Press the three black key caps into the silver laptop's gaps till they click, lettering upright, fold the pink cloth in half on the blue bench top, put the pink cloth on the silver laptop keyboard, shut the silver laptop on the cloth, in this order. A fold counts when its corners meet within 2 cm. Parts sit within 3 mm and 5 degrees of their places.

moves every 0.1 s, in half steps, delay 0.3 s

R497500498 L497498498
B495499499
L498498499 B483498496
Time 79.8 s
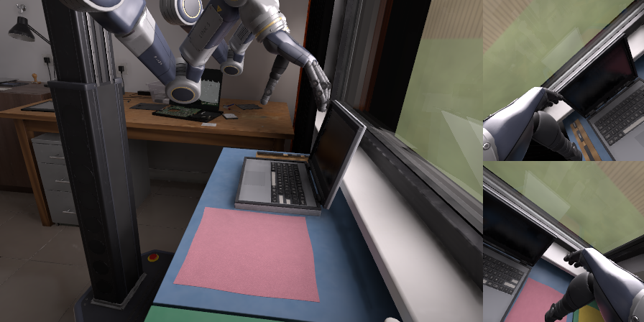C523 R527529399500600500598500480096t515488623i521606624m504606625r487607622l472604602e462527443 L542529481500600500402500520096t515512623i521394624m504394625r487393622l472396602e491520547

B468496493
B455495491
B448494490
R493496500 B447494489
B453494490
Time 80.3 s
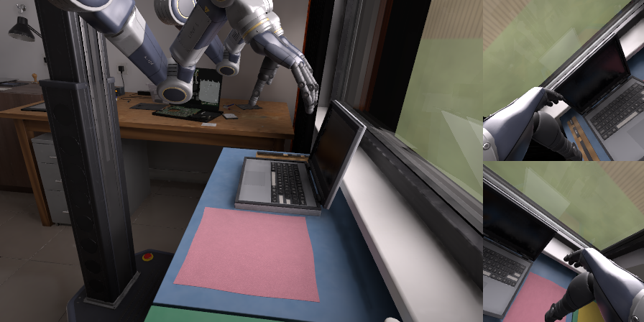C523 R518530398499600500598501479096t515488623i521606624m504606625r487607622l472604602e454527443 L534530479499600500402499521096t515512623i521394624m504394625r487393622l472396602e485520546

B465495493
B480497496
hold
hold
hold
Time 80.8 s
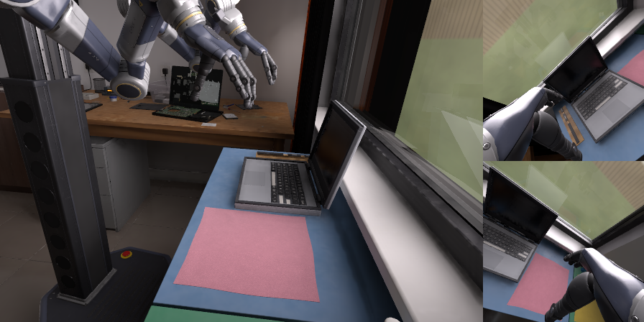C523 R489528397500600500597500475096t515488623i521606624m504606625r487607622l472604602e427527444 L508528478500600500403500525096t515512623i521394624m504394625r487393622l472396602e461520546

hold
hold
hold
hold
hold
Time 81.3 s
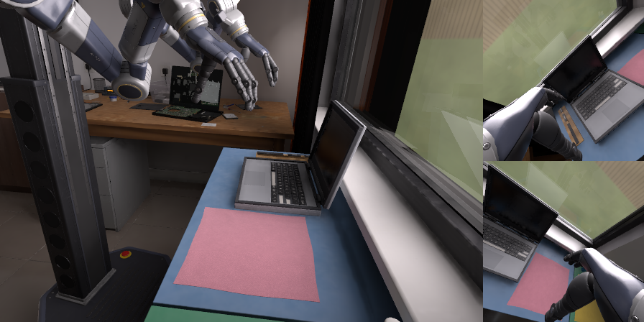C523 R491529396500600500597500475096t515488623i521606624m504606625r487607622l472604602e427527444 L510529478499600500403499525096t515512623i521394624m504394625r487393622l472396602e461520546

hold
hold
hold
Li498500500m500512501r500507501l500501501
Li496500500m500543488r500533498l502518507
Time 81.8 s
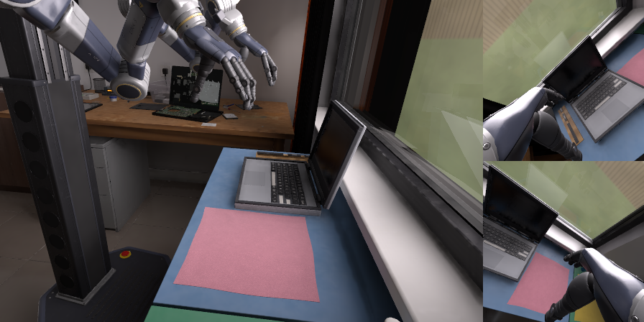C523 R490529396500600500597500475096t515488623i521606624m504606625r487607622l472604602e427527444 L509529478499600500403500525096t515512623i521394624m504394625r487393622l472396602e461520546

Li495500500m501558464r502561474l505549500
Lm502542455r502553453l507562474
Li498500500m502518467r504528453l505541454
Ll503513460
Lm500502493r500501492l500500481
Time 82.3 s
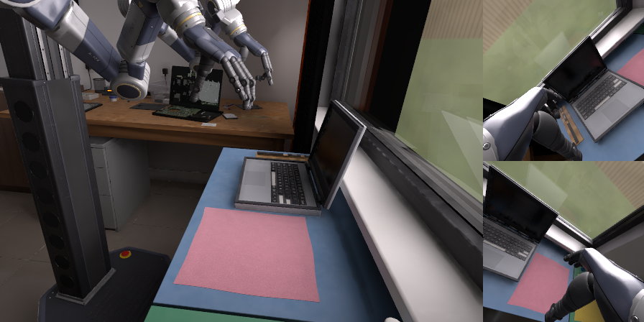C523 R490529396500600500597500475096t515488623i521606624m504606625r487607622l472604602e427527444 L509529478500600500403500525076t515512623i517395624m505448601r487446607l474434607e461520546

Lr500500495l500499494
Re501510488 Lm500500497
Re503530462 Lr500500498
Re505544444 Lr500500499l501500500
Re507544438
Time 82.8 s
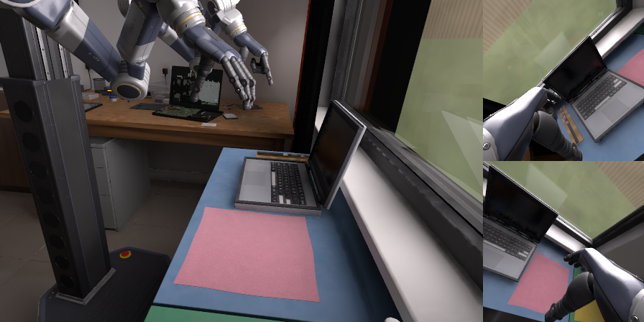C523 R490529397500600500597500475096t515488623i521606624m504606625r487607622l472604602e427527444 L509529478500600500403500525072t515512623i515394624m506457575r490460568l478461560e461520546

Re507538438
Re506530439
Re504526441
Re504522441
Re505518444
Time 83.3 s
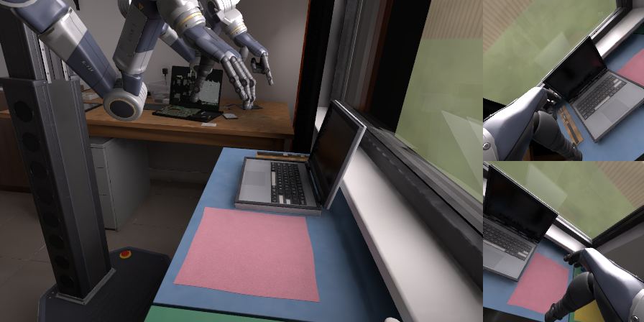C523 R490529396500600499597500475096t515488623i521606624m504606625r487607622l472604602e428537430 L509529478500600500403500525072t515512623i515394624m506457574r490460567l479461560e461520546

Re504514445
Re505512446
Re504510448
Re503506450
Re503504450
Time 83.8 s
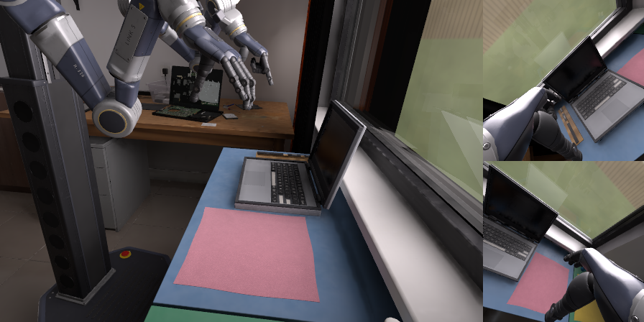C523 R490529397500600499597500475096t515488623i521606624m504606625r487607622l472604602e428543414 L509529478500600500403500525072t515512623i515394624m506457574r490460567l479461560e461520546

R495498494501498498500e502504451 L499500502500502500500t500496501i500504501
R483498472502490491500e484510461 L506506509500516500500t500488502i500511502
R470496447504480485500 L514514518500530500500t500489501i500512501
R460496427506472479500 L521520526500544500500t500489499i500513495
R455496414505468476500 L526524532500554500500t500491494i500511490
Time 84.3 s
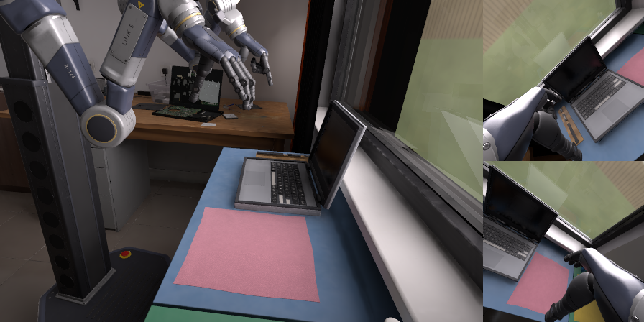C523 R489529395501600500597499477096t515488623i521606624m504606625r487607622l472604602e429545400 L510529478500600500404500527067t515510624i515398625m506457574r490460567l479461560e460520546

R451496408506466475500 L530526537498560499500t500489487i501513483
R453496410506464475500 L533528540498562499500t501489484i501511487
R453496410505464474500 L533528540500562497500t501489488i501510493
R454496411505466474500 L532528537501562498500t501487494i501509499
R458496419505468476500e501490448 L529526534501558498500i500505500e526476502
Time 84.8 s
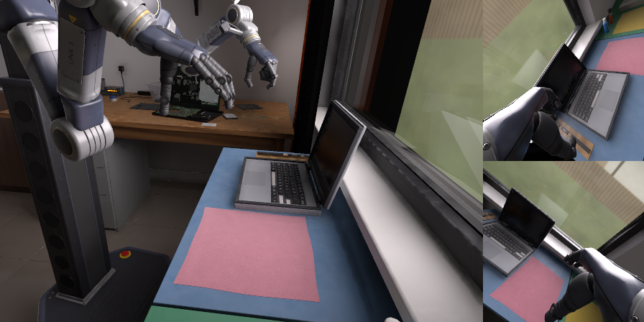C523 R478528372523597509597477508096t515488623i521606624m504606625r487607622l472604602e417550391 L518537488499600500431500572033t516488613i516423609m506457574r490460567l479461560e450522552

R462496427503470480500e482492434 L524522531500552500500t500497499i500503500
R461496428504472481500e464492425 L523520530498550499500
R459496424506472479500e449490422 L523522530500550497500t500501500
R460496423504472478500e444484421 L524522528501548498500
R463498430504474481500e447478428 L522520527501544498500t500497499i501505498m500500499r500500499l500500499
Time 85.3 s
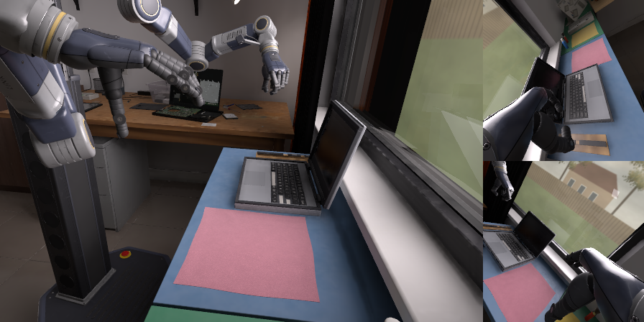C523 R467527351539590522583456534096t515488623i521606624m504606625r487607622l472604602e413548376 L527544497499600499477500597018t517477606i517431608m506457574r490460567l479461560e457517552

R469500442504480485500e453478440 L519514522501536498500t500497500i500501500m500499500l500501500
R481500466502490491500e472486467 L509506512t500496499i500503499m500500499l500500499
L499502504500506500500t500499500i499498501m500500501l500500501
R498498503500500500500
Li500498501
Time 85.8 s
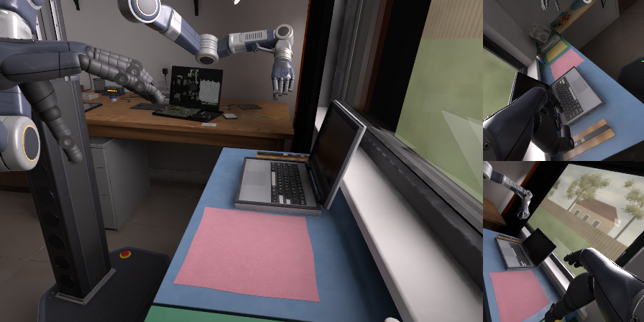C523 R459526335546582533567443548096t515488623i521606624m504606625r487607622l472604602e401544360 L532549503500600500511500599014t517474606i517434607m506456574r490460566l479461559e466511548

Li500499500
hold
hold
R496498499 L497496500
hold
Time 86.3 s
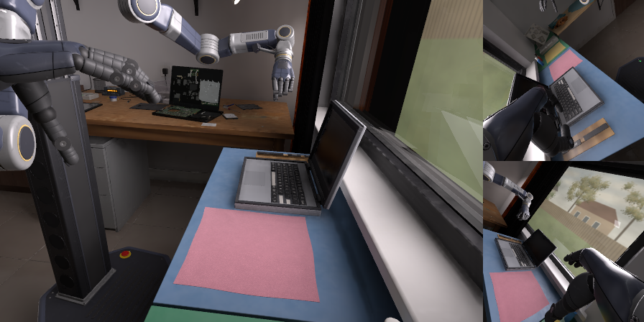C523 R459526335547582534566443548096t515488623i521606624m504606625r487607622l472604602e400544359 L532549503500600500512500599014t517474606i517432608m506457575r490460566l479461560e466511548

L497498500
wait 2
R499502502 L497502500
R499512502e498512499 L497512500e501512498
R497524500e498526499 L497524500e501526498
R497534500e501536498 L499534502e501536498
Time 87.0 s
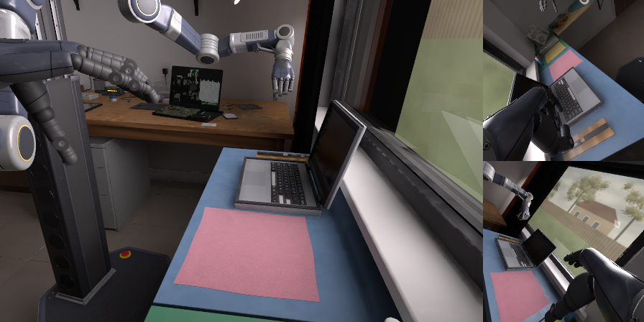C523 R459526335547582534566443548096t515488623i521606624m504606625r487607622l472604602e400544359 L532549503500600500512500599015t517474606i517432608m506457575r490460566l479461560e466511548

R499544502e500540500 L500542500e501542498
R499554502e499544504 L498552499e500546497
R497548500e500542503 L497548500e500544497
R497540500e501540498 L499540502e501540498
R497538500e501540498 L499538502e503540500
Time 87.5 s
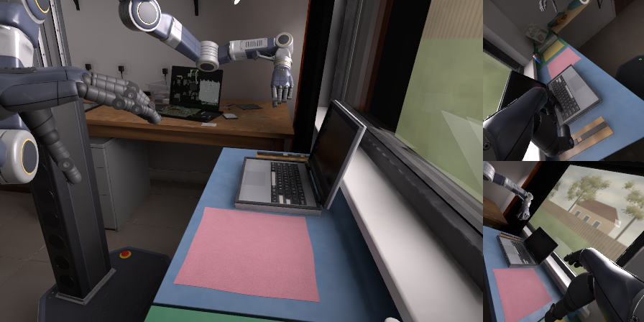C523 R459535335546582534566443548096t515488623i521606624m504606625r487607622l472604602e400554360 L532558503500600499512501599015t517474606i517432608m506457575r490460566l479461560e466521547

R497538500e501540498 L497538500e501540498
R497538500e501540498 L497540500e500540500
R500540500e501540498 L497540500e500540500
R500540500e501540498 L497538500e501540498
R497538500e501540498 L497536500e501540498
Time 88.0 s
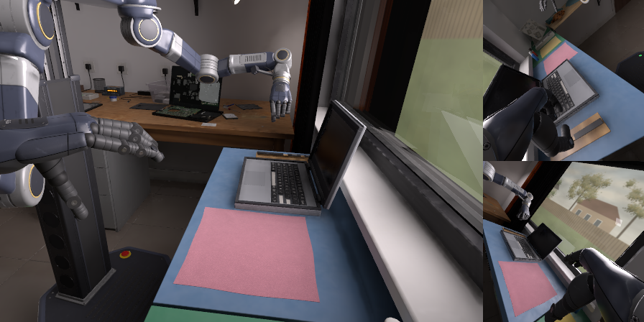C523 R459546335547582534566443548096t515488623i521606624m504606625r487607622l472604602e400563360 L532569503500600500512500599015t517474606i517432608m506457575r490460566l479461560e466530547

R497538500e501540498 L498540499e501540498
R497538500e501540498 L500540500e501540498
R499540502e501540498 L499538502e501540498
R499540502e500540500 L499538502e501540498
R497534500e500538497 L497534500e502538501
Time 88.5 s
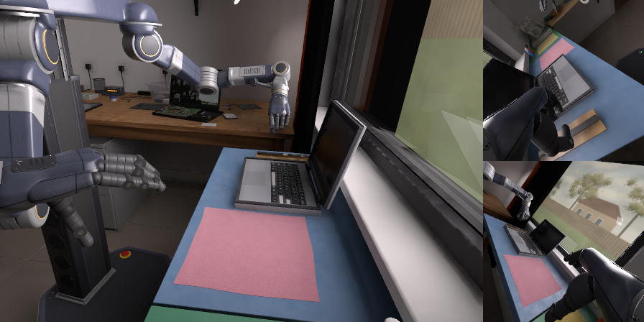C523 R459557335547582534566443548096t515488623i521606624m504606625r487607622l472604602e400574360 L532580503500600500512500599015t517474606i517432608m506457575r490460566l479461560e466542547

R497524500e502534491 L498524499e503532502
R497512500e502520494 L497510500e503518500
hold
hold
hold
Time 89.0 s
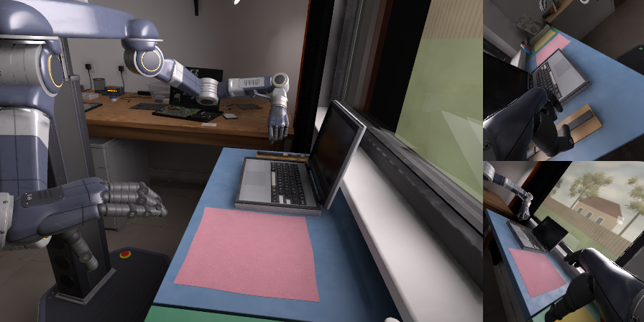C523 R459567335547582534566443548096t515488623i521606624m504606625r487607622l472604602e400585359 L532590503500600500512500599015t517474606i517432608m506457575r490460566l479461560e466552548

L500502500
R500500500
L500514500500498500500
L503538500501496498500
L503550500
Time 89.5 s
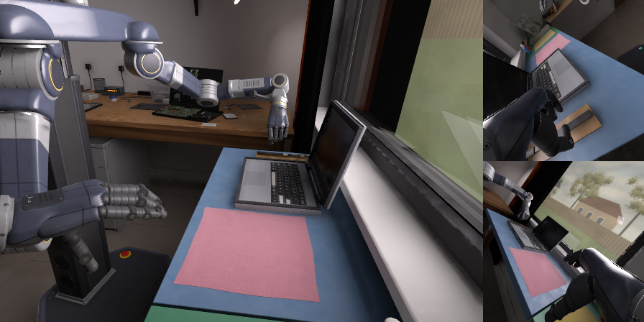C523 R459568335547582534566443548096t515488623i521606624m504606625r487607622l472604602e400585359 L532590503500600500512500599015t517474606i517432608m506457575r490460566l479461560e466553547

L500546500
L499530502
hold
L498500499
hold
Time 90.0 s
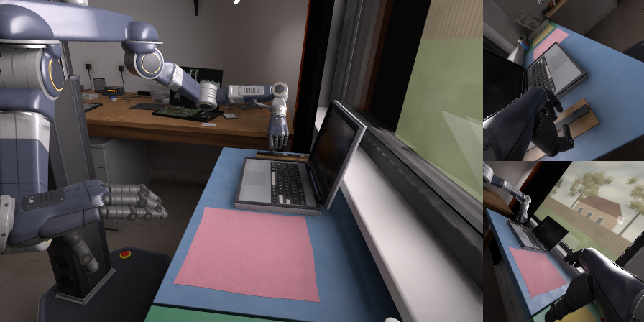C523 R459568335547582534566443548096t515488623i521606624m504606625r487607622l472604602e400585359 L532601503500600500510500599015t517474606i517432608m506457575r490460566l479461560e465557545

Li500501500
Lt501495500i501505500
hold
Li500505500
Li500505500
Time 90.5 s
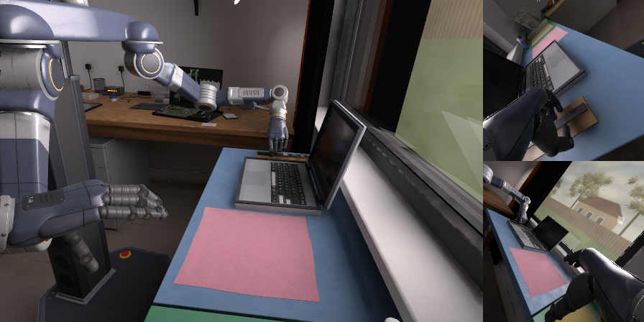C523 R459568335547582534566443548096t515488623i521606624m504606625r487607622l472604602e400585359 L533601503500600500510500599013t517473606i518433608m506457575r490460566l479461560e465557545

Lt500499500i500505500
Lt500498500i501505500
Lt500497500i501505500
Lt500500499i500502499m500500499l500500499
Lt500498498i500503497m500500497r500499498l500500497
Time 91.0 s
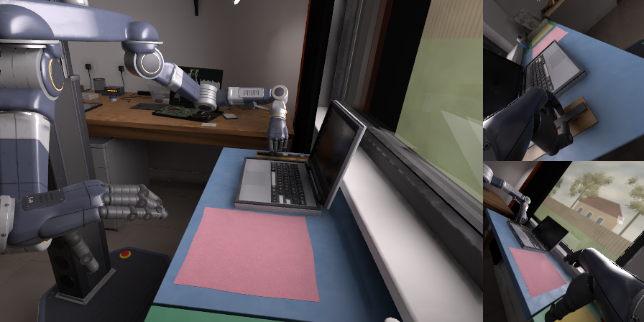C523 R459568335547582534566443548096t515488623i521606624m504606625r487607622l472604602e400585359 L533601503500600500510500599004t518468606i518441608m506457575r490460566l479461560e465557545

Lt500497498r500500497l501500497
L499490502t500496499i501504498m500500497r500500497
L497476500i501505498m500500497r500500497l501499497
L495462494500492500500m500500497r500500497e499486512
L492454481500482500500m500500497r500500497l500500498
L492462464500468500500m500500497r500499497l500500498
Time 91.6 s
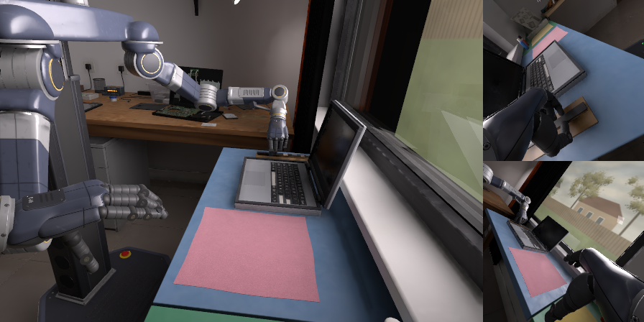C523 R459568335547582534566443548096t515488623i521606624m504606625r487607622l472604602e400585359 L533600503500600500510500599004t518468606i518441608m506456571r490460563l479461557e465557546

L494480445500452500500
L497496430500440500500m500500497l500499498
L498500423500432500500
L494500421500428500500m500499498r500499499l500499499e487524490
L494500418500428500500e499518484
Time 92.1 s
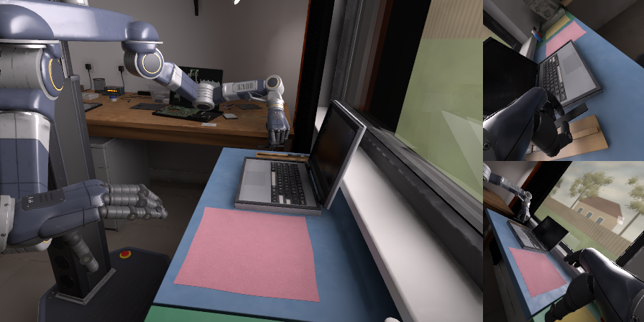C523 R459568335547582534566443548096t515488623i521606624m504606625r487607622l472604602e400585359 L531591493500600501480499598004t518468607i518441608m506456566r490459558l479460553e461560548

L496502419498430499500e514518471
L497500418498428499500
L497500420498428499500
L496500425498432499500
L496502435498440499500
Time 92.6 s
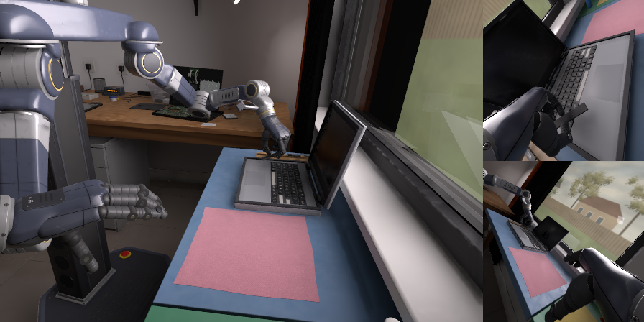C523 R459568335547582534566443548096t515488623i521606624m504606625r487607622l472604602e400585359 L530592471499600501424499565004t518468607i518441608m506455564r490458557l478459552e462566541

L498504446500450500500
L499516464500464500500
L499528482501480498500e509504474
L498526493
L498510499500498500500
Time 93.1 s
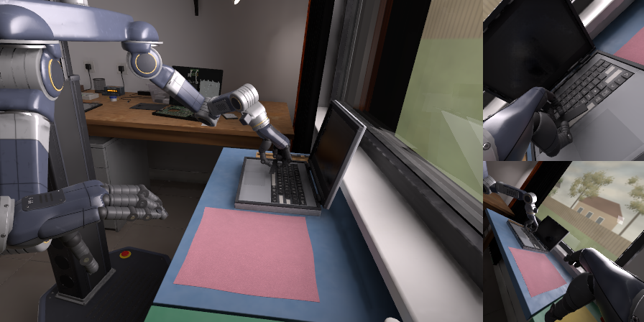C523 R459568335547582534566443548096t515488623i521606624m504606625r487607622l472604602e400585359 L530593454499600500402499518004t518468607i518441608m506455564r490458557l478459552e471568526

hold
hold
hold
hold
L500498503
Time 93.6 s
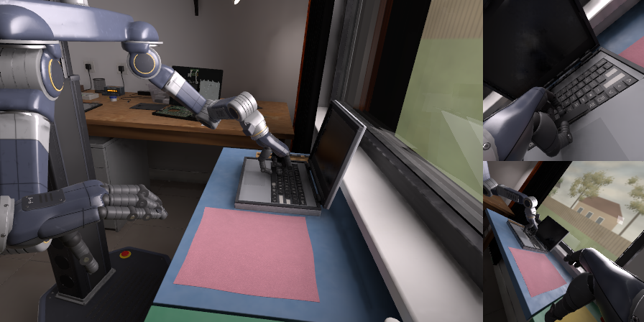C523 R459568335547582534566443548096t515488623i521606624m504606625r487607622l472604602e400585359 L530597451500600500400500509004t518468607i518441608m506455564r490458557l478459552e472569522

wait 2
L498500503t500496497i500504498
L498500503500498500500
L495502504500496500500
L496506502
L497510500
L499506502
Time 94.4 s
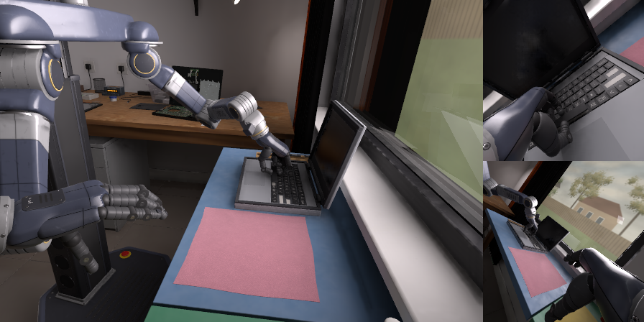C523 R459568335547582534566443548096t515488623i521606624m504606625r487607622l472604602e400585359 L530597451500600500400500508004t518467606i518440608m506455564r490458557l478459552e472569522

hold
hold
hold
Lt500498499i500503499
Lt500500501i500501500
Lt500502500i500498500
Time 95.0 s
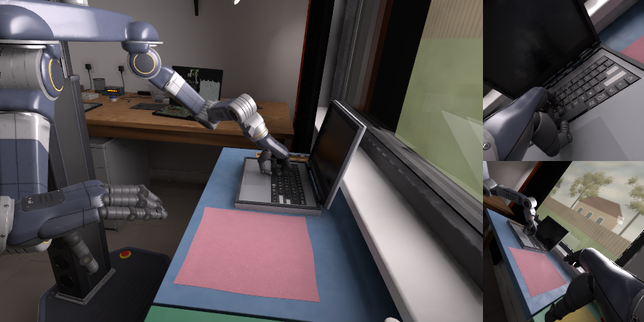C523 R459568335547582534566443548096t515488623i521606624m504606625r487607622l472604602e400585359 L529599451500600500400499507004t518467606i518440608m506455564r490458557l478459552e471569522

Lt500503500i500497500
Lt500504500i499495500
Lt500504500i499494499m500501505r500500503l500500502
Lm500500506r500501504l500500503
Lm500500506l500501503
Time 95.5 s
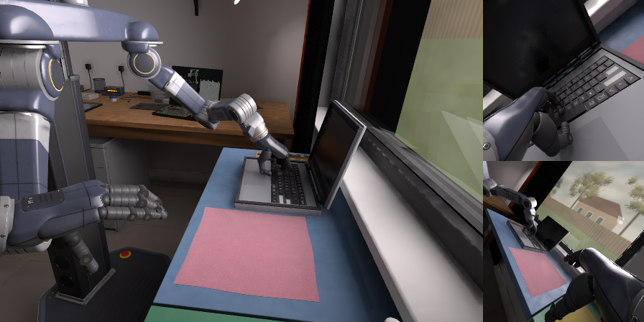C523 R459568335547582534566443548096t515488623i521606624m504606625r487607622l472604602e400585359 L529599451500600500400499507009t518470607i518437608m506455564r490458557l478459552e471569522

Li500499500m500500505l500501502
Lm500501504r500500502l501502504
L499488502
L499470502r500500502
L501456508500506500500r500500502l500500502
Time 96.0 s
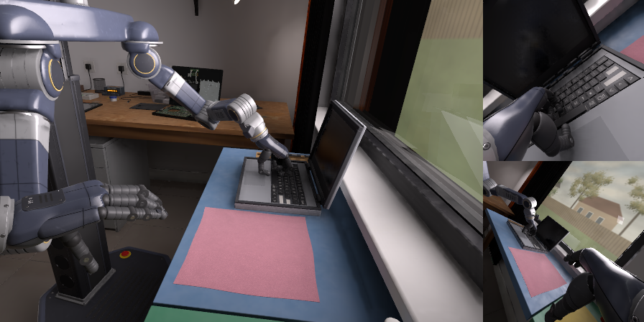C523 R459568335547582534566443548096t515488623i521606624m504606625r487607622l472604602e400585359 L529599451500600500400499507013t518473606i517433607m506456572r490459561l478460556e471569522

L503454522501518498500l500500501
L506464535502528497500r500500502e493482542
L509482542502536497500e483488550
L511496548502544497500e472494554
L516502559502552497500
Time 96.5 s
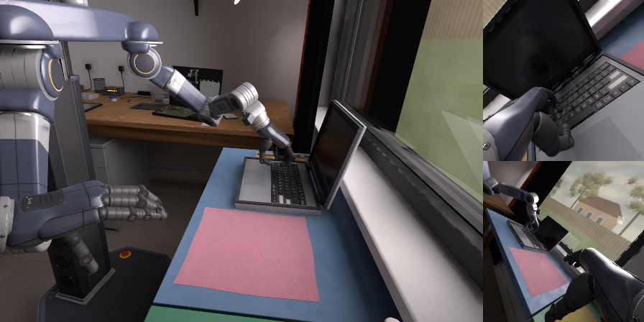C523 R459568334547582534566442548096t515488623i521606624m504606625r487607622l472604602e400585359 L531589455501600501402501519013t518473607i517433607m506457574r490459565l479461560e472566527

L517502570504562495500
L518502579506570495500
L519502584506574495500
L521504586505576494500
L522504584505576494500
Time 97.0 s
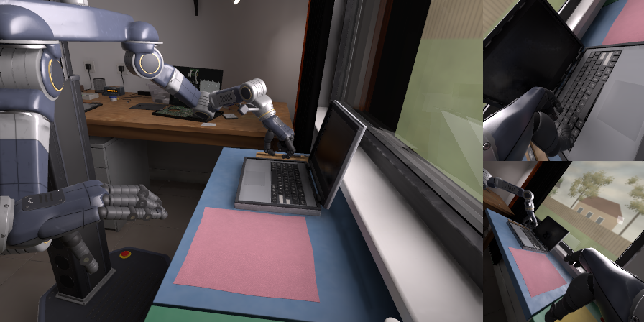C523 R459568335547582534566442548096t515488623i521606624m504606625r487607622l472604602e400585359 L535589472506600504425502566013t518473607i517433607m506457574r490459566l479461560e463563543

L526504582505574496500
L536502572504568495500
L550500557502560497500
L554500541501546498500
L552498524501532498500
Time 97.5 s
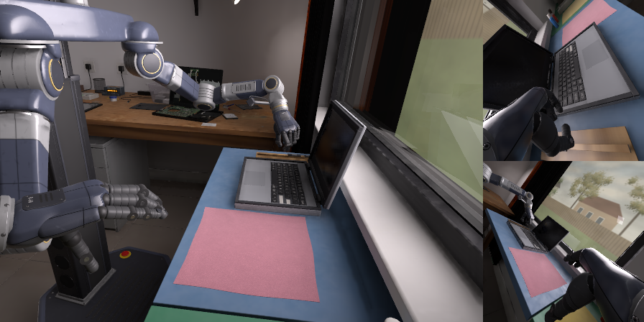C523 R459568335547582534566443548096t515488623i521606624m504606625r487607622l472604602e400585359 L542591493512599502478500598013t518473607i517433607m506457574r490459566l479461560e464557547

L535498514501520498500
L515498506
hold
hold
hold
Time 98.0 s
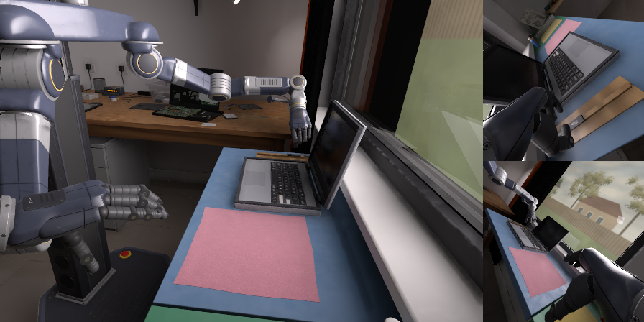C523 R459568335547582534566443548096t515488623i521606624m504606625r487607622l472604602e400585359 L555591501513599498512500599013t518473607i517433607m506457574r490459566l479461560e480544536

L497500500
L497504500
L499522502500498500500
L500542500e498510493
L500546497500498500500
L498538499
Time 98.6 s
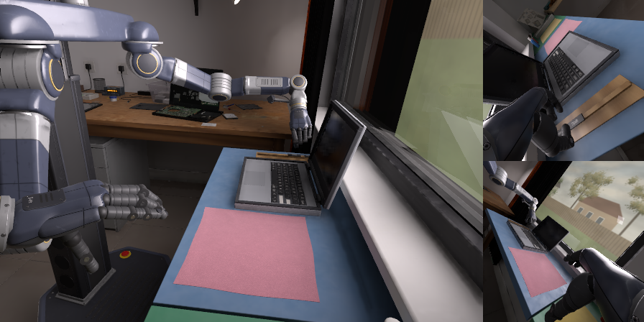C523 R459568335547582534566443548096t515488623i521606624m504606625r487607622l472604602e400585359 L555591501514599499511500599013t518473607i517433607m506457574r490459566l479461560e480545536

L497522500
hold
hold
hold
L500496500
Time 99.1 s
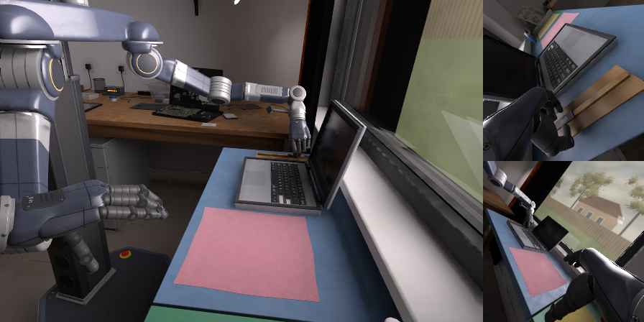C523 R459568335547582534566443548096t515488623i521606624m504606625r487607622l472604602e400585359 L555601501513599499510500600013t518473607i517433607m506457574r490459566l479461560e479548535

hold
hold
L499498502
hold
hold
hold
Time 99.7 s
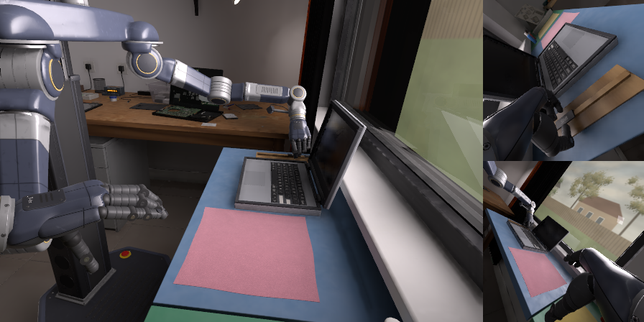C523 R459568335547582534566443548096t515488623i521606624m504606625r487607622l472604602e400585359 L555601501514599499510500600013t518473607i517433607m506457574r490459566l479461560e479548535

hold
L497498500
L496498499
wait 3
Lt500495500i501505500
hold
Li501505500
Li500505500
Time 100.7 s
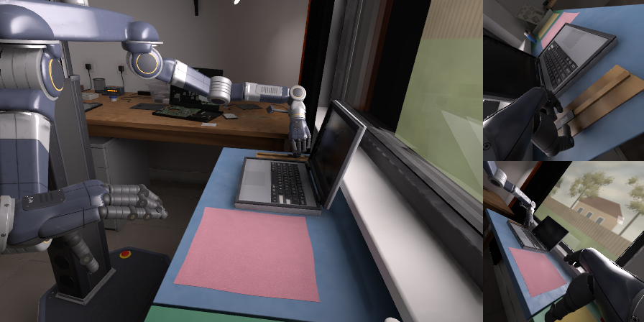C523 R459568335547582534566443548096t515488623i521606624m504606625r487607622l472604602e400585359 L555601501514599499510500600013t518473607i517433607m506457574r490459566l479461560e479548535

Lt500499500i500505500
Lt500498500i500505500
Lt500500499i500501500
Lt500499498i500502498m500500499r500500499l500500499
Lt500497498i501503498m500500497r500500497l501500497
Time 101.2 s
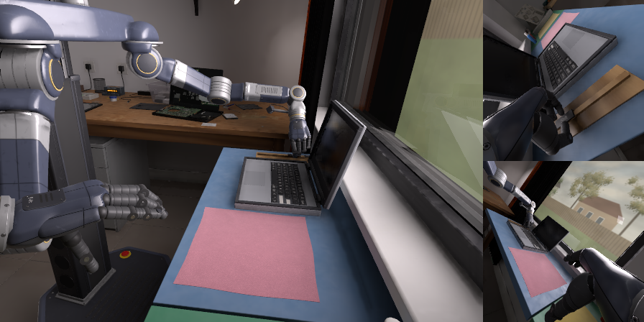C523 R459568335547582534566443548096t515488623i521606624m504606625r487607622l472604602e400585359 L555601501514599499510500600004t518468607i518441608m506457574r490459566l479461560e479548535

hold
L497488500t500496499i501504499m500500497r499500497l501500497
L497470500i500505498m500500497r499500497l500500497
L484460498500494500500m500500497
L461460488500484500500m500500497r500499497l500499498
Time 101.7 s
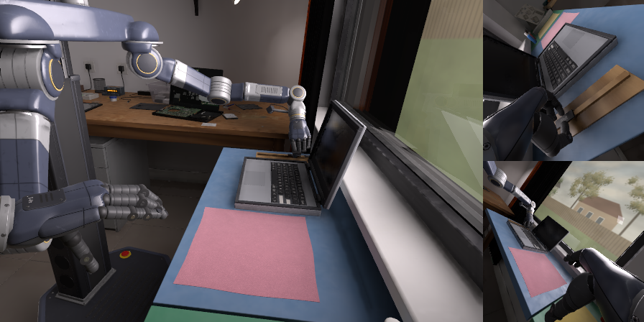C523 R459568335547582534566443548096t515488623i521606624m504606625r487607622l472604602e400585359 L555601501514599499510500600004t518468606i519441608m507457571r491459563l479461557e479548535

L444466478500476500500
L440478453500464500500m500499498r500499498l500499499e442534544
L446492425500452500500
L462500404500446500500m500499498r500499498l500499499
L477500393497444500500
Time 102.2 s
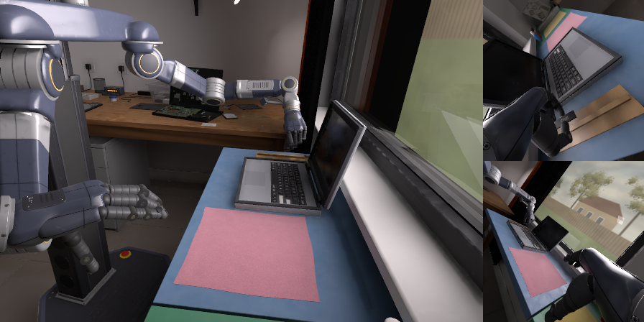C523 R459568335547582534566443548096t515488623i521606624m504606625r487607622l472604602e400585359 L547591497514599501495499600004t518468607i518441608m507457567r490459559l479460553e468553546

L484500391497444500500
L485500394498444499500e530504463
L485500394498446499500
L485498394498446499500
L485500394500444500500
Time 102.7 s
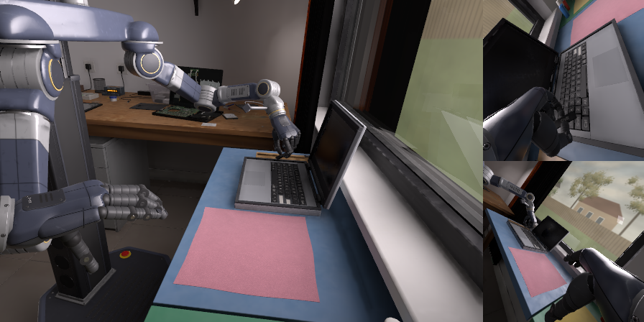C523 R459568335547582534566443548096t515488623i521606624m504606625r487607622l472604602e400585359 L539591473512599507452499587004t518468607i518441608m507455564r490458557l478459552e467558543

L486500395500442500500e554496398
L488500396500444500500e551488386
L487500398498446499500e542482377
L486504405498448499500
L488506419500454500500
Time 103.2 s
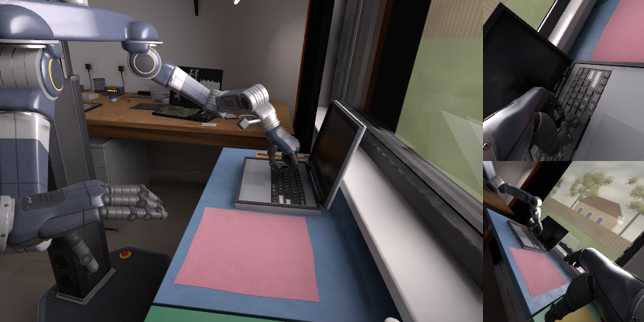C523 R459568335547582534566443548096t515488623i521606624m504606625r487607622l472604602e400585359 L535592444506599512414499552004t518468607i518441608m507455564r490458557l478459552e479559522

L491520446500470500500
L495530474500486497500
L498522493
hold
L499500502500500500500
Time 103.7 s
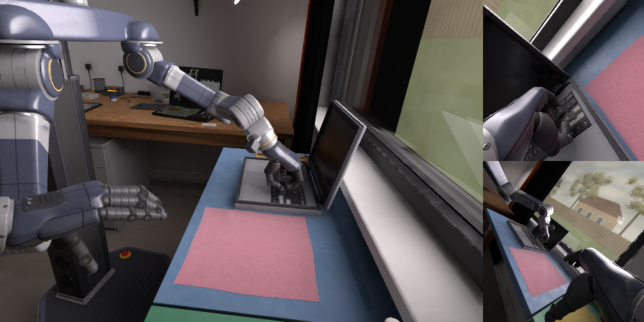C523 R459568334547582534566443548096t515488623i521606624m504606625r487607622l472604602e400585359 L532594420501599514401499511004t518468607i518441608m507455564r490458557l478459552e485555493

hold
hold
hold
hold
L499498504
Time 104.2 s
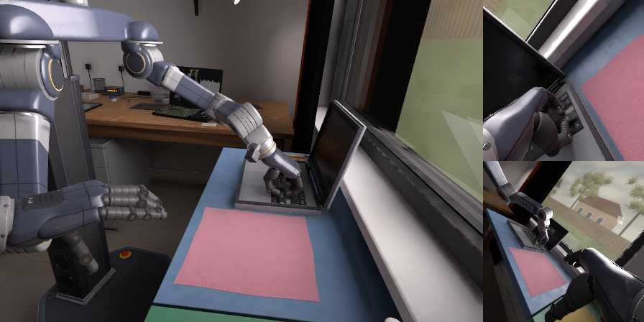C523 R459568334547582534566442548096t515488623i521606624m504606625r487607622l472604602e400585359 L532597419501599514400500509004t518468607i518441608m507455564r490458557l478459552e485556491

hold
hold
hold
L498498503492500501500
L499500504483500502500
L499500504476500502500
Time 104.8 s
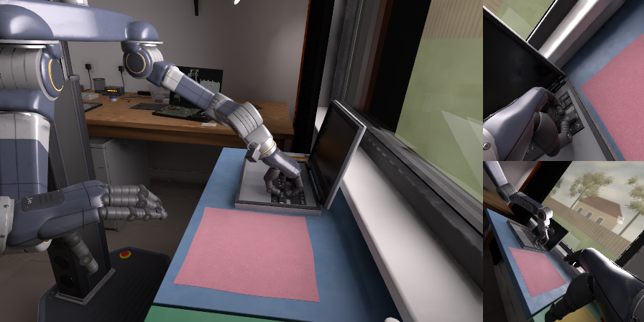C523 R459568334547582534566443548096t515488623i521606624m504606625r487607622l472604602e400585359 L532597419501599514400500509004t518468607i518441608m507455564r490458557l478459552e485556491

L499500504472502501500e489522542
L499502504472502501500
L499502504476500502500
L499506502483500502500
L499510502492500501500
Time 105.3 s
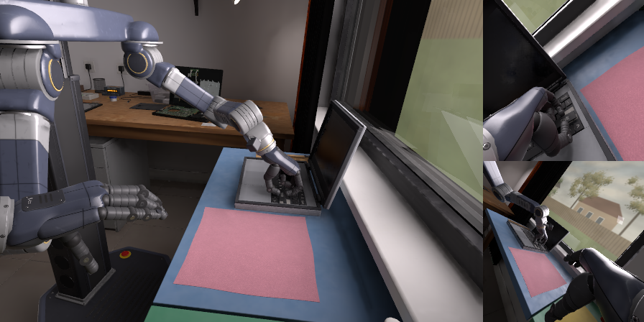C523 R459568335547582534566442548096t515488623i521606624m504606625r487607622l472604602e400585359 L532598419499600492401500510004t518468607i518441608m507455564r490458557l478459552e482562500

L499506502
hold
hold
Lt500498498i501503498
Lt500499499i500501499
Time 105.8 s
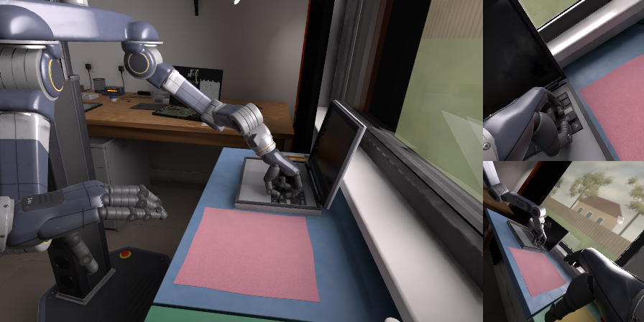C523 R459568334547582534566443548096t515488623i521606624m504606625r487607622l472604602e400585359 L532599419498599485401500510004t518468607i518441608m507455564r490458557l478459552e480565503

Lt500501500i500499500
Lt500503500i500498500
Lt500505502i500496500
Lt500506501i499493500m500501504r500502502l500501502
Lt500503500m500500506r500501504l501502503
Lm500501507l501502503
L499496502t500500499m500500505r500500502l501502503
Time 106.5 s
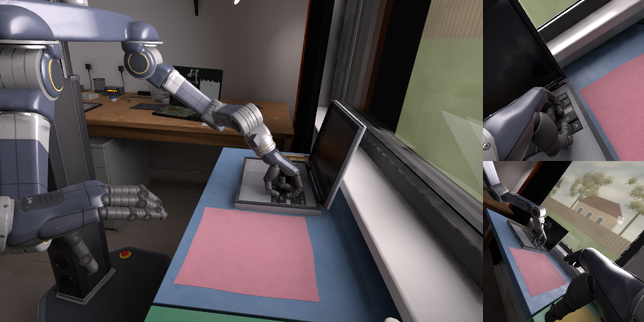C523 R459568334547582534566443548096t515488623i521606624m504606625r487607622l472604602e400585359 L532599419498599485401500510008t518470607i518439608m507455564r490458557l478459552e480565503

L499480502m500500504r500500502l500500502
L498462506498502499500r500500502l500500502
L502454521502512497500r500500502
L506454542505522494500r500500502l501500502
L510470563507530490500r500500502e495490564
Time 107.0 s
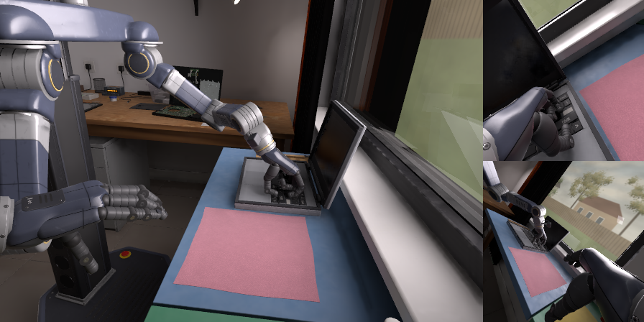C523 R459568334547582534566443548096t515488623i521606624m504606625r487607622l472604602e400585359 L532596419498599485401500510014t518474607i517433608m507456574r490459562l479461557e481564503

L512490577511538488500r500500502e486496579
L514500591512546487500e472500587
L516502599514552485500r500501501e463500592
L516502602514554485500e460494587
L515502604514554485500e460490580
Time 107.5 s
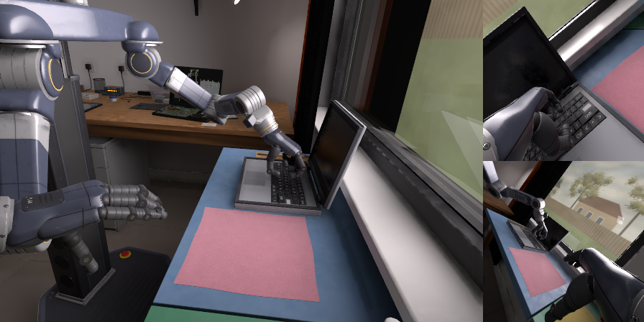C523 R459568335547582534566442548096t515488623i521606624m504606625r487607622l472604602e400585359 L534589432503600490406506532014t518474607i517433608m507456574r490459565l479461559e480562516

L515500604514552485500e462484571
L516500602515552484500
L516502602515554484500
L515502604515554484500
L515502604514554485500
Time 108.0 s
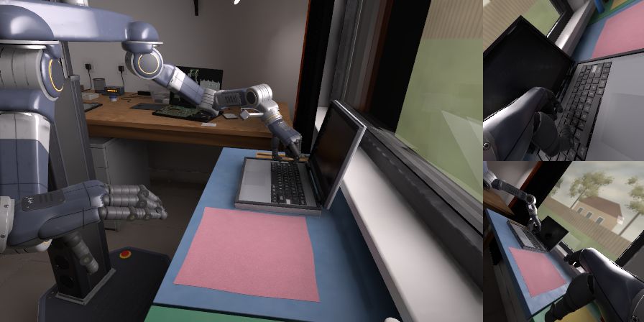C523 R459568335547582534566442548096t515488623i521606624m504606625r487607622l472604602e400585359 L540590462516599500438510577014t518474607i517433608m507456574r490460566l479461559e467559543

L517502600515554486500
L525500594514552485500
L537500580512548487500e526468499
L563502552509536492500e556458475
L585500524505522496500e580452447
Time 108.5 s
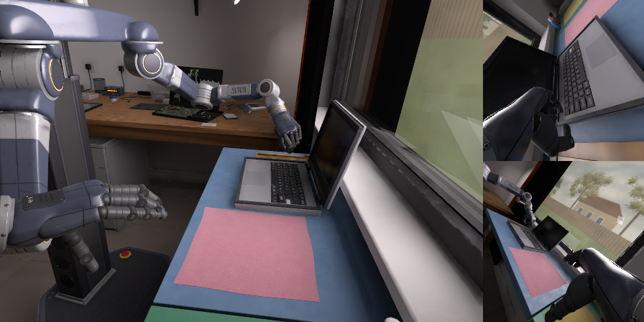C523 R459568335547582534566443548096t515488623i521606624m504606625r487607622l472604602e400585359 L546590490531595501484504599014t518474607i517433608m507456574r490460566l479461559e462556550

L581500506501514498500
L566498502501510498500
L536498502
L510498500
hold
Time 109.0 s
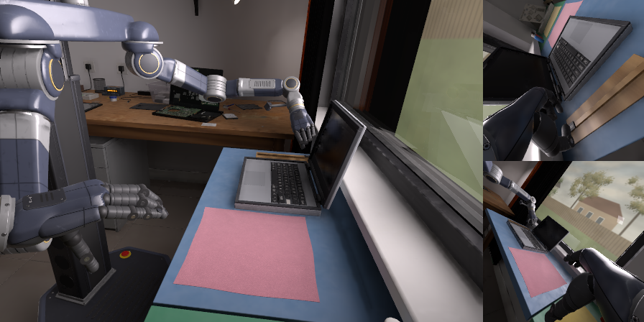C523 R459568335547582534567443548096t515488623i521606624m504606625r487607622l472604602e400585359 L563591500535593496509500600014t518474607i517433608m507456574r490460566l479461559e476546540

hold
hold
hold
L497500500
L496500499
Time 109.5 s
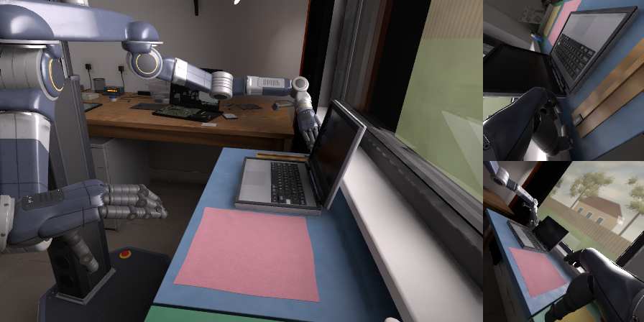C523 R459568335547582534566443548096t515488623i521606624m504606625r487607622l472604602e400585359 L568590500536593496511500599014t518474607i517433608m507456574r490460566l479461559e481543535

hold
hold
L500522500500498500500
L500542500500496500500
L498546499
L498534499
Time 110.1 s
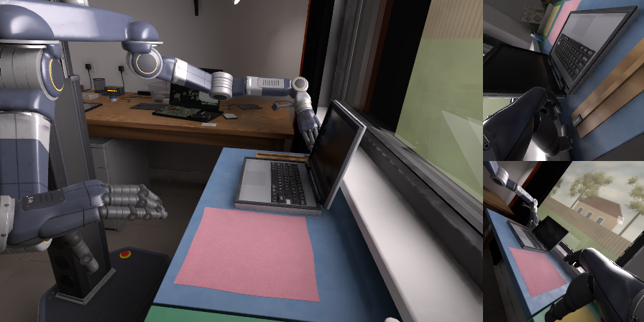C523 R459568335547582534566443548096t515488623i521606624m504606625r487607622l472604602e400585359 L568591499536593496511500599014t518474607i517433608m507456574r490460566l479461559e481543535

L497520500
hold
hold
hold
hold
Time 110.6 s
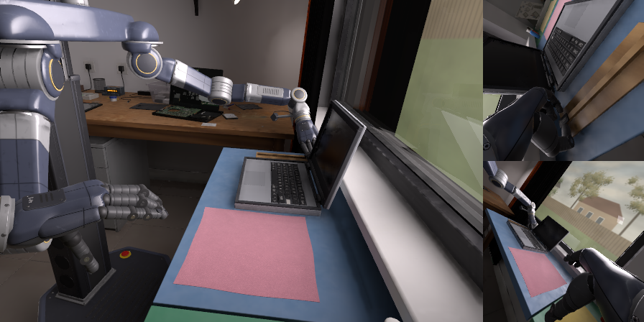C523 R459568335547582534566443548096t515488623i521606624m504606625r487607622l472604602e400585359 L568601499536593497509500600014t518474607i517433608m507456574r490460566l479461559e480548533

hold
L498496499
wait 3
Lt500495500i501505500
hold
Li501505500
Lt500498500i501505500
Li500505500
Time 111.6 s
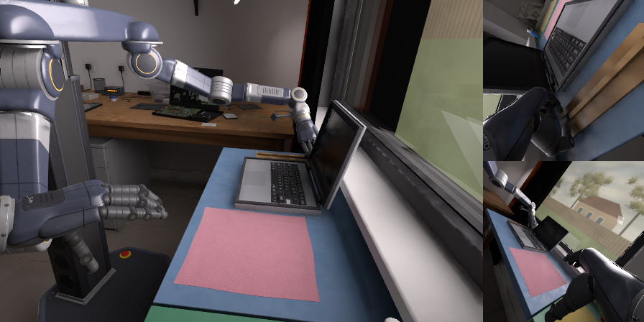C523 R459568335547582534566443548096t515488623i521606624m504606625r487607622l472604602e400585359 L568600499536593497509500600010t518471607i518436608m507456574r490460566l479461559e480547533

Lt500498500i500505500
Lt500501499i500501499
Lt500498498i500503498m500500499r500500499l500499499
Lt500497498m500500497r500500497l500500498
Lt501496498i501504498l500500497
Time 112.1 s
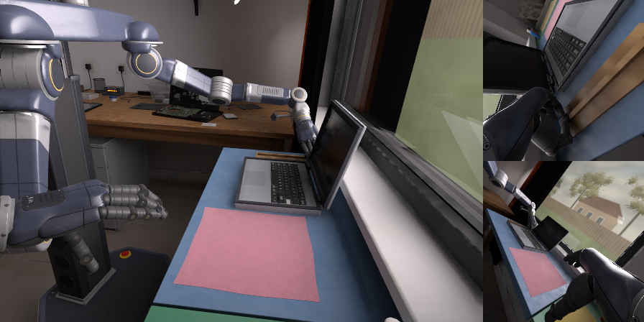C523 R459568335547582534566443548096t515488623i521606624m504606625r487607622l472604602e400585359 L568600499536593497509500600004t518469607i518442609m507456574r490460566l479461559e480547533

L496488502t500496498m500500497r500500497l501500497
L493470502t500497498m500500497r500500497
L473458502499498502500m500500497r500500497l501499498e482494534
L442456501501494506500e460504557
L416466495500490510500m500500497r500499498l500499498e443518562
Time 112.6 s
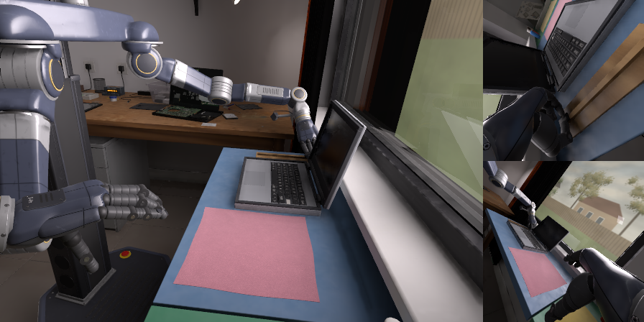C523 R459568335547582534566443548096t515488623i521606624m504606625r487607622l472604602e400585359 L568599499536593497509500600004t518468607i518441608m507456570r490460562l479461556e480547534

L408482483498484513500e438528553
L421496458496472515500e449530534
L451500426494458511500m500499498r499499498l500499499e472524511
L473502402493450510500e495516494
L485502394493448510500e513508482
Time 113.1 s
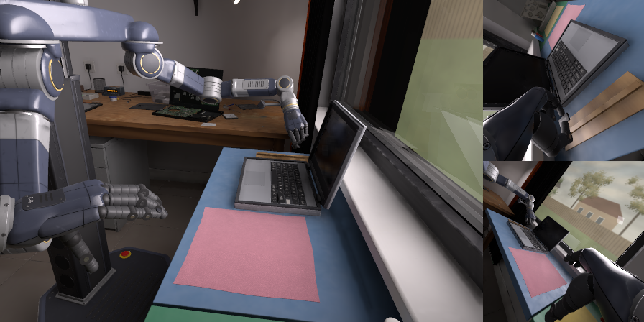C523 R459568335547582534566443548096t515488623i521606624m504606625r487607622l472604602e400585359 L550590497529596500498500600004t518468607i518441608m507456566r491459559l479460553e466552549

L486500392491446508500
L486498392491444508500
L487500393491444508500
L489500394491444508500
L486500395491444508500
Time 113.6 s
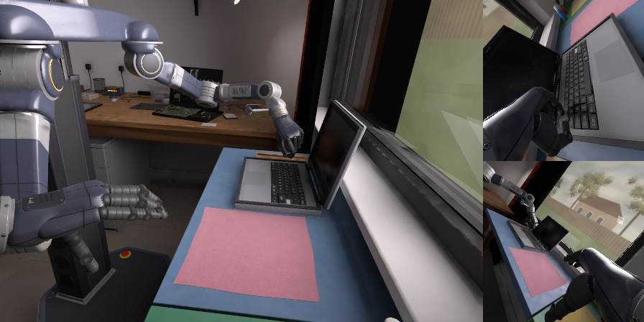C523 R459568335547582534566443548096t515488623i521606624m504606625r487607622l472604602e400585359 L543591470519598506452504588004t518468607i518441608m507455564r490459558l479459552e469554543

L488500396490444507500e548502409
L488500396491444506500e547496398
L488500396492444507500e542492384
L488502399492448507500e531490381
L490504407492452507500e521486386
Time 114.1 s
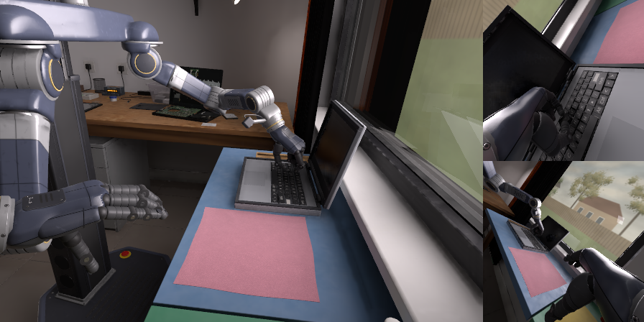C523 R459568335547582534566443548096t515488623i521606624m504606625r487607622l472604602e400585359 L540592444508600505417504556004t518468607i518441608m507455564r490459558l479459552e480556526

L492512431494462505500t499498499r500499500
L493526462498478503500
L496526485499490502500t500497498i501505497
L498514496t500498498i501504498m500501501
L499502502498500499500t500499498i500504498m500501502r500500501l500501501
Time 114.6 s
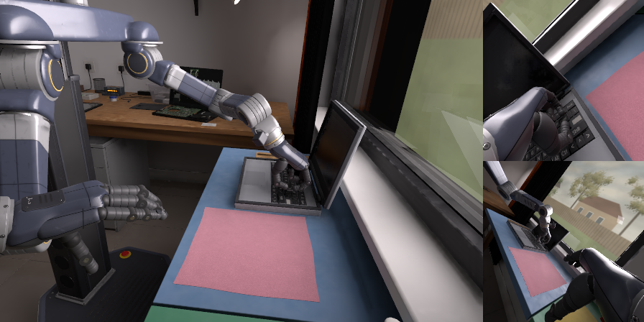C523 R459568334547582534566443548096t515488623i521606624m504606625r487607622l472604602e400585359 L536593418500600501401500514004t518468607i519441608m507455564r490458558l479459552e487553497

Lr500501502l500501502
Lm500500502
hold
hold
hold
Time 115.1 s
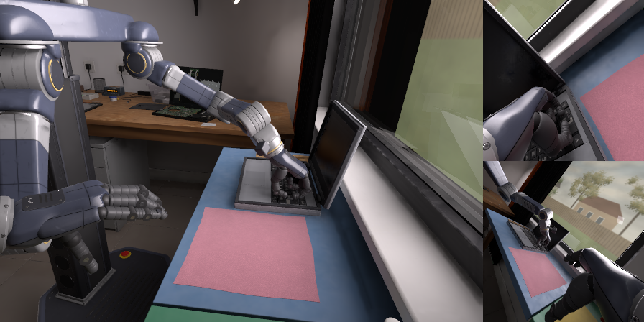C523 R459568335547582534566443548096t515488623i521606624m504606625r487607622l472604602e400585359 L536597416500600500400500509004t518468607i518441608m507456566r490458559l478460553e486555494

hold
L499498502508500499500
L499500502518498499500
L498500499527498498500
L498500499531498496500
L498500499531498496500
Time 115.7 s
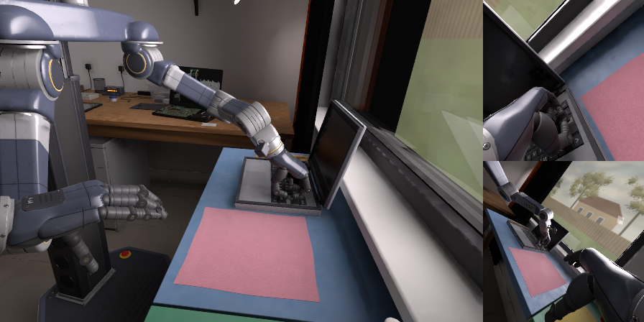C523 R459568335547582534566443548096t515488623i521606624m504606625r487607622l472604602e400585359 L536597416500600507400500508004t518468606i518441608m507456567r490459560l478460554e486553491

L499500502527498498500
L499506502518498499500
L499508502508500499500
hold
L499502502501500498500
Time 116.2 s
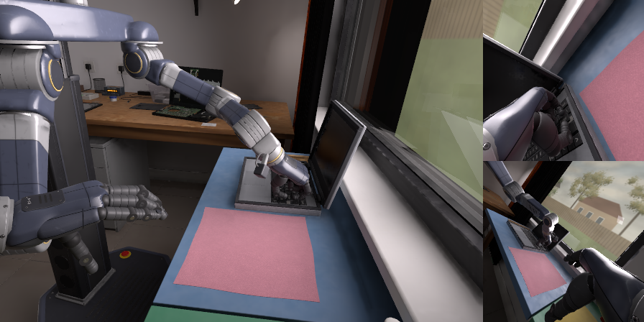C523 R459568334547582534566443548096t515488623i521606624m504606625r487607622l472604602e400585359 L536598416502595530400500507004t518468606i518441608m507456567r490459560l478460554e486548480

L499500502
hold
Lt500499499i501503499
Lt500499500i500501500
Lt500501500i500499500
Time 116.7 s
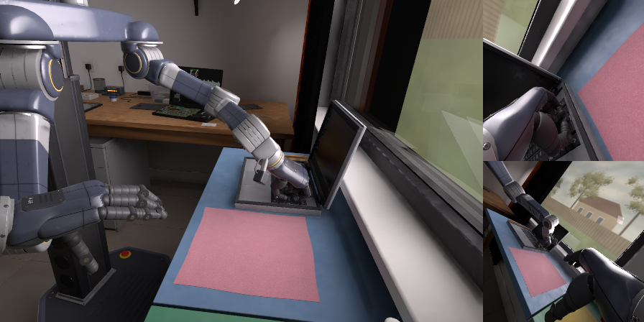C523 R459568334547582534566443548096t515488623i521606624m504606625r487607622l472604602e400585359 L536599416503594533400501507004t518468606i518441608m507456567r490459560l478460554e486548477

Lt500503501i499498500
Lt500504500i500496500
Lt500505501i499492500m500500503r500500502l500500502
Lt499503499m500500505r500501504l500501504
Li499496499m500500505r500501505
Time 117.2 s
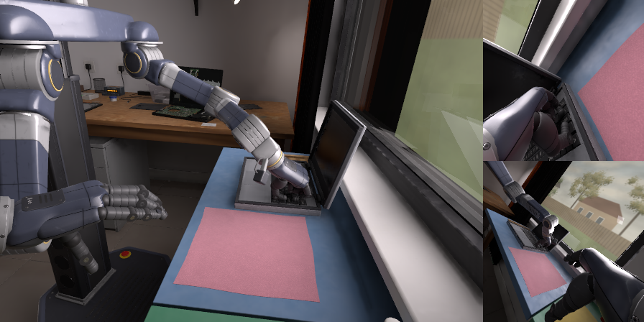C523 R459568334547582534566443548096t515488623i521606624m504606625r487607622l472604602e400585359 L536599416503594533400501507007t518470607i518440608m507456567r490459560l478460554e486548477

L498496503r500501503l501501503
L498482503m499500502r500500502
L497466508497500500500
L488462536490500503500l500500501e514496551
L480464567483502502500r500500501e515510596
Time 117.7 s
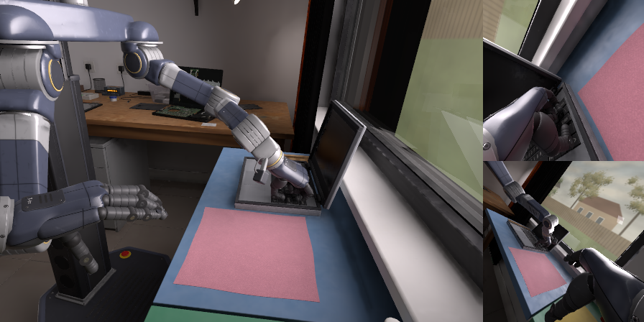C523 R459568334547582534566443548096t515488623i521606624m504606625r487607622l472604602e400585359 L536597416503594533400501507014t517474606i517433607m506456573r490460565l479461559e486548478

L474470591479502502500e503526620
L470476597476500502500e489532624
L468480599475500504500
L471482596476502505500
L474482585479502504500
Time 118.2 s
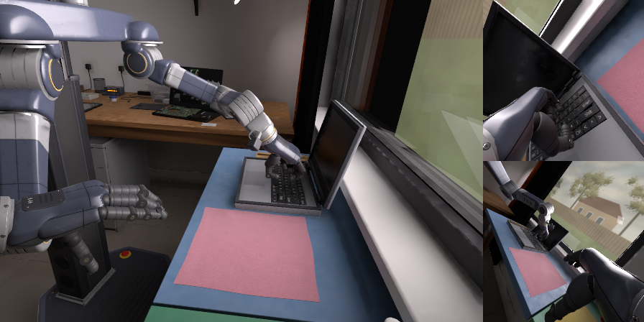C523 R459568335547582534566442548096t515488623i521606624m504606625r487607622l472604602e400585359 L531589433502598517400501508014t517474606i517432607m506456574r490460566l478461560e487552503

L478484569483502502500
L487492538
L496498512497500500500
L499500502
hold
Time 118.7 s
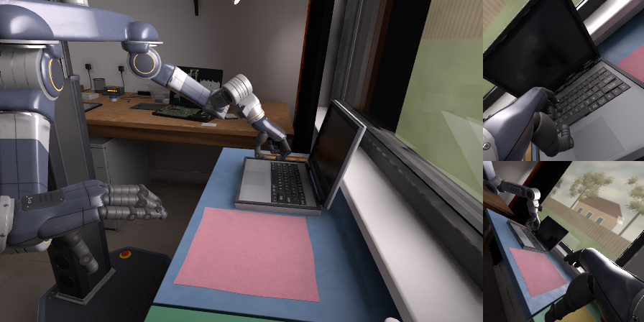C523 R459568335547582534566442548096t515488623i521606624m504606625r487607622l472604602e400585359 L526585452500600501400500509014t517474606i517432607m506456574r490460566l478461560e478559524

L500500497
L505508476e513492482
L510516453500502500500
L516522432500506500500
L518526419500506500500
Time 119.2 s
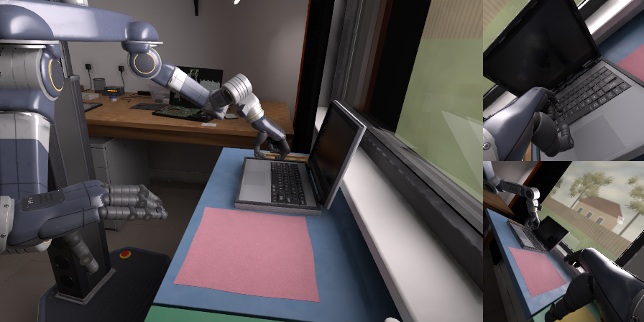C523 R459568335547582534566443548096t515488623i521606624m504606625r487607622l472604602e400585359 L526586450500600500400500509014t517474606i517432607m506456574r490460566l478461560e478560524

L519528414500506500500
L518528419498506499500e519488434
L514530438
L509532462498502499500
L503530482
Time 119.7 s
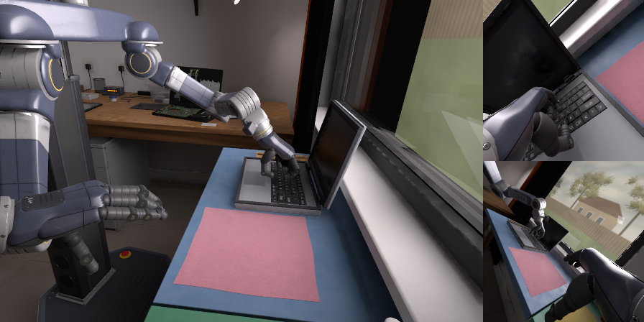C523 R459568334547582534566443548096t515488623i521606624m504606625r487607622l472604602e400585359 L531593428499600501401499515014t517474606i517432607m506456574r490460566l478461560e484557507

L500524497
L496514502
hold
hold
hold
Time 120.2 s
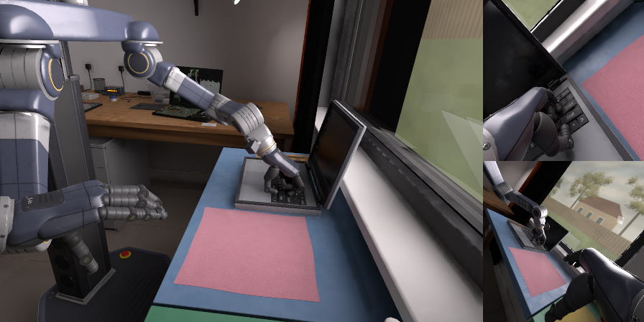C523 R459568335547582534566443548096t515488623i521606624m504606625r487607622l472604602e400585359 L532600423500600500401500516014t517474606i517433607m506456574r490460566l478461560e483559503

Lt501495500i501504501
hold
Li500504501
Li500504500
Lt500499500i500504500
Lt500498500i500504500
Lt500497500i500504501
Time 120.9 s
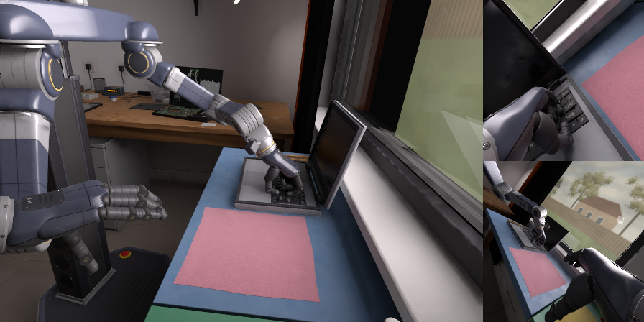C523 R459568334547582534566442548096t515488623i521606624m504606625r487607622l472604602e400585359 L532600423500600500401500516007t518469606i518437607m506456574r490460566l478461560e483559503

Lt500497500i500504501
Lt500501500i500501500
Lt500498498i500502498m500500499r500500498l501500498
L498502503500498500500i501503498m500500497r500500497
L498500503500494500500t501496498r500500497l501500497
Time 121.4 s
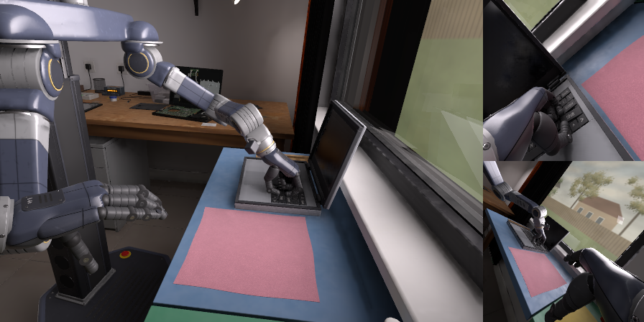C523 R459568334547582534566442548096t515488623i521606624m504606625r487607622l472604602e400585359 L532600423500600500401500516004t517467607i518440608m506456574r490460566l478461560e483559503

L499500502502492501500m500500497r500500497
L497500500500492500500i500504499m500500497r500500497l501500497
L497498500500494500500m500500497r500500497
Lm500500497r500500497l500500498
hold
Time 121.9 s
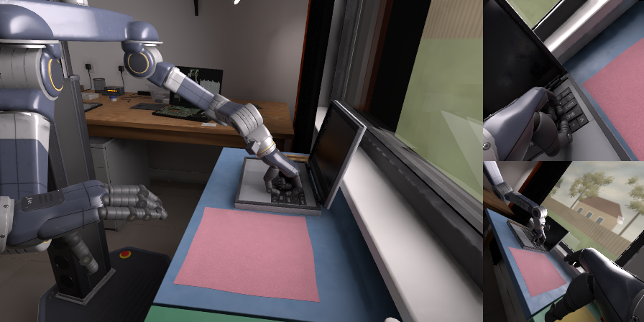C523 R459568335547582534566442548096t515488623i521606624m504606625r487607622l472604602e400585359 L532600423500600500401500512004t518467606i519440607m506456571r490460563l479461557e483559502

Lm500500497r500499498l500499499
hold
Lt500498499i500502499m500500499
Lt500500499i500501500m500500502r500501501l500501501
Lt500502500i500498500
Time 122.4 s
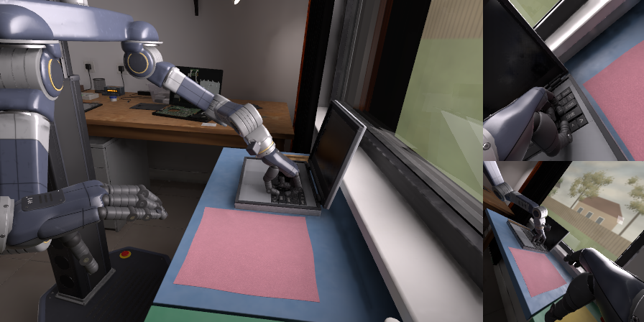C523 R459568335547582534566443548096t515488623i521606624m504606625r487607622l472604602e400585359 L532600423500600500400500509004t518467606i518440608m506456566r490460559l479461554e483559501

Lt500503500i500497500
Lt500504501i499495500
Lt500503500
Li499497500
hold
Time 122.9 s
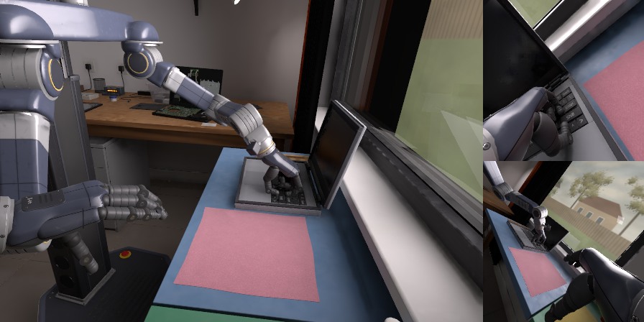C523 R459568334547582534566443548096t515488623i521606624m504606625r487607622l472604602e400585359 L532600423500600500400500509008t518470606i518438607m506456567r491461560l479461554e483559501

L499488502
L498470496
L496454489m500500503r500500502l500500502
L493444482m500500505r500499504l500500503e517468480
L494452485m500500505
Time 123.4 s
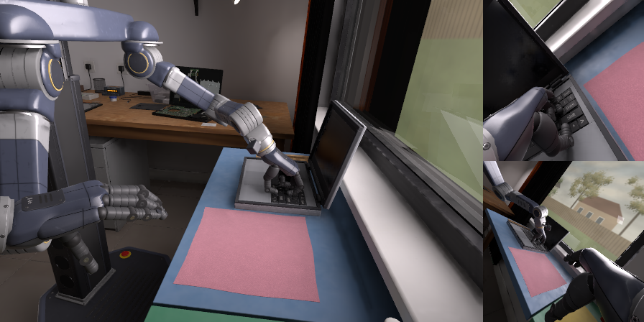C523 R459568334547582534566443548096t515488623i521606624m504606625r487607622l472604602e400585359 L532598423500600500400500509011t518472606i517435607m506456567r491461560l479461554e484559501

L495476494m500500504r499499503l500499503
Lr499500502l501500502
Lr500500502
Lm500500501l500500501
Lt503498501i500497502m500500502r500500501
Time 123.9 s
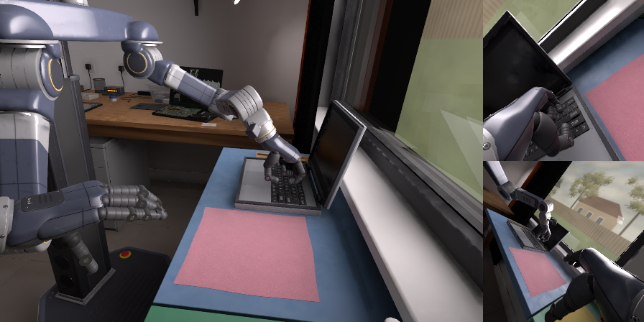C523 R459568334547582534566443548096t515488623i521606624m504606625r487607622l472604602e400585359 L531588419500600500400500509011t518472606i517434608m506457573r490460565l479461559e487553497

L499500502t523487503i498485509m500500514r500501507l500500502
Lt541469496i502450506m498471546r498494531l500501513
Lt543453482i504437494m497419544r494454553l493479540
Lt522445470i509449484m499399513r489405529l483435536
Lt497452469i508476486m501427484r492410500l481419508
Li505491492m501471483r500445478l488441485
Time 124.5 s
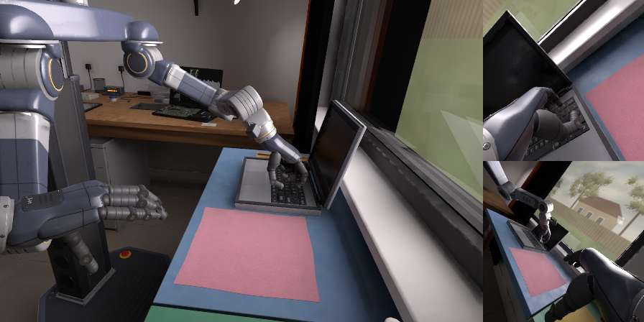C523 R459568334547582534566443548096t515488623i521606624m504606625r487607622l472604602e400585359 L531588419500600500400500509023t560443604i518386616m504425623r487451602l479460579e487553497

Lt490489493i501500500m500494495l498481489
Lt497507506i494522517m499521513r502503503l500497497
Lt495522514i491555527m499568515r504543520l502520512
Lt485536513i493578520m501595481r507587503l510560509
Lt472544503i498565505m503573453r508586463l516575480
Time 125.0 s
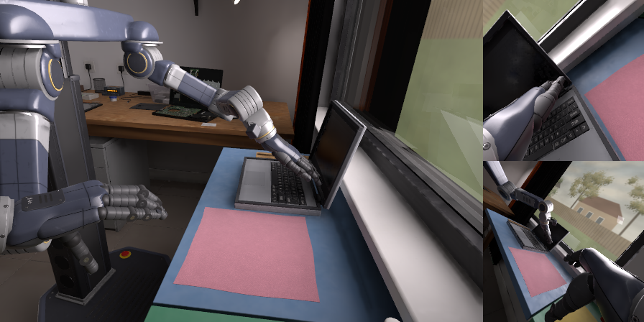C523 R459568334547582534566443548096t515488623i521606624m504606625r487607622l472604602e400585359 L531588419500600500400500509020t558398575i524367607m504358613r481360602l460381590e487553497

Lt471538494i501535497m502532456r506551447l513553459
Lt482523496r502513464l509518464
Lt491509496i500503499m500501494
Lt496504498i500504499m500500497r500500497l501500495
L499508502i500504499
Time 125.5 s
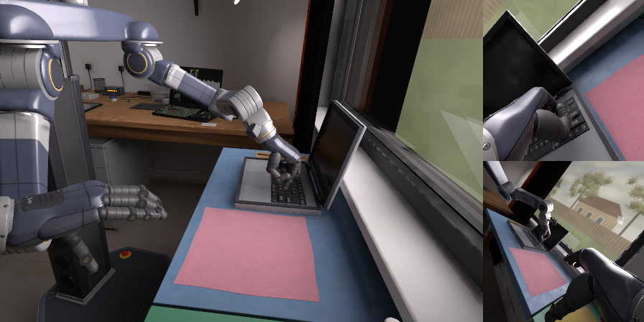C523 R459568334547582534566443548096t515488623i521606624m504606625r487607622l472604602e400585359 L531588419500600500400500509000t528450583i517448625m506456578r490459573l476461569e487553497

L499522502i500504499
L499532502i500501500
L500532503i500499500
L500528503
L498524503
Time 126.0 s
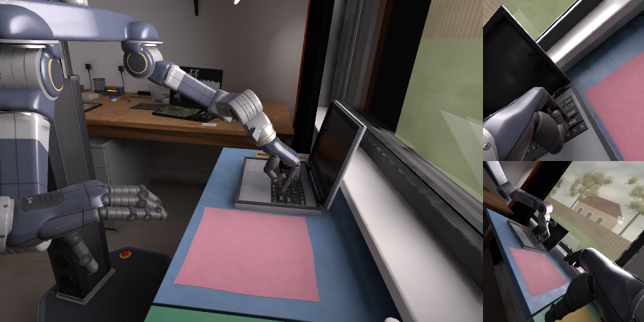C523 R459568334547582534566443548096t515488623i521606624m504606625r487607622l472604602e400585359 L531593419500600501400500509000t521456581i517453624m506456574r490460567l478461560e486555497

L496520502i500498501
Li499495502
L494510501i499497501
L494494501
L507484498i499496501e509484494
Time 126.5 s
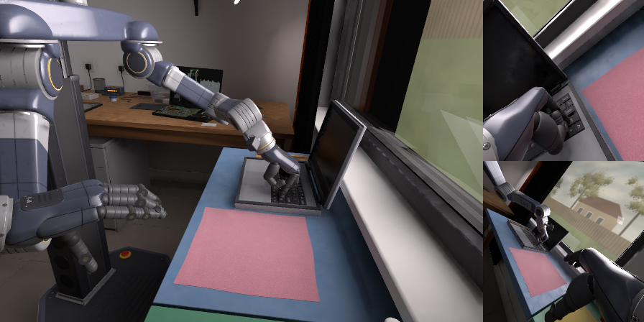C523 R459568335547582534566442548096t515488623i521606624m504606625r487607622l472604602e400585359 L532596419501600500400501509000t521457581i518455623m506456574r490460567l478461560e485557498

L526484489e512478484
L526494489i500498501e507484480
L512508494
L503512500
L497506500
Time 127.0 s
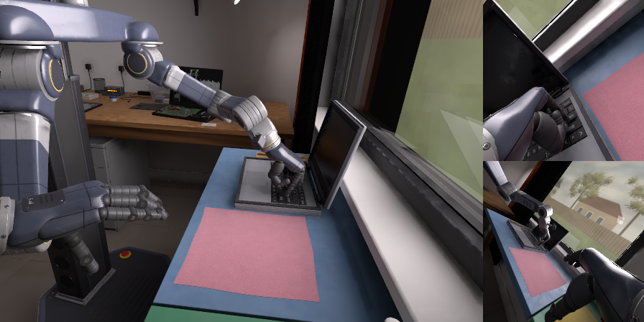C523 R459568335547582534566443548096t515488623i521606624m504606625r487607622l472604602e400586359 L535594417500600500400500509000t521456581i517454624m506456574r490460567l478461560e486555496

L496504499
L497504498
L496502499
Li499499500
hold
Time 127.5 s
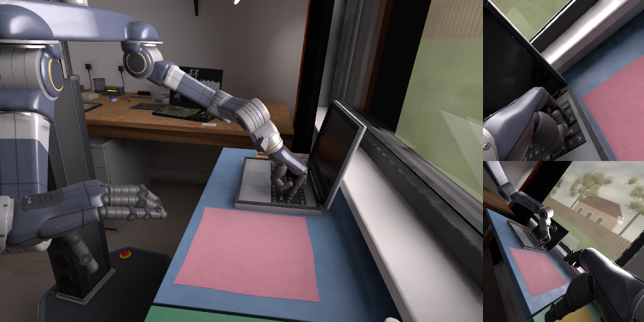C523 R459568335547582534566442548096t515488623i521606624m504606625r487607622l472604602e400585359 L536595416500600500400500509000t521456581i518453624m506456574r490460567l478461560e486554494

L497504500
Li499498501
L497500500i499497501
L497492500i499498501
L500490497500496500500i500499500
L500494487500490500500i500502500
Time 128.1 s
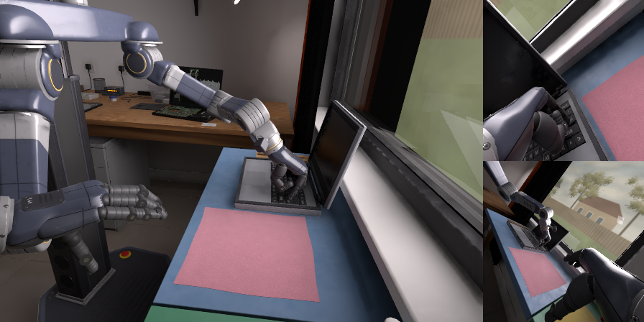C523 R459568335547582534566442548096t515488623i521606624m504606625r487607622l472604602e400585359 L536595416500600500400500509000t521456581i517452624m506456574r490460567l478461560e486554494

L498500486500490500500
L498502493
L500504500
L499506502i500501500
L498504503500504500500
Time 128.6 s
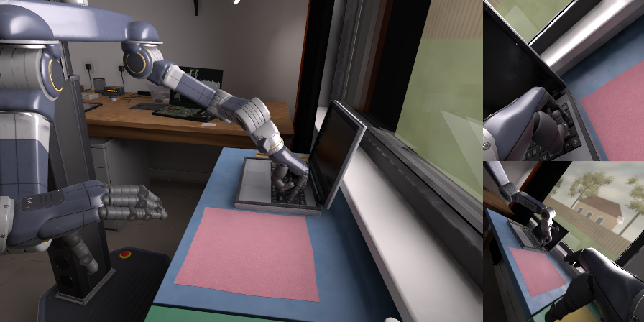C523 R459568334547582534566443548096t515488623i521606624m504606625r487607622l472604602e400585359 L536594414500600501400500504000t521456581i517453624m506456574r490460567l478461560e486553490

L495502504500510500500i500502500
L495502504500514500500i500499500
L495502504500514500500
L495502504500512500500
L496502502i499497501
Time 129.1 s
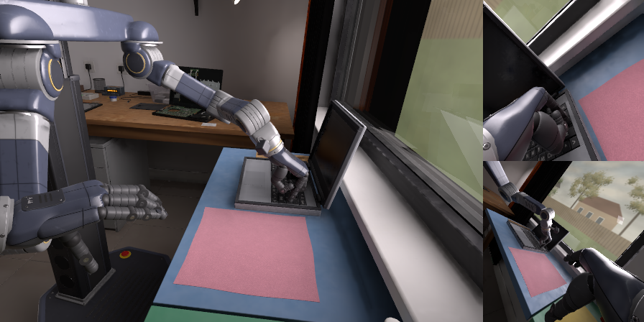C523 R459568334547582534566442548096t515488623i521606624m504606625r487607622l472604602e400585359 L535595413500600501400500509000t521456581i517453624m506456574r490460567l478461560e486554492

Li499497501
hold
Li500498501
hold
L499504502i500500499
Li500502499
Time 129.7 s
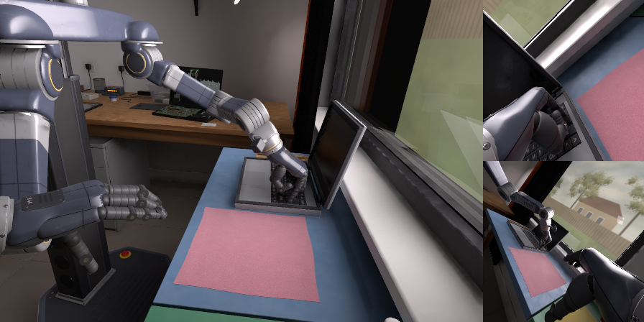C523 R459568335547582534566442548096t515488623i521606624m504606625r487607622l472604602e400585359 L535595413500600500401500515000t521456581i517451625m506456574r490460567l478461560e486554493

Li500501500
L496504502499502502500i499496501
L495504504499508502500i500499500
L495504504500512500500i500501499
L496504502500512500500i499497501
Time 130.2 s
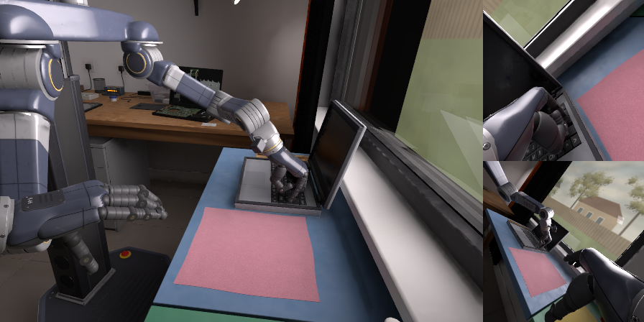C523 R459568335547582534566443548096t515488623i521606624m504606625r487607622l472604602e400585359 L535595413500600500401500516000t521456581i517452625m506456574r490460567l478461560e486554493

L496504502500510500500i501504499
Li501505498
Li501507497
L496504502i500502499
L496502502i500501500e503494500
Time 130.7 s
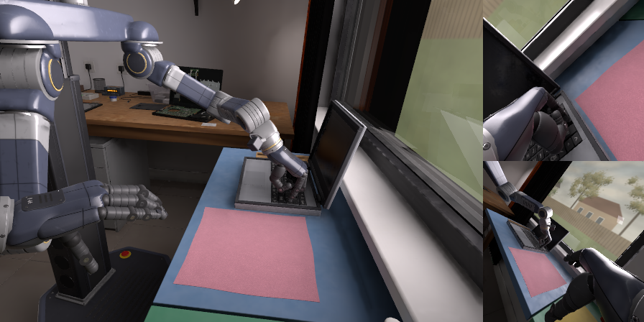C523 R459568335547582534566443548096t515488623i521606624m504606625r487607622l472604602e400585359 L535595414501600500403501524000t521456581i517450625m506456574r490460567l478461560e486555495

Li500501500
Li500503499
Li501505498
L498496503502498501500i501506497
L501482506500492500500i500501500
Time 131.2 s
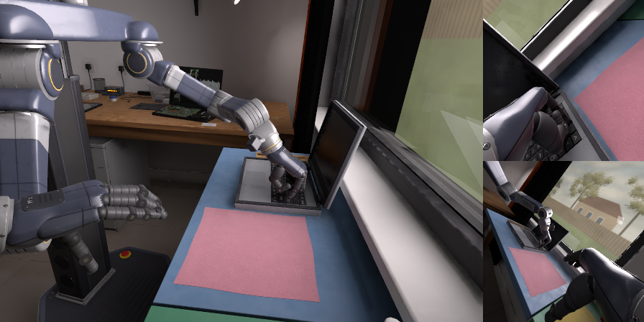C523 R459568335547582534566442548096t515488623i521606624m504606625r487607622l472604602e400585359 L534595414500600500403500524000t521456581i518455623m506456574r490460567l478461560e486554496

L504474508498482499500i499494503
L506478512500472500500i499493503
L508484513500470500500
L506488509500476500500
L504492508500484500500
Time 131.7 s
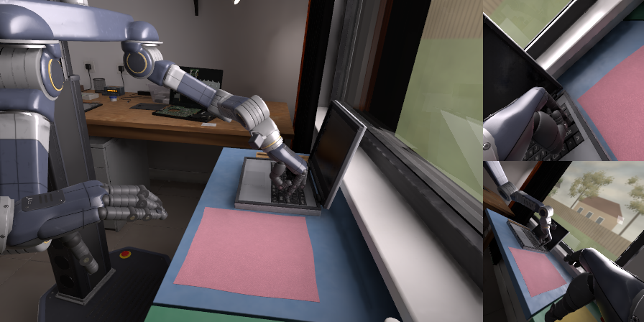C523 R459568334547582534566443548096t515488623i521606624m504606625r487607622l472604602e400585359 L535593414500600500402500518000t521456581i518457623m506456574r490460567l478461560e486553495

L499496504500492500500
hold
hold
hold
Lt500499502i499495502
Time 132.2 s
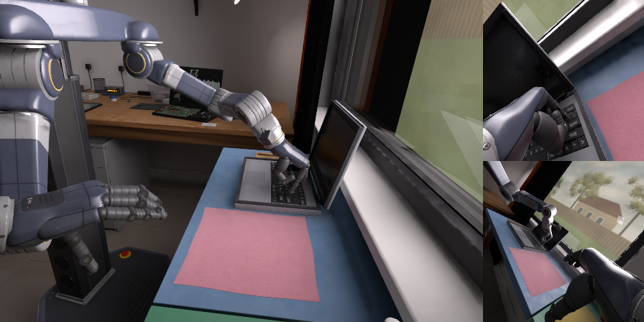C523 R459568334547582534566443548096t515488623i521606624m504606625r487607622l472604602e400585359 L536590416500600500400500499000t521456581i518454624m506456574r490460567l478461560e487552491

Lt499501517i498481505
Lt496518537i497466504
Lt494547539i498457500
Lt496550524i500460496l501500500
Lt498537505i500471495
hold
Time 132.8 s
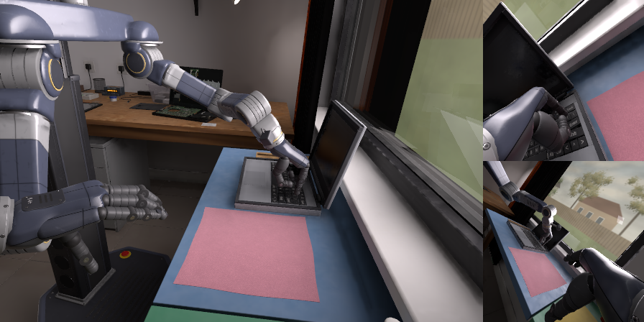C523 R459568334547582534566443548096t515488623i521606624m504606625r487607622l472604602e400585359 L536590416500600500400500499019t517474618i515423629m506456574r490460567l478461560e487552491

Lt500506498
hold
hold
hold
hold
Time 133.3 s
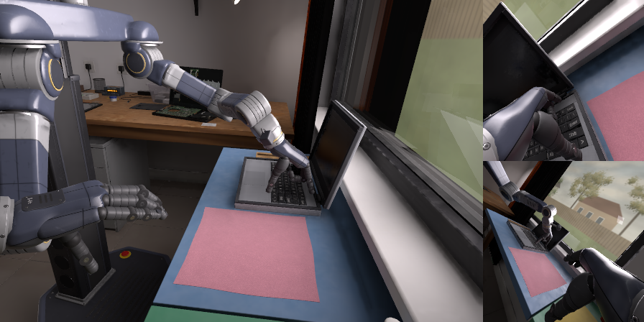C523 R459568334547582534566443548096t515488623i521606624m504606625r487607622l472604602e400585359 L536590416500600500400500499070t515511623i515396624m506456574r490460567l479461560e487552491

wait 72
Lt500490501i500504501
Lt500484501i500512501
Lt500484496i500512501
Lt500486489i500509498
Lt501488484i500509489
Lt501489487i501512482
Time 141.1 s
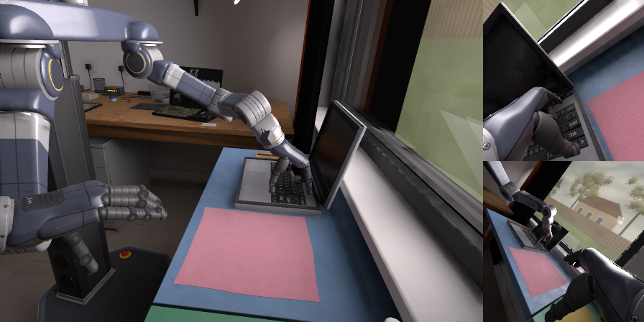C523 R459568334547582534566443548096t515488623i521606624m504606625r487607622l472604602e400585359 L536590416500600500400500499053t515499624i515405626m506456574r490460567l479461560e487552491

Lt501487493i501510485
Li501510493
Lt500496499i501510498
Li501505500
Li501505500
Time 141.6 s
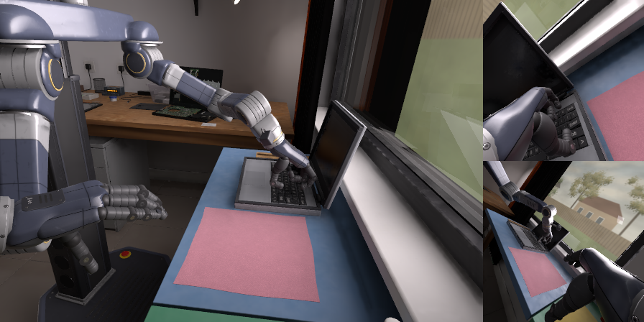C523 R459568334547582534566443548096t515488623i521606624m504606625r487607622l472604602e400585359 L536590416500600500400500499024t517479607i516423608m506456574r490460567l479461560e487552491

hold
Lt500497500
Lt501496500
Lt500498500i500503499m500500499r500500499l500500499
Lt501498500i499500500m500500501l501500500
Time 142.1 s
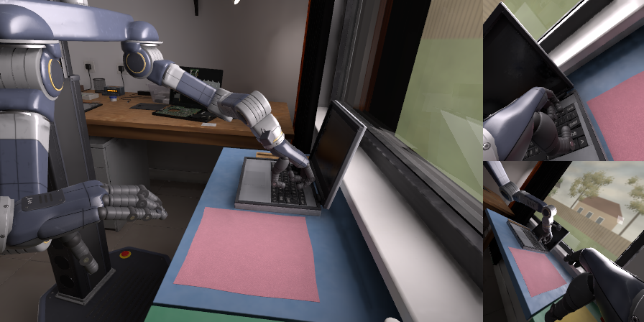C523 R459568334547582534566443548096t515488623i521606624m504606625r487607622l472604602e400585359 L536590416500600500400500499017t517477606i518433608m506456574r490460567l479461560e487552491

Lt500499500i500502500m500500499
Li500499500m500500501
hold
Li500499500
hold
L500502503
L499514502
L498528503
L498534503
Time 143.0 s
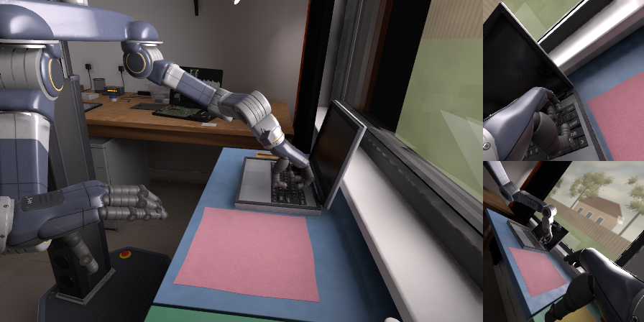C523 R459568334547582534566443548096t515488623i521606624m504606625r487607622l472604602e400585359 L536590416500600500400500499012t517472606i517433608m506457575r490460566l479461559e487552491

L499530502e497506500
L499526502
L499520502
L498512503
hold
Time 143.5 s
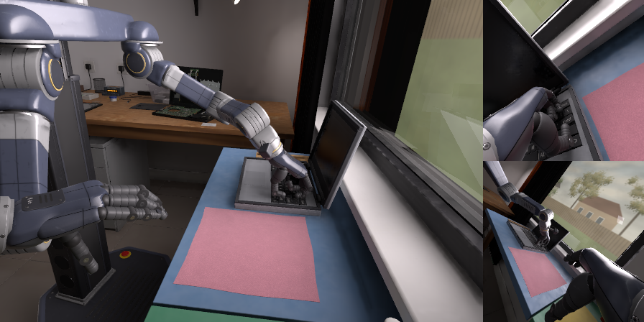C523 R459568334547582534566443548096t515488623i521606624m504606625r487607622l472604602e400585359 L536598416500600500400500499012t517472606i518433608m506457575r490460566l479461559e486555491

hold
Lt500495500i500504500
hold
Li500504500
L499502502i500504501
Lt500503500i500504501
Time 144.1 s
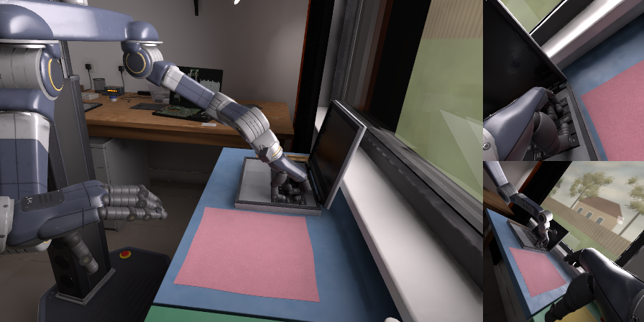C523 R459568334547582534566442548096t515488623i521606624m504606625r487607622l472604602e400585359 L536600416500600500400500499008t517469606i518436607m506457575r490460566l479461559e485556491

Li500504500
Li500505500
hold
Li500504501
Lt500499500i500500501
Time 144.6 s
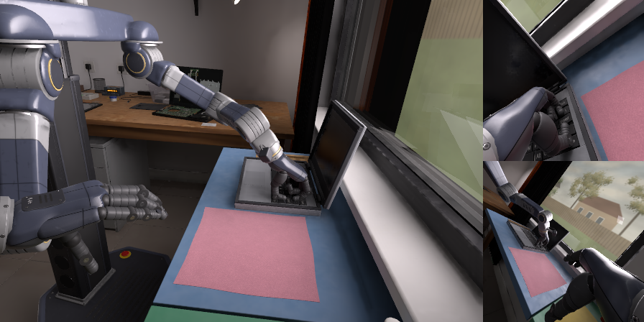C523 R459568335547582534566443548096t515488623i521606624m504606625r487607622l472604602e400585359 L536600416500600500400500499007t517471606i518441607m506457575r490460566l479461559e485555491

Lt500497499i500502499m500500498r500500499l500500499
Lt501496499i501503498m500500497r500500497l500500497
Lt501496499i501504498m500500497
Lm500500497r500500497l501500497
Lm500500497r500500497
L499504502500506500500m500500497l500500498
L499502502500510500500m500500497r500500497l500499498
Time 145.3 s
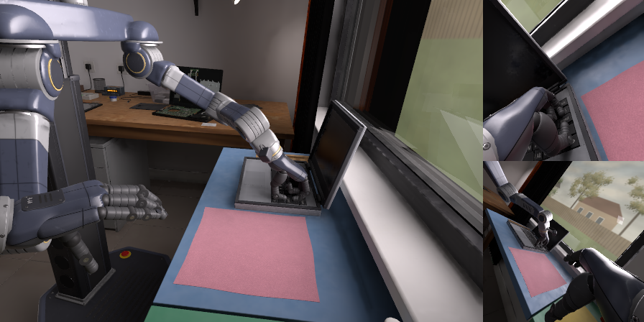C523 R459568335547582534566442548096t515488623i521606624m504606625r487607622l472604602e400585359 L536600416500600500400500499004t517469606i519442608m506457572r490460563l479461557e485555491

L499502502500510500500
L499502502500510500500m500500497r500499498l500499498
L499502502499510502500
L499502502499510502500
L500502500500510500500t499499498m500499499r499499499l500499499
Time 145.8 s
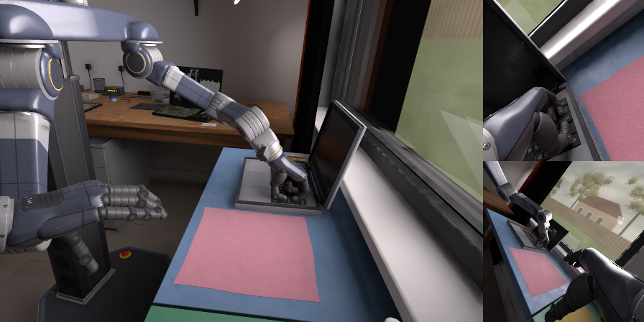C523 R459568335547582534566442548096t515488623i521606624m504606625r487607622l472604602e400585359 L536600416500600500400500505004t518468607i519442608m506456567r490460559l479460553e485556493

L500502500500508500500
hold
hold
L497500500500500500500
L497498500500498500500
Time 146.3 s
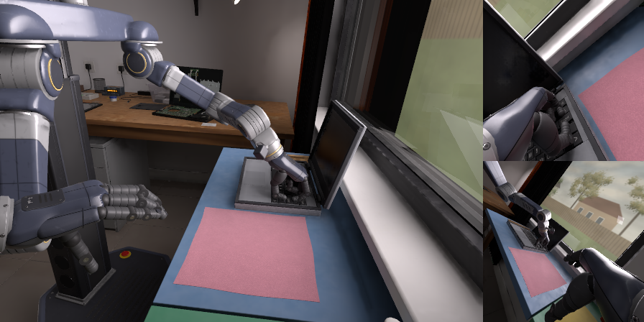C523 R459568335547582534566442548096t515488623i521606624m504606625r487607622l472604602e400585359 L536600416500600500401500512005t519469606i519442608m506456565r490458558l478459552e485556495

hold
L499496502500498500500
L499494502
L499492502500498500500t498497499
hold
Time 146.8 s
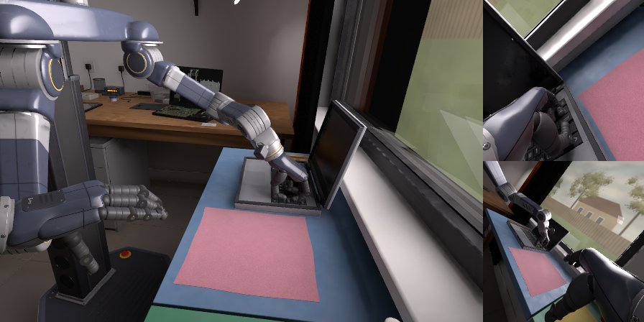C523 R459568334547582534566443548096t515488623i521606624m504606625r487607622l472604602e400585359 L536600416500600500401500511005t519469606i519442608m506455565r490458558l478459552e485556495

L497494500500498500500t500497499i501505498
Lt501498499i500503500r500499500
Lt500498501i499501502m500501510r500502508l501502508
Lt500496502i500501502
Lt500496501i500501501
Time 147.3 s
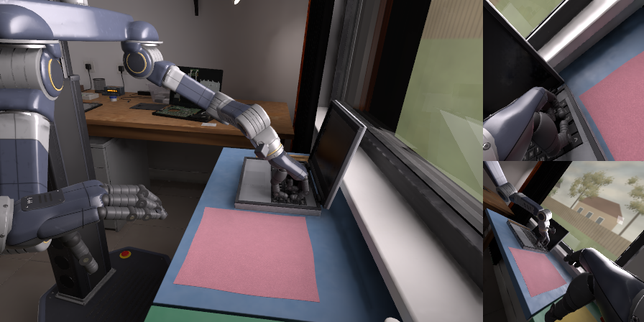C523 R459568334547582534566442548096t515488623i521606624m504606625r487607622l472604602e400585359 L536599416500600500400500510000t517466605i520447606m506455565r490458558l478459552e485556494

Lt500496500
Lt500495500
Lt500499500i500496500
Lt500509500i498488500
Lt500513500i498486499
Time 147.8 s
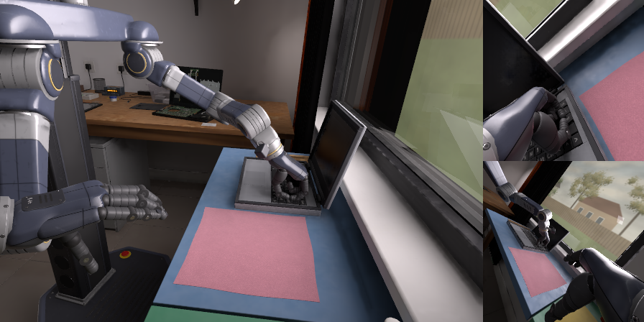C523 R459568334547582534566443548096t515488623i521606624m504606625r487607622l472604602e400585359 L536599416500600500400500509000t517461607i519448608m506457574r490460566l479461560e485556494

Lt500511501
Lt500505500
Li500499500
hold
L499498502500496500500
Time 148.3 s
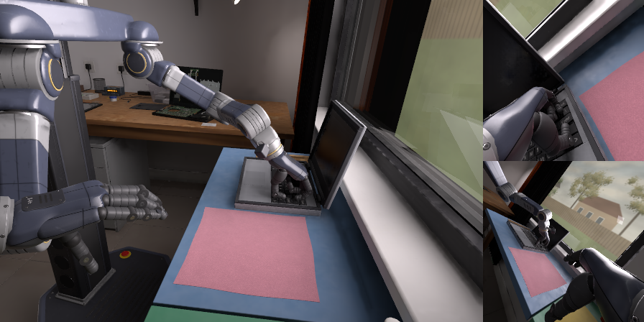C523 R459568334547582534566443548096t515488623i521606624m504606625r487607622l472604602e400585359 L536599416500600500400500509012t517472607i517434607m506456574r490460566l479461560e485556494

L496498502500488500500
L496498502498486499500
L498500503498486499500
L499504502500490500500
L497506500
L499506502
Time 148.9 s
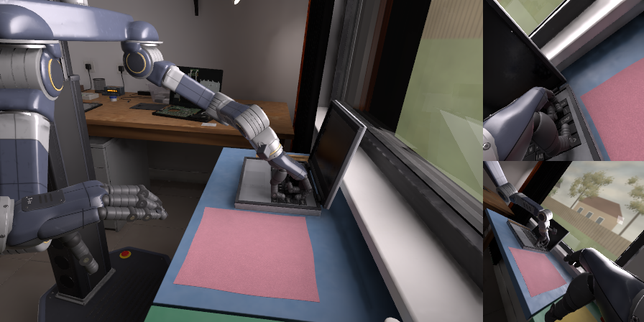C523 R459568334547582534566442548096t515488623i521606624m504606625r487607622l472604602e400585359 L536599416500600499400500500013t518473607i517433607m506456574r490460566l479461560e485556492

hold
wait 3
Lt500495500i500504501
hold
Li500505500
Lt500498500i501505500
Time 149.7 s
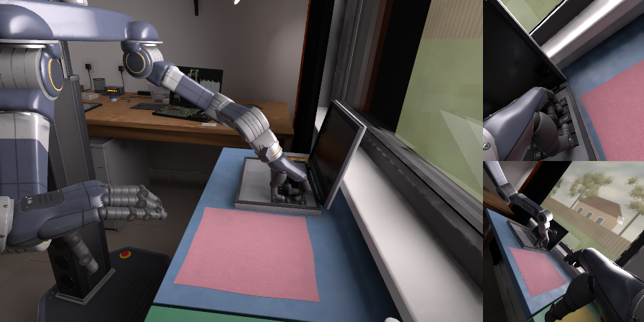C523 R459568334547582534566442548096t515488623i521606624m504606625r487607622l472604602e400585359 L536600416500600500400500498013t518473607i517433607m506456574r490460566l479461560e485556491

Lt500503500i501505500
Li501505500
Li500505500
L496500502t500498499i500501499m500500499
Lt500495498i500502498m500500497r500499498l500500498
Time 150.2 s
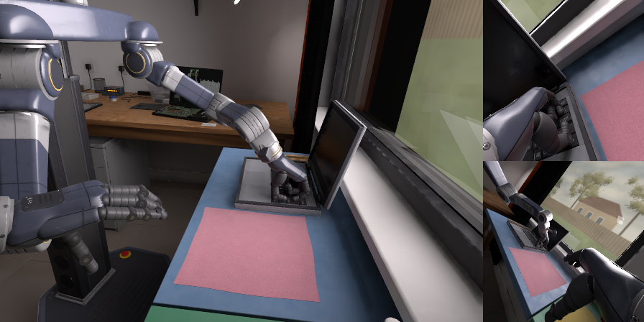C523 R459568334547582534566442548096t515488623i521606624m504606625r487607622l472604602e400585359 L536600416500600500400500498005t518469606i519441608m506457574r490460566l479461560e485556491

Lr500500497l500500497
Lt500497499i500504498m500500497
Lm500500497r500500497l501500497
L499500502500502500500i501505498m500500497r500500497
L499500502500510500500m500500497l501499498
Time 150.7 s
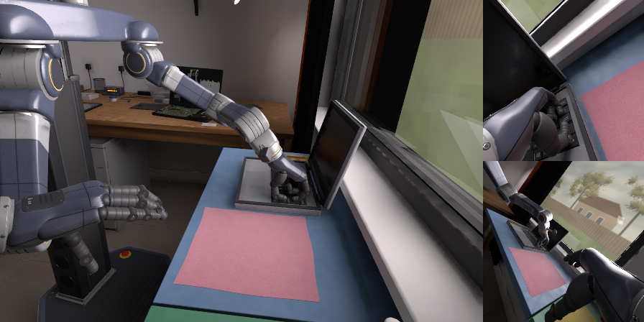C523 R459568334547582534566442548096t515488623i521606624m504606625r487607622l472604602e400585359 L536600416500600500400500498004t518468606i518441608m506456572r490460564l479461558e485556491

L499500502500518500500m500500497r500499497l500499498
L499500502500520500500
L499500502500520500500m500499497l500499498
L500500500500522500500
L500500500500522500500r500499499
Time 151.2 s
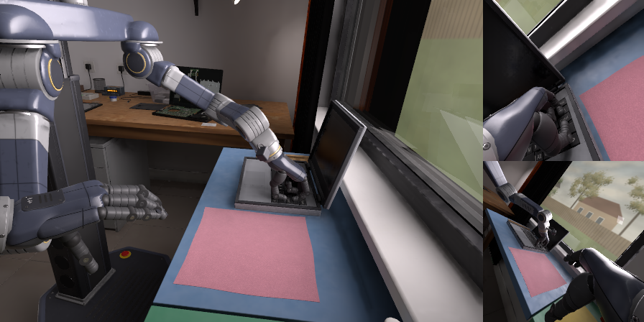C523 R459568335547582534566442548096t515488623i521606624m504606625r487607622l472604602e400585359 L536600416500600500400500505004t518467606i518441608m507456567r490460560l479460554e485556493

L499500502498522499500
L500500500498522499500e503496520
L500500500500522500500
L500500500500522500500
L499500502500522500500
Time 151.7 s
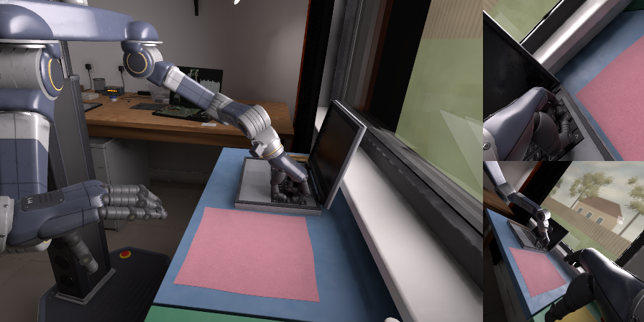C523 R459568335547582534566442548096t515488623i521606624m504606625r487607622l472604602e400585359 L536600416500600500404500526005t520468606i518440608m507455564r490458558l479459552e485557499

L499500502500518500500
L497500500500512500500t495498498r500499499
hold
hold
L498500499499508502500
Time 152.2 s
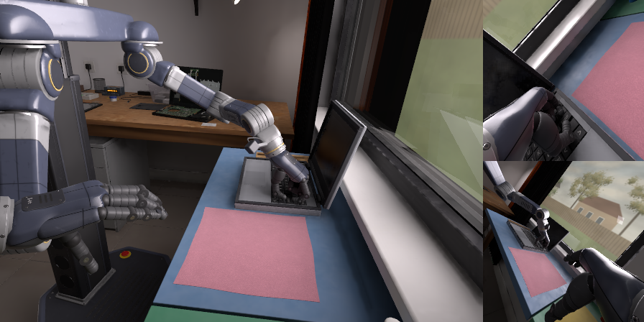C523 R459568335547582534566443548096t515488623i521606624m504606625r487607622l472604602e400585359 L536600416500600501410500543006t521468607i518439609m507455564r490458558l479459552e485557502

L498500499499514502500
L498500499498516499500
L497500500498518499500
L499500502500518500500
L502500501500514500500t499497498i501505498
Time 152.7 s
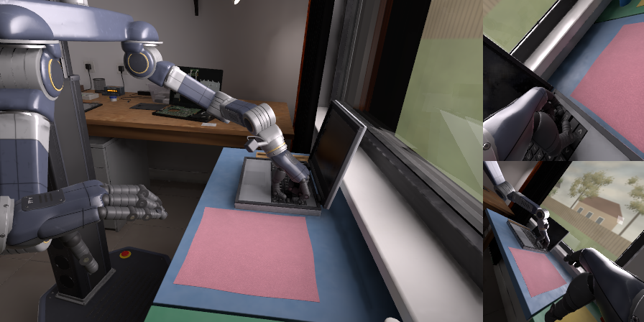C523 R459568335547582534566443548096t515488623i521606624m504606625r487607622l472604602e400585359 L536600416500600500412500548006t521469607i518439609m507455564r490458557l479459552e485557502

L502498501500508500500
hold
hold
L499500502500494500500
L499500502500484500500
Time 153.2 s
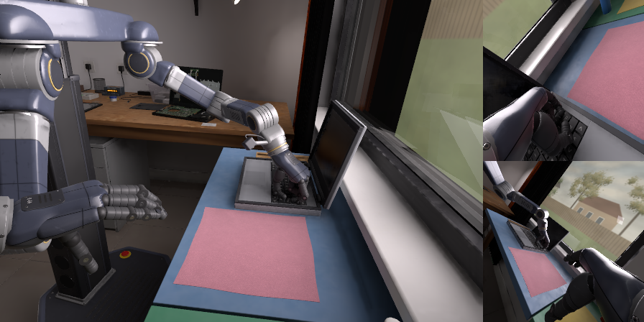C523 R459568335547582534566442548096t515488623i521606624m504606625r487607622l472604602e400585359 L536600416500600500419500558005t519468607i518441608m507455564r490458557l479459552e485557504

L500500503500480500500
L500500503500478500500
L500500503500476500500e502496487
L499500502500478500500
L499498502501480498500
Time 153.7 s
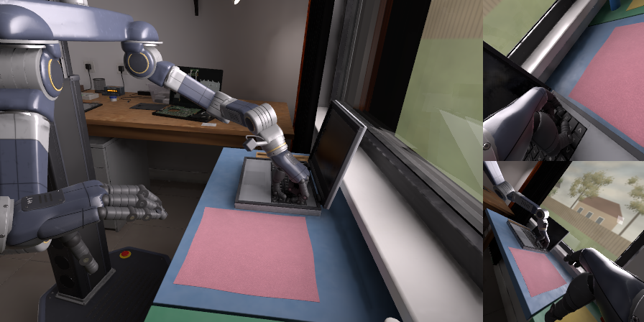C523 R459568334547582534566442548096t515488623i521606624m504606625r487607622l472604602e400585359 L536600416500600500414500551005t518468607i518441608m507455564r490458557l479459552e485557503

L499498502500482500500
L499498502500490500500
hold
hold
L499500502500490500500
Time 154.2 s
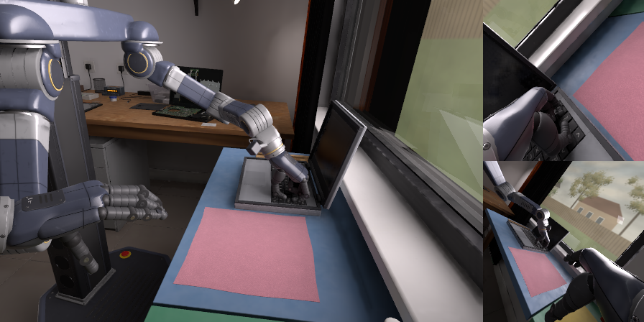C523 R459568334547582534566443548096t515488623i521606624m504606625r487607622l472604602e400585359 L536600416500600500405500531004t518468607i518441608m507455564r490458557l479459552e485557499

L498500503500480500500t501496498
L498500503500478500500
L499500502500480500500
hold
hold
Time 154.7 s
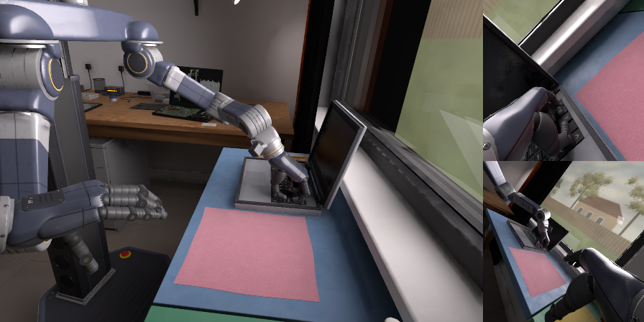C523 R459568334547582534566443548096t515488623i521606624m504606625r487607622l472604602e400585359 L536600416500600500402500522004t518468607i518441608m507455564r490458557l479459552e485557496

hold
L498500503500504500500
L498500503500508500500
hold
hold
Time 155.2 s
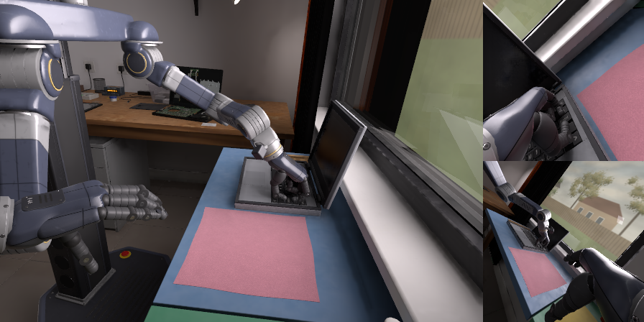C523 R459568335547582534566443548096t515488623i521606624m504606625r487607622l472604602e400585359 L536600416500600500401500516004t518468607i518441608m507455564r490458557l479459552e485557496

Lt501497498i500503499
Lt500499500i500501500
Lt500501500i500499500
L499500502t500503501i500498500
Lt500504501i500496500
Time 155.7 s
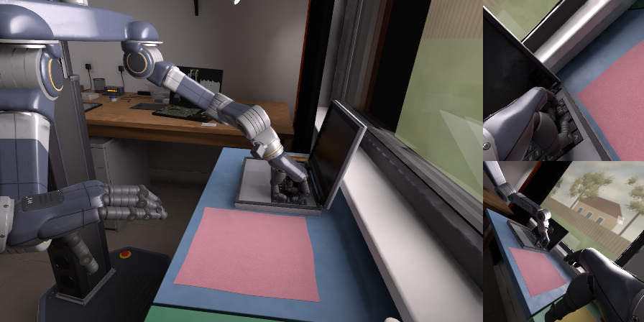C523 R459568334547582534566442548096t515488623i521606624m504606625r487607622l472604602e400585359 L536600416500600500402500519004t518468607i518441608m507455564r490458557l479459552e485557496

Lt500505500i500495500
Lt499507501i499493500m500501504r500501504l500501503
Li499495500m500500506l500501504
L499496502t499504500m500500506l500501502
L499480502t499502499m500500505r500500502l500500502
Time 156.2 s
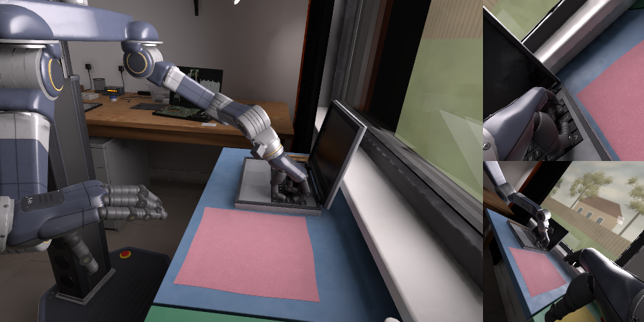C523 R459568334547582534566443548096t515488623i521606624m504606625r487607622l472604602e400585359 L536600416500600500402500519011t518472607i518437608m507455564r490458557l479459552e485557496

L497466508t499500499m500501504r500500502e510482507
L493468540498498499500t500497500i500501500l500500503
L486478575500494500500r500500502l500500502
L484488595500492500500r500500502
L483496602500492500500t500499500r500500502l501500501e474522581
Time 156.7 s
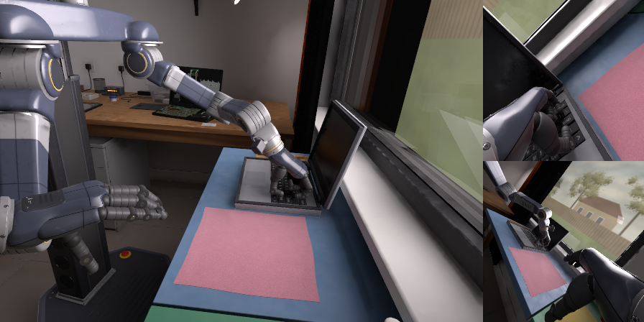C523 R459568334547582534566443548096t515488623i521606624m504606625r487607622l472604602e400585359 L536596416500600500402500519016t517476606i517433608m507456573r490459562l478460556e486555497

L482498604500492500500e469520582
L482502597502494501500r500501501l501501501e464520575
L486518572502496501500r500501501e465520554
L492530547500496500500
L496530522
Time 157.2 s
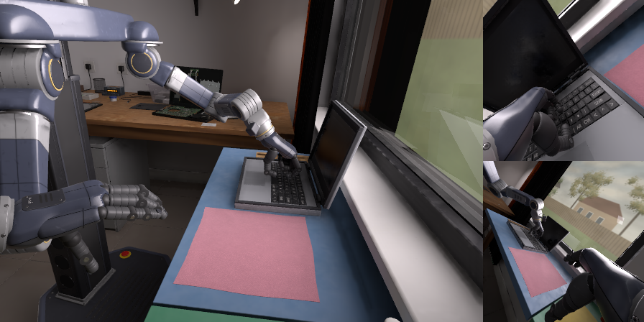C523 R459568335547582534566442548096t515488623i521606624m504606625r487607622l472604602e400585359 L532593441501600500401501512013t517473607i517434608m507457574r490459565l479460559e480560517

L498522506
L499510502502500501500
hold
hold
Lt500496500i500504500
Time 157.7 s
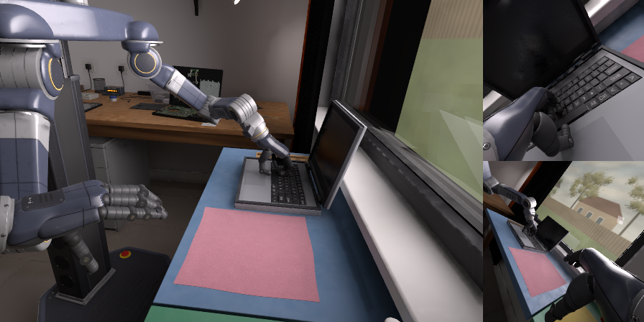C523 R459568335547582534566443548096t515488623i521606624m504606625r487607622l472604602e400585359 L530600452500600500400500509013t517473607i517434608m507457574r490460566l479461560e473565526

Lt501495500i501505500
Li501505500
Lt500497500i500505500
Li500505500
Lt500498500i501505500
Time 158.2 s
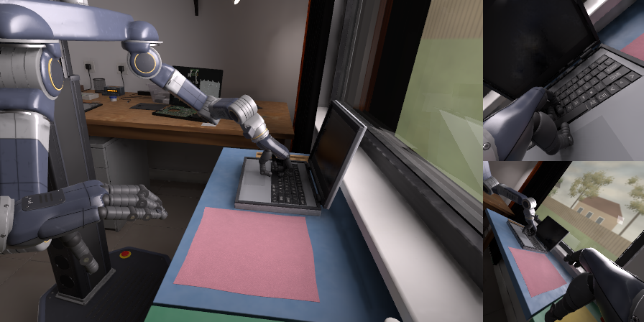C523 R459568335547582534566443548096t515488623i521606624m504606625r487607622l472604602e400585359 L530600452500600500400500510007t518469607i518438608m507457574r490460566l479461560e473565526

Lt500501499i500501499
Lt500498498i500503498m500500498r500500499l500500498
Lt500497497i500503497m500500497r500500497
L498500499t501495498i501504498m500500497l501500497
L498500496t500496498i501505498m500500497r500500497
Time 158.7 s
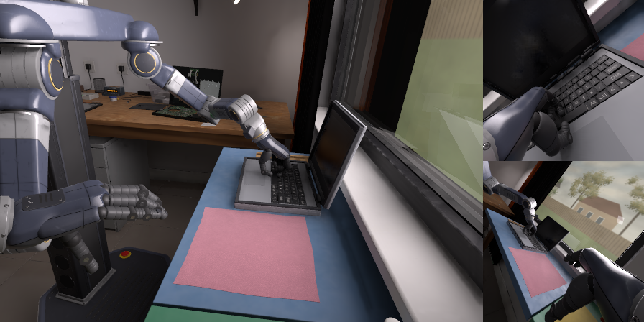C523 R459568335547582534566443548096t515488623i521606624m504606625r487607622l472604602e400585359 L530600452500600500400500509004t517469607i518442608m507457573r490460565l479461559e473565526

L498498496m500500497r500500497l501500498
L497498498t500497498m500500497r500500497l500500498
hold
L500498500m500500497r500499498l500499498
hold
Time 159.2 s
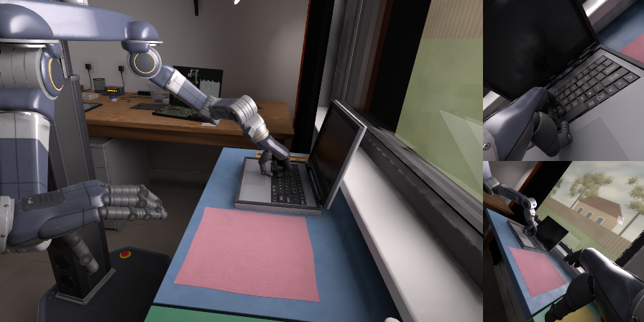C523 R459568335547582534566443548096t515488623i521606624m504606625r487607622l472604602e400585359 L530600451500600500400500509004t518468607i518441608m507457569r490460561l479461556e473565525

hold
L500500500500496500500m500499499r499499498l500499499
L500500500500492500500
L500500500498492499500
hold
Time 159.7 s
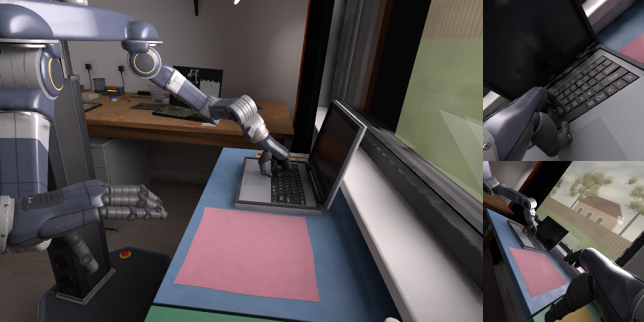C523 R459568335547582534566443548096t515488623i521606624m504606625r487607622l472604602e400585359 L530600451500600500400500508004t518468607i518441608m507456565r490459558l479460553e473565525

L499500502500500500500
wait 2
L502500501500496500500
L502500501500492500500
L502500501500492500500
hold
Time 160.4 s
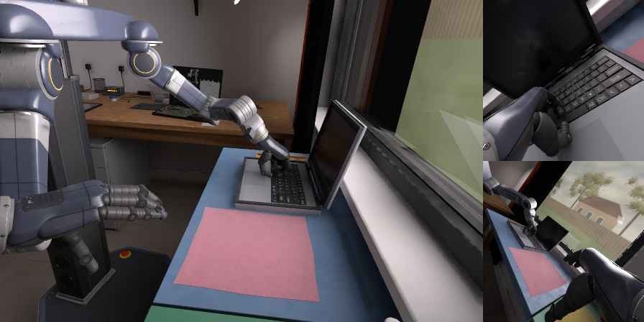C523 R459568335547582534566443548096t515488623i521606624m504606625r487607622l472604602e400585359 L530600451500600500400500505004t517468607i518441608m507456565r490458558l478459552e474566524

hold
Lt501497498i501503498r500499500
Lt500499499i500501499r500499500
Lt500501500i500499500r500501500
Lt500503500i500498500r500501500
Lt500504501i499496500
Lt500505500i499495500
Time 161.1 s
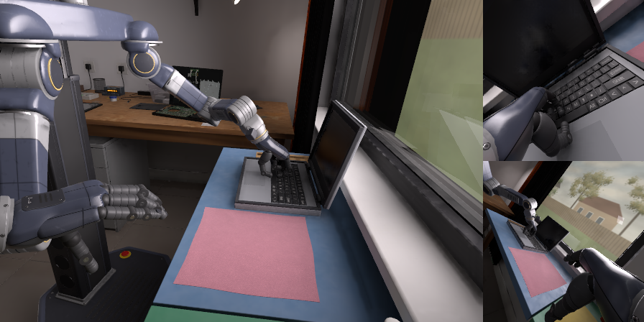C523 R459568335547582534566443548096t515488623i521606624m504606625r487607622l472604602e400585359 L530600451500600500400500501004t517468607i518441608m507456565r490458558l478459552e474566523

Lt500504501i499494500m500501504r500500503l500501502
Lt500503500i500496500m500500506r500501504l501502503
L497498500t500502499i500498500m500501507l500501505
L496486502500502500500t500501499m500500505r500500502
L493470502t500498499r500500502l500500503
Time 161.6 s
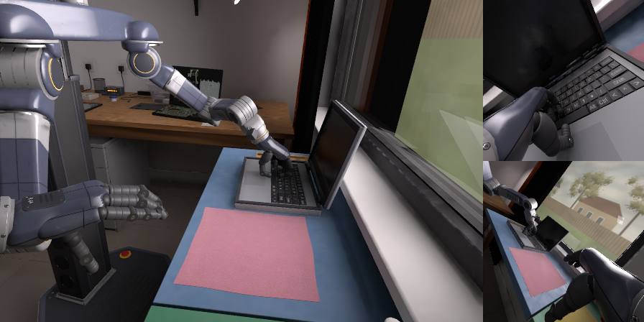C523 R459568335547582534566443548096t515488623i521606624m504606625r487607622l472604602e400585359 L530600451500600500400500501013t517474607i518435608m507456567r490459559l478460554e474566523

L486452505500506500500t500497500m500500502r500500502e510482510
L478440506500510500500r500500502e512476514
L478442506500510500500r500500502l501500501e510480513
L481456506500508500500r500500502e508484509
L488476503
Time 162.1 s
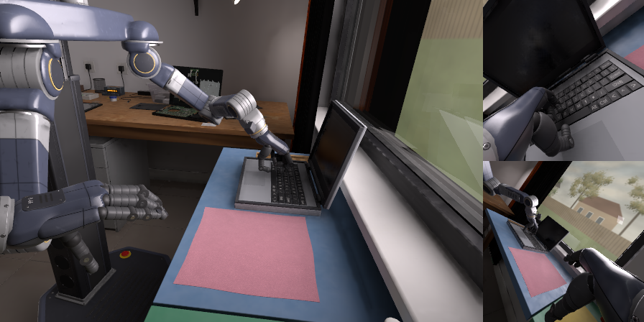C523 R459568335547582534566443548096t515488623i521606624m504606625r487607622l472604602e400585359 L529594451500600500400500503013t517473606i518434608m507457573r490460563l478461559e475564524

L496490502500502500500
hold
hold
hold
Lt513494502i499492503m499500506r500500502
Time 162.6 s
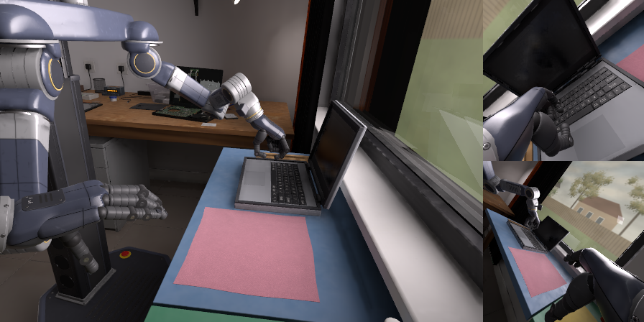C523 R459568335547582534566443548096t515488623i521606624m504606625r487607622l472604602e400585359 L525584452500600500400500509011t517472606i518434608m507457574r490460566l479461560e477560526

Lt535477500i499466510m498490531r499500517l500501506
Lt545459489i503442502m497447550r496473548l496493528
Lt534447475i507442489m498403528r492422545l488461543
Lt507447467i508462483m500405493r494403513l479425522
Lt489462475i507484489m501444476r496427483l484427496
Lt489483488i504493494m501489492r500475487l491463487
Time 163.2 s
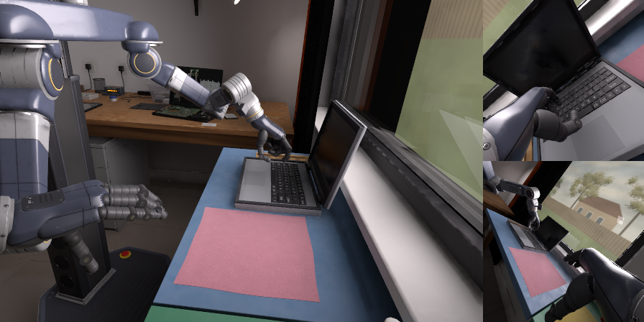C523 R459568335547582534566443548096t515488623i521606624m504606625r487607622l472604602e400585359 L525584452500600500400500509021t560442603i518386616m504426622r488448605l480458580e477560526

Lt494498501i498507507m500509507r500497498l499492494
Lt498514510i491537524m499545520r501526515l501507505
Lt491528514i491569527m500587500r504569511l508535513
Lt480540509i495573515m502588462r507590475l516569496
Lt469544496i500554500m503553454r506565450l517566465
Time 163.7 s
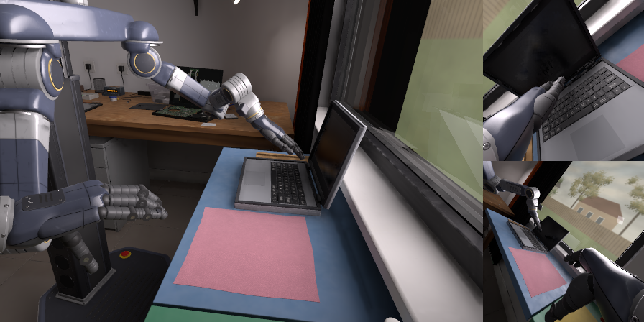C523 R459568335547582534566443548096t515488623i521606624m504606625r487607622l472604602e400585359 L525584452500600500400500509024t558398575i525361602m504355610r483362604l457384591e477560526

Lt476531494i501525496r503526457l505537460
Lt485515496m500503492l504508476
Lt494506498i500504499m500501494r500501493l503500494
L502502501t497503498m500500495r500499496l501500495
L511516498
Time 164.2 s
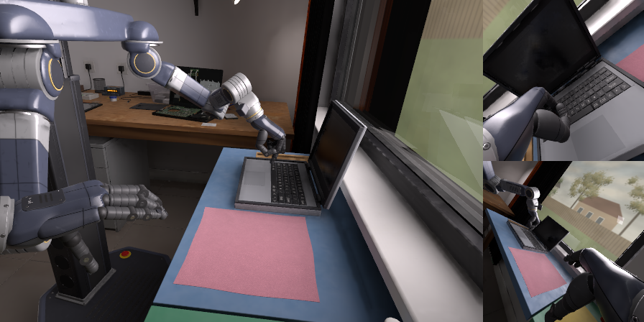C523 R459568335547582534566443548096t515488623i521606624m504606625r487607622l472604602e400585359 L525584452500600500400500509000t528450583i517448626m506456581r490460573l475462569e477560526

L519532494
L518538493
L510538497
L503532500
L500522503
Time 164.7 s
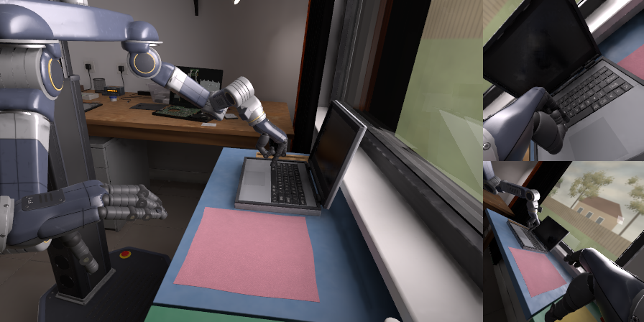C523 R459568335547582534566443548096t515488623i521606624m504606625r487607622l472604602e400585359 L528588451500600500400500509000t521456580i517452625m506456575r490460566l477462560e477561525

L499520502
L499518502
L494518501
L494512501
L494494501e509490502
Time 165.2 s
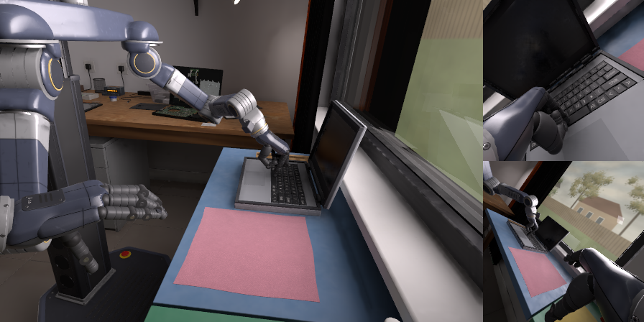C523 R459568335547582534566443548096t515488623i521606624m504606625r487607622l472604602e400585359 L530595451501600500400501509000t521456580i517453624m506456575r490459566l477462559e474565524

L496474495
L504464468
L508468439
L514482415
L519492402e538468413
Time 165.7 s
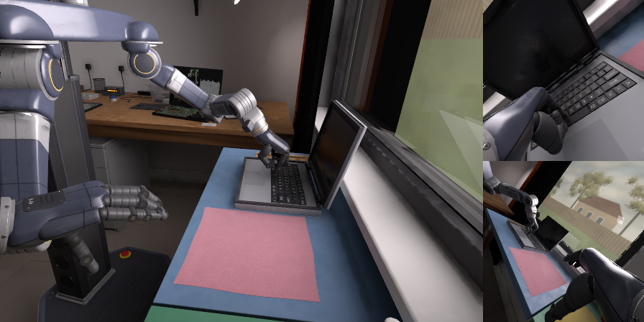C523 R459568335546582534567443548096t515488623i521606624m504606625r487607622l472604602e400585359 L529594450500600500400500509000t521456580i517452625m506456575r490459566l477462559e476563524

L518498396e532466407
L516500402e523470410
L513512430
L507522460
L502516487
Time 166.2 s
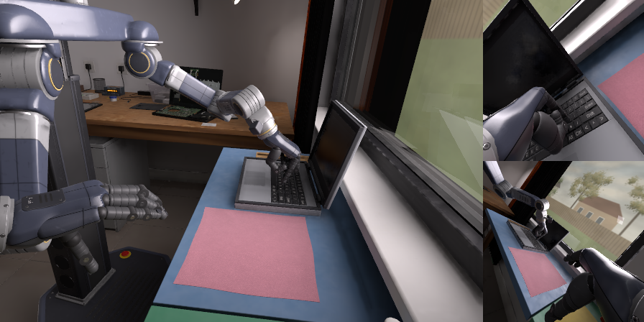C523 R459568334547582534566443548096t515488623i521606624m504606625r487607622l472604602e400585359 L534589427500600501400500509000t521456580i517452625m506456575r490459566l477462559e485555504

L500506500
L499510502
L499518502
L499520502
L498518503
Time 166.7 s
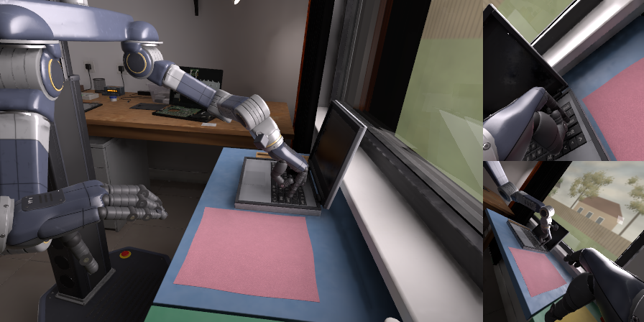C523 R459568335547582534566443548096t515488623i521606624m504606625r487607622l472604602e400585359 L536593416500600500400500509000t521456580i517452625m506456575r490459566l477462559e486554494

L498518503
L498514503
L496500502
L493480502
L486460502i500498501
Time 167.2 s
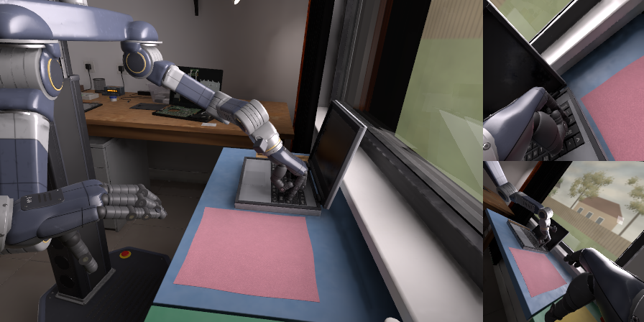C523 R459568335547582534566442548096t515488623i521606624m504606625r487607622l472604602e400585359 L536596416501600500400501509000t521456580i517454624m506456575r490459566l477462559e485555494

L476448499i500499500
L452452494i500501500e507484498
L437458490i500499500e505486494
L443466492i500499500e502494491
L456476495e502496491
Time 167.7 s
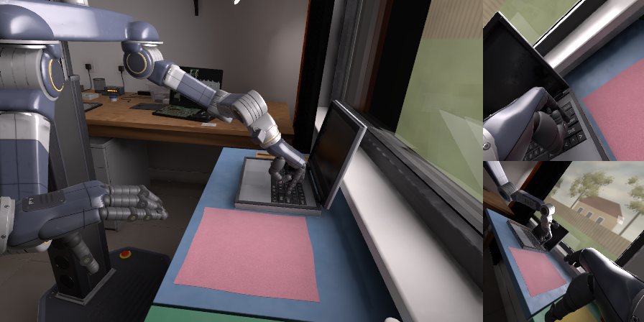C523 R459568334547582534566443548096t515488623i521606624m504606625r487607622l472604602e400585359 L533589416500600500400500509000t521456580i517452624m506456575r490459566l477462559e486553493

L476488499i500501500
Li500502500
L497498500i500501500
L499498502i500499500
hold
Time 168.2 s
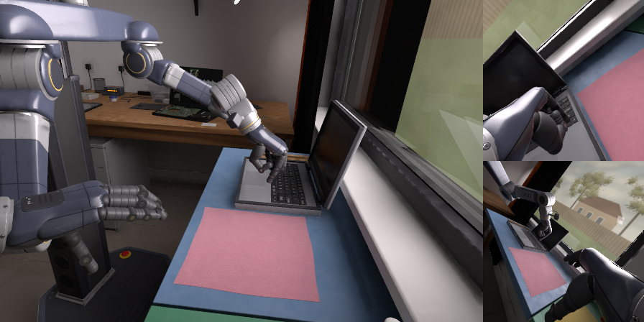C523 R459568334547582534566442548096t515488623i521606624m504606625r487607622l472604602e400585359 L520581413501600500400501509000t521456580i517452624m506456575r490459566l477462559e487551492

Lt500500508i499490503m500500504
Lt498508528i499473505m499495522
Lt496531542i502454503m499472543l501500500
Lt495549533i505457499m500449542l501499500
Lt497546514m501446525
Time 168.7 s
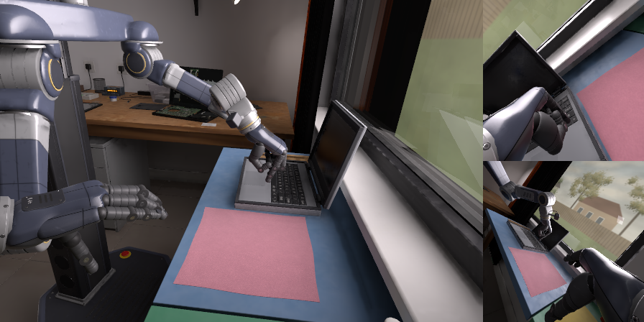C523 R459568334547582534566443548096t515488623i521606624m504606625r487607622l472604602e400585359 L520581413500600500400500509000t521456585i517448626m506457578r490459566l477462559e487551492

Li505482496m501464507
Lt499511498i503489497m501484500l501500500
hold
hold
Rr500499500
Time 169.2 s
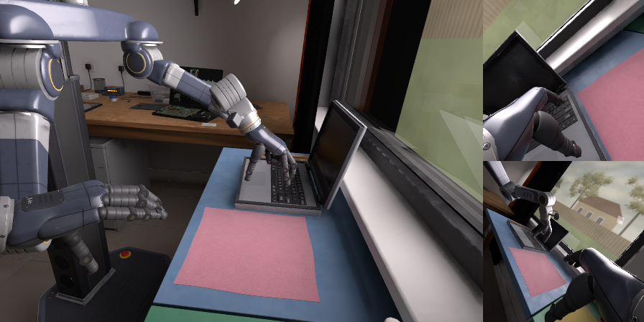C523 R459568334547582534566443548096t515488623i521606624m504606625r487607622l472604602e400585359 L520581413500600500400500509096t516510624i523399626m506396626r490459566l478461559e487551492

Ri501500500m501500500r500480501l501492504
Ri502500500r501448487l503463506
Ri502500500m502500500r502438457l507439486
Rr502460448l506448460
Rr502488463l504475456
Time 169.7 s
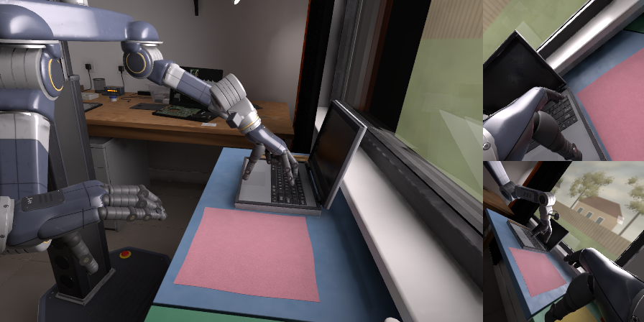C523 R459568334547582534566443548096t515488623i522605624m505606625r488592623l473598605e400585359 L520581413500600500400500509096t515512623i524394624m506394625r490459566l479461559e487551492

Rr501499488l500497475
Rr500500498l500500492
R499500504499502502500t500504501i500493501m500496500r500500497l500501495 L494500501t500491501i500504501m500504500
R508508513496508509500t500512501i500485501m500488500e491506508 L475502496500504500500t500484501i500512501m500512500
R516518522492514517500i501486501m500488500e482510514 L454506491500508500500t500485501i500513501m500512500
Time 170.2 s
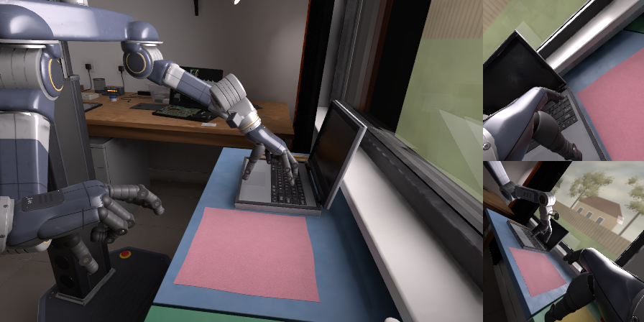C523 R459568334547582534566442548096t515488623i523606624m506606625r490540570l478539564e400585359 L520581413500600500400500509096t515512623i524394624m506394625r490459566l479461559e487551492

R521526528490518523500t500513500i501489500m500488500e480510517 L441508488500510500500t500488500i500511500m500512500
R524528531488520526500t500512500i500489500m500488500e481510518 L434508488500510500500t500487500i500510500m500512500
R526530532488522526500t500513500i500489500m500488500e491510518 L434510488500512500500t500487500i500510500m500512500
R526530532488522526500t500513500i500490500m500488500 L434510488499512502500t500494500i500510500m500512500
R526530532488522526500t500504500i500495500m500495500 L434510488499512502500t500497500i500509500m500505500
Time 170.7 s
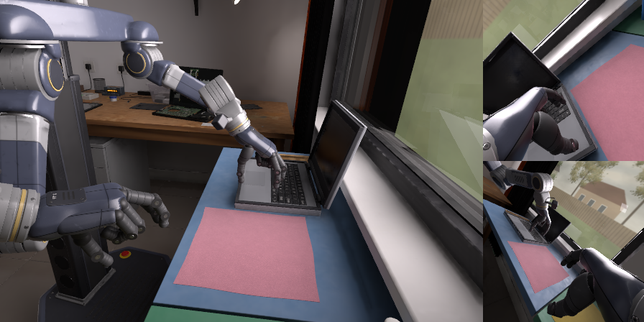C523 R463573339537590524579456543071t515503624i524587626m506591625r490540566l478539560e396588363 L510583411500600500401500515068t515493624i524410626m506409625r490459566l479461559e486554491

R524528531489522524500t500503500i500497500m500495500 L432510487500512500500t500498500i500505500m500505500
R524528531489520524500t500503500m500496500 L432510487500510500500t500501500i500501500m500501500e492506481
R524530531488520526500t500502500i500498500m500498500 L435508486500510500500t500496499i500502499m500504499r500500499l500500499
R523528530489520524500t500511499i499494499m500495499r500501498l501500498 L440508487500510500500t500498500i500501500m500502500r500501500l501500500
R521522526491516518500t500501500i500500499m500499500r500500499l501500500 L449508492500510500500t500497500i500503500r500500499l501500500
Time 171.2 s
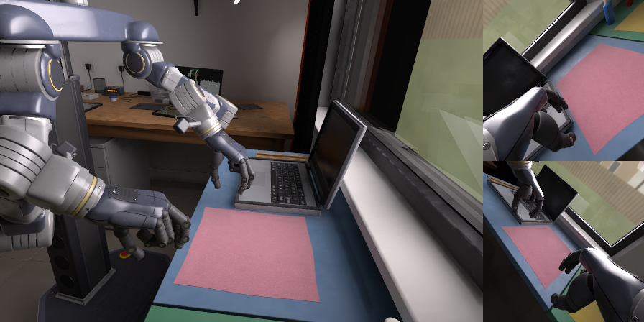C523 R469582346517598508594482528046t515515624i524576626m506578625r490540566l478539560e397590368 L492586407500600500403500526045t515483624i524423626m506422625r490459566l479461559e483558487

R511512516494510511500i500502500 L471504496t500501500i500499500m500499500r500500501l500500501
Rm500502500r500500501l500500501 L488500499t500501500i500499500m500501500
R499498502 Li500499500m500501500
hold
hold
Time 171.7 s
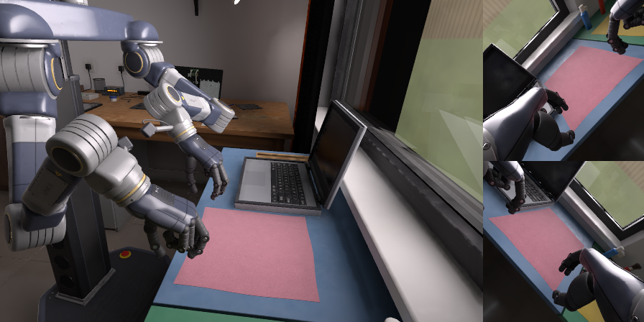C523 R474588351500600500599500515039t515520624i524574625m506574625r490540565l479539559e400590369 L480588405501600500406501533041t515481624i524425625m506424625r490460566l479461559e481560484

hold
Lm500499500
R499498504
hold
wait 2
R509524504499500504500 L510526500502500504500
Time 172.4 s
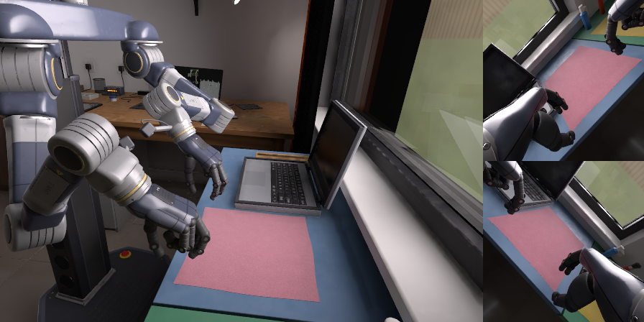C523 R474588351500600500599500515042t515518624i524575625m506575625r490540566l479539560e400590369 L480588404500600500406500533042t515482624i524424625m506424625r490460567l478461560e481560484

R518548506500500507500 L520550497502500507500
R515554506 L516556499e494516515
R503548502 L502548501
R483528502499500494500 L480530503496500495500
R469510504501500486500 L465512506494500488500
R472510504504500478500 L466510505493500480500i500501500
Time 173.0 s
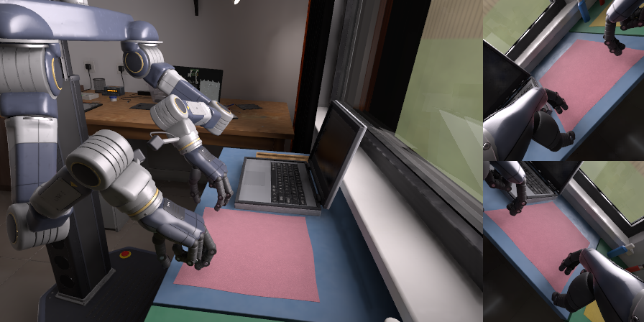C523 R477598352496600500599503515042t515518624i524575625m506575625r490540566l479539560e398592373 L483598404497600502406497533042t515482624i524424625m506424625r490460567l478461560e480563486

R480512503504500471500 L479512504492500471500m500501500
R487512500505500466500 L485512504491500468500e496506499
R487512500505500466500i500498500m500499501 L488514503490500467500m500501501e497504498
R487512500505500466500 L488514503490500467500e494506495
R489512502505500466500 L488514503490500467500e492508491
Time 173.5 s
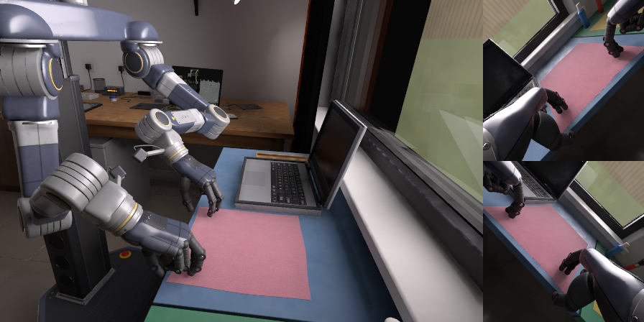C523 R472601353517599502597483515043t515518624i524576625m506576625r490540566l479539560e392595391 L478601404516599494407517533043t515482624i524424625m506424625r490460567l478461560e477566487

R490514500505500466500 L489514502490500467500m500502500e491508488
R490514500506498465500i500501500m501497500 L489514502488500469500m500503500e490510487
R487514500506498465500 L486512502487500468500m500504500e488510483
R487512500506500465500m500496499 L486512502488500466500
R488512503505500466500 L489512502490500467500m500504499
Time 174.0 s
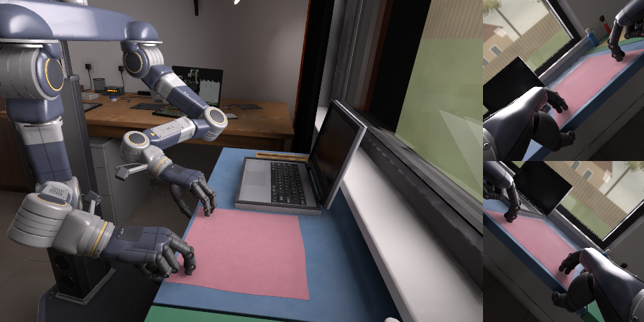C523 R471603353545589506588455513043t515518624i524575625m506577626r490540566l479539560e391595405 L476603405543589485416546529043t515482624i524425625m506422626r490460567l478461560e476568485

R488512503505500466500i500499500m500496499 L489512502490500467500m500504499e477520488
R487512500506500465500m500496499 L486512502488500466500e468530493
R486510502506500465500 L484512501488500466500e462534497
R483510502506500465500i500498500 L483512502488500466500e461534498
R483510502505500466500 L483512502490500467500e460532500
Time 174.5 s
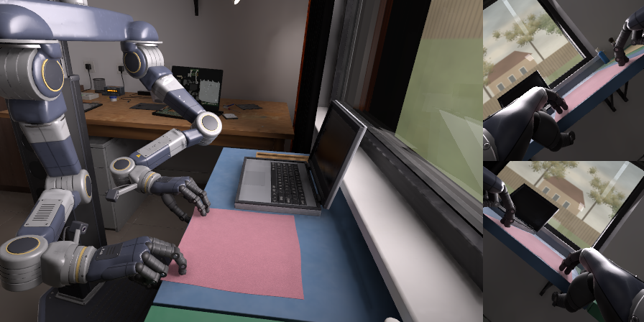C523 R469606353574566511566425510043t515518624i524577626m507576625r490540566l479539560e392594413 L474606404571566476437575522043t515482624i524424625m506424626r490460567l478461560e469573480

R484510501504500471500 L483510502490500473500e462530501
R489506502504500478500 L489506502491500478500i500502500m500504499e468524506
R506496499501500488500i500498499 L506498499e482516517
R520486500 L518486499e495510526
R512474501 L512474501m500502499e498508526
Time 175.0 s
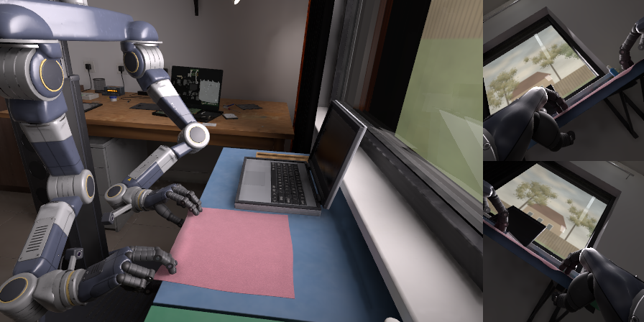C523 R466607354589543514542409506043t515518624i524576626m507576625r490540566l479539560e393594413 L471607404585543470460590514043t515482624i524424626m506424626r490460567l478461560e461580480

R494466501i500501500m500502500 L496468502i500499500m500498500e493510522
R489464502i500501501 L489466502e489512522
R490466503m500502501 L490466503m500497501e489510522
R493480502501500498500 L496478502500500497500e493506512
hold
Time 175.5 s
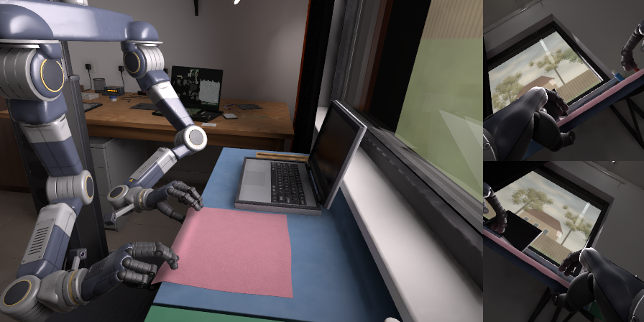C523 R468602354591538514538408506041t515518624i524575625m507574625r490540566l479539560e393594413 L472602404587538469464592513041t515482624i524425626m506427625r490460567l478461560e457584487

R499498502
hold
Rt500504500i500495500m500495500 Lt500496500i500505500m500505500
Rt500505500i500494500m500494500 Lt500495500
Rt500505500i500494500m500494500 Lt500495500i500506500m500505500
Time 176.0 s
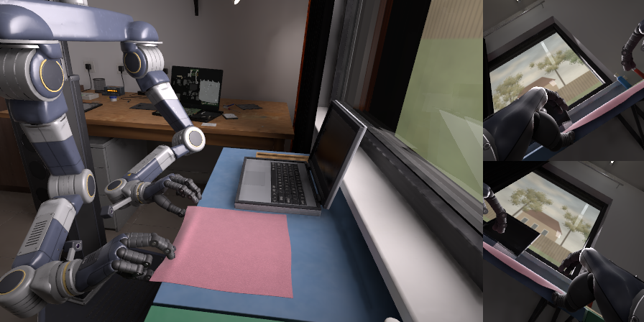C523 R467598354592538514537407505042t515518624i524575626m507575626r490540566l479539560e393594414 L472599404588537470465593512042t515482624i524425626m506425625r490460567l478461560e456585488

Rt500504500i500494500m500494500 Lt500496500i500506500m500505500
Rt500504500i500494500m500494500 Lt500496500i500506500m500505500
Rt500504500i500494500m500494500 Lt500496500i500506500m500505500
Rt500504500i500494500m500494500 Lt500496500i500506500m500505500
Rt500505500i500494500m500494500 Lt500496500i500506500m500505500
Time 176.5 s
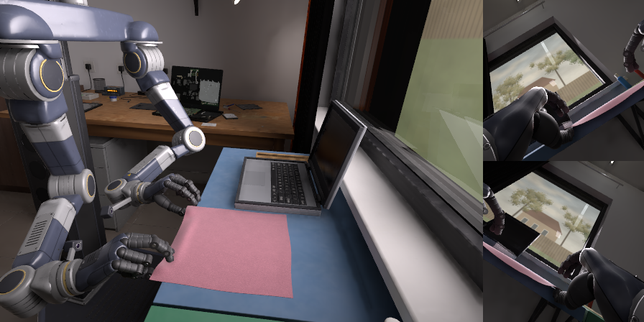C523 R467598354592537514537407505026t515525624i524566626m507565626r490540566l479539560e393594414 L472599404588537469465593512027t515475624i524434626m506433626r490460567l478461560e456585488

Rt500505500i500493500m500494500 Lt500495500i500506500m500506500
Rt499505500i500493500m500494500 Lt500495500i500506500m500506500
Rt499506499i500493499m500494499 Lt500494500i500506500m500506500
R502498501t499507499i500493499m500494499 Lt500493500i500506500m500506500
Rt500507500i500494499m500494500 Lt500492499i500507499m500506499
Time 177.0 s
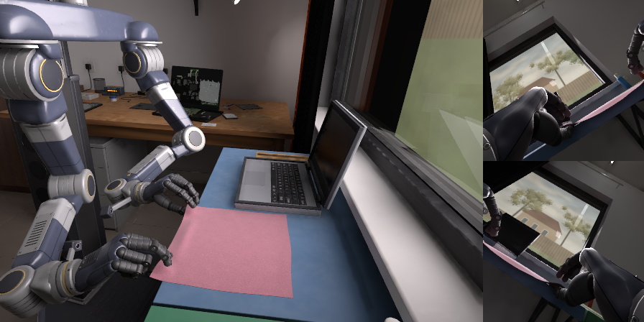C523 R466598354592538514537407505011t516529625i524556626m507556626r490540566l479539560e393594414 L471599404588537469465593512014t515472625i524443626m506441626r490460567l478461560e456585488

Rt500507499i500495499m500495500 Lt500490499i500507498m500506499
R502496501499500502500t499509499m500496500 L503496502500500500500t500490499m500505500
R503480502497500508500t499510499 L504480501502500507500t499491499m500504500e498502516
R506464502498500513500t499509499 L504462501505500514500t499490499m500503500e491508526
R505458504498500516500t500509499 L502458501505500516500t500491499e482512527
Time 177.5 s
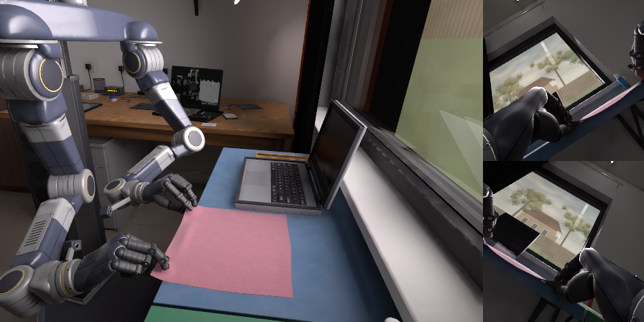C523 R466598354591538514538408505000t516533625i524547625m507547625r490540566l479539560e393594414 L471598404587538469464593513000t516467626i524453624m506451625r490460567l478461560e456585488

R500462503498500516500t500511497i498497499m499496498 L499460502504500515500t500493498i499499500e479514522
R499476502497500510500t502521492i496492497m498491495r500500497l500500498 L499474502503502510500t501484494i498504498m499507496r500500498l501500498e488508513
Rt503531486i495487494m498486491 Lt502474489i496510496m498512493r500500497l501500497
Rt504532485i495485493m498485491r500500497l501500497 Lt504468485i495514494m498515491r500500497
Rr500500497 Lr500500497l501500497
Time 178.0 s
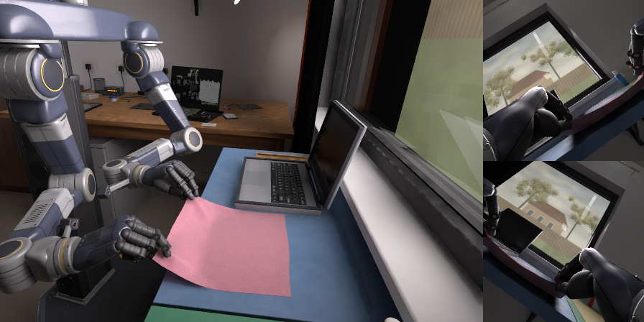C523 R467590354586550513549413507000t515537626i524548625m506548626r490540566l479539559e393594415 L472590404582550471453587516000t515462626i524451625m507451626r490460566l478461560e453587493

Rl501501498 Lr500500497
Rr500500497l500500498 Lt504468485i494510495m498514491r500500497l501500498
Rr500500497l500500498 Lr500500497l500500498
Ri495487494l500500498 Ll500500498
Rr500501497l500501498 Lr500499497l500500498
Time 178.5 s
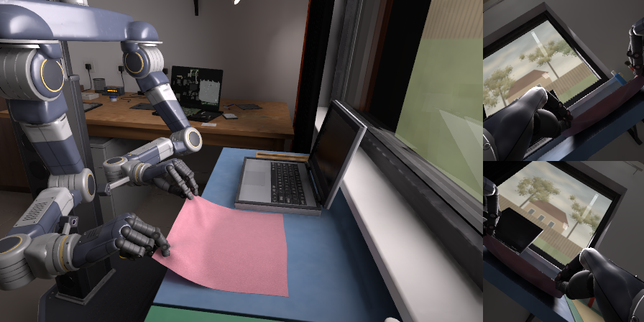C523 R467590354585550513550414508000t516539625i523546624m507546625r490540561l479540556e393594415 L472590404581550471453586517000t515460625i525454624m506453625r490460562l479461555e453588494

Rl500501498 Li495512495l500499498
Lr500499498
R497482500i494489495r499501499l500501499 L499484502r500499498l500499499
R498450499499500502500l500501499 L497452500500498503500l500499499
R498422499499500504500r499501499 L498420499r499499499
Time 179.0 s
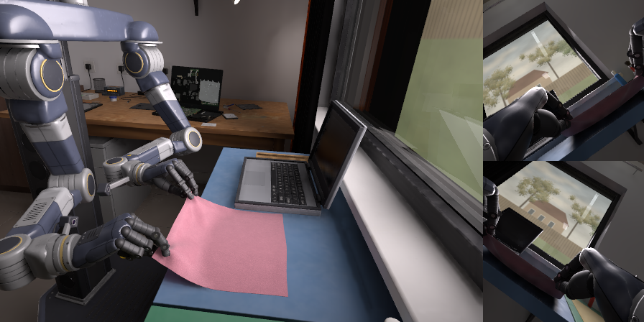C523 R467590354585550513550414508000t516539625i525545624m507546625r491541557l479541552e393594415 L472590404581550471453586517000t515459625i525454624m506452625r490459558l479460552e453588494

R498404499r500502499 L497402498500500503500r499498499l500499499
R498394499500500503500 L497396498502502504500
R497392500499500504500 L498394499502500504500e504490461
R498392499499500504500 L498394499500500503500e499490452
R498394499499500504500 L496394499500500503500e500486443
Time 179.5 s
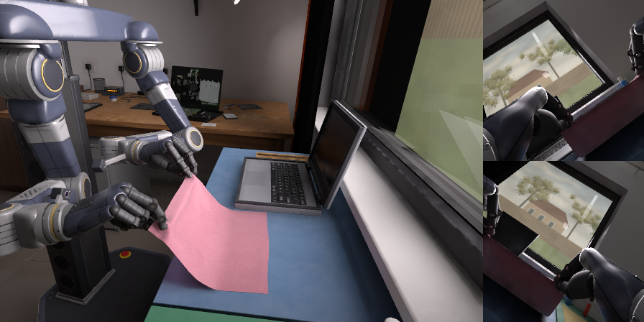C523 R467569353584553513552415508000t516539625i525545624m507547625r490543556l478542551e392595408 L472569403580553472450585518000t515459625i525454624m506452625r490457556l478458551e455586488

R506400499499500504500 L506398499502500504500e498482439
R524410498498500506500e497484383 L525410496502500507500e509474444
R548444496498500509500 L548444496501500508500
R569500494500502510500 L571500496503500510500
R582544497498502509500 L582544497503500510500
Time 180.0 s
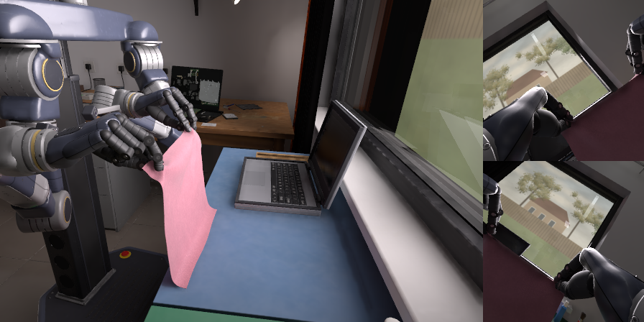C523 R469542352580558512557419509000t516540625i525545624m507547626r490543556l478542551e391594381 L474541402577558473445581519000t515459625i525454624m506452625r490457556l478458550e455581473

R582562497498500509500 L582562497501500508500
R579568494500500507500 L580568497501500506500
R576572495499502504500 L576572495501500506500
R576574495499502504500 L576574495501502506500e496512542
R576574495498502506500 L575572496502502504500
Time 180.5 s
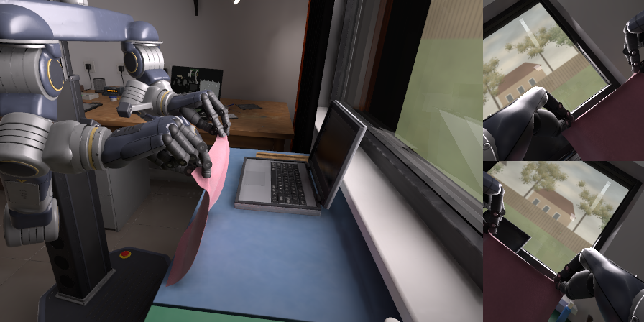C523 R488549350575565512564424510000t516540625i525545624m507547626r490543556l478542551e395592374 L493549400572565475439576521000t515459625i525454624m506452625r490457556l478458550e457582479

R576574495498500506500 L575572496502500504500
R574576495499500504500e518492483 L576572495501500506500
R571572496498502503500 L571570496501500506500
R562562497498502503500 L562562497
R533548500 L534546501499500502500
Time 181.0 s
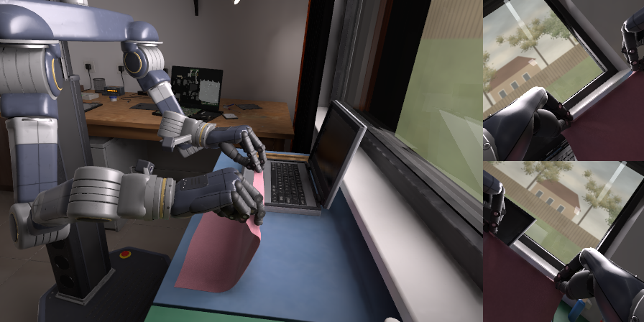C523 R510569348572569512568428511000t516540625i525545624m507547626r490543556l478542551e399591373 L514569398569569476435573523000t515459625i525454624m506452625r490457556l478458550e456585488

R482530504 L484528505i494511495
R438518506 L437518508
R411516508 L411514508
R411516508 L411514508500500497500e459520514
R426516509501500498500 L426514509e466514515
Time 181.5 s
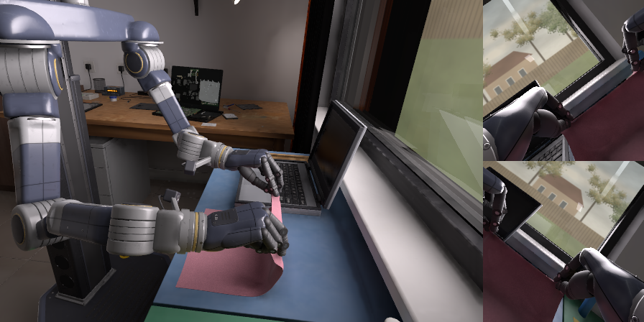C523 R514582348570570511569429511000t516540625i525545624m507547626r490543556l478542551e399592374 L519582398567570476433571523000t515459625i526454624m506452625r490457556l478458550e453587491

R450512507 L450512507
R475506504 L478506503
L494500501
hold
hold
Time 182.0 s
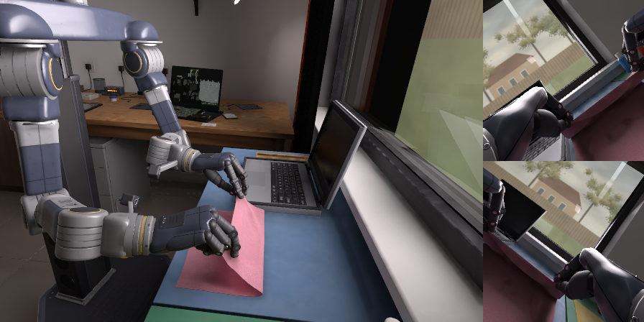C523 R498585349571569511568428510000t516540625i525545624m507547626r490543556l478542551e393595388 L502585400568569476434572523000t515459625i526454624m506452625r490457556l478458550e445591494

hold
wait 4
R478508503500500497500 L475510504500500497500
R455520504501500496500 L451522506498500496500
R439532504500500493500 L435532506498500493500
R435540506500500493500 L435538506498500493500
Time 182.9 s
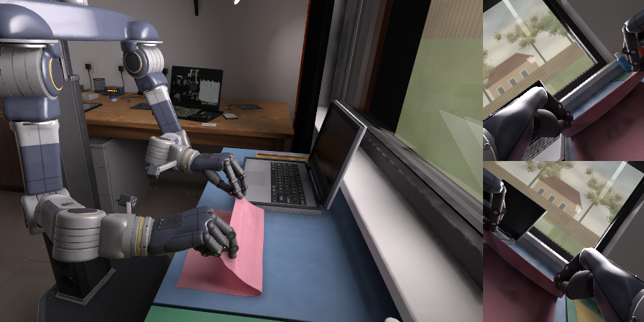C523 R498585349571569511569428510000t516540625i525545624m507547626r490543556l478542551e393595388 L502585400568570476434572523000t515459625i526454624m506452625r490457556l478458550e445591494

R446540505502500494500 L446540505498500493500
R460534503501498496500 L460534503498500493500
R479520502 L479520502
hold
R499498502500500500500
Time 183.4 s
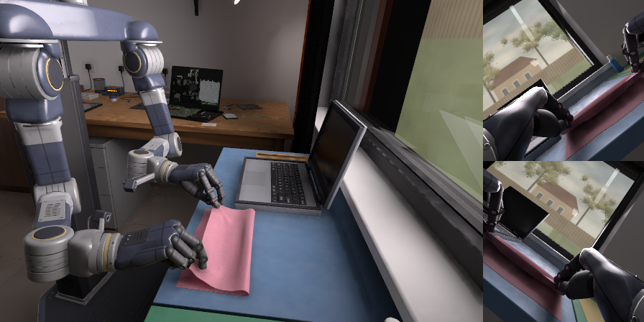C523 R483594350575565511564424509000t516540625i525545624m507547626r490543556l478542551e391595403 L487594401571565475438576521000t515459625i526454624m506452625r490457556l478458550e434594498

hold
R499498502t502529486i494490495m497487492 Lt504470486i494510495m498514492
Rt501521491i496496498m498494495r500499502l500499501 Lt502479491i496504498m499507495r500501502l500501501
Rt499503497i499509501m499507498r500499504l500499503 Lt501497497i498493501m500494499r500502506l501501503
Rt499491499i499517501m500516499r500496507l501497506 Lt500510499i499484501m500484500r501503507l501502507
Rt499488500i500516501m501517500r500498507l501498507 Lt500513500i500484501m500484500r500501507l501501505
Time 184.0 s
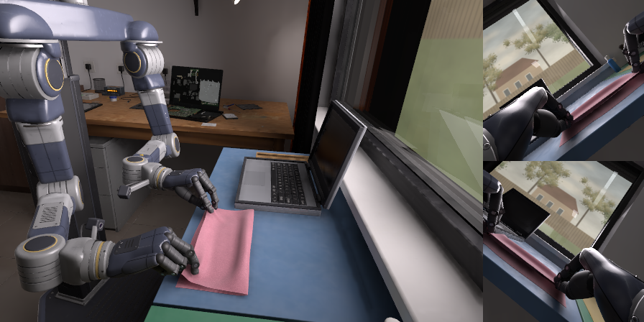C523 R481597351576564511563423510000t516540625i525545624m507547626r490543556l478542551e391595405 L485596401572564475439577521000t515459625i525454624m506453626r490457556l478458550e433594498

Rt499488501i499513500m501513501r500499505 Lt500513501i499487500
Rt500495501i500505500m500504501r500501503 Lt500505501i499495500m500496500r500500502l500500502
Ri500501500r500500502 Lr500500502
R493498502i500499500 L493498502i500501500m500501500l500500502
R472498504m500499500 L472498504
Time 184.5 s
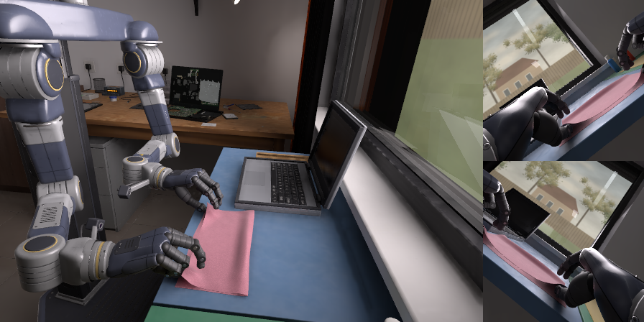C523 R481597350576564511564423510021t515529624i523565625m506566625r490540565l479539559e391595405 L485596401572564475439577521021t515471624i524435626m506435625r490459565l479460557e433594498

R451496506500500503500i500499500 L451496506500500503500
R451486506499500512500 L451488506503500512500
R462478507495500524500 L462478504508500523500
R479474504494500531500 L480474503511500528500
R492474501496498535500 L492474501512500531500
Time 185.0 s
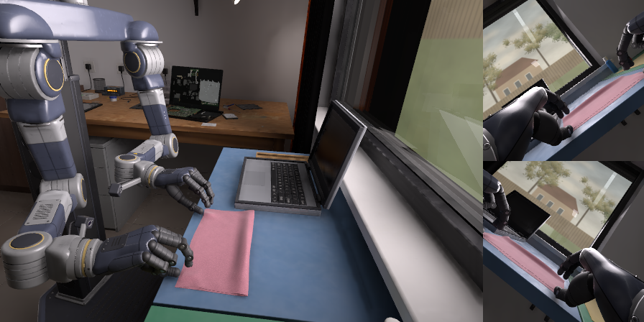C523 R474596351575566511565425509021t515529625i524565625m506564625r490540566l479539559e391595408 L478596401571566475438575522020t515471625i523435626m506436625r490459566l478460559e431595498

R499474502495498536500 L497474500512500534500
R502476501494500535500 L500478500512500534500
R503480502494500535500 L504482501512500534500
R509484502495500534500 L509484502512500534500
R514490501495500534500e507494420 L514488501510500533500
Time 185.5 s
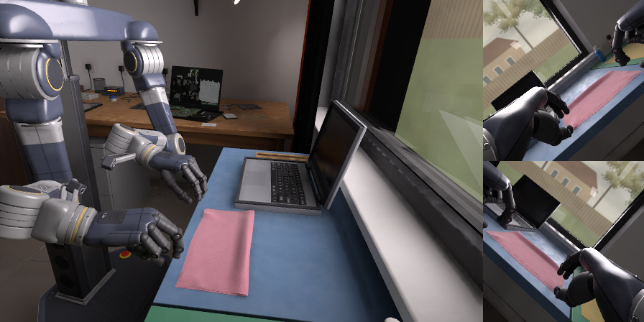C523 R469590352551586508585448513021t515529625i524564625m506564625r490540566l479539559e391595402 L473590402549585483419552528020t515471625i523435626m506436625r490459566l478460559e439592491

R516492499494500535500 L517494500510500533500
R517496498494500535500 L520496500512500534500
R521496498493500532500 L522496501510500533500
R518498499494500528500 L519498502508500529500
R514498501496500522500 L513498502506500522500
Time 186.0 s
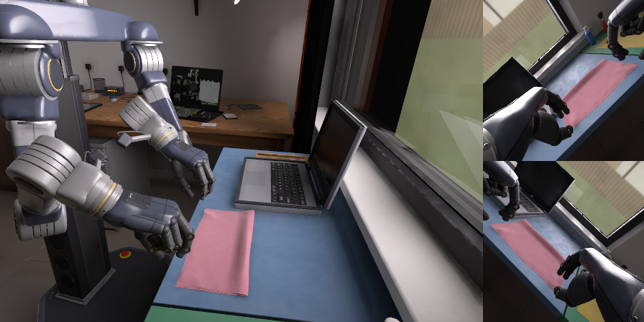C523 R472588351520598503597480515021t515529625i524564625m506564625r490540566l479539559e393594382 L476588402520598493408521532020t515471625i523435626m506436625r490459566l478460559e448587480

R506496502499500512500 L506498502503500512500
hold
R498498503
hold
hold
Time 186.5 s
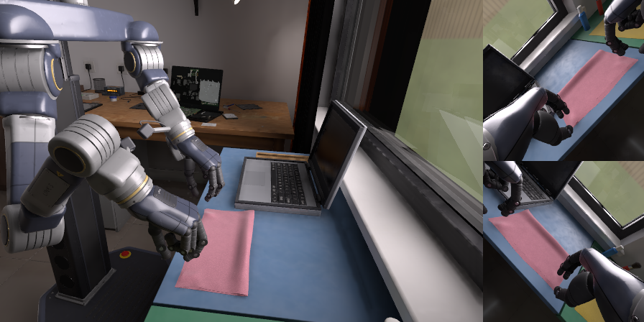C523 R475588350500600500599500515021t515529625i524564625m506564625r490540566l479539559e400589367 L479588402499600500406499533020t515471625i523435626m506436625r490459566l478460559e454583474

L500498503
R506512502499500502500t500492500i500508500m500508500 L509512502t500508500i500492500m500492501e507500508
R519534502499500504500t500490500i500511500m500511500 L523534500502500504500t500511500i500489500m500489501
R523548502499500504500t500491500 L526550499m500491500
R514552501499500504500 L517554500500500503500
R492540501498500499500 L493542502498500499500
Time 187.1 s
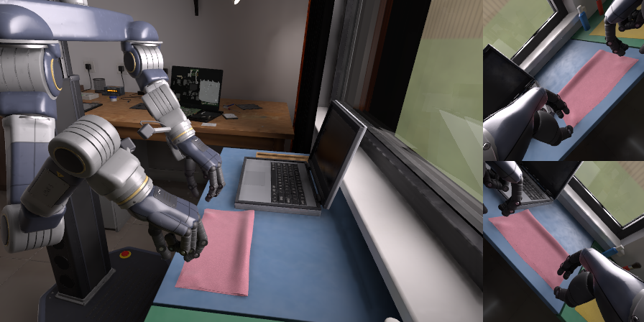C523 R475589350499600500599501515024t515527625i524566625m506566625r490540566l479539559e400589367 L480589402500600500406500533024t515473625i523434626m506434625r490459566l478460559e454583475

R466518505500500493500 L466518505498500493500
R458508506502500484500 L457508508495500486500
R469510504504500475500 L470510507492500477500
R480512503506500469500 L482512504490500470500i501501500
R487512500507500468500 L488514503490500467500
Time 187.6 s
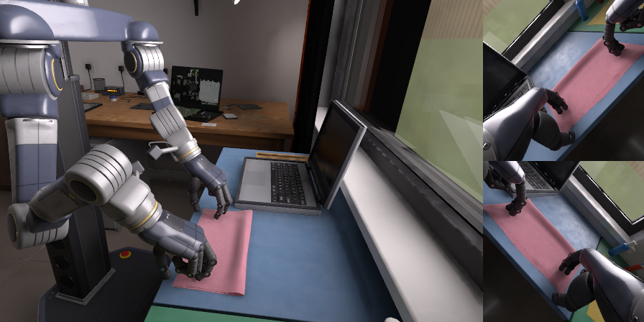C523 R476599350499600500599501515042t515518625i524576625m506575625r490540566l479539559e397592374 L481600402499600500406499533042t515482625i523424625m506425625r490459566l478460559e450586479

R490512500505500466500 L488514503488500466500
R490514500506500465500m500499501 L488514503488500466500
R489514502506500465500 L489512504488500466500
R489514502506500465500 L489512502488500466500
R489514502505500466500m500497500 L489512502488500466500i499500500
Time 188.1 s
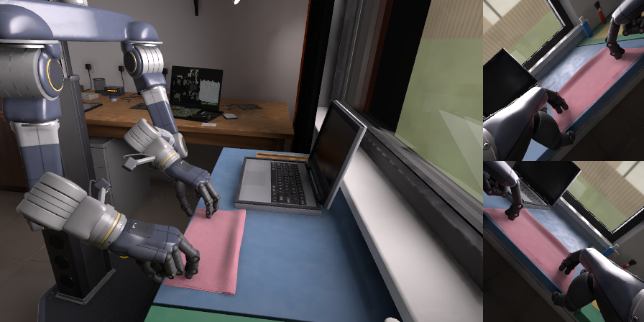C523 R472602351532595505594468514043t515518625i524576625m506576625r490540566l479539559e391596398 L477602402530595489410532531043t515482625i524425626m506424625r490459566l478460559e438593490

R487512500505500466500m500496500 L488512503489500464500m501502500
R487512500506500465500 L488512503489500464500
R489512502505500464500m500495499 L489512502488500466500m500502500
R488512503505500464500i500499500 L489512502488500466500m500502500
R486512502506500465500 L486512502486500465500
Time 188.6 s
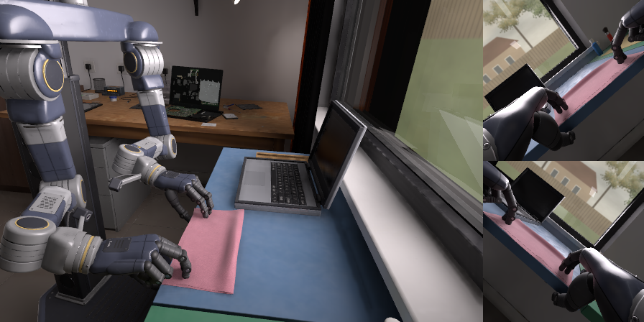C523 R470604351558581509580441512044t515518625i524576625m506577626r490540566l479539559e391595408 L475604402556581481424559527043t515482625i524424626m506424625r490459566l478460559e429595497

R486512502506498465500 L484512501486500465500
R483512502506500465500 L482512501488500466500m499503500
R482510501505500466500m501496499 L483510500488500469500m499503499
R484508501503500472500 L484508501492500474500i501502500
R497502500503500482500i500498500 L497502500495500484500
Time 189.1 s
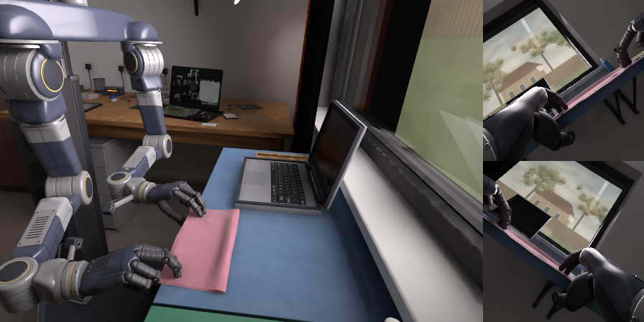C523 R468606352582556513555417509043t515518625i524576625m506576626r490540566l479539559e393594412 L473607402578556473447583518043t515482625i523424626m507424626r490459566l478460559e425596500

R514492501 L514492498498500493500i500502499
R516482499m499496499 L518480499
R503470500i500501500m499499499 L504470501
R492464501m499502500 L490466503498500499500i500499500m500499500
R489464504m500503501 L489464504i500499501
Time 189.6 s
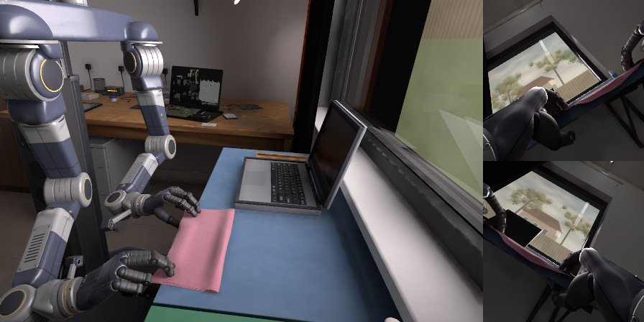C523 R468606352592538514537407505040t515518625i524574626m507573625r490540566l479539559e392595410 L473606402587538469464593513041t515482625i524426625m506426625r490459566l478460559e429595498

R492472504m500503501 L495472504m500498501
L499486502m500499500
hold
hold
hold
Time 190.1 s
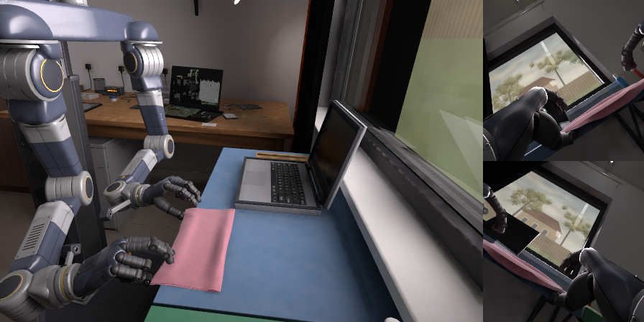C523 R467598352592538514537407505042t515518625i524575626m506575625r490540566l479539559e393594412 L472599402587538469465593512042t515482625i524425626m506425625r490459566l478460559e427596499

Rt500506500i500495500m500495500 Lt500494500i500506500m500504501
hold
Rt500506500i500494500m500495500 Lt500494500i500506500m500505500
Rt500505500i500494500m500495500 Lt500494500i500506500m500506500
Rt500505500i500494500m500495500 Lt500494500i500506500m500506500
Rt500505500i500494500m500495500 Lt500493500i500506500m500506500
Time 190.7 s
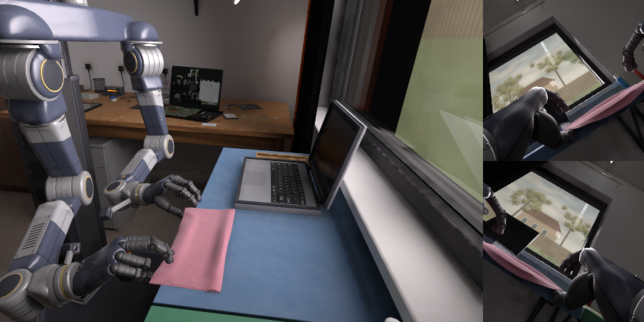C523 R467599352592538514537407505034t515522625i524572626m506572625r490540566l479539559e393594412 L472598402587537469465593512035t515479625i524429626m506428626r490459566l478460559e427596499

Rt500506500i500494500m500495500 Lt500492499i500506499m500506499
Rt500506500i500494500m500495500 Lt500491499i500506500m500506500
Rt500507499i500494500m500495500 L502498501t500490499i500506500m500505500
R502498501t500508499i500494500m500495500 Li500505500m500505500
Rt499508499i500494500m500495500 Lt499491499i500506500m500506500
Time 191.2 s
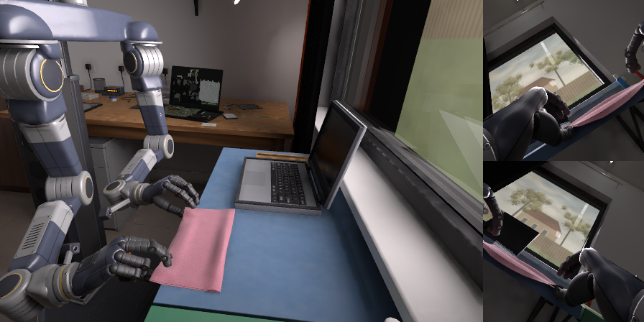C523 R466599352592538514537407505019t515528625i524561626m506563625r490540566l479539559e393594412 L471599402587538469464593512021t515474625i524439625m506438625r490459566l478460559e427596499

Rt499508499i500494500m500495500 Lt499490499i500506500m500505500
Rt499509499i500493499m500495500 Lt499490499i500506500m500505500
Rt499510499i500493499m500495500 Lt500489499i500506499m500506500
R503488502498500503500t499511499m500494500 L506488502500500503500t500488498m500506499
R506470502497500510500t499513498m500494499 L506470502504500511500t500486498m500505499
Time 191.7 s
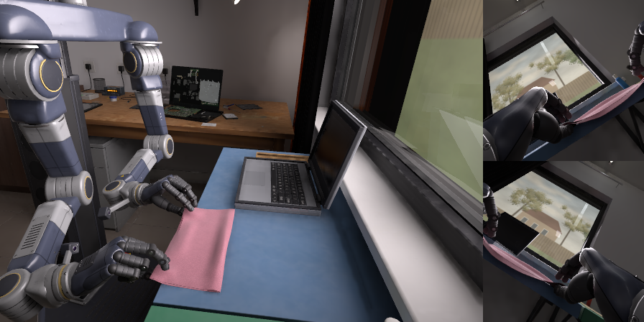C523 R466599352591538514538407505007t516532626i524553626m506555626r490540566l479539559e393594412 L471599402587538469464593513007t515469626i524448626m506446626r490459566l478460559e427596499

R508460503496500515500t499512498 L506460502505500516500
R503458502497500518500t501512496i498497499m500497498 L499458502505500516500t501485495i497505498m500505497r500500499
R499466502498500513500t502522491i496492496m499491495r500500497l500501498 L497468500504500511500t502474489i495511495m499511493r500500497l501500498
Rt503532486i495487494m498486492l501500497 Lt503466484i494516493m498515491
Rt504534484i495485493m498486492r500500497l501500497 L499496502r500500497l501500497
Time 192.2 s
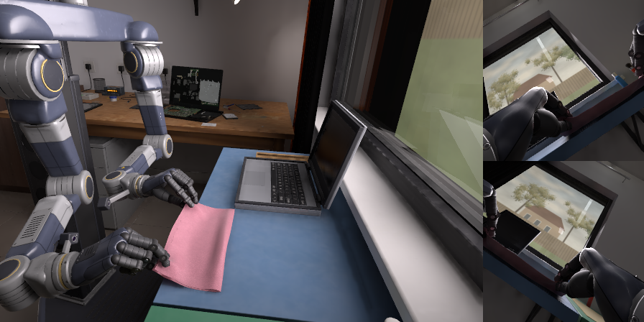C523 R467594352588545513544411507000t515537626i525548625m506550626r490540566l479539559e393594413 L472594402584545470458589515000t515463626i525450626m506450626r490459566l478460559e425596500

Rr500500497l501500498 L498498503500500500500r500500497
Rr500500497l500500498 Lr500500497l500500498
Rr500500497l500500498 L499500502r500500497l500500498
Rr500500497l500500498 Lr500500497l500499498
R502480501499500504500l500501498 L502482501500500503500l500499498
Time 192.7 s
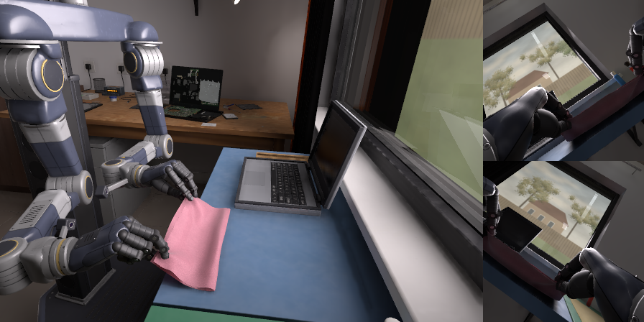C523 R467590352586550513549413508000t514539625i524547625m506549625r490540562l479539556e392594413 L472590402582550471453587517000t515462626i525452625m506451625r490460562l479460556e426596500

R507450500498500509500r500501498l500501498 L509450502503500510500r500499497l500499498
R514420501498500516500r500501498 L516420502505500516500l500499498
R519400502497500520500l500501499 L520400503506498519500e562486454
R530400513496500519500r499501499l500501499 L529400514506500519500r500499499l500499499e561484456
R548414533497502518500r499501499 L545414534507502518500
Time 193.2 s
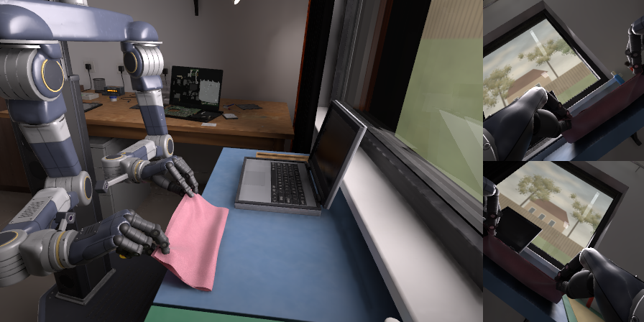C523 R468585352584553513552415508000t514539625i524547625m506549625r490540558l479540553e392595411 L473585402580553472450585518000t515462626i525452625m506451625r490459558l478459553e427595499

R564438555498502513500l500501499 L562438554505500514500r500499499
R572466571498500506500r500501499 L573466570r499499499
R576488579500500503500r500502499 L577488580500500503500
R576496579 L576496582
R577498578500500500500e501498476 L576498579500500500500
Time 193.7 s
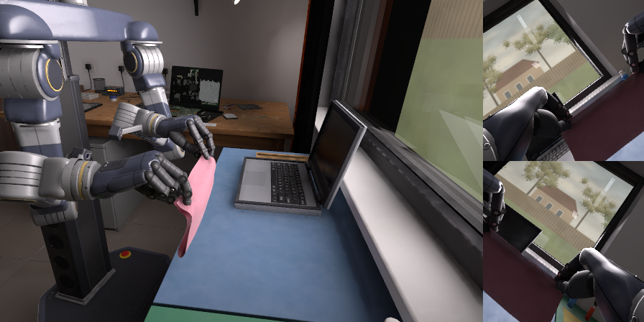C523 R481562360573568511567426510000t514539625i524547625m506549625r490542557l478542551e391596395 L485562410569568475436574522000t515462626i525452625m506451625r490458556l478458551e437594494

R577500578499500502500 L578498579
R577502578499502502500 L578498579502500501500
R578502579 L577498580
R578500579500500500500 L577498580
R577500578499500502500 L578500579500498500500
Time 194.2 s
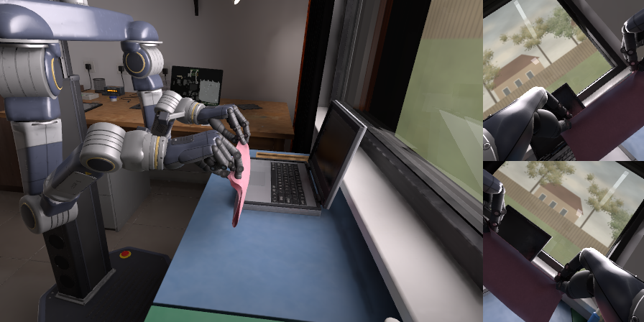C523 R500561379571569511568428511000t514539625i524547625m506550625r490543556l478542551e393595389 L505561429568569475435573523000t515461626i525452625m506451625r489457556l478458551e425595502

R577502578 L578500579500498503500
R580504577 L578500579
R581508576500502503500 L580504577
R580514573 L579512574500500500500
R572520564 L571516566e538490529
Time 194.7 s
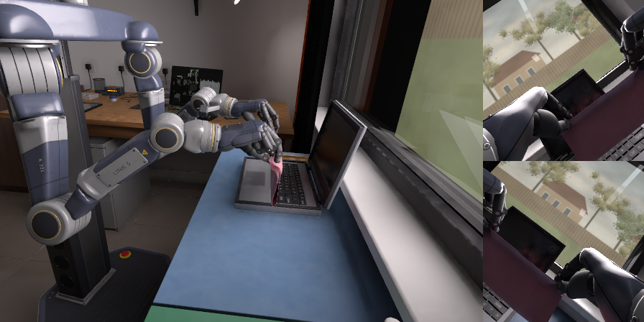C523 R524561403571570511569429511000t514539625i524547625m506550625r490543556l478542551e413590377 L529561453567570476434571523000t515461626i525452625m506451625r489457556l478458551e430595503

R557522548500500500500 L557518550
R537518528 L537514530
R516512509
hold
L497498498
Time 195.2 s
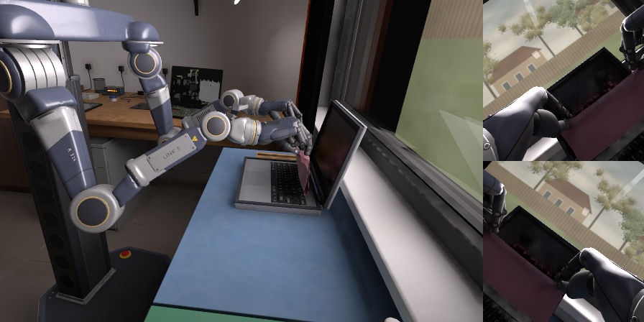C523 R544564420570571511570429511000t514539625i524547625m506550625r490543556l478542551e429585380 L549565470567571476433571523000t515461626i525452625m506451625r489457556l478458551e438593509

hold
hold
hold
R499502494
L497500498
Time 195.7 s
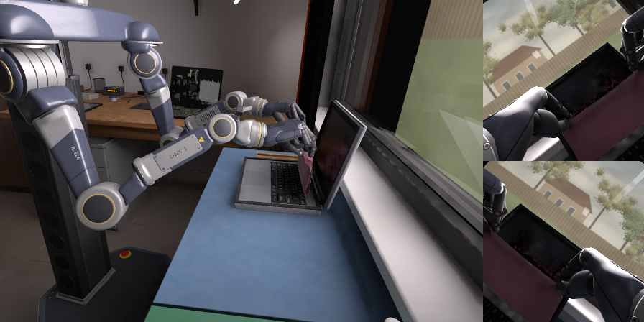C523 R545565420570571511570429511000t514539625i524547625m506550625r490543556l478542551e429585380 L550565470567571476433571523000t515461626i525452625m506451625r489457556l478458551e438593509

hold
hold
hold
hold
hold
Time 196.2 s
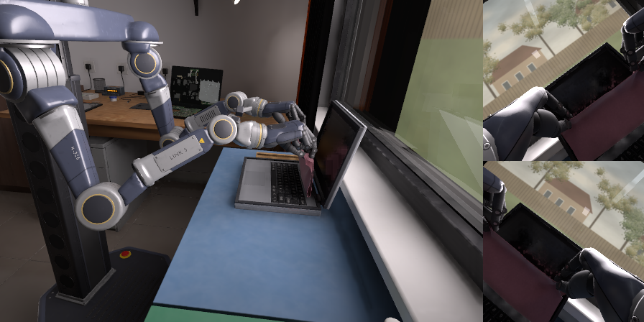C523 R545566420570571511570429511000t514539625i524547625m506550625r490543556l478542551e429585380 L550565470567571476433571523000t515461626i525452625m506451625r489457556l478458551e438593509

hold
R493522500 L494522501
R486548499 L487546500
R474562501 L476558502
R464562501 L465562504
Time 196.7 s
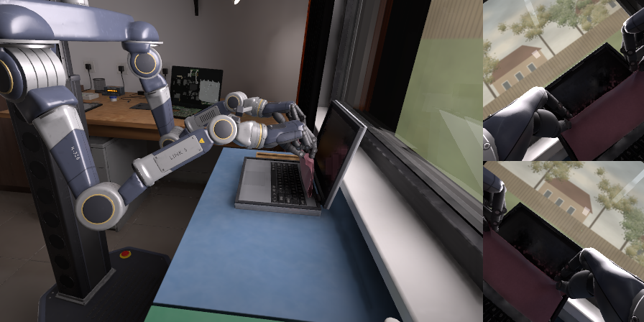C523 R545567420570571511570429511000t514539625i524547625m506550625r490543556l478542551e428585381 L549567470567571476433571523000t515461626i525452625m506451625r489457556l478458551e437593509

R453558502 L452560504
R445554504 L444554505
R439548504 L438546506
R439542504 L441542506
R449536504 L449536504
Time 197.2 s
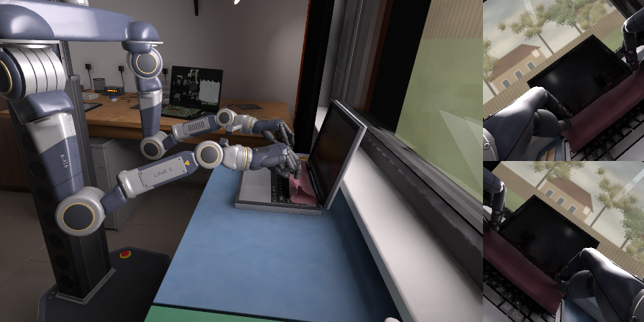C523 R534584420570571511570429511000t514539625i524547625m506550625r490543556l478542551e411593386 L539584471567570476433571523000t515461626i525452625m506451625r489457556l478458551e417596501

R462528504 L462528504
R479516502 L478514503
hold
hold
hold
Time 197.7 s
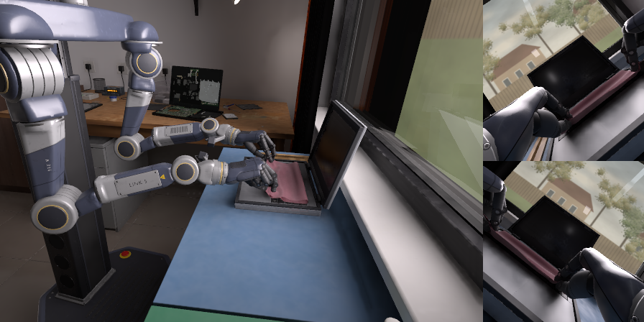C523 R523593422570571511570429511000t514539625i524547625m506550625r490543556l478542551e397596391 L527592472567570476433571523000t515461626i525452625m506451625r489457556l478458551e402594493

L499500502
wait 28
Rt504529487i496489495m499488493r500500501l500500501 Lt503471487i495511495m499512493r500500501
Rt502514494i499500499m500499497r500499502l500500503 Lt501485494i498501499m500501497r500500503l501502503
Rt501497498i500513501m500510499r500499505l500499505 Lt500503498i500489500m501489499r501502508l501502506
Rt500490499i498516501m500514500r500498505l501498504 Lt500510499i501486500m501485500r500501506l501502507
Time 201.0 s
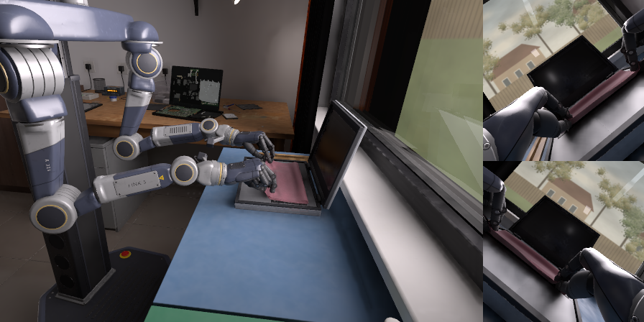C523 R523593422570571511570429511000t514539625i524547625m506550625r490543556l478542551e396596392 L527593472567571476433571523000t515461625i525452625m506451625r489457556l478458551e402594492

R497498500t500487500i498515500m500513501l500499503 Lt499513500i500486499m500485501r500501503
Rt500491501i498508500m500507501r500500502 Lt500509501i500493500m500493501r500500502l500501503
Rt500497500i499502500m500501500r500500502l500500502 Lt500503500r500500502
Rr500500502 Li500501500m500501500r500500502
R483500502t500499501r500500502 L483498500i500501500
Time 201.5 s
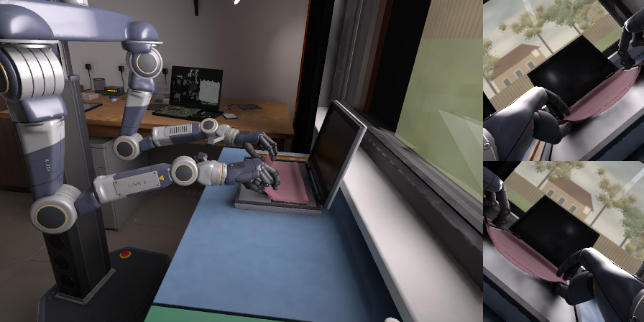C523 R522593421570571511570429511019t515531624i524564625m506565625r490541562l478540556e396596392 L527593472567571477433571523020t515470624i524435625m506435625r490459563l479461558e402594492

R456498505r500500502l501500501 L456496502r500501501
R439480504t500498501 L439478504
R436452505r500499501 L436452505e452476467
R440436490499500504500r500499501l500499501 L460428500502500501500e486490475
R441436468498500513500 L497412488502500504500e537514500
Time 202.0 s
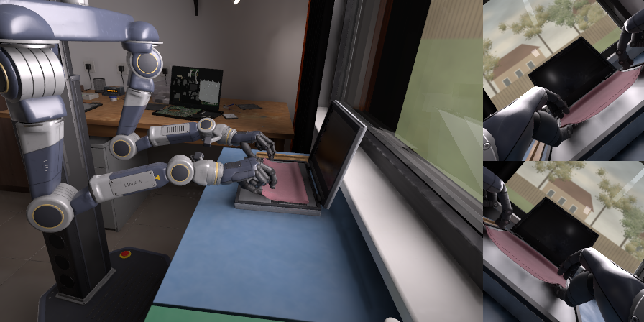C523 R518593422570571511570430511019t515531624i523564625m506564625r490541564l478540558e392596394 L523592472567571477433571523020t515471624i524436625m506435625r490460565l478461560e397592490

R447450458497500518500 L524410481501498506500
R457468458497500518500 L539420482501496506500
R461480458498500516500 L543428480501496506500
R463482460498500516500t500501500 L544430481501496506500e652504611
R461482458498500516500 L546428479501496506500e657482580
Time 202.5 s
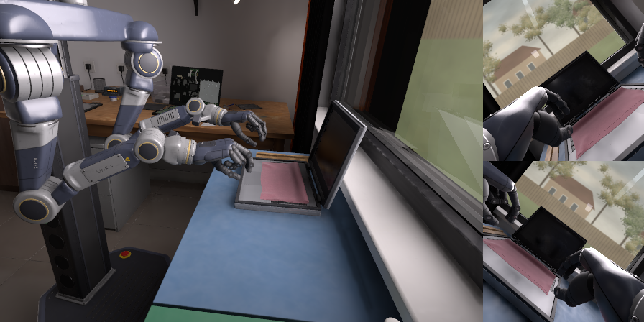C523 R502578417564576510575435511021t515529625i523564625m506564625r490540566l478539559e383595400 L517573470565572478432569524020t515471624i524436625m506435625r490460566l479461560e400593489

R459480454497500518500 L549418474501496506500e662462547
R456480452497500518500 L553412470501496506500e663440529
R458482453497500518500 L550416470502496504500e644430515
R461482458497500518500 L544426475502496504500
R474488471499500512500 L528448486500498503500
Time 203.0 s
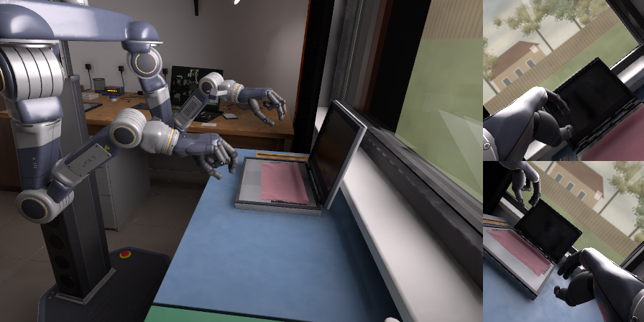C523 R489573404551586508585449513020t515530625i523564625m506564625r490540566l478539559e386595399 L531551464561577482426564522020t515471624i524436625m506435625r490460566l479461560e450588513

R490494487499500504500 L509476494
R496498499 L500494500
hold
hold
hold
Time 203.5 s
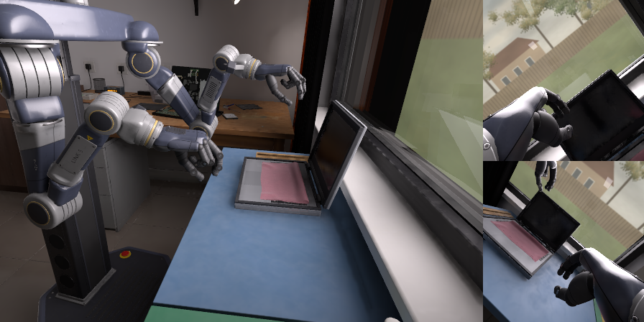C523 R482571396542591506590458513020t515530625i523564625m506564625r490540566l478539559e391596396 L540538459559579484424561521020t515471624i524436625m506435625r490460566l479461560e467577512

hold
R499498502 L497498500
hold
hold
hold
Lt506497501i501494501m500499501
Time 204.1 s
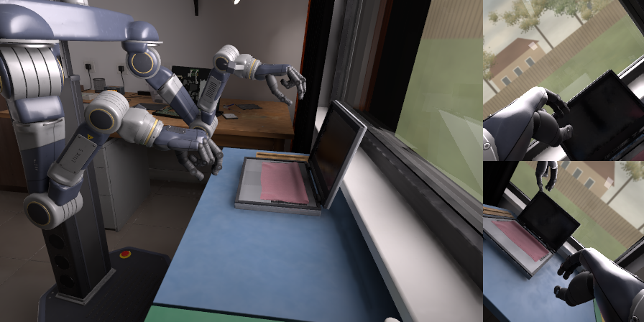C523 R482570397542591506590458513020t515530625i523564625m506564625r490540566l478539559e392596396 L540538459559579484424561521020t515471624i524436625m506435625r490460566l479461560e466577512

Lt530484496i502474501m501485503r500501508l500500502
Lt547466483i503445490m500458504r498488538l499499517
Lt543451467i502436476m499433491r494443553l492473542
Lt516445458i500454476m498435477r493400522l482430532
Lt490456465r495412491l483423507
Lt486477483i500492491m499483487r499462485l489450486
Lt492493496i500498497m499493493r500492494
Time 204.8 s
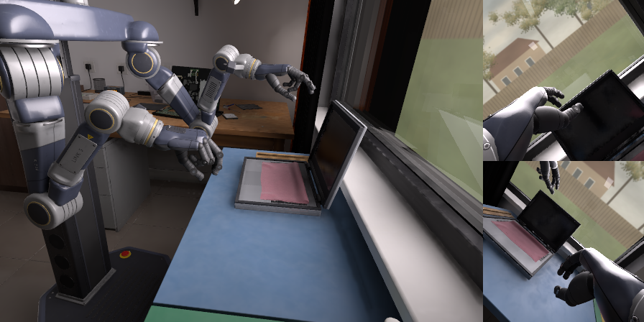C523 R482570397542591506590458513020t515530625i523564625m506564625r490540566l478539559e392596396 L540538459559579484424561521038t564439609i527381617m506391629r488445608l478458583e466577512

Lt500500499i499518510m500508505r500504503l499495495
Lt502503502i497541511m500535514r502521510l501507504
Lt505505503i497552502m500554509r503543509l505528510
Lt506506504i498538492m500550497r503545500l507540504
Lt505504502r502533493l505534497
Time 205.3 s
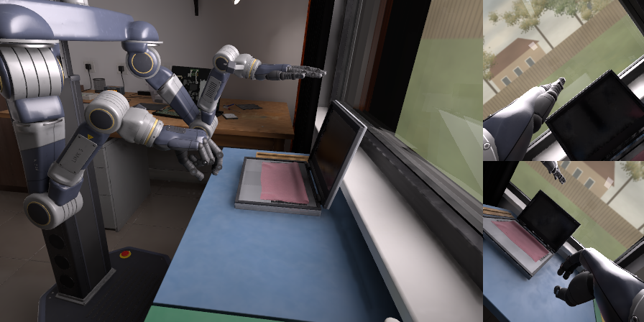C523 R482570397542591506590458513020t515530625i523564625m506564625r490540566l478539559e392596396 L540538459559579484424562521024t558397575i526364606m504352607r483363605l460381589e466577512

Lt503502502l503521493
Lm500503498r500507496l501510496
Lm500502499
L517500498
L548500496t501501500
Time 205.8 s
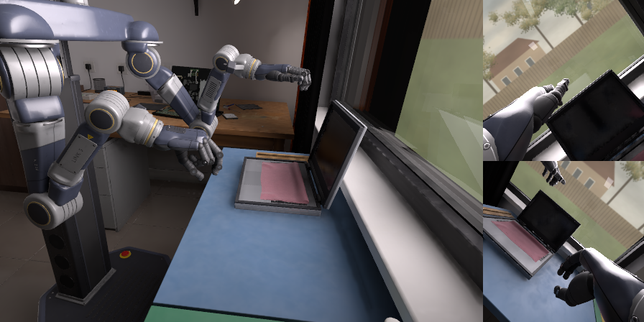C523 R482570397542591506590458513020t515530625i523564625m506564625r490540566l478539559e392596396 L540538459559579484424561521000t565404579i523420605m505414612r487419608l467427593e466577512

L575502494
L594504491t499500500
L603508490t499500500
L602512491e532466494
L583532492e518482496
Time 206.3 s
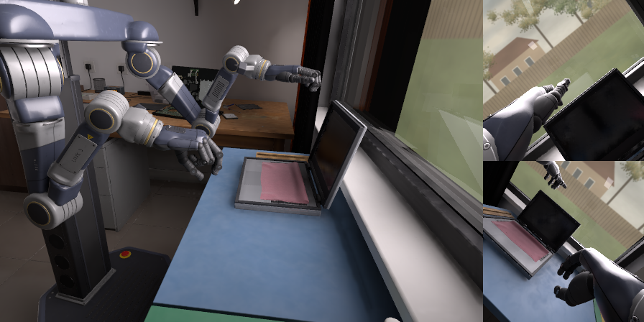C523 R482570397542591506590458513020t515530625i523564625m506564625r490540566l478539559e392596396 L552539458559579484424561521000t565405580i523420605m505416611r487422606l468431591e472573511

L555558496
L507564500
L455548504
L418530506
L401526506
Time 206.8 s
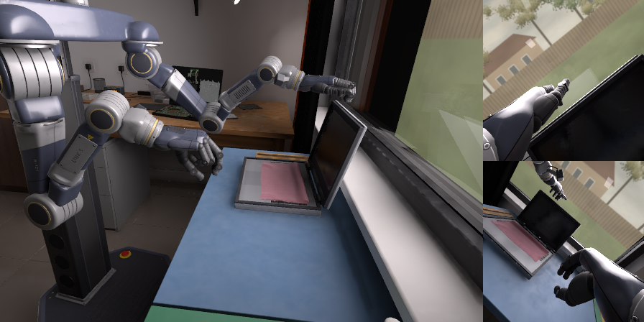C523 R483570397542591506590458513020t515530625i523564625m506564625r490540566l478539559e392596395 L574548456559579484424561521000t564404580i523420605m505416611r487421606l468431591e473571510

L398530506i501508499l500506499
L398536506i501509499r501502500
L400544507i501509498l500506501e423548500
L402550507i500507498l501506502e410548497
L407560508i500506499l501506503
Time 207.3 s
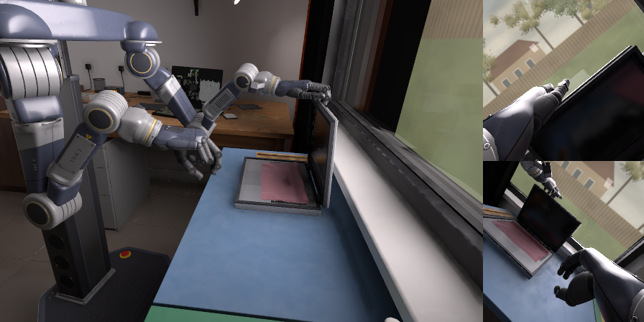C523 R482570397542591506590457513020t515530625i523564625m506564625r490540566l478539559e392596396 L553548458563577485427564522000t564405580i523415606m505416611r486421606l468426590e462581511

L410568507r499500500l500505503
L418572506l500502504
L425576506i499500500
L432580507i499497500
L439586504i500496501l500498504
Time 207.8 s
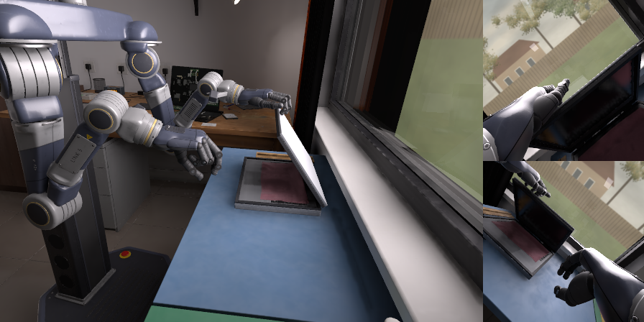C523 R482570397542591506590458513020t515530625i523564625m506564625r490540566l478539559e392596395 L524560461562577485426563521000t564405580i524424604m505416611r487422606l469437589e428595505

L448592503l499497503
L455598504l499496503
L465592504i500499500l499495502
L478576503l500496501
L485558504l500496499
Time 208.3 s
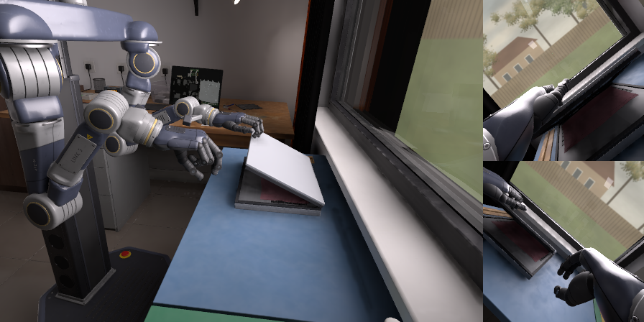C523 R482570397542591506590458513020t515530625i523564625m506564625r490540566l478539559e392596395 L507581462560578484425562521000t564405580i523420605m505416611r486422606l469437591e384587491

L489546502l500498498
L493532500
L497516500
L497506500
hold
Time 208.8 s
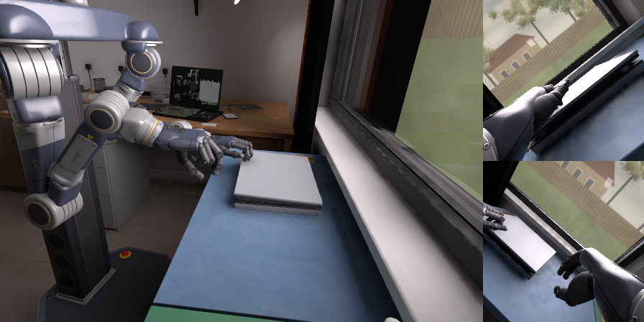C523 R482570397542591506590458513020t515530625i523564625m506564625r490540566l478539559e392596395 L502597463560579484424562521000t564405580i523420605m505416611r486422606l468431592e377583494

Lr501501500
L499492502
L499470502
L501444508
L501428526
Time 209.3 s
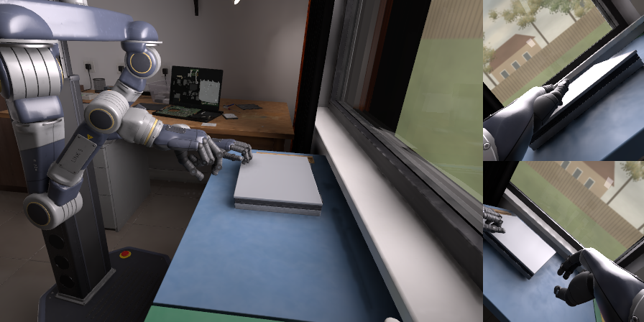C523 R482570397542591506590458513020t515530625i523564625m506564625r490540566l478539559e392596395 L502598463560579484424562521000t564405580i523420605m505415611r487422606l468431591e377583494

L502426544
L504432561
L504440571
L504442571
L503446562
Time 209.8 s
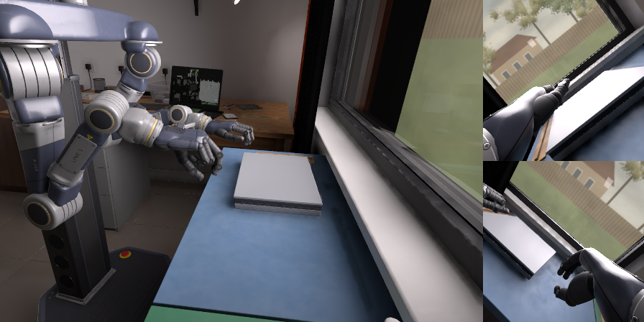C523 R482570397542591506590458513020t515530625i523564625m506564625r490540566l478539559e392596395 L503581472559579484424562521000t564405580i523420605m505416611r487422606l468431591e382586496

L502456554
L501472538
L500486517
hold
hold
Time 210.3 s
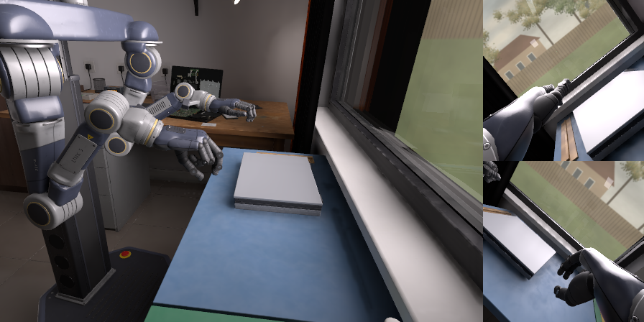C523 R482570397542591506590458513020t515530625i523564625m506564625r490540566l478539559e392596395 L504569487559579483424562521000t564405580i523420605m505416611r487422606l468431591e394591495

hold
hold
hold
hold
hold
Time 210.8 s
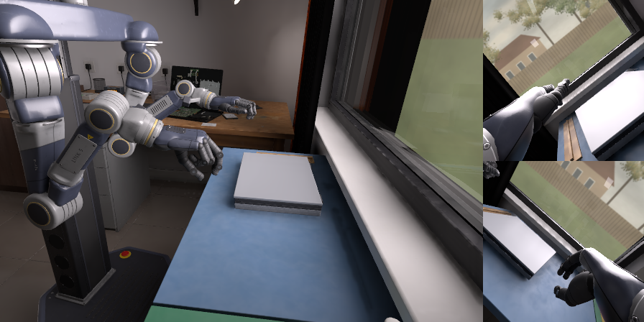C523 R482570397542591506590458513020t515530625i523564625m506564625r490540566l478539559e392596395 L504568488559579484424562521000t564405580i523420605m505416611r487422606l468431591e395592495

hold
hold
hold
hold
hold
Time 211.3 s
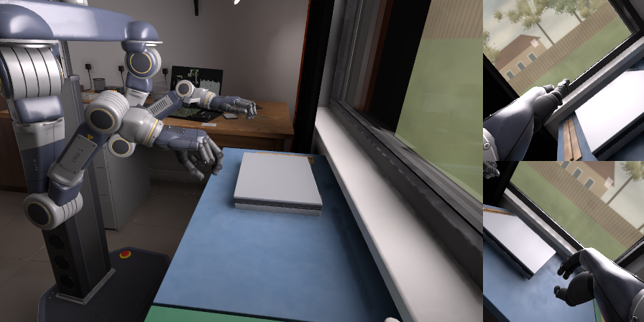C523 R482570397542591506590458513020t515530625i523564625m506564625r490540566l478539559e392596395 L504568488559579484424562521000t564405580i523420605m505416611r487422606l468431591e395592495

done
